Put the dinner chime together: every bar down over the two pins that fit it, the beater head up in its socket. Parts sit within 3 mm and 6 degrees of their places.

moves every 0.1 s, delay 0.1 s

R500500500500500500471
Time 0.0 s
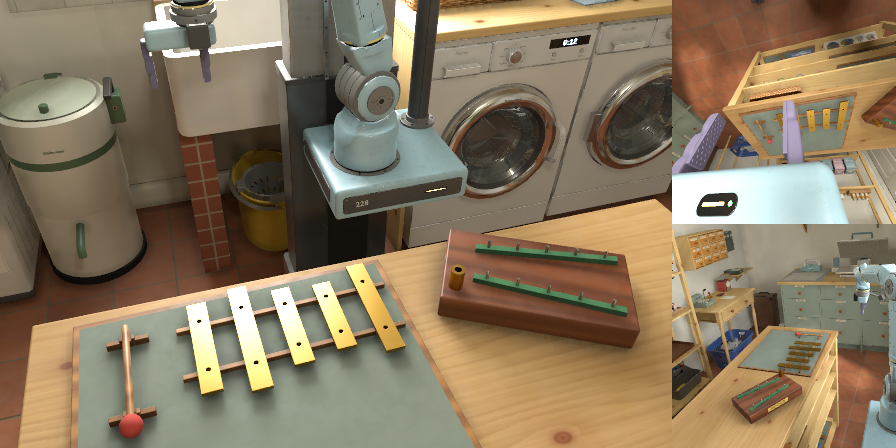C540 R445615475499600500595501530072e498557536

R503504493
R506509481
R510515468
R514520459
R516522454
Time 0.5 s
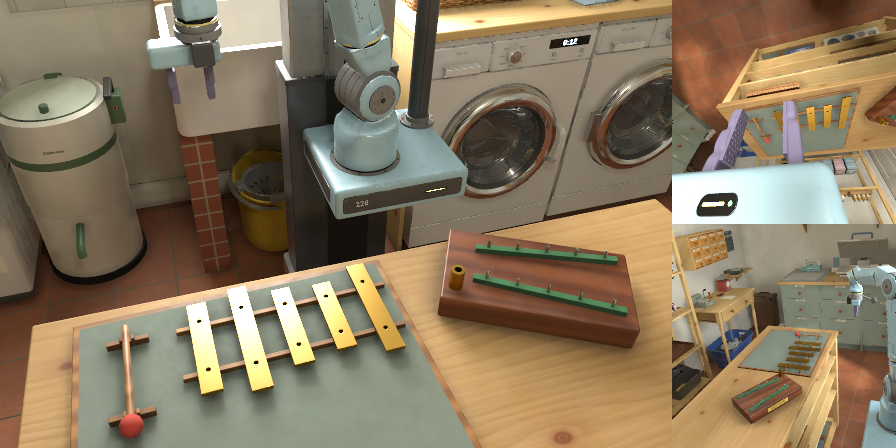C540 R449622462499600500595500530043e493559529

R516522453
R516523452
R516524452
R515524452500499500500
R516524453e485521463
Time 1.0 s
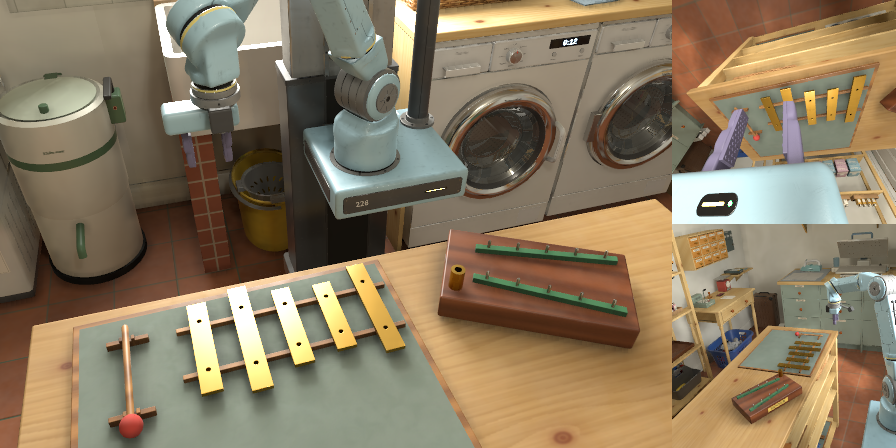C540 R458633439499600500595500531043e486565515

R516526454
R514527456
R515531456
R514533459
R512536462
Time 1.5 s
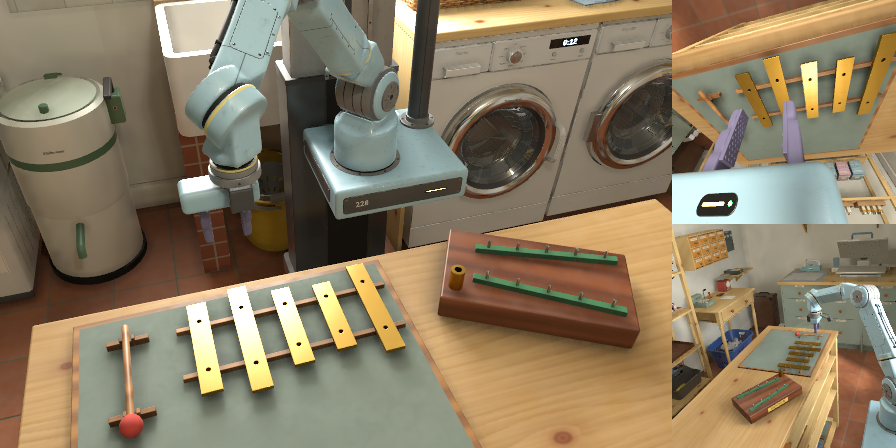C540 R466648414500600501595500531043e481578493

R511540464
R510539470
R508534477499499500500
R504525486
R502516492
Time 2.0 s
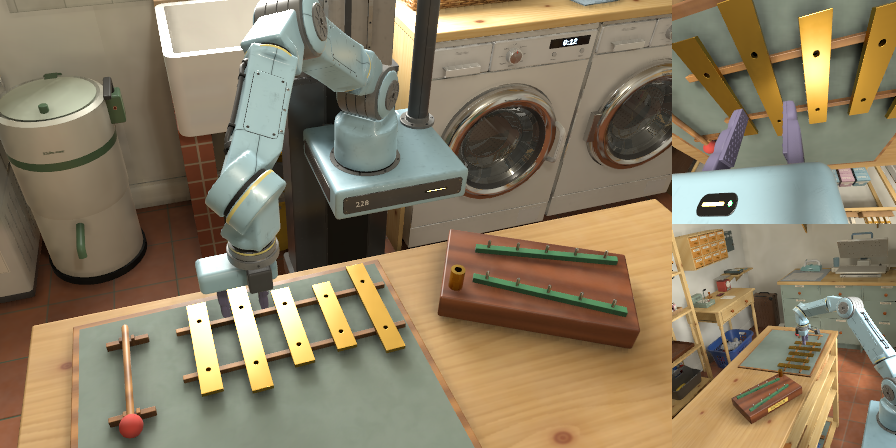C540 R472668397500600500595500532043e481594476

R501508496
R500504498
hold
hold
R500501500
R498510500
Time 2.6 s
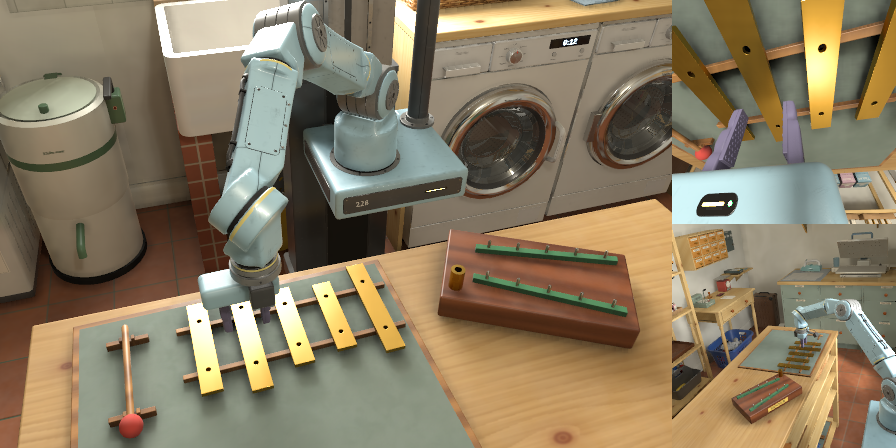C540 R472671396500600500595500532043e481598473

R497519499500501500500
R496521498
R497516499
R498509500
hold
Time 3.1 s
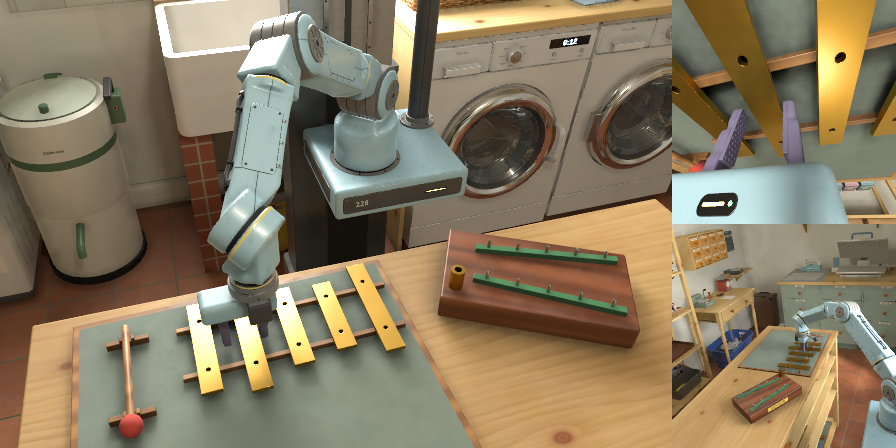C540 R471680395500600500595500531043e479602471

hold
R500499499500500500460
R500500499500500500460
R500500500500500500460
R500500501500500500466
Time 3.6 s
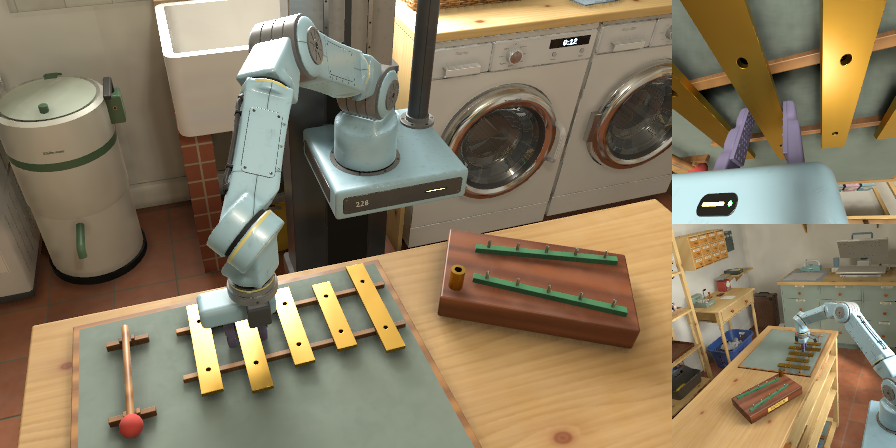C540 R471680395500600500595500531030e479602471

hold
hold
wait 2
R500486500
R501471499e501492506
R506457500500502500500
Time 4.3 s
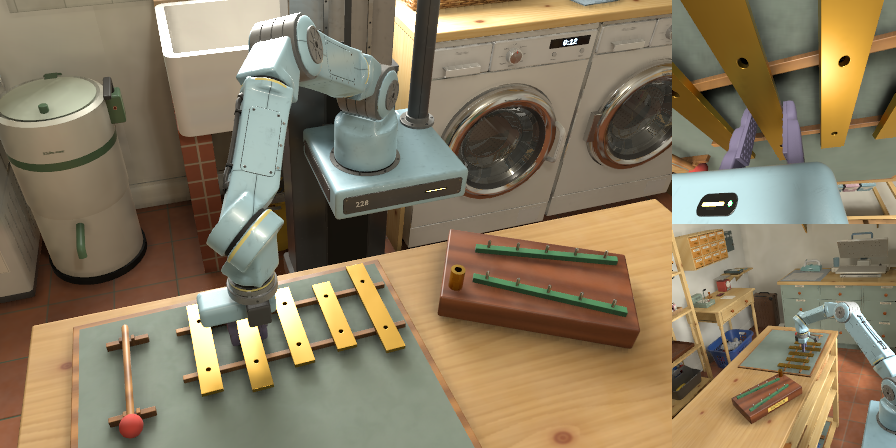C540 R471676395500600500595500531030e479600472

R513453502500504500500
R529457503500505500500
R542469505500506500500
R550485505501506500500
R553494507501506500500
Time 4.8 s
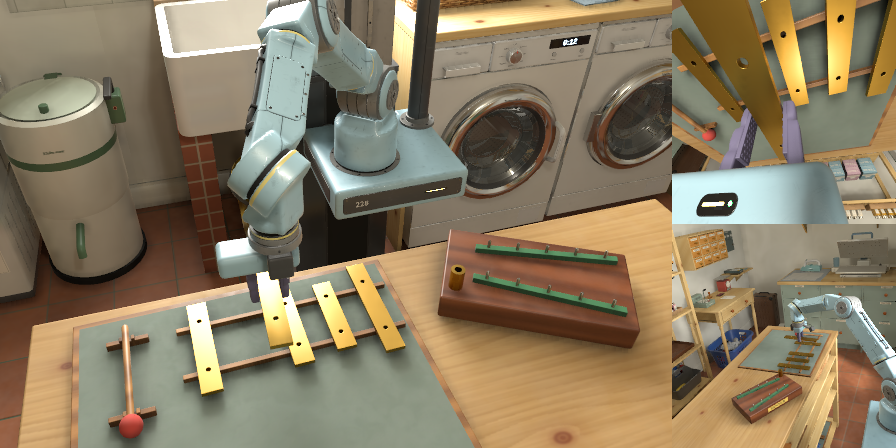C540 R483657397500600500597500524030e487591476

R555498507500505500500
R556498507500505500500
R554499506500506500500
R555499506500506500500e523494501
R555498507500505500500e522496500
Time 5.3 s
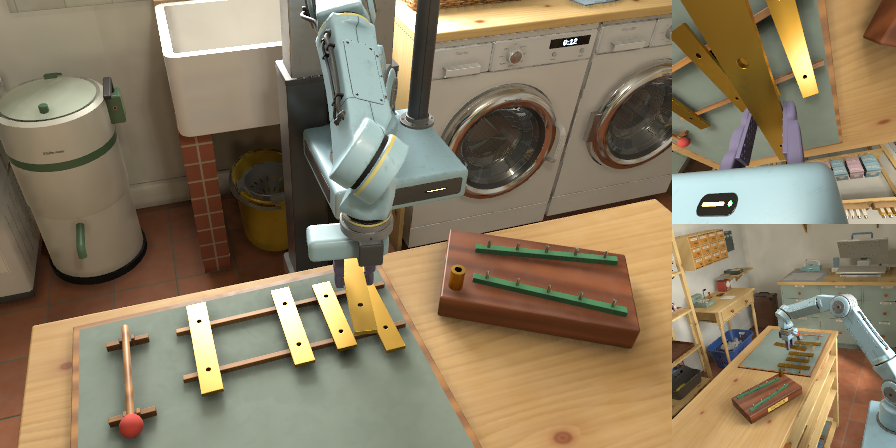C540 R515656401500600500599500511030e504584478

R554498507500505500500
R555499507500505500500
R555499507500506500500
R555499507500506500500
R554499507500505500500
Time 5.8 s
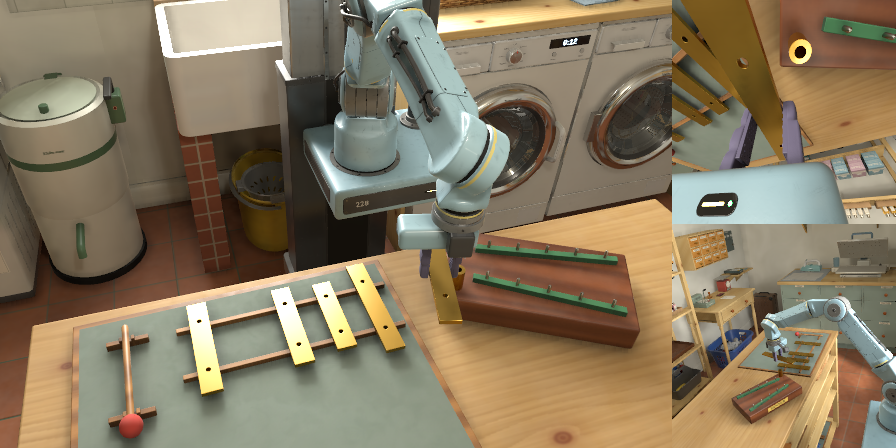C540 R543656405500600500600500502030e516583478

R555499507500505500500
R556499507500506500500
R555499507500506500500
R555500507500505500500e530512494
R555500507500505500500
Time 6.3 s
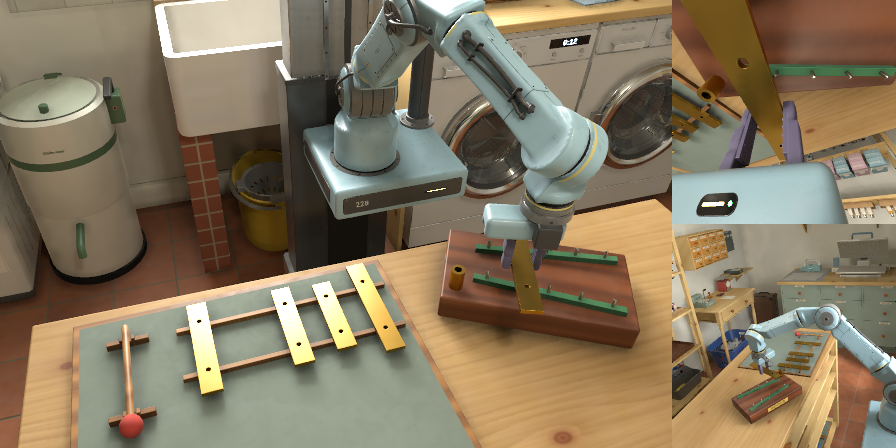C540 R573656409500600500600500490030e533586477

R553499506500506500500
R554500507500506500500
R550504506500505500500
R539512505500503500500
R524518503500502500500
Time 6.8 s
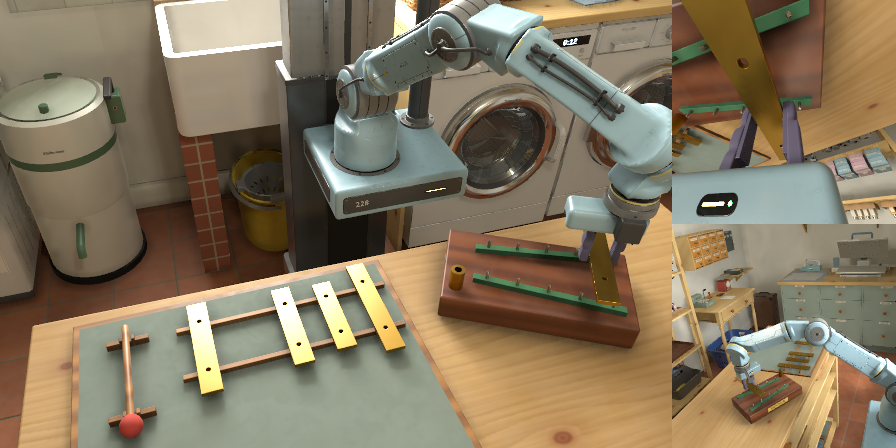C540 R602656413500600500598500480030e551596475

R509516501
R502509501
R500505501
hold
hold
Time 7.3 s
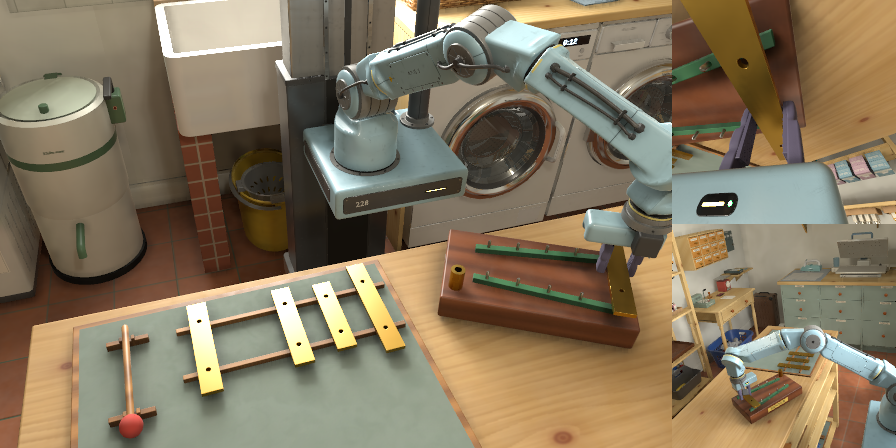C540 R609664414501600500598500478030e556600474

R499499500
hold
hold
R499503501499501501500
R498507502
R499508502
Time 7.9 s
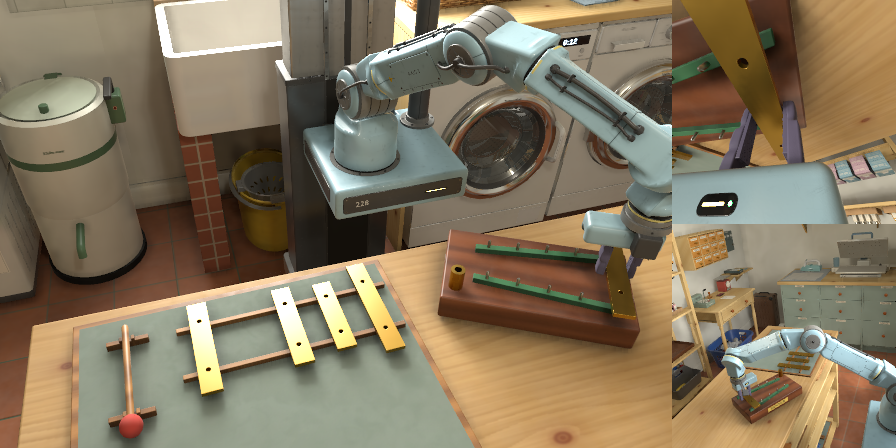C540 R609665414500600500597500478030e556600474

R499508501
R500508500
R500508500
R500506501
R500502500
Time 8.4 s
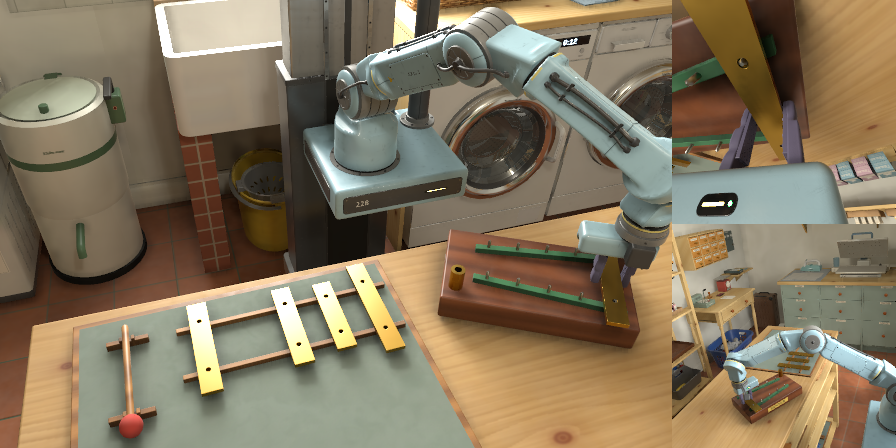C540 R608670414500600499597500477030e556601474

R500499500
hold
hold
R500500500500500500513
hold
hold
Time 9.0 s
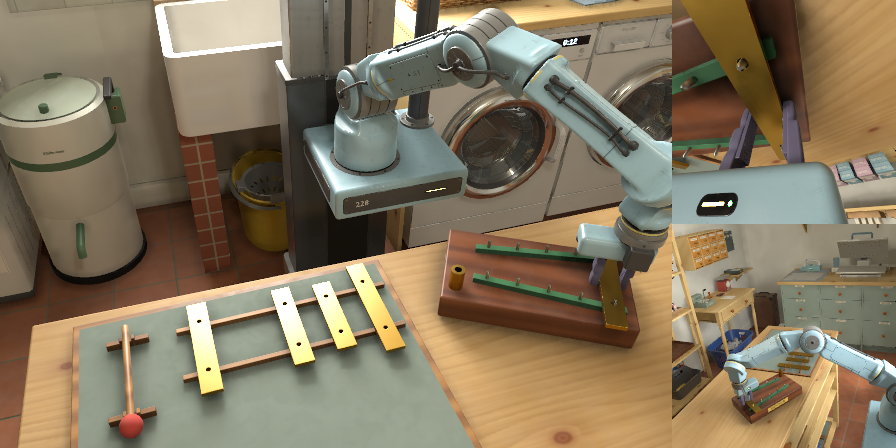C540 R608671414500600499597500477036e556601473

hold
hold
hold
R501492500
R499481500
R489471500500498500500
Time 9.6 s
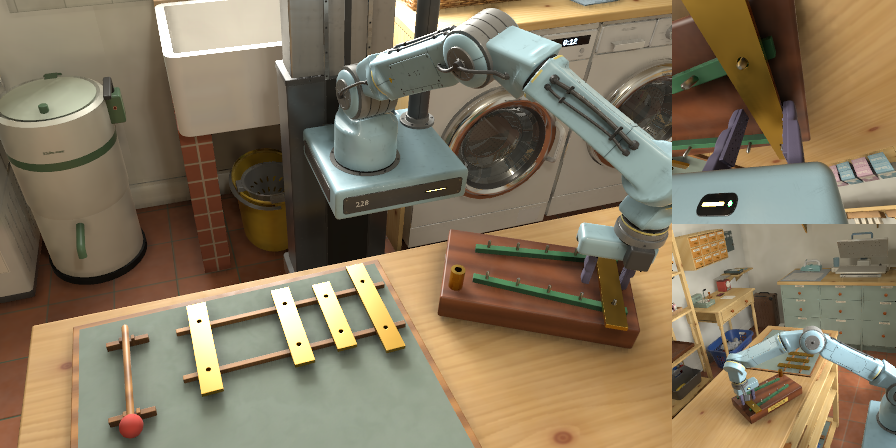C540 R609668414500600499597500477043e556600474

R476469499500495500500
R461479498500493500500e470477505
R451492499500492500500e462477504
R446498498500491500500
R446499499500491500500
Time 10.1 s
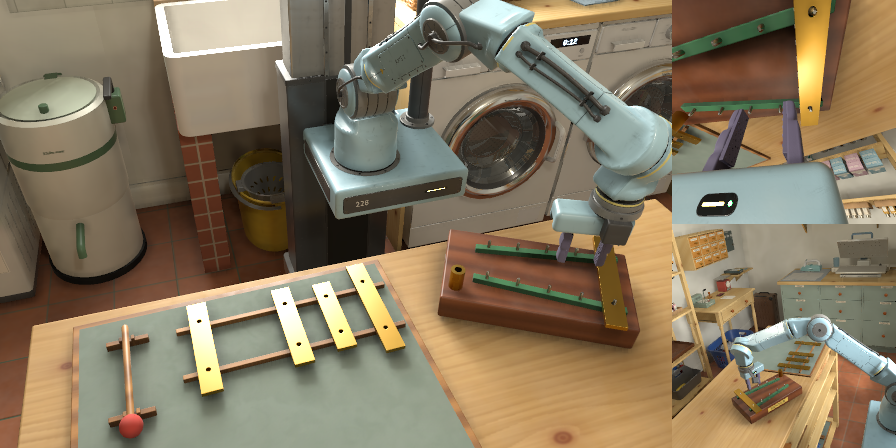C540 R593658414500600499599500487043e544591477

R445499499501492500500
R446500499501492500500
R446500499500491500500
R445499499500491500500
R446499499500492501500
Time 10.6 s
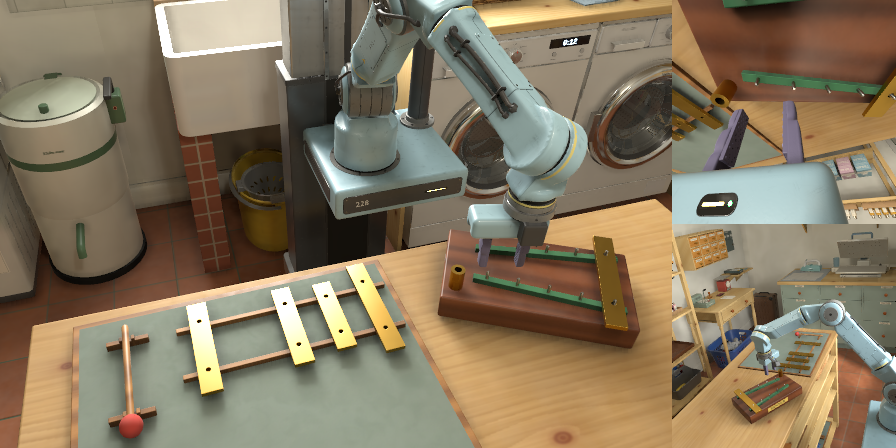C540 R560658413500600499600500506043e522581481

R446500498500491501500e469495506
R447501499500491500500
R446503499500492500500
R450512499501492500500
R456522499501492500500
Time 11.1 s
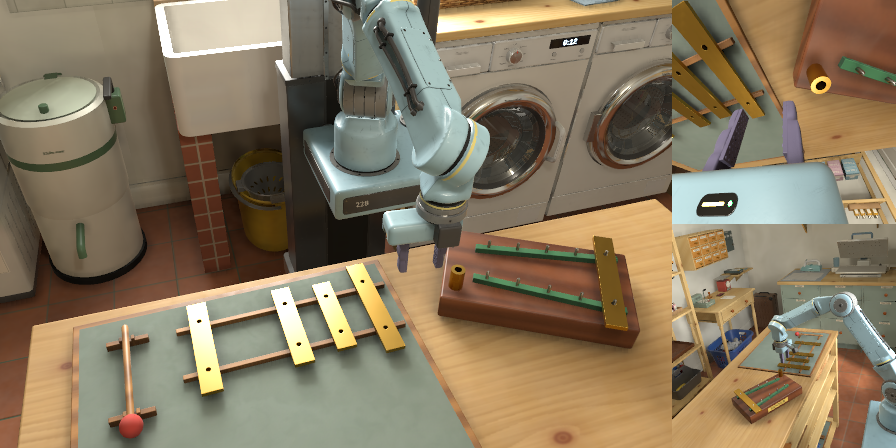C540 R533658412500600499598500521043e508579484

R470528499500493500500
R486526500499495500500
R495520500
R498511500
R500505500500500501500
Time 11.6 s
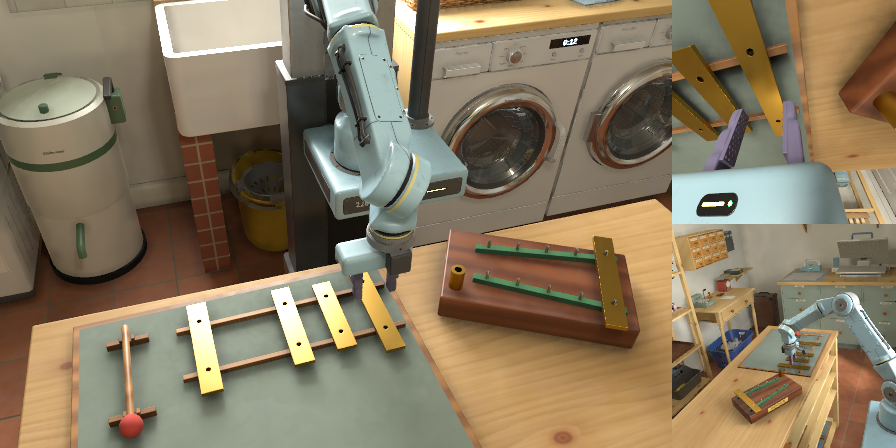C540 R519671411500600500595500531043e501582481

R501502500
hold
R500500500
hold
hold
R499509500
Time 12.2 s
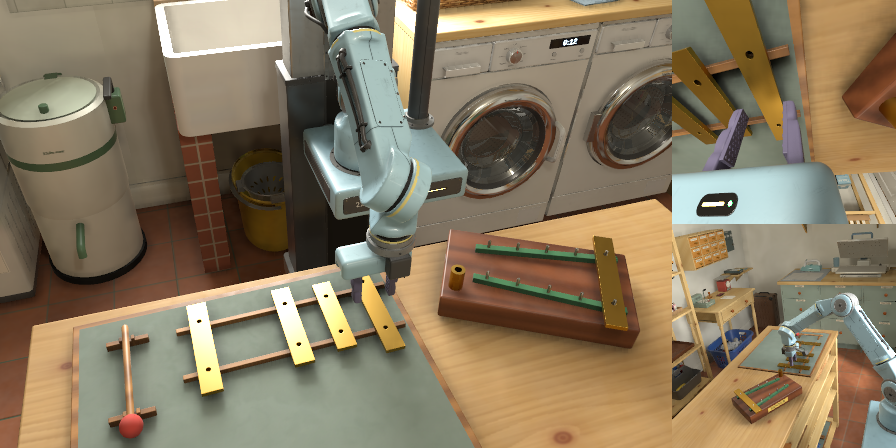C540 R519672411499600500595501531043e501583480

R498517500501499499500
R498518500
R498513500
R499507500
hold
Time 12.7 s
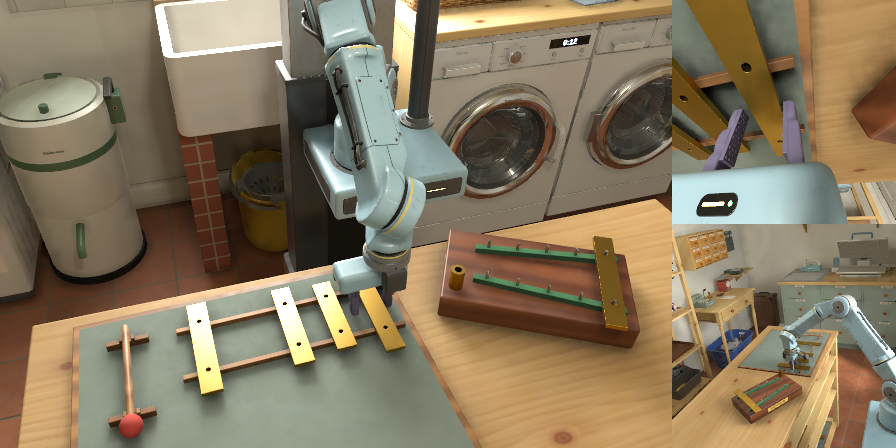C540 R518679411500600501595499532043e500586477

hold
R499500500500500500460
R499500500500500500460
R500500500500500500460
R501500500500500500465
hold
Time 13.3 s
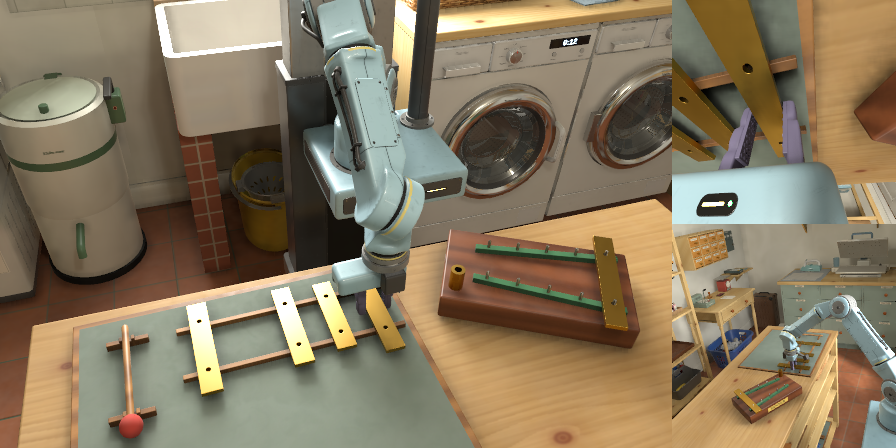C540 R518680411500600501595499532030e500586477

hold
R500500500
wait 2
R500486500
R501471500500501500500
R507458500499504500500
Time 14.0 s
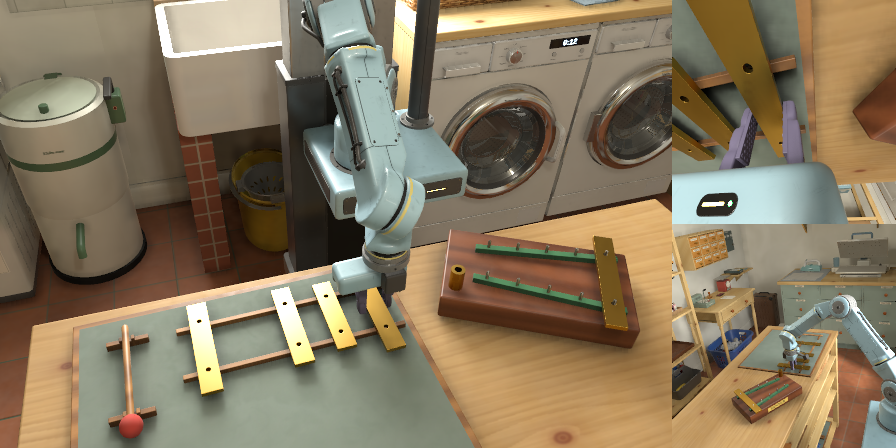C540 R518678411500600501595499532030e500585478

R516453500500507500500e510484515
R531460502500509500500e516488510
R544473502500510500500
R552486503500510501500
R554496503500509501500
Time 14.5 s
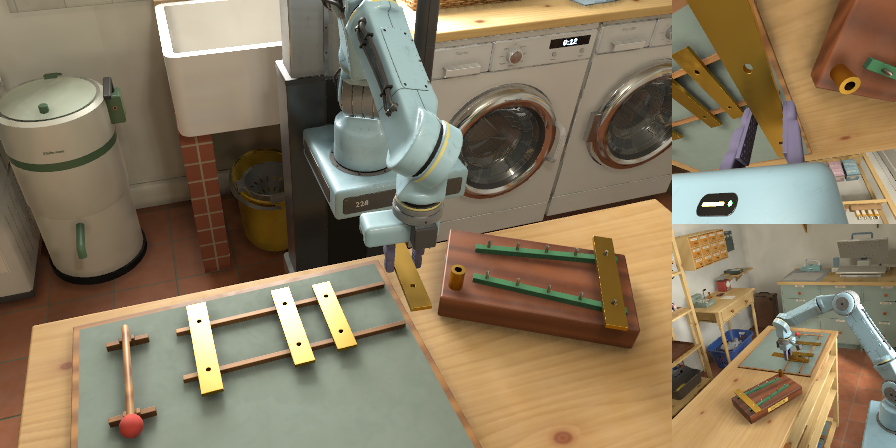C540 R534657412500600500599500517030e511578484

R555499503500509500500
R555500504500510500500
R554499504500510500500
R556499504500509500500
R555499503500509500500e529511492
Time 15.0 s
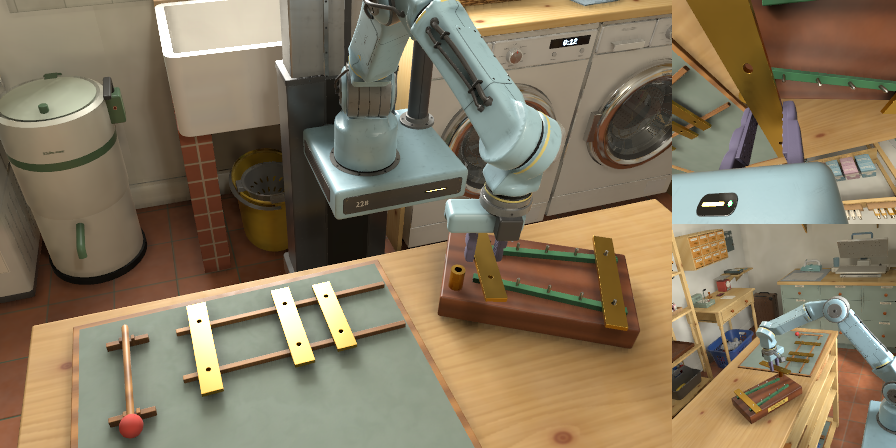C540 R561656414500600500600500500030e524580482

R554500503500509500500
R554501503500510500500
R552504504499509500500
R540511503499507500500
R524518502500504500500
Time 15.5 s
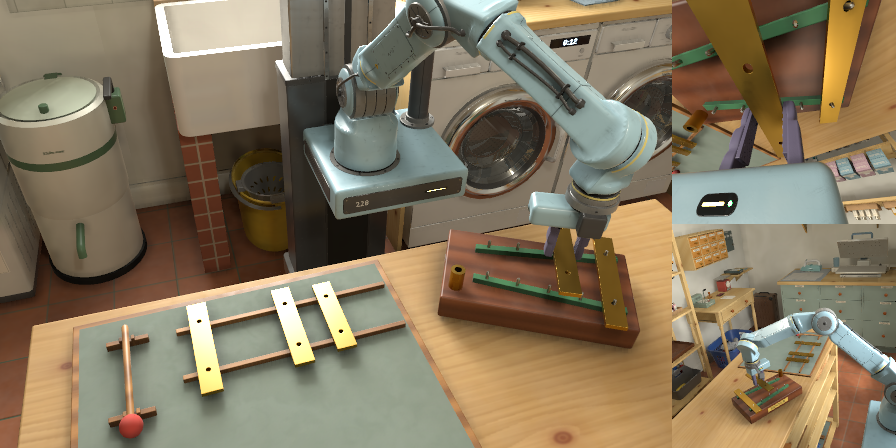C540 R591657416500600500598500482030e542588479

R510516500500502500500
R502510500
R499504501
R499502500
hold
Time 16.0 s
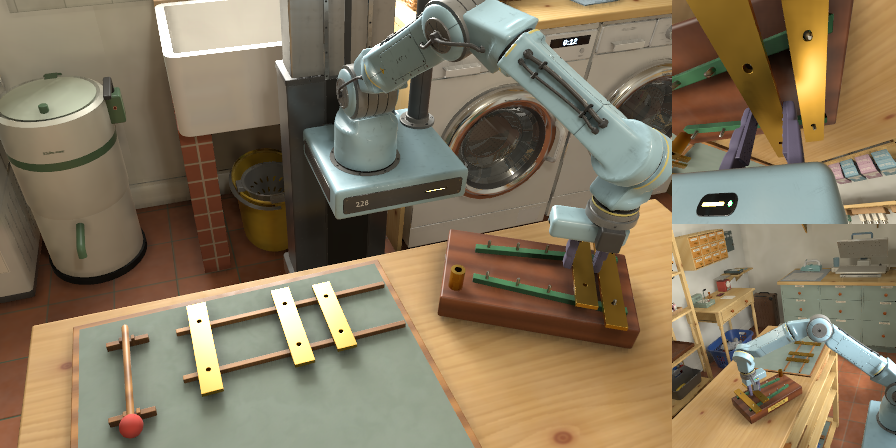C540 R597665417500600500597500478030e547592477

hold
hold
R500503501501500500500
R501507501
R501508501
R500508501
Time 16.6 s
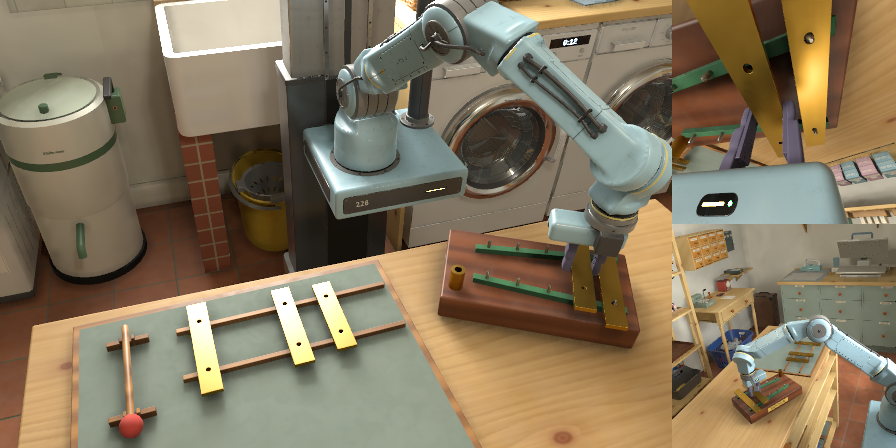C540 R597666417500600500597500478030e547593476

R499507501
R499506500
R500503500
R500501500
hold
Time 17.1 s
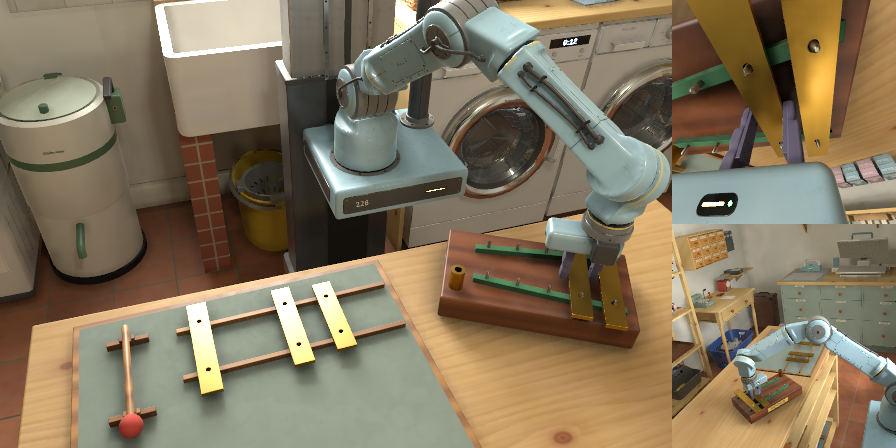C540 R597670417500600500597500478030e547594475

hold
R500501500500500500513
hold
hold
hold
hold
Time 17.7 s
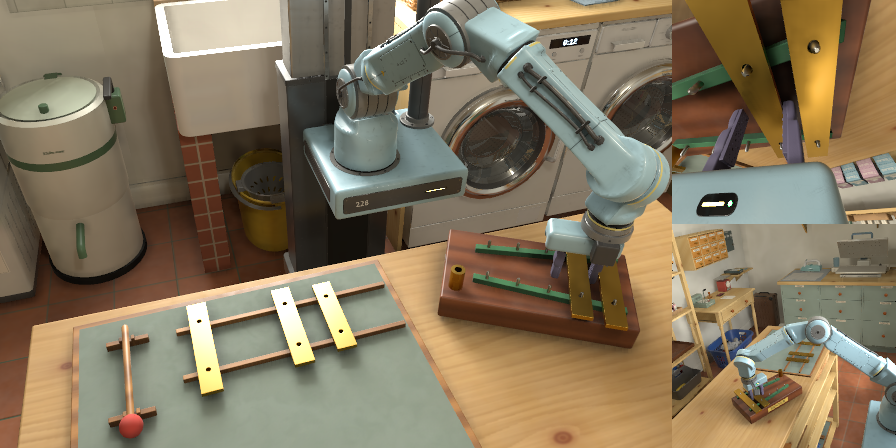C540 R597670417500600500597500478043e547594475

hold
R501491500
R499480499
R487472497500498500500
R473471495500496500500
R459480493500495500500e472486503
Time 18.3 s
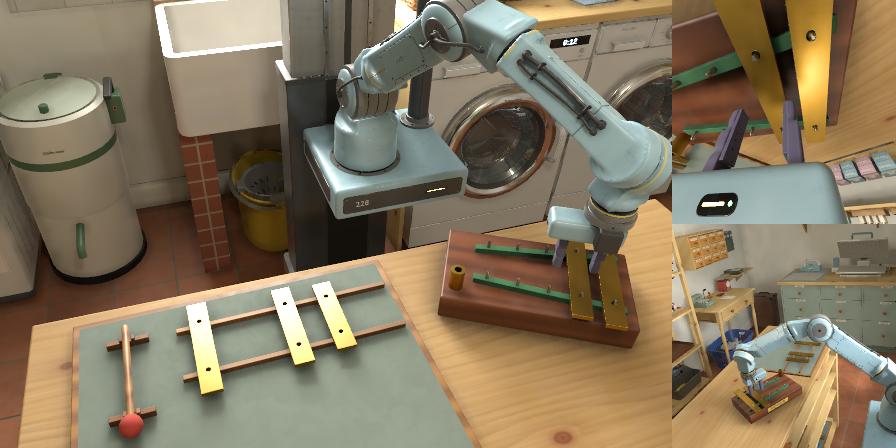C540 R595663417500600500598500479043e546591477

R450492491500495500500
R446499490501495500500
R445500491500494500500
R445500491500494500500
R446500491500494500500
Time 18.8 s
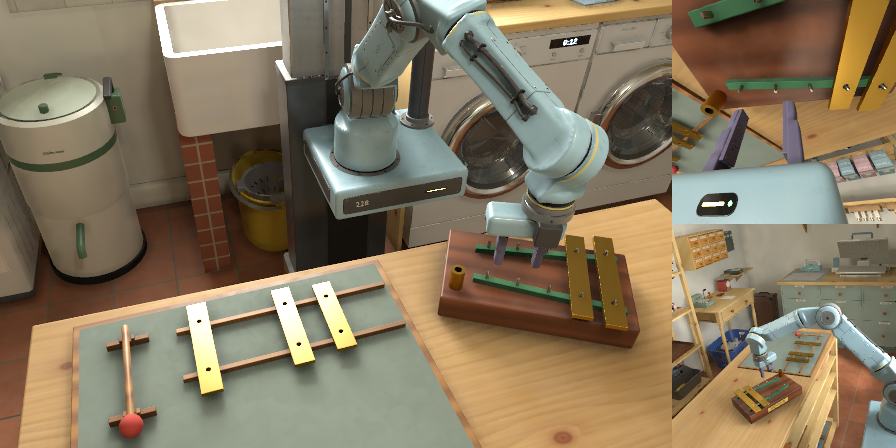C540 R569658412500600500599500489043e529584478

R446500491500495500500
R446500491500495500500
R447500490500494500500
R446500490500494500500e471502499
R445500491500495500500e470503498
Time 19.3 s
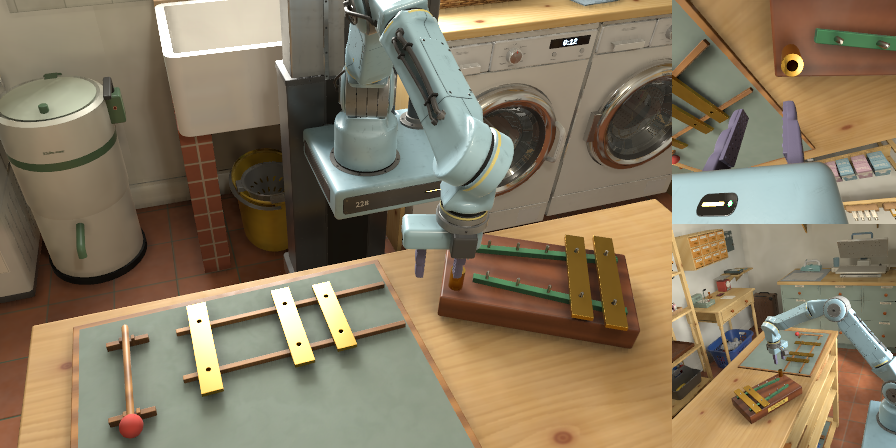C540 R539658406500600500600500500043e514583479

R445500491500495501500e473505499
R447500491500494500500
R446500490500494500500
R444500491500495500500
R447501491500495500500
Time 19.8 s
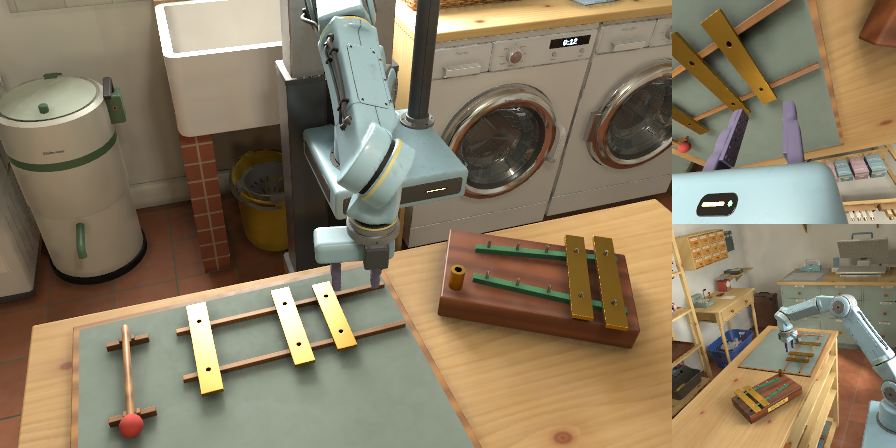C540 R508658400500600501599500511043e499586478

R445500491499494500500
R445501491499494500500
R445500491500495501500
R446502490500495501500
R448508491500494500500
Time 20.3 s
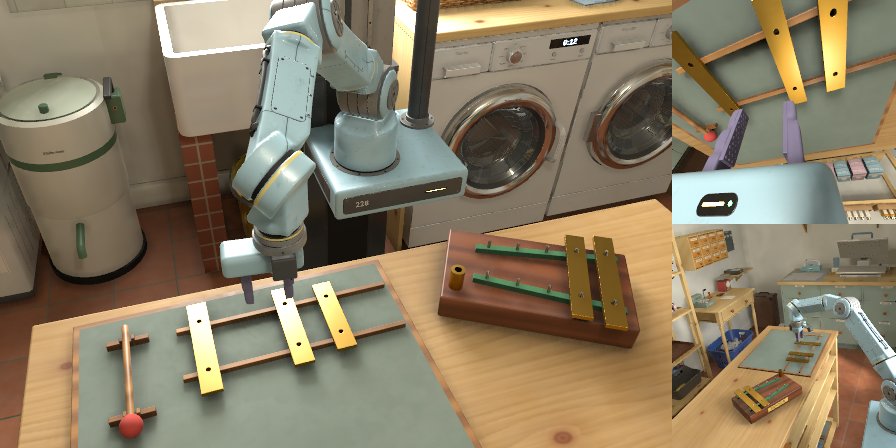C540 R478658395500600500598500521043e486594474

R451516492500494500500
R464525494500495500500
R479529497500497500500
R491523498499498500500
R497514499
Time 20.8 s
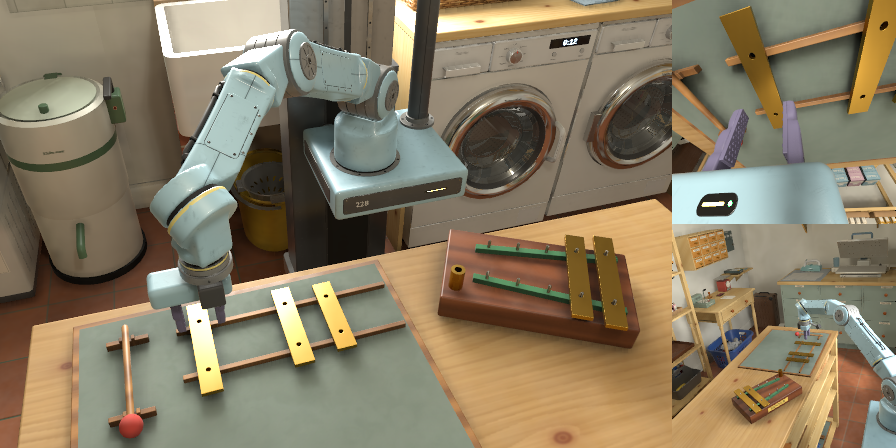C540 R457668391500600501595499531043e476608469

R500507500
R500504500
hold
hold
hold
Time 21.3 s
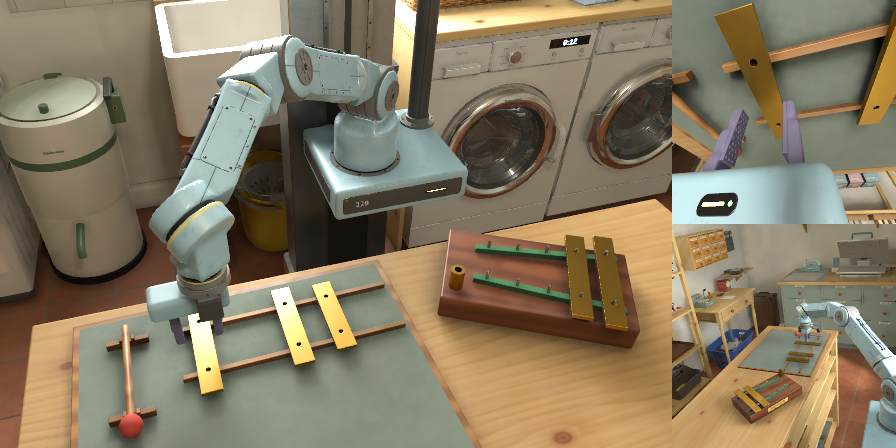C540 R456672391500600500595500532043e475609468

R500509499
R500517499e495507498
R499519498e494509498
R498514499
R499508499
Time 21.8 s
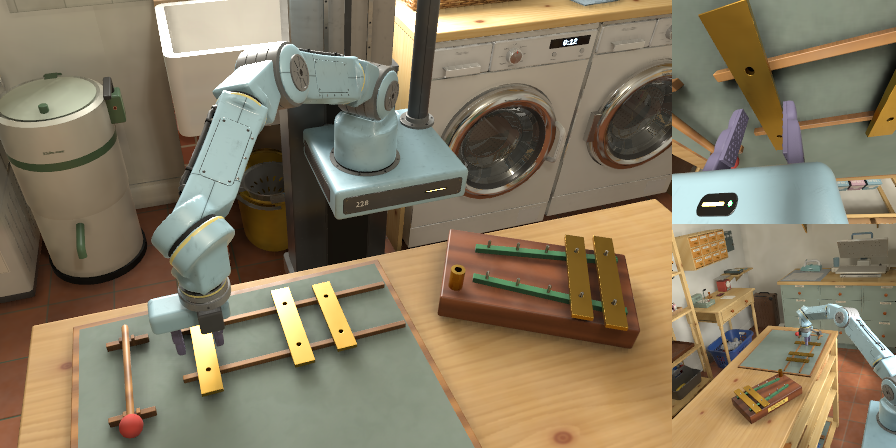C540 R455679390500600500595500532043e473612467

hold
hold
R500500500500500501460
R500500500500500500460
R501500500500500500460
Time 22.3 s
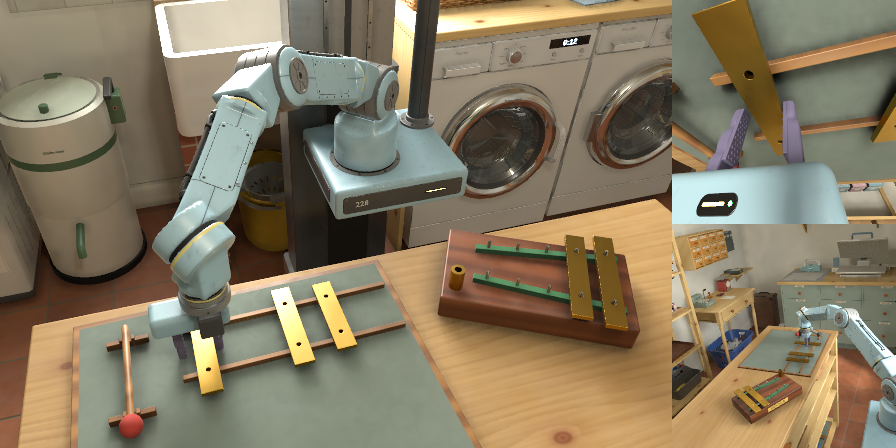C540 R455680390499600500595500532036e473612467

hold
hold
hold
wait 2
R500487500
R501473500
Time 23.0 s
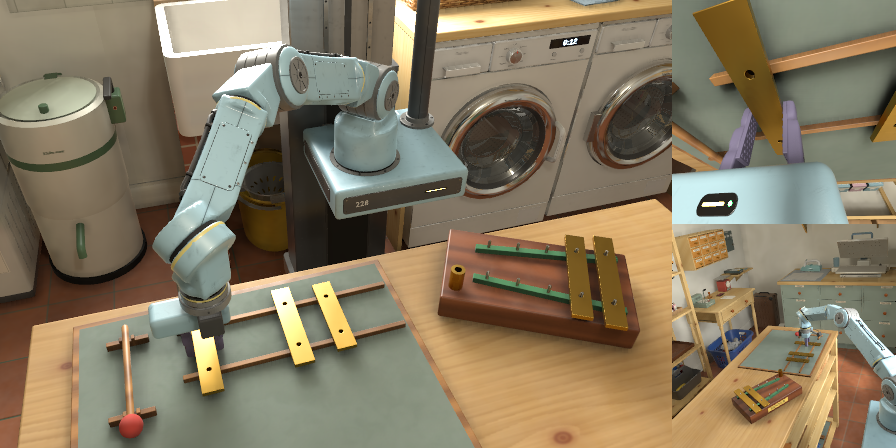C540 R455679390500600500595500531030e473612467

R506459501500502500500
R514454503500504500500
R527460506500505500500
R540470508500506500500
R547485509500506500500
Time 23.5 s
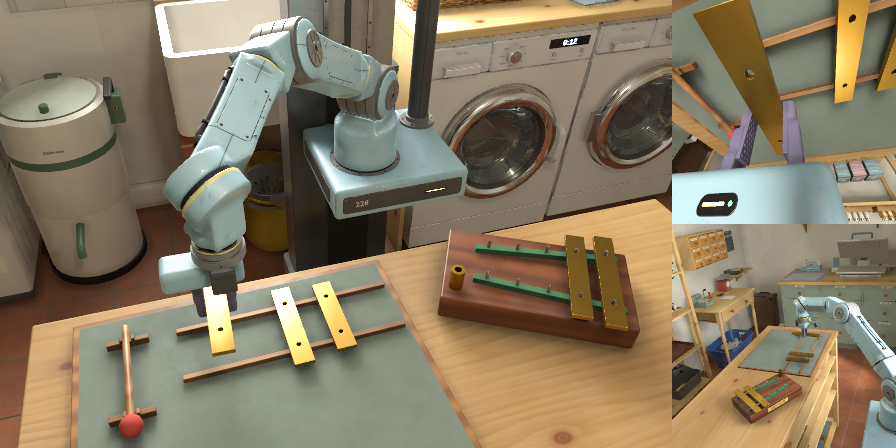C540 R464659392500600500597500525030e479602470

R551494511500506500500
R552498511500506500500e519478511
R552498511500505500500
R552498511501505500500
R552499511501506500500
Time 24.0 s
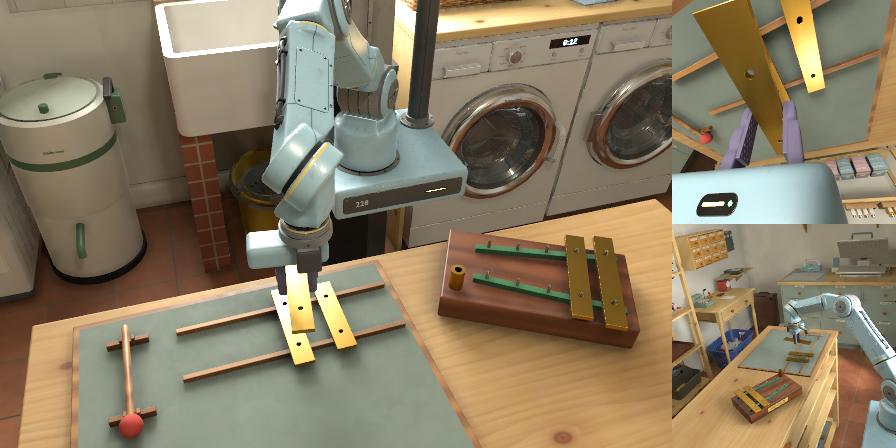C540 R493656398500600500599500514030e491589477

R552500511500506500500
R551499511500506500500
R552498511500506500500
R553499511500505500500
R552499511500505500500e521495502
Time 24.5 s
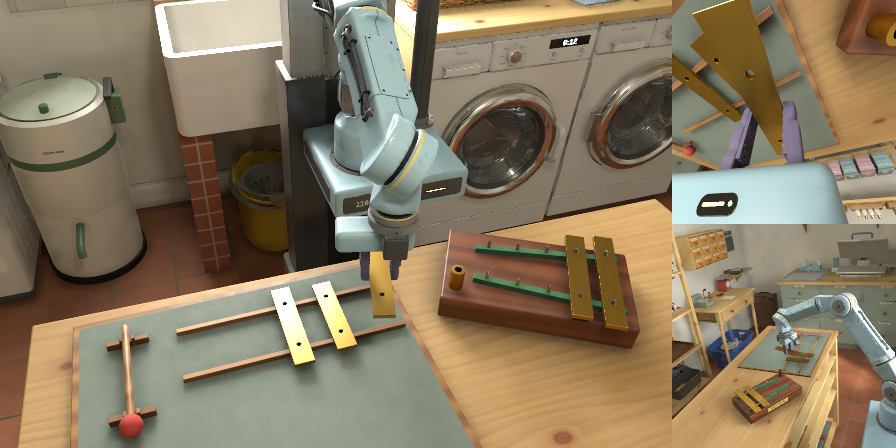C540 R522657405500600500600500503030e504582480

R552499510500506500500
R551499511500506500500
R553499512500505500500
R552499511500505500500
R553499511500506500500
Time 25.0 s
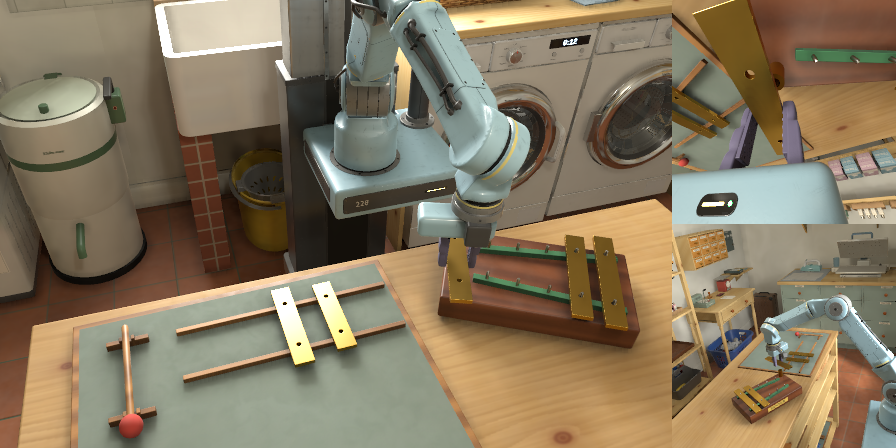C540 R553657412500600500600500491030e521580482

R552499511500506500500
R551500511500505500500
R551502511500505500500e526508497
R548505510500505500500e524510496
R534512507500504500500
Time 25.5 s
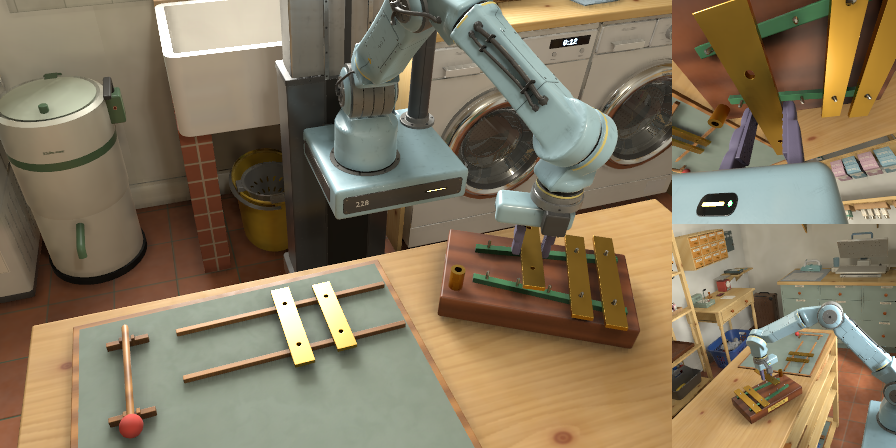C540 R581658418500600500598500480030e535583481

R519518505
R507515502500501500500
R502509501
R500504500
hold
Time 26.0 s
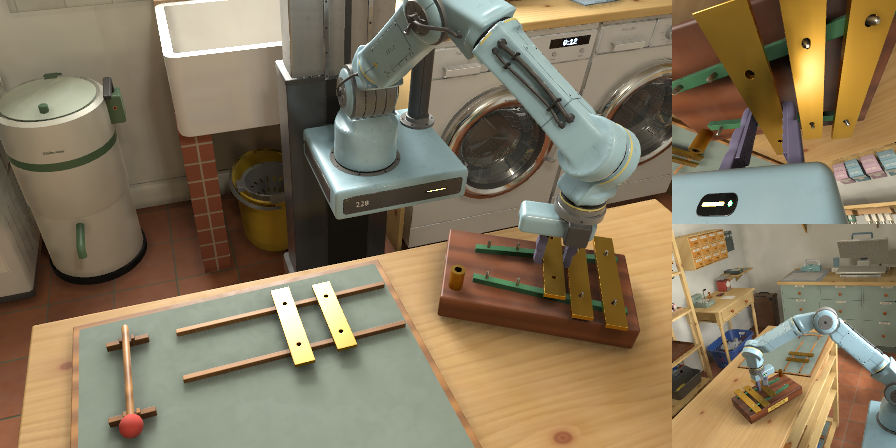C540 R586665419500600500598500478030e539586479

R499500500
hold
hold
hold
R500502500
R499506500
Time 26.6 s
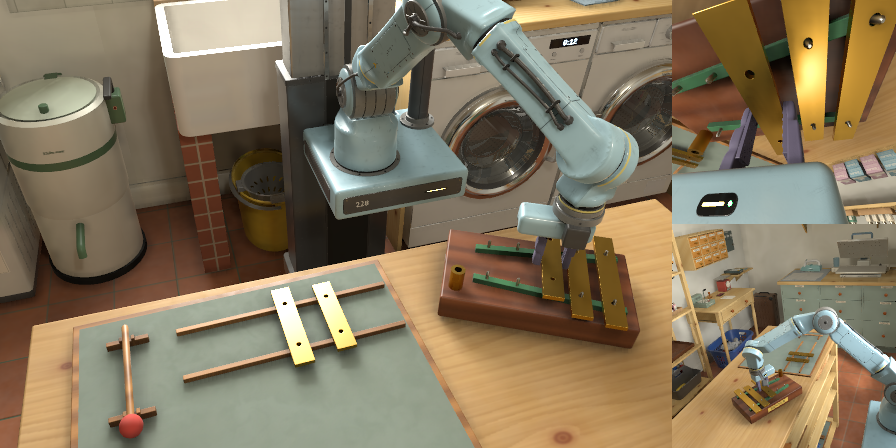C540 R586665419500600500598500478030e539586479

R499509500
R499509501
R500508501
R500506500
R500503500
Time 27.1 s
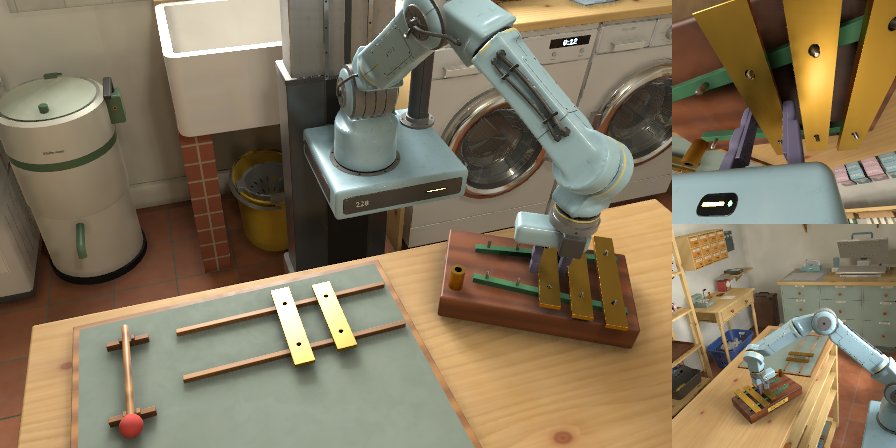C540 R586670420500600500598500478030e539587478

R500501500
hold
R500500500
hold
hold
R500501500500500501513
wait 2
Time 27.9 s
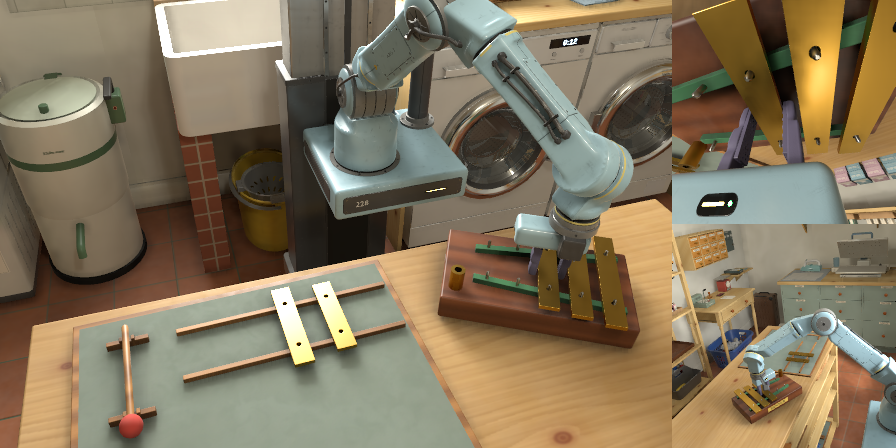C540 R586671420499600500598501478035e540588478

hold
hold
hold
R500491500
R499481499
R489472498500498499500
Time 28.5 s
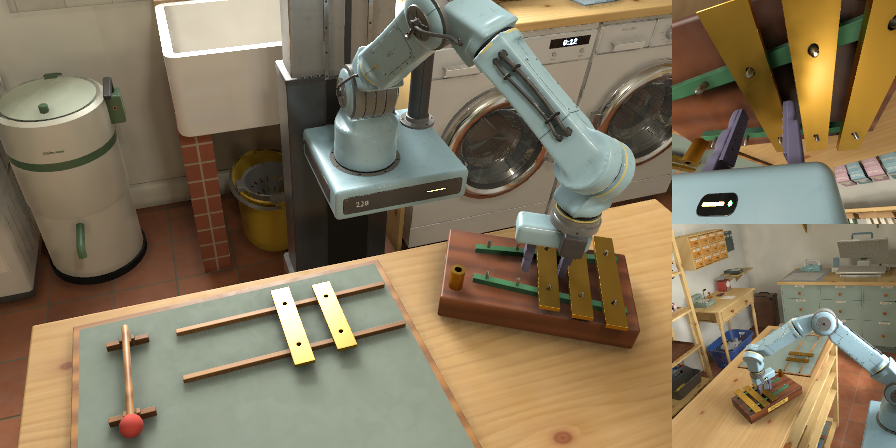C540 R586668419499600500598501478043e540588478

R476470495500496500500
R462479493500494500500
R453492491500493500500
R447499491501493500500
R447500491500492500500e468495500
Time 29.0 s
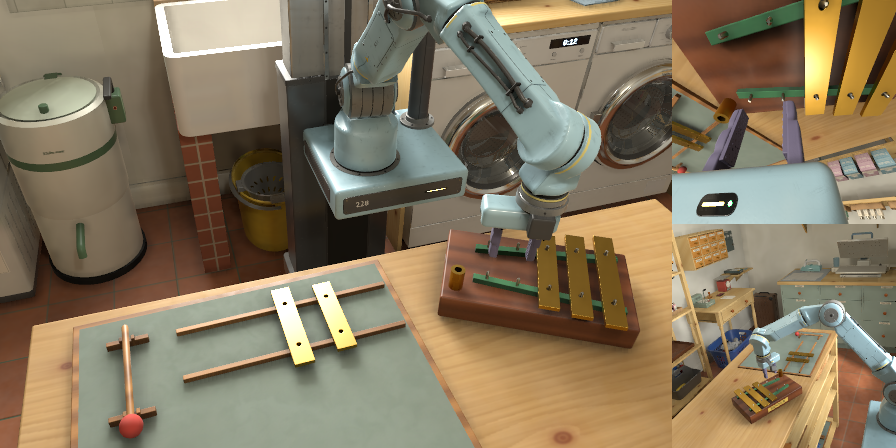C540 R567658416499600500599501488043e530582482

R449500491500492500500
R447500490500492500500
R447500491500492500500
R447500491500493500500
R448500491500493500500
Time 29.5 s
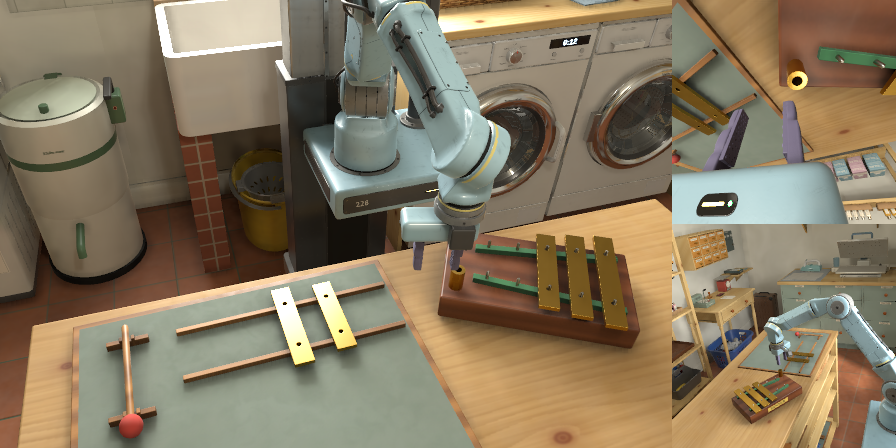C540 R538658410500600500600500503043e514580482

R448500491500492500500
R447500491500492500500
R446500491500492500500
R448501491500493500500
R449503491500493500500e473511496
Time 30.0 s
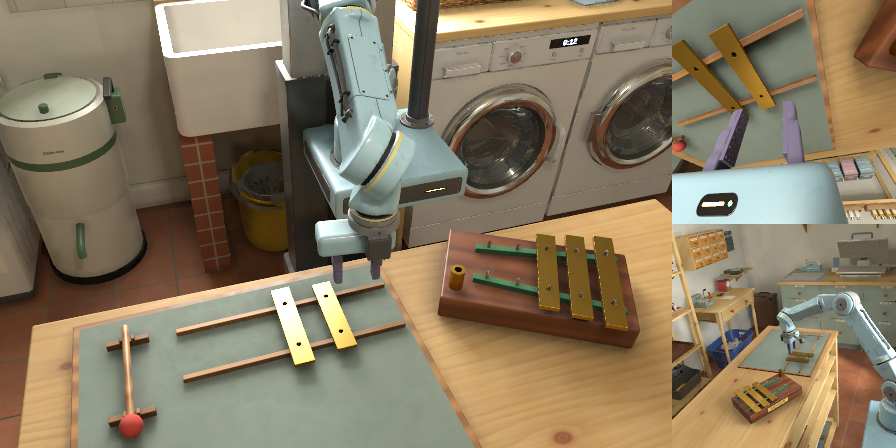C540 R509658405500600500598500518043e500582481

R452513491500492500500
R458522493500493500500
R472527495500495500500
R485526498500496500500
R495519499
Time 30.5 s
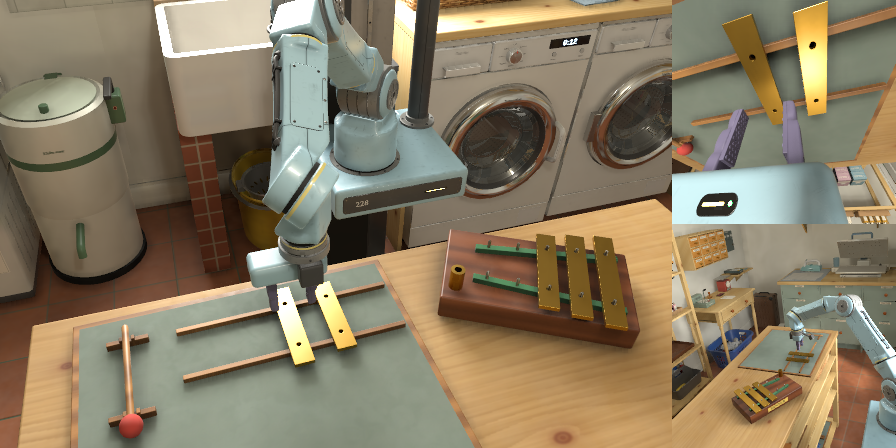C540 R488669401500600501595500531043e487591477

R499510500
R500504500
R500502500
hold
hold
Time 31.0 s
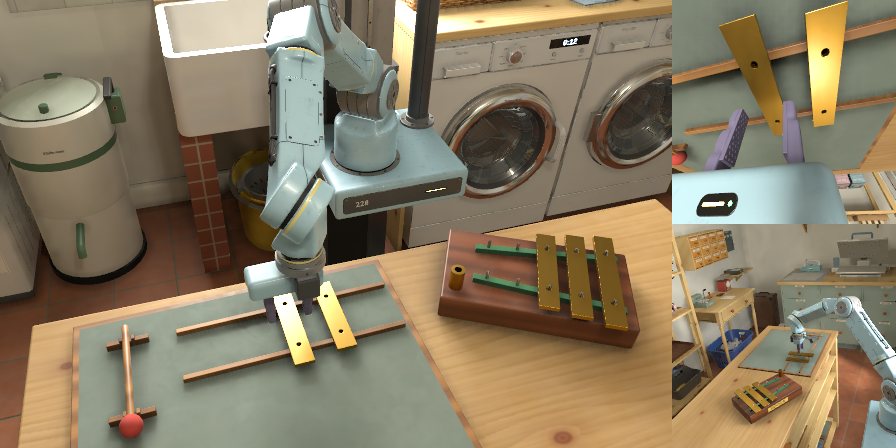C540 R487672401500600500595500531043e486592476

hold
R500509500499499500500
R499518500
R498519499
R497515499500500501500
R498508500
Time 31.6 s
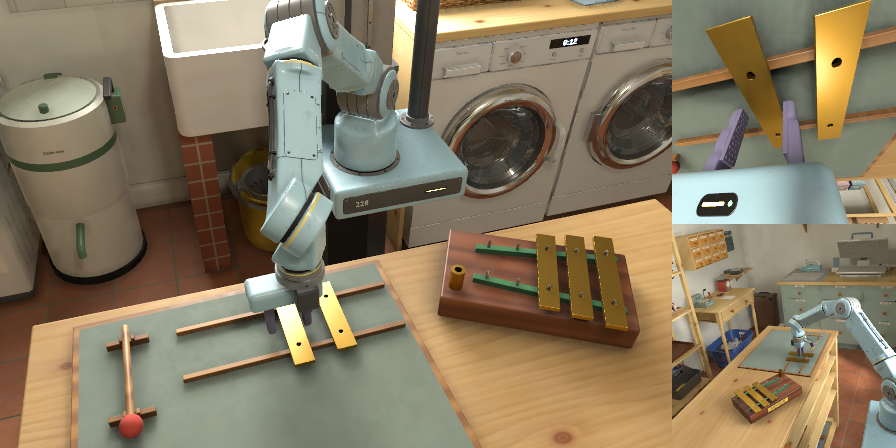C540 R487679400500600500595500532043e485594474

hold
hold
R500500500500500500460
R500500500500500500460
R500500500500500500460
hold
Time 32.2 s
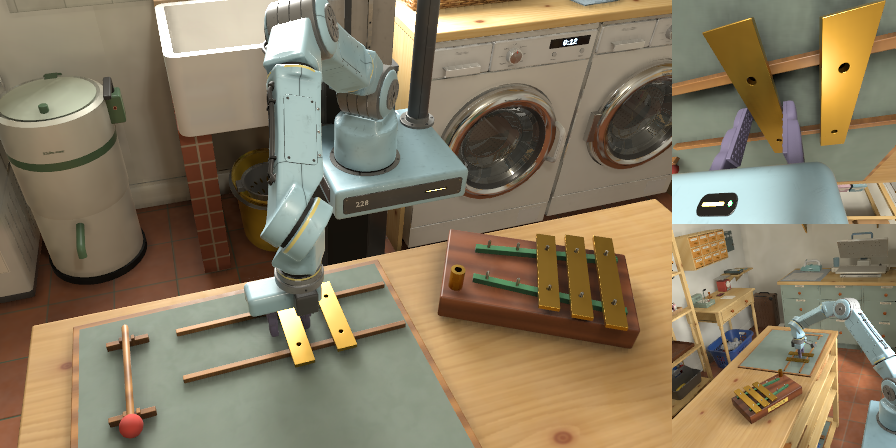C540 R486680400499600500595501532030e485594474

hold
hold
hold
hold
R501486500
R502471500500501500500
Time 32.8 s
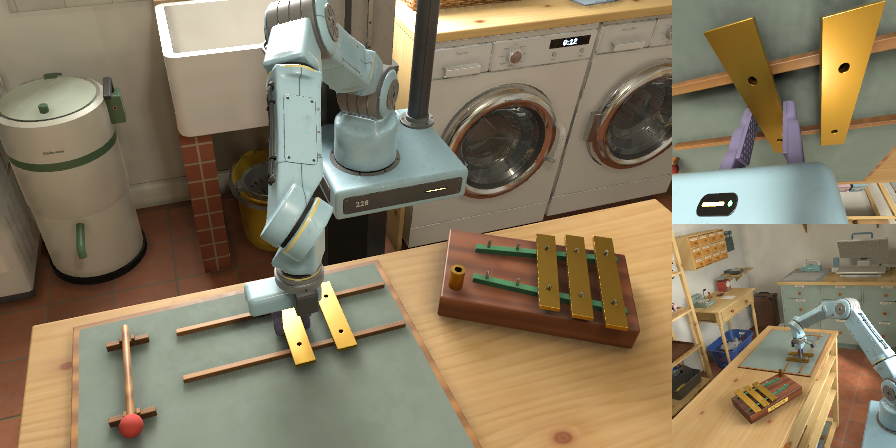C540 R486679400499600500595501532030e485594474

R507458501500503500500
R515453503500506500500
R529460506500508500500e516481513
R542472510500509500500
R550486511500508500500
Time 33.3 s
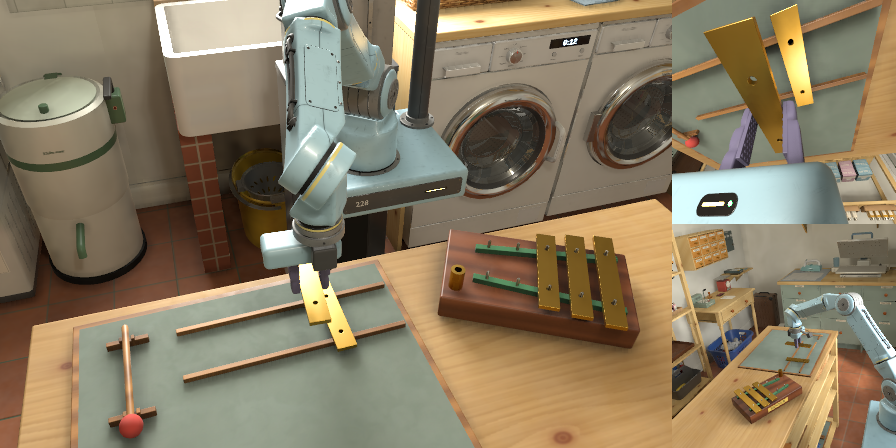C540 R499658403500600499598500520030e494584481

R553495512500508500500
R553499512500509500500
R554499513500509500500
R554499513500508500500
R553499512501508500500
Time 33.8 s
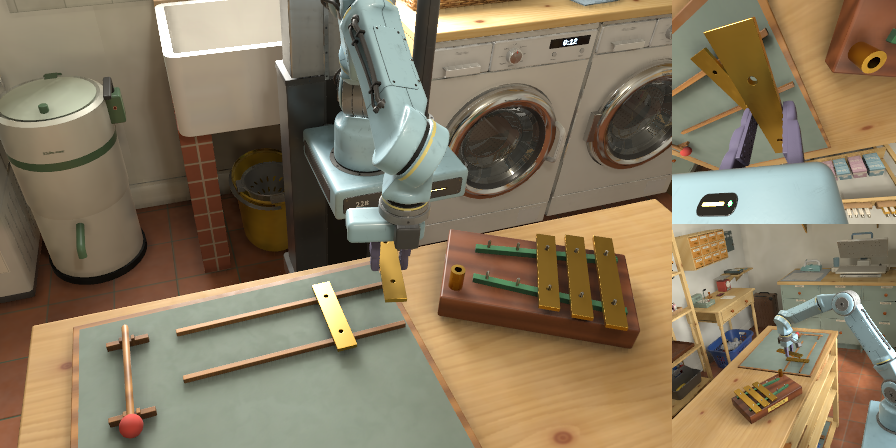C540 R525656410499600499600501506030e505579484

R553500512500508500500e523498501
R554499513500509500500e523498501
R553499513500509500500
R553500512500508500500
R553501512500508500500
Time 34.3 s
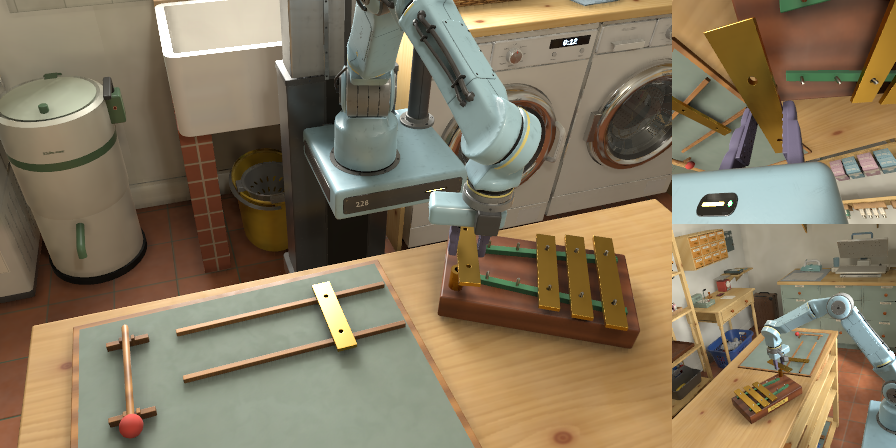C540 R555657417499600499599500489030e519577485

R550504512500508500500
R536512509500506500500
R522518505500503500500
R509516502
R503510501
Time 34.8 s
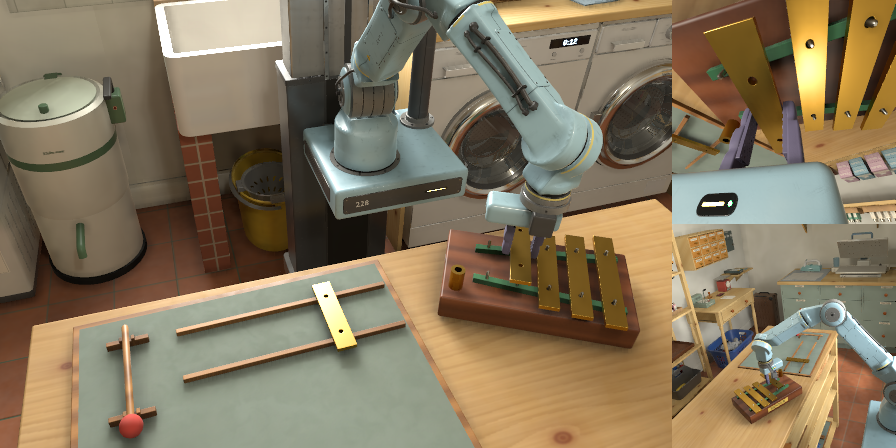C540 R575663422499600499598500478030e532580483

R500504500
R500502500
hold
hold
hold
R499503501500501500500
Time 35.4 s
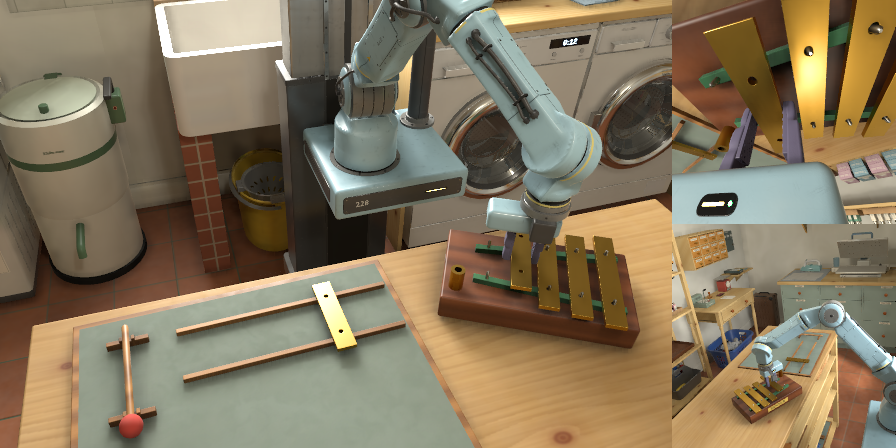C540 R575665422500600499598500479030e532581483

R499507501501501500500
R499509500
R500509500
R500508501
R500506500
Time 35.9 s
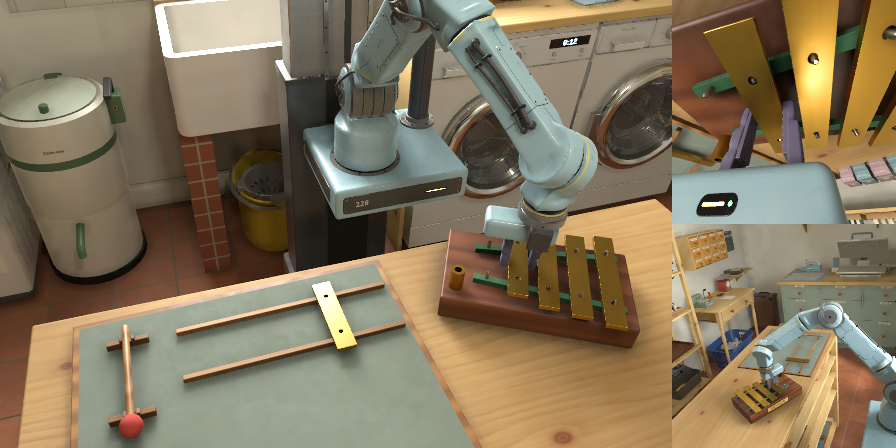C540 R575669422500600500598500478030e533582481

R500504500
hold
hold
R500502500500500500513
hold
hold
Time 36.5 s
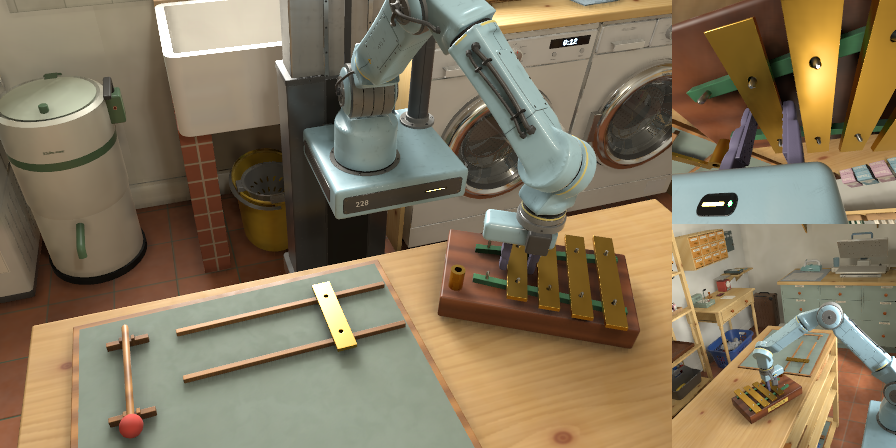C540 R575671422500600500597500478030e533583481

hold
hold
hold
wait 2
R500491500
R499481499
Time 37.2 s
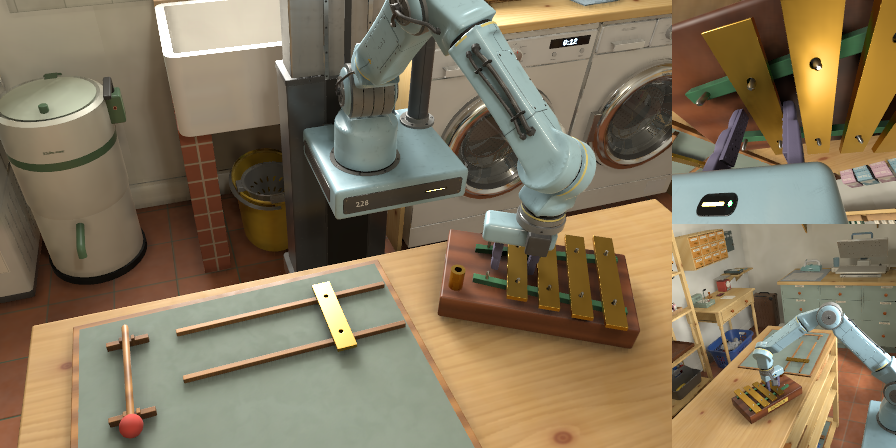C540 R575671422500600500597500478043e533583481

R491472497500498500500e490492507
R478469495500495500500
R464479493500492500500
R454491490500490500500
R448498488500490500500
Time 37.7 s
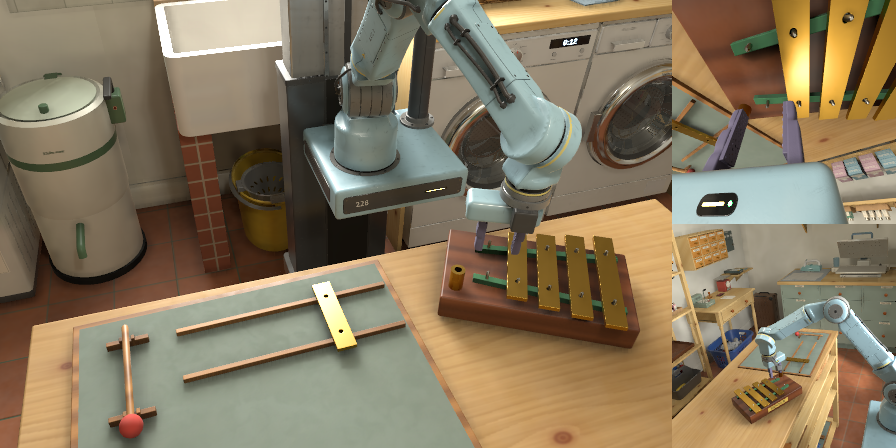C540 R560658419499600500599501489043e524578485

R448500489500490500500
R450500490500490500500
R448500489500490500500
R448500489500490500500
R449500489500490500500e471504498
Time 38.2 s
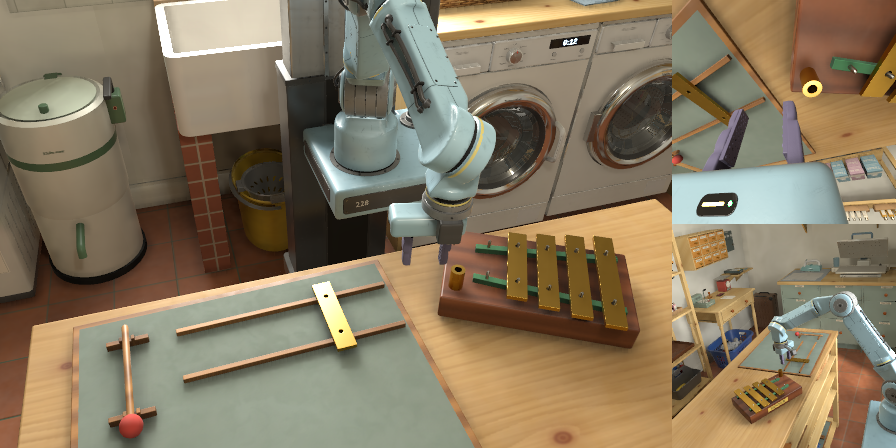C540 R535658413500600500600500506043e512578485

R449501490500490500500
R449505490500490500500
R455514490500490500500
R461523492500491500500
R474527495500493500500
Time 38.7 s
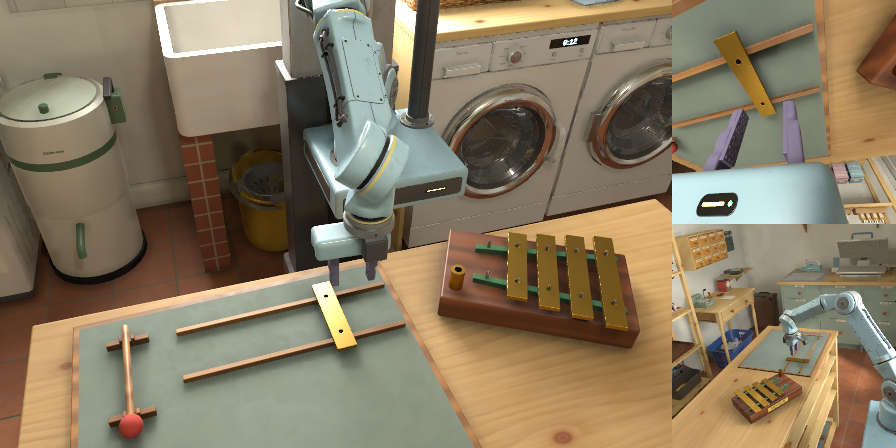C540 R508662407500600500597500525043e498581482

R488525498499495500500
R496517499
R499510500
R500505500
hold
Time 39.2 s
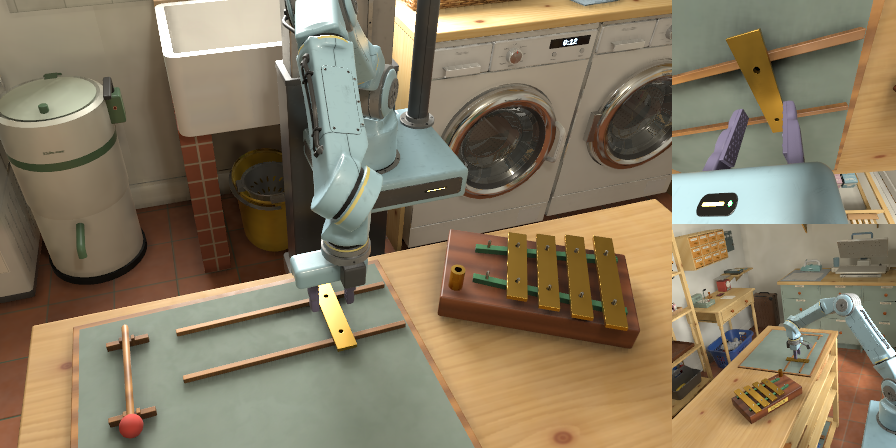C540 R503672406500600500595500531043e493586479

hold
hold
R500509499
R499517499501499500500
R498518499
R497514499500500500500
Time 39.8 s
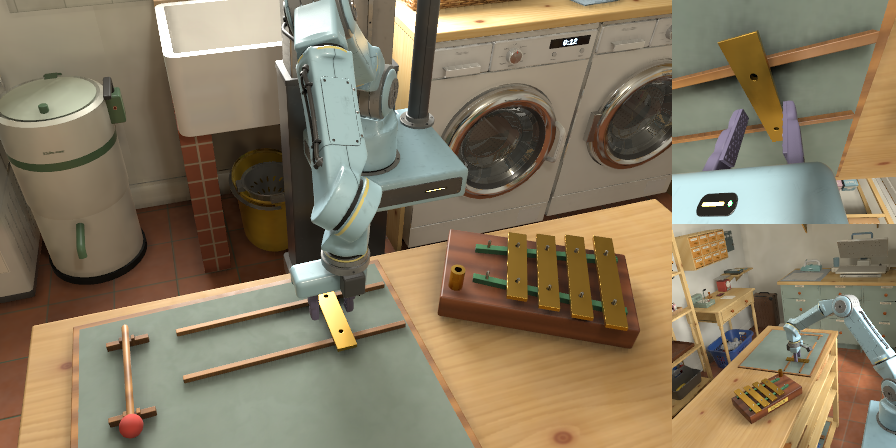C540 R503677406500600501595500532043e493588477

R498508500
hold
R500500500
R500500500500500500460
R500500500500500500460
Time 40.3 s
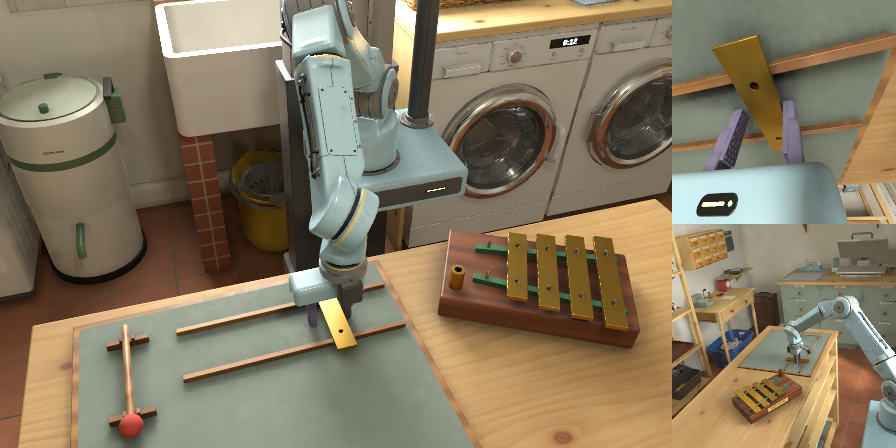C540 R502680406500600500595500532043e492590475

R500500500500500500460
R500500500500500500466
hold
hold
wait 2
R500487500
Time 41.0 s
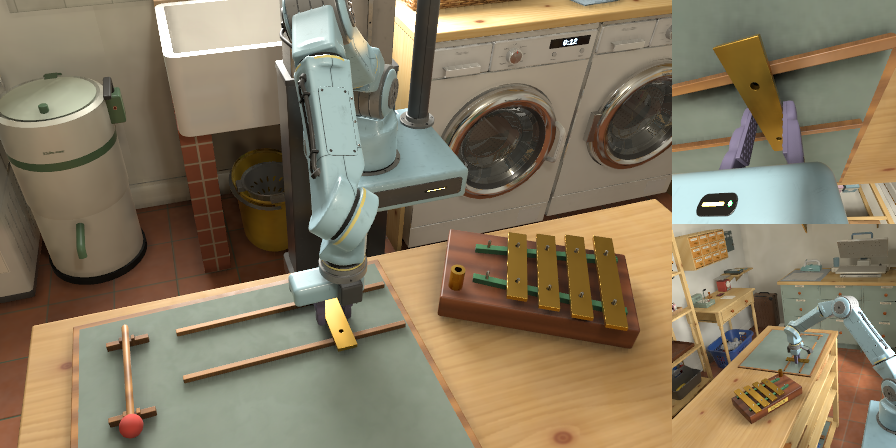C540 R502680406500600500595500532030e492590475

R501472500500501500500
R507459501500505500500
R515454504500508500500e511482515
R528460508500510500500e516482516
R539471512500511500500e521483514
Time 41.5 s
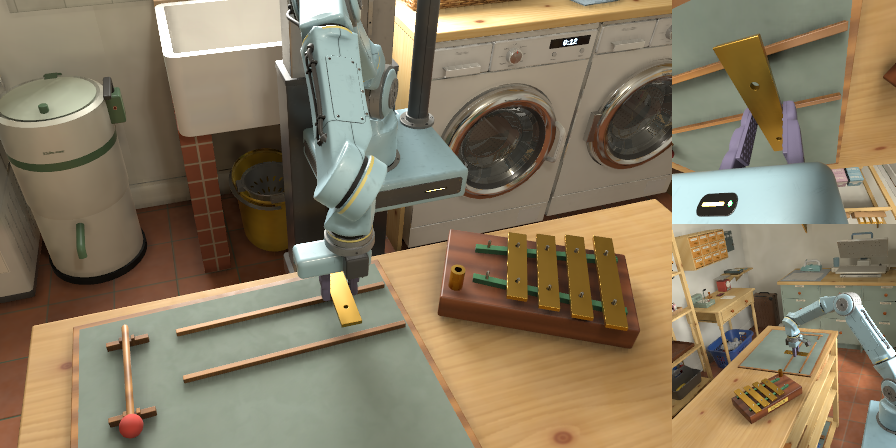C540 R505665406500600500597500525030e495583481

R548485513500511500500
R551494515500512500500
R552499515500512500500
R552499515500511500500
R550499515500511501500
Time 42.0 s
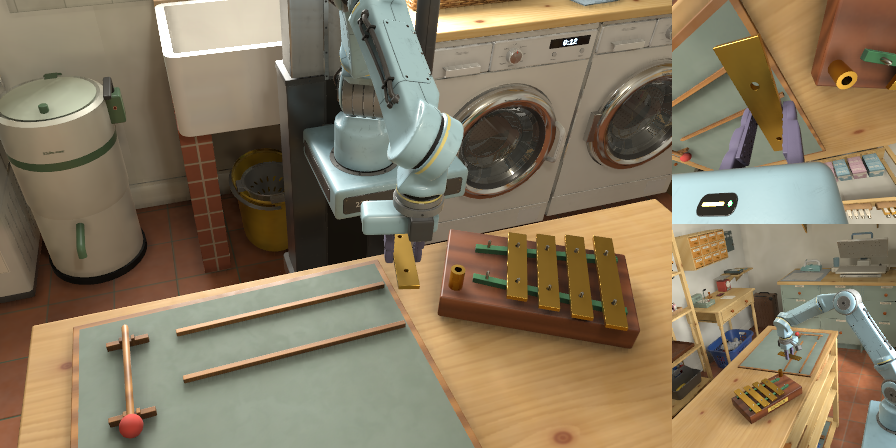C540 R531657414500600500600500503030e508576487

R551499515500511500500
R551501515500511500500
R547505514500510500500e521502499
R534512510500507500500
R519518506500504500500
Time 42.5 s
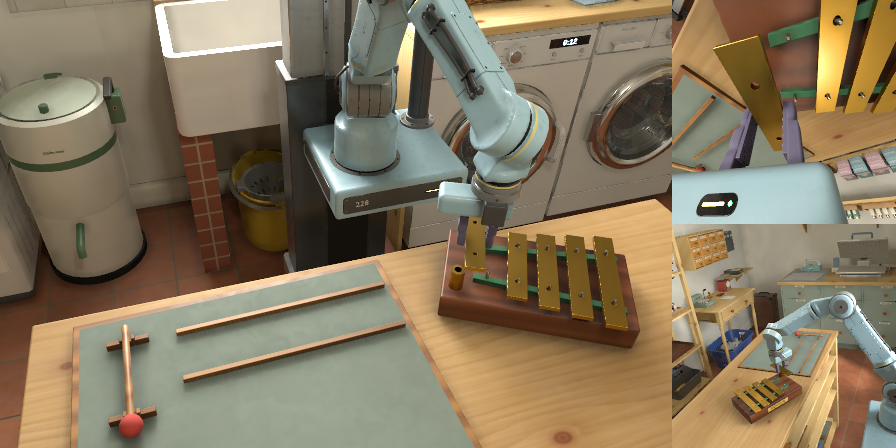C540 R559658423500600499598500482030e522575488

R508515503500502500500
R502510501
R499505500
hold
hold
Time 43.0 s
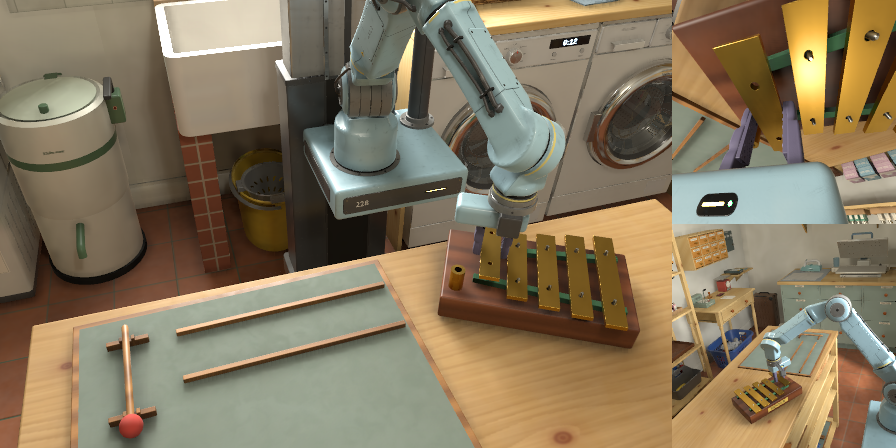C540 R564665425500600499598500478030e525577486

hold
R500504500501500500500
R499508500
R499510500
R500508500
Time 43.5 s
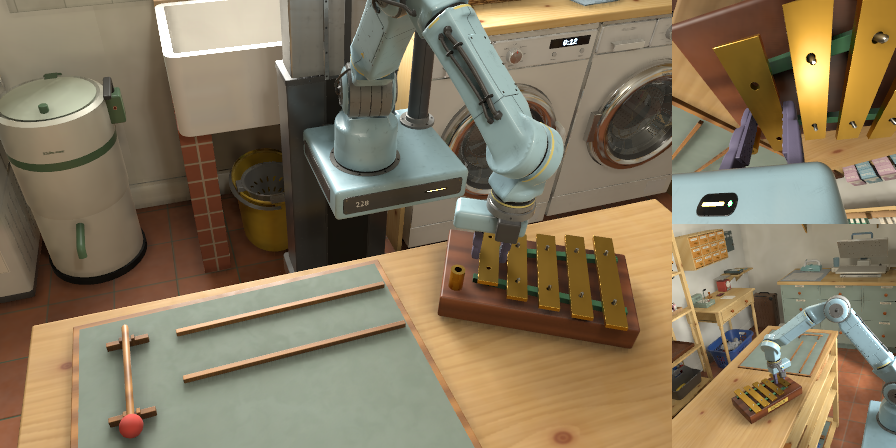C540 R563668425500600500598500478030e525578485

R500508501
R500507500
R500504500
R500502500
hold
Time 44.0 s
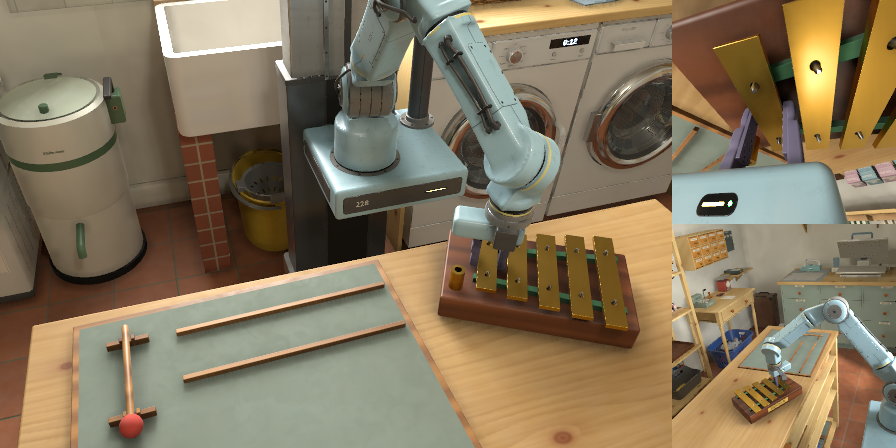C540 R563671425500600500598500478030e526579483

hold
R500502500500501500513
hold
hold
hold
hold
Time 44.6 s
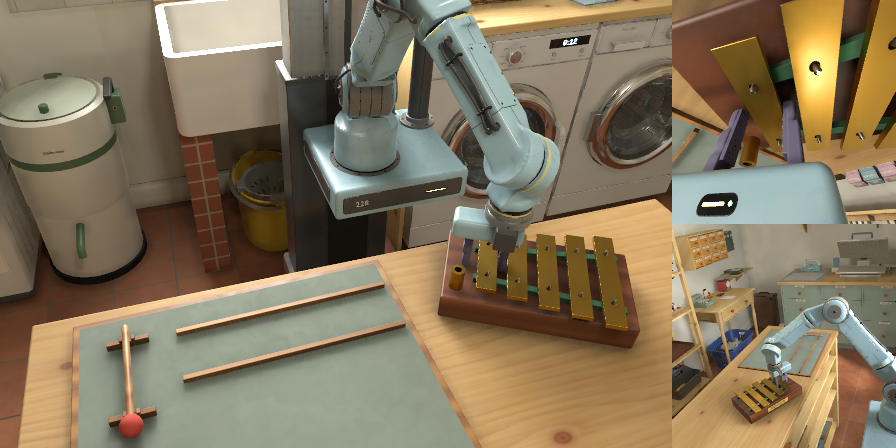C540 R563671425500600500597500477043e526579483

hold
R501494500
R502486500
R501478500
R500475500
R500477500
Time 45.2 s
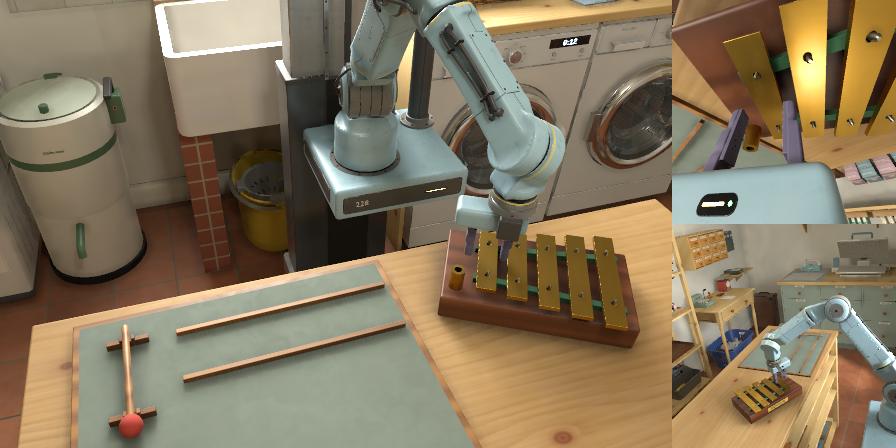C540 R564664425500600500597500477043e526578485

R501483500
R500491499
hold
R500500500
hold
hold
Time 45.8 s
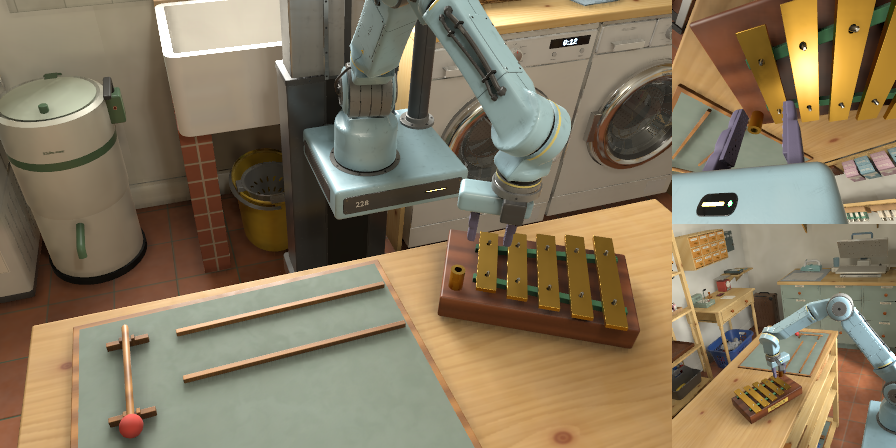C540 R564658425500600500597500477043e525575488

B500494500
B500485500
B500473500
B500463500
B500455501
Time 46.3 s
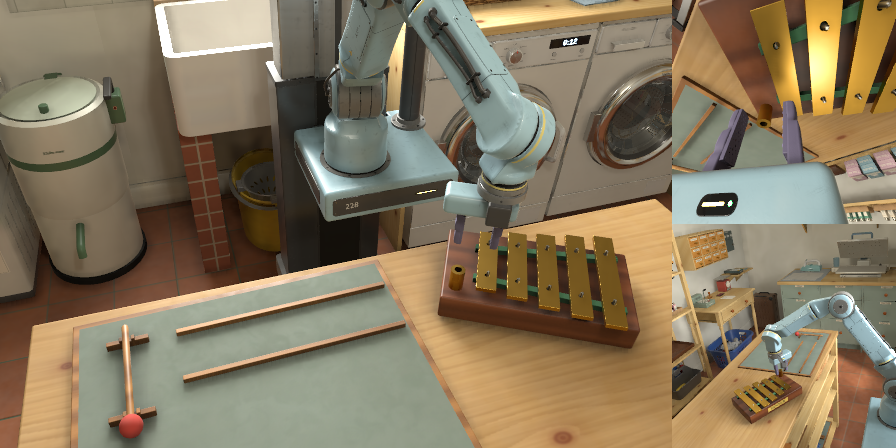C540 R554658422500600500597500477043e515575485

B499447501
B499443500
B500439500
B500437501
B499436501
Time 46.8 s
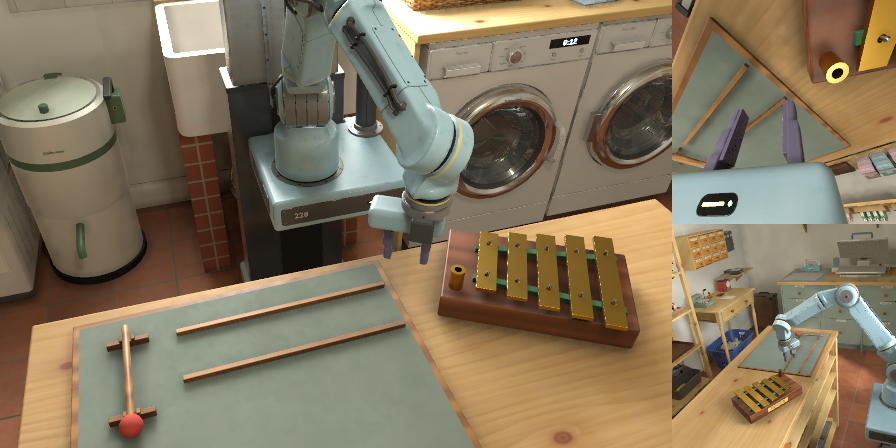C540 R524658412500600500597500478043e485575476

B499439501
B500444500
B500448500
B499456500
B499464501
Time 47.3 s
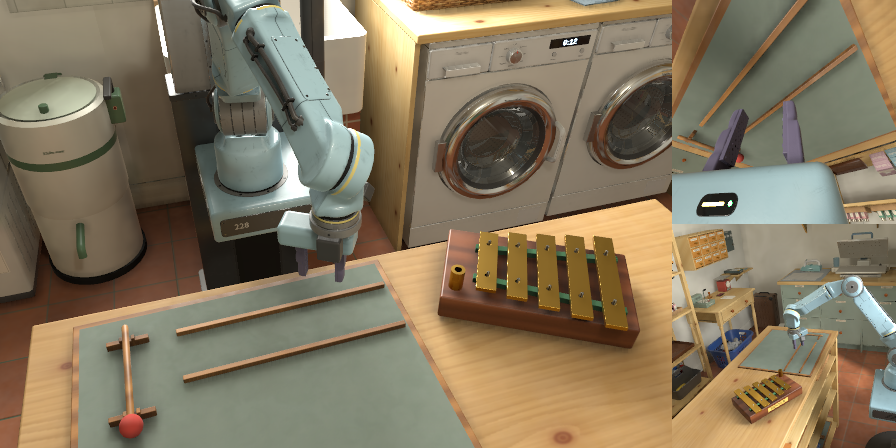C540 R495658403500600500597500478043e456575467

B500475501
B500485500
hold
hold
hold
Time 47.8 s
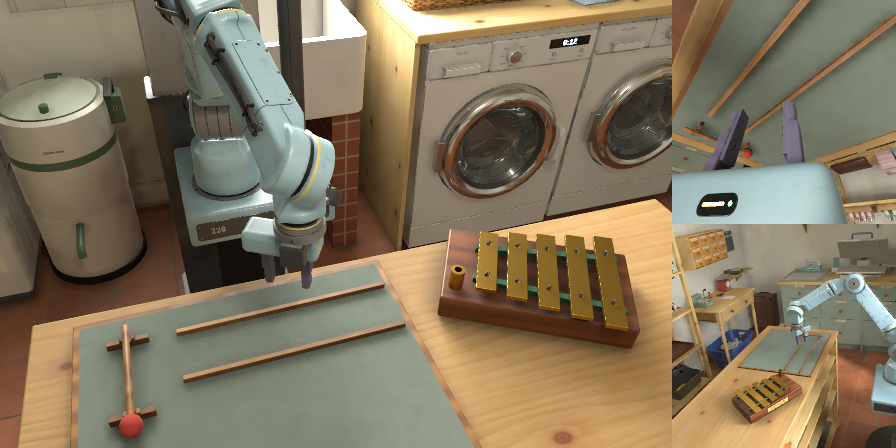C540 R487658401500600500597500478043e449575465

hold
hold
hold
R492500496500504500483
R485500492499509500500
R483500490499513500500
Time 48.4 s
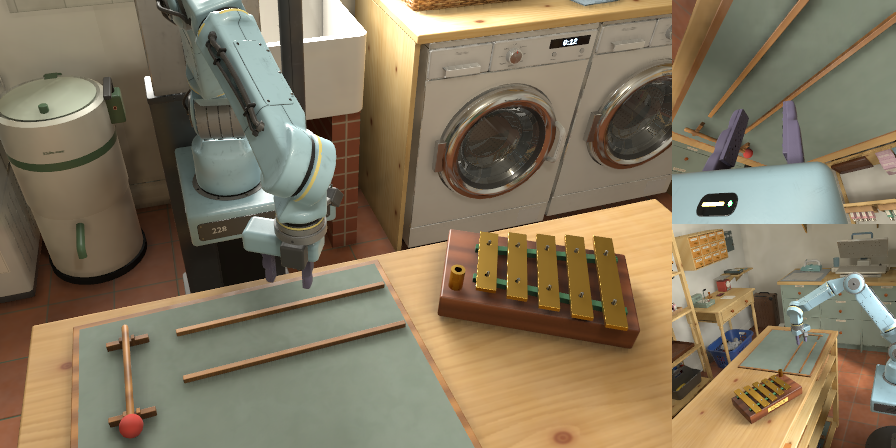C540 R487658401500600500597500476043e449575465

R484500491499517501500
R484500491499518501500
R484500491499519501500
R484500491499519501500
R485500491499519501500
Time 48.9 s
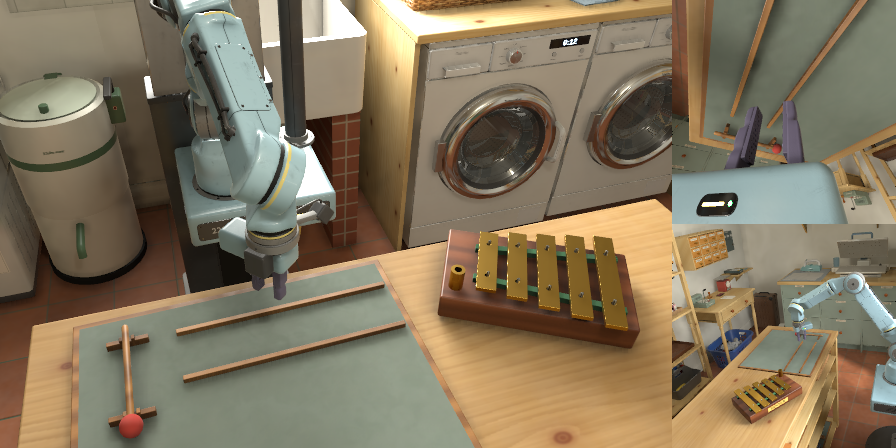C540 R477658395499600498585500447026e447576464

R485500491499518501500
R485500491499518501500
R484500491499519501500
R484500491499519502500
R485501492499518502500
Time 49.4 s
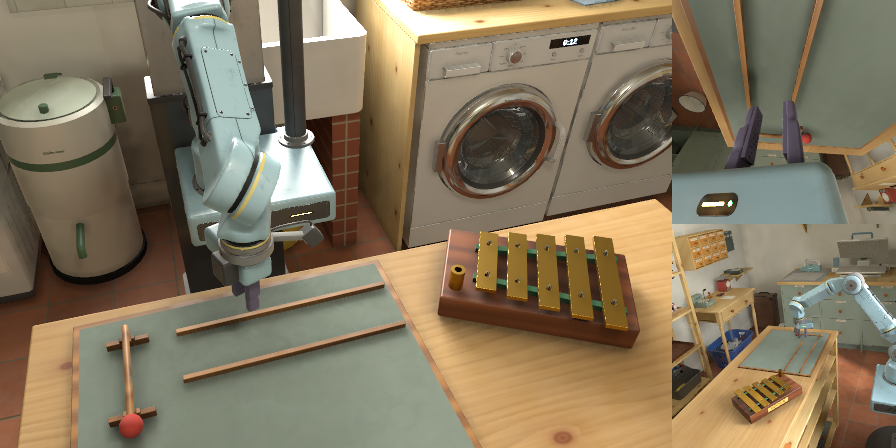C540 R469658390496600497560500420026e448577463

R485501492499518501500
R483500491499519501500
R483500491500519502500
R485500491500518502500
R485500492499518501500e497505494
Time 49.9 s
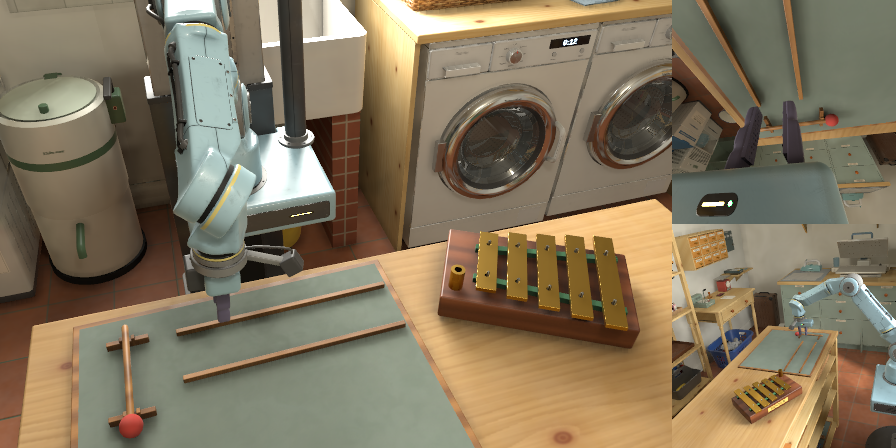C540 R460658385492600498528500404026e448579460

R484500492499518501500e496505494
R484500492500519502500e498506492
R485500491500519502500e500507492
R484500492500519502500
R484500492500518501500
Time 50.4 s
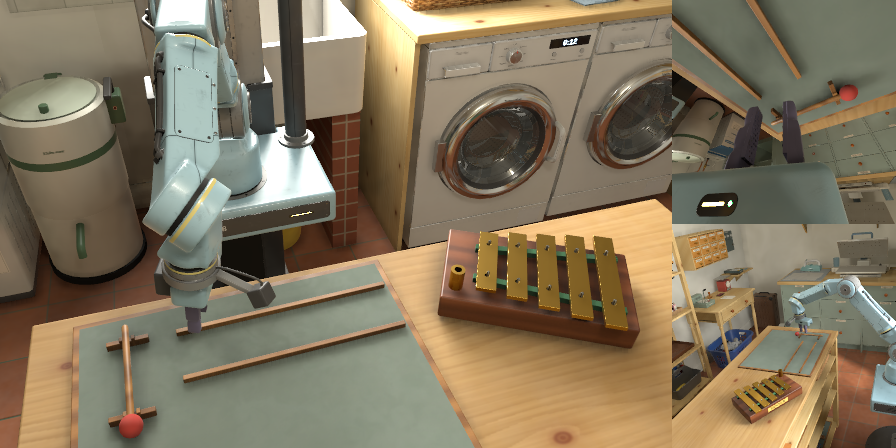C540 R452658381489599501492500400026e447582456

R484500492500518501500
R484501492501519502500
R485501492501519502500
R485501492501518501500
R484501492500518501500
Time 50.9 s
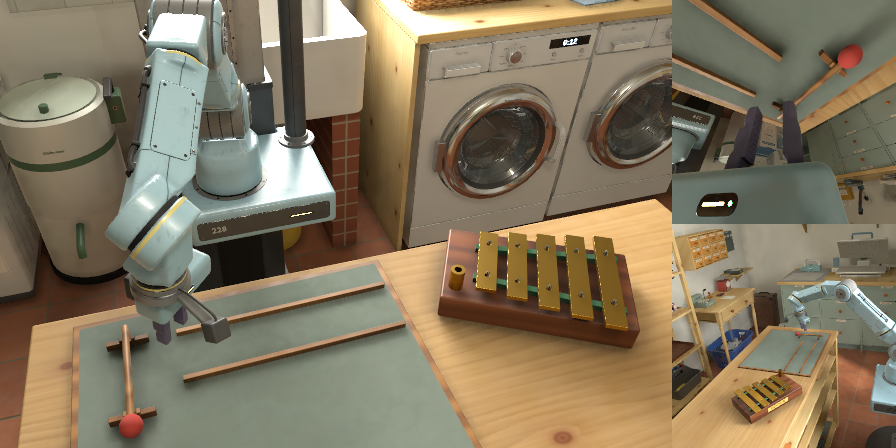C540 R443658376488599506458500409026e447587451

R484502491500519501500
R486503492501518501500
R486505493501518501500
R486506492501519501500
R486507492501519501500
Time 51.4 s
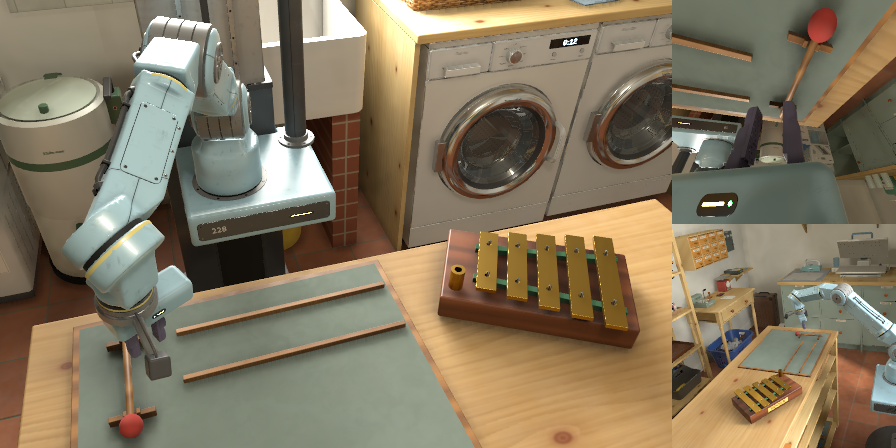C540 R435660372489599512429500430026e445594445

R487509493501518501500
R488510495501518501500
R490513495501518501500
R493515496501514501500
R495515497501510500500
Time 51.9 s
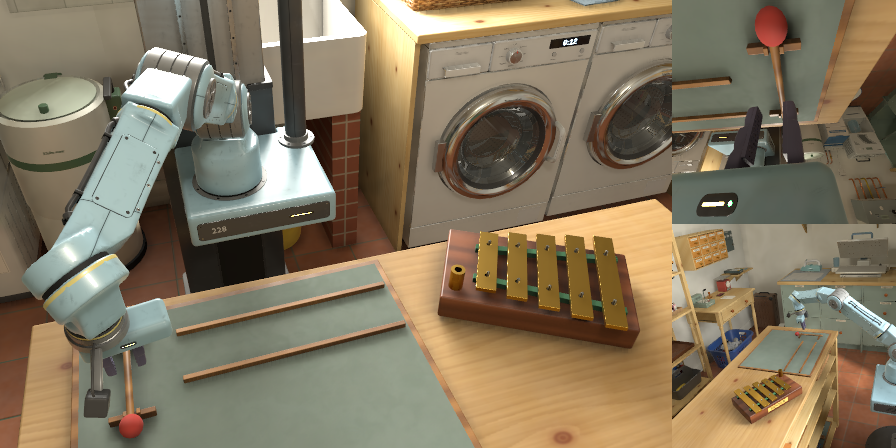C540 R428665368492598517409500459026e442603439

R497512498500506500500
R498509499
R500505500500500500500
hold
R500501500
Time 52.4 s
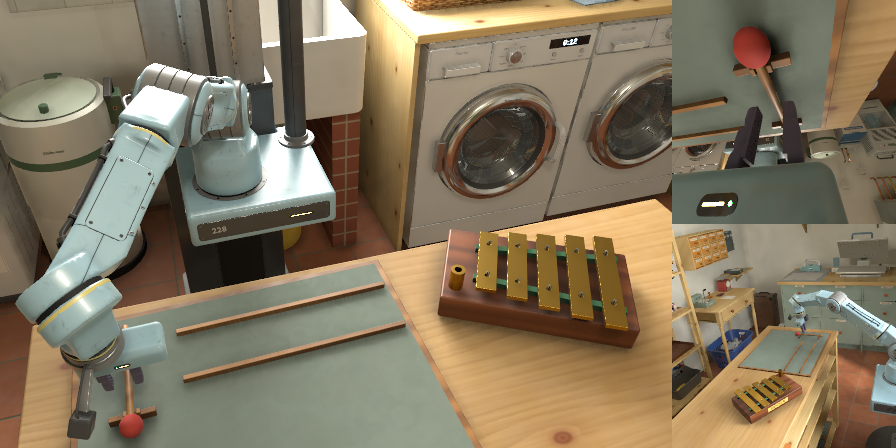C540 R427671367494598519405500469026e442607436

hold
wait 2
R502509501
R504519501
R505520501
R504515501
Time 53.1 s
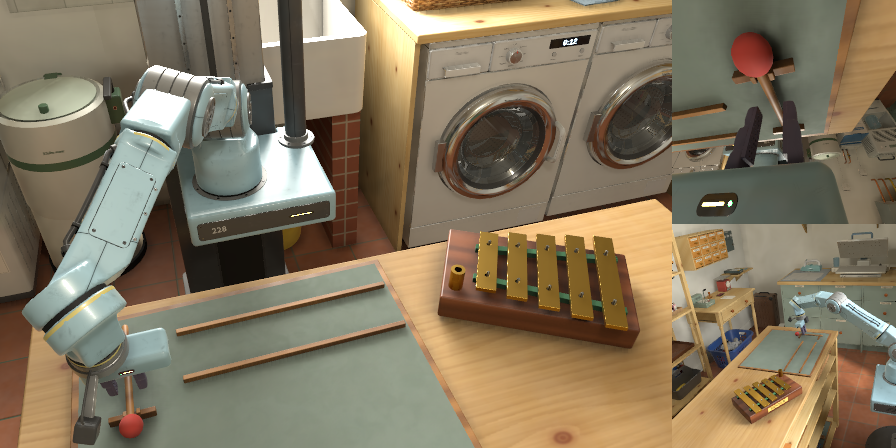C540 R428675367494598519405500469026e442608436

R503508501
hold
hold
R500500500500500500474
hold
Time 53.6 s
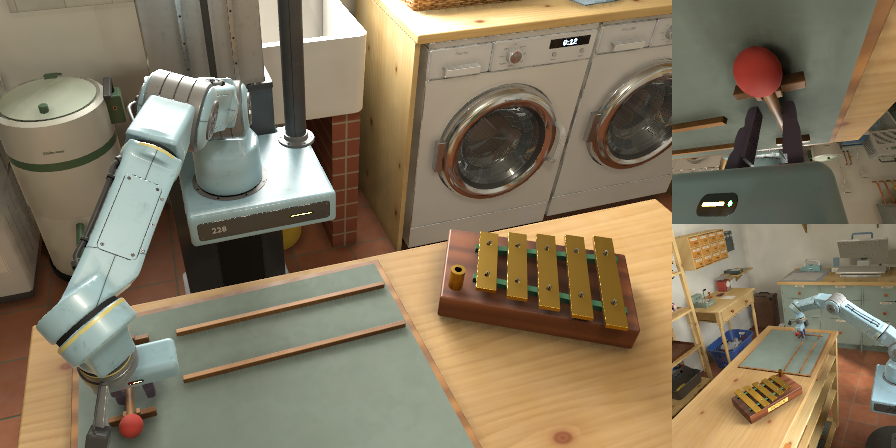C540 R429679368494598519405500469026e443609435

hold
hold
hold
hold
hold
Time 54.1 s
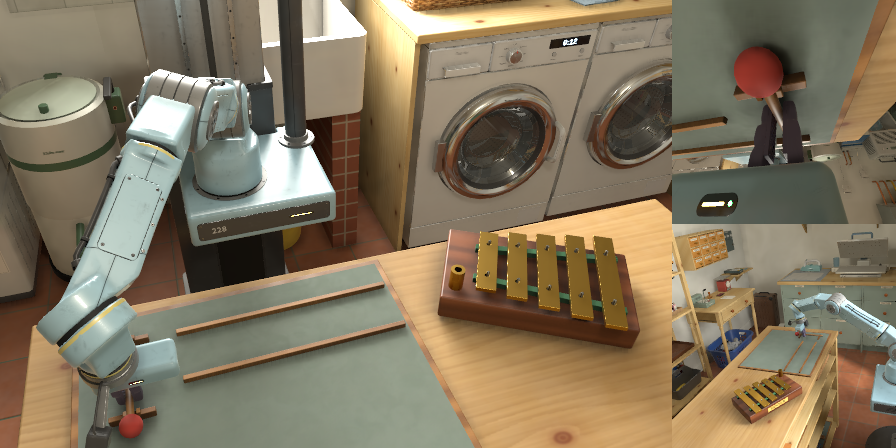C540 R429679368494598519405500469009e443609435

hold
R499486500
R501471500499499499500e496488506
R508459501497496495500e494479512
R517454503495493491500e495473516
R527454505494491488500
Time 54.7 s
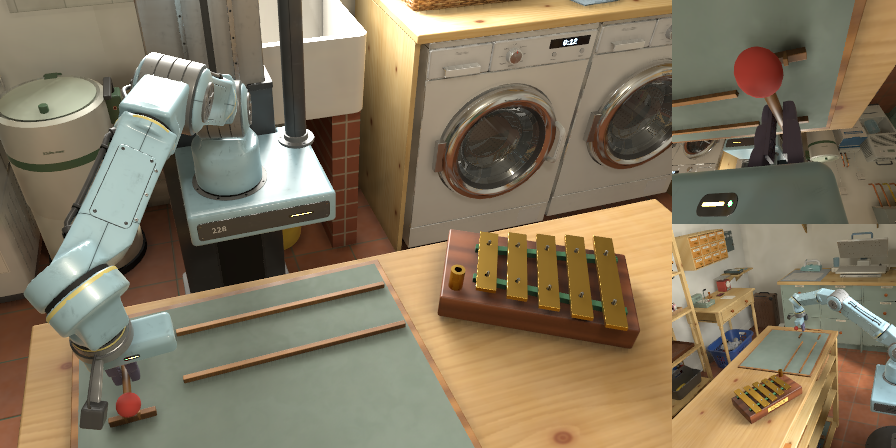C540 R431666368498599515407504465009e442603438

R536460508493490487500
R544469509493489486500
R548476511493489486500
R548482511493489486500
R547485512493489486500
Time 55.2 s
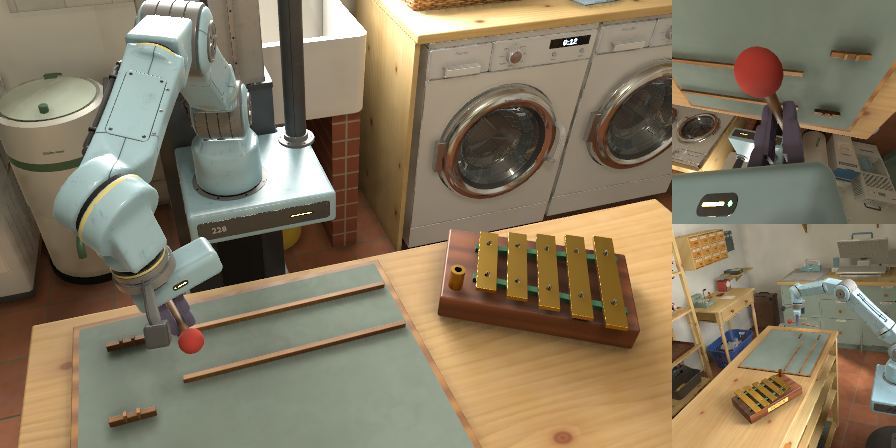C540 R453648373521598504419520445009e443588450

R548485513493489486500
R546486514493490486500
R545486515492489485500
R543485515492489485500
R542486515493489486500
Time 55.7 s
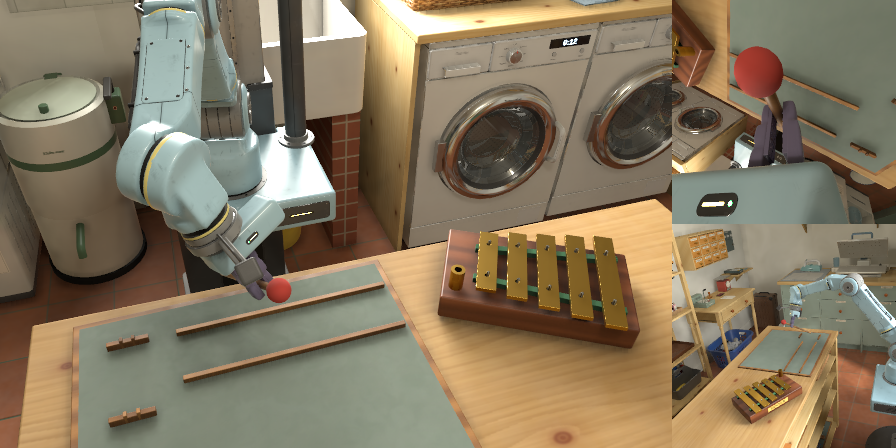C540 R479640381546589498440530426009e445579460

R541487515493489486500
R540487516493489486500e495493509
R538486516492489486500
R537487516492489486500
R536489516493490486500
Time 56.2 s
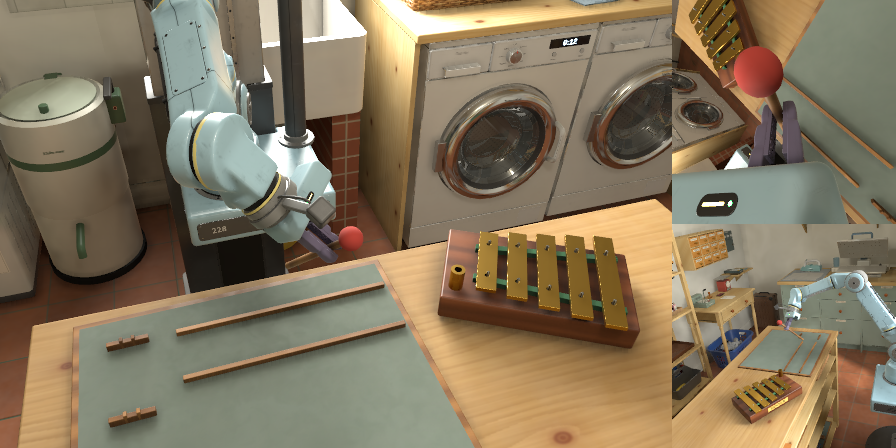C540 R503632391570572500468531411009e444574466

R536489517493489486500
R534489517493489486500
R533490517493489486500
R532491517492489486500
R532492516492489486500
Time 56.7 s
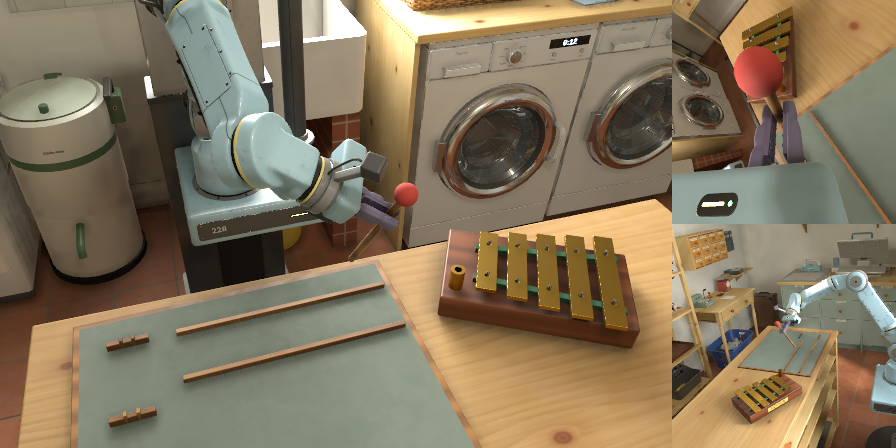C540 R520627400584553507492525403009e443574466

R531493516493489486500
R529494516493489486500
R528495516493489485500
R528497515493489486500
R528499514493490487500e501516482
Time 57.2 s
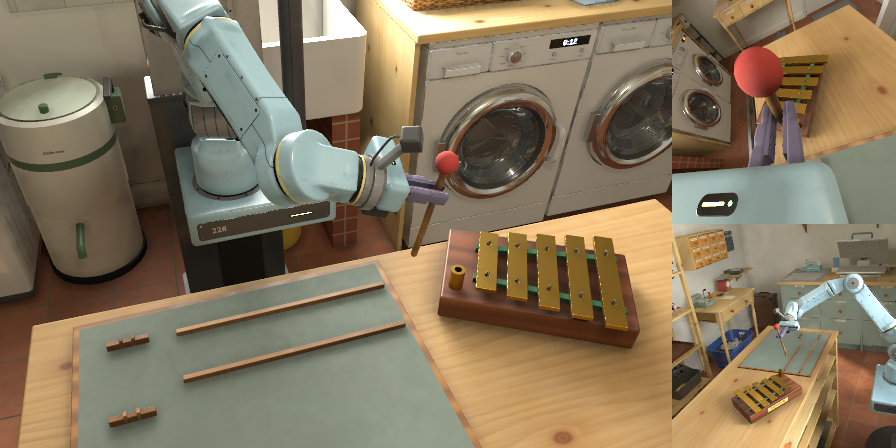C540 R537624409593531520518510402009e443578460

R527505512495492490500e504517482
R523511507497496494500e508515485
R516512504499498497500
R507510502
R501506500
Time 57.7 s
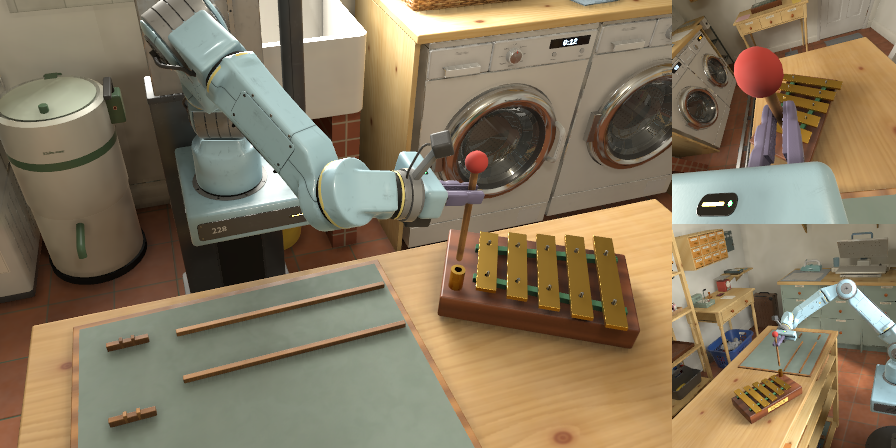C540 R548628414594520528529500404009e446587451

R500503500
R500501500
hold
hold
hold
R500506502
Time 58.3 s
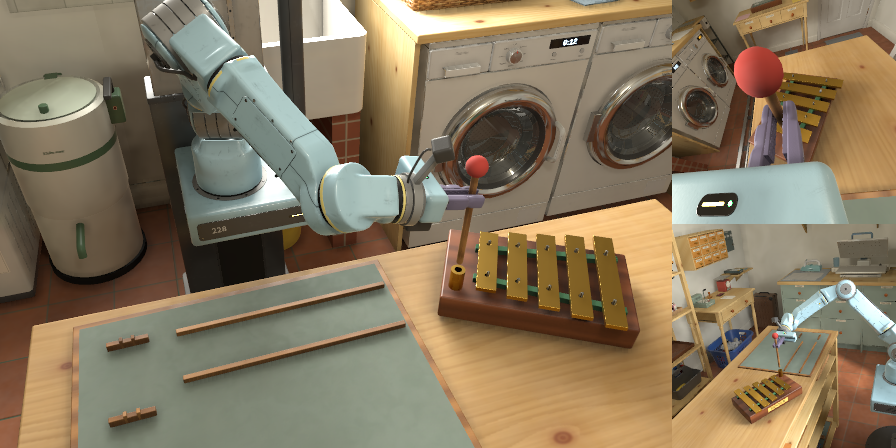C540 R549629414594520528528500404009e447587451

R501511503499500500500
R501513502
R500513501
R500512499
R500512499501500501500
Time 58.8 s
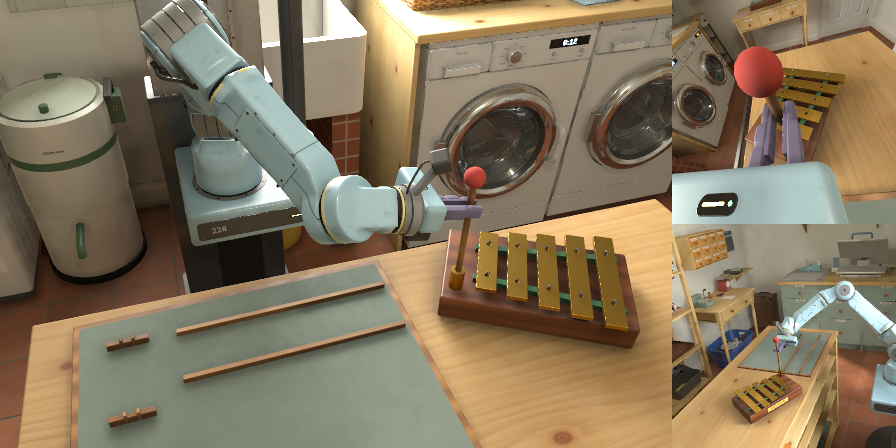C540 R549635415594520528528500404009e446590449

R500512499
R501512499501500500500
R501510499501500500500
R500508499
R500504500
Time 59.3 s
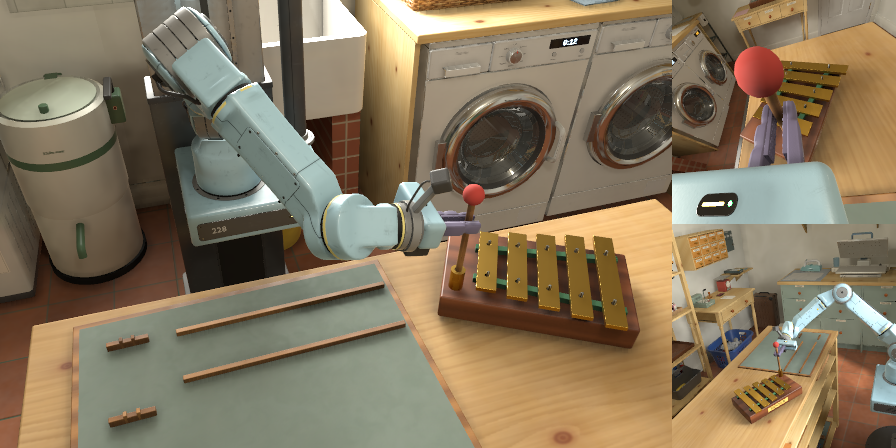C540 R549641414594520528529501404009e447593446

R500502500
hold
hold
R500501500500500500517
hold
hold
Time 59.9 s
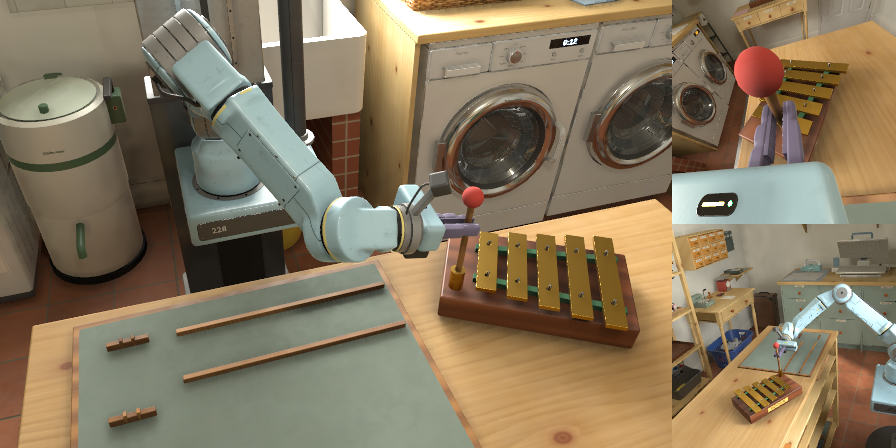C540 R549642414594520528529501404012e447593446

hold
hold
hold
R500499499
R500499497
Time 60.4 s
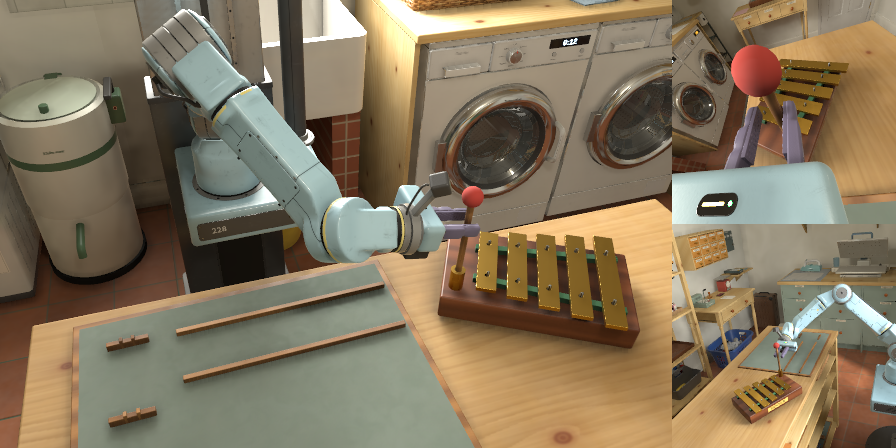C540 R549642414594520528529501404026e447593446

R498500496500500500540
R493499494500500500540
R484495492500500500540
R474491491500500500538
R468487491
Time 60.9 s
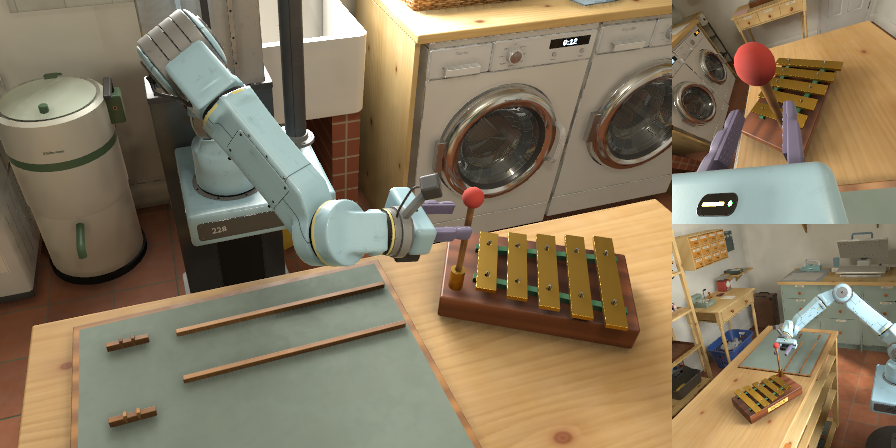C540 R542639410594520528528501404061e443592447

R465484490
R470484491
R479487494
R488492496
R495496498
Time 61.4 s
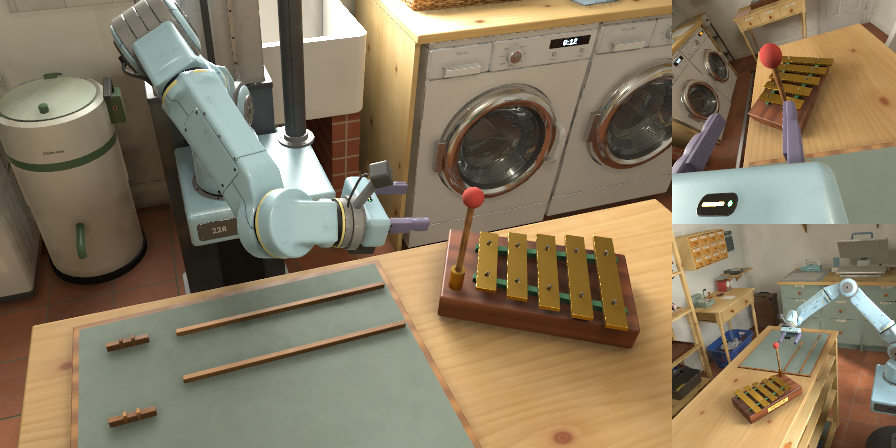C540 R529633407594521528528502404072e436588450

R499499500
hold
hold
hold
hold
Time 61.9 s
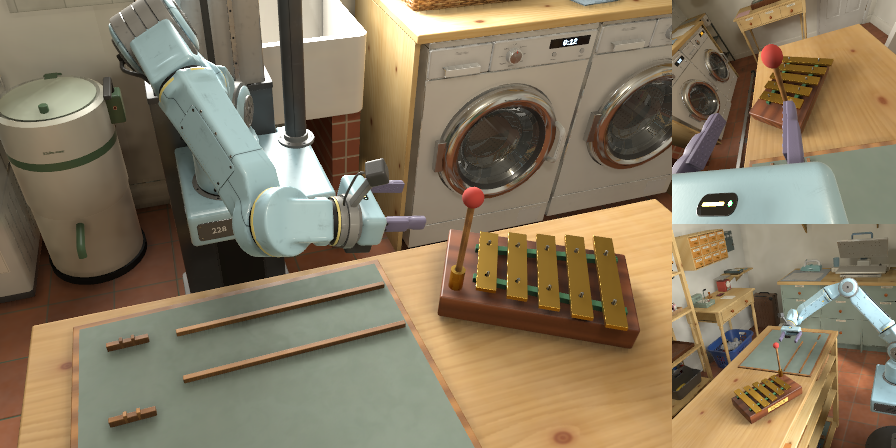C540 R528632406594520528529502404072e436588450

hold
hold
hold
hold
hold
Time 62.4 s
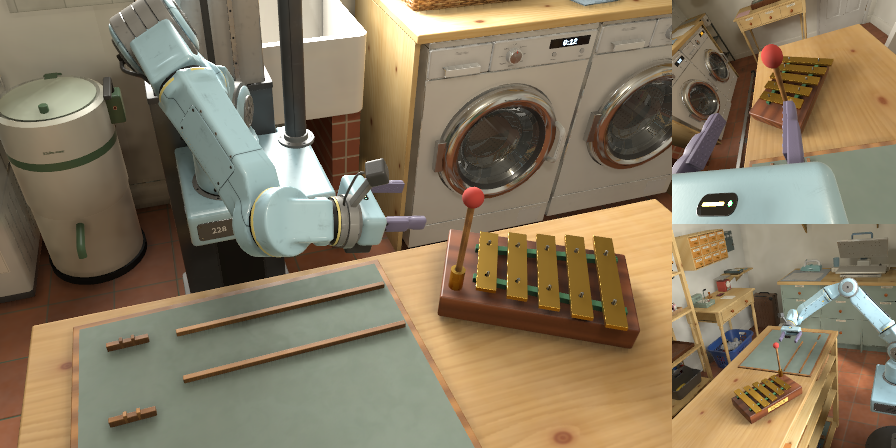C540 R528632406594520528529502404072e436588450

done
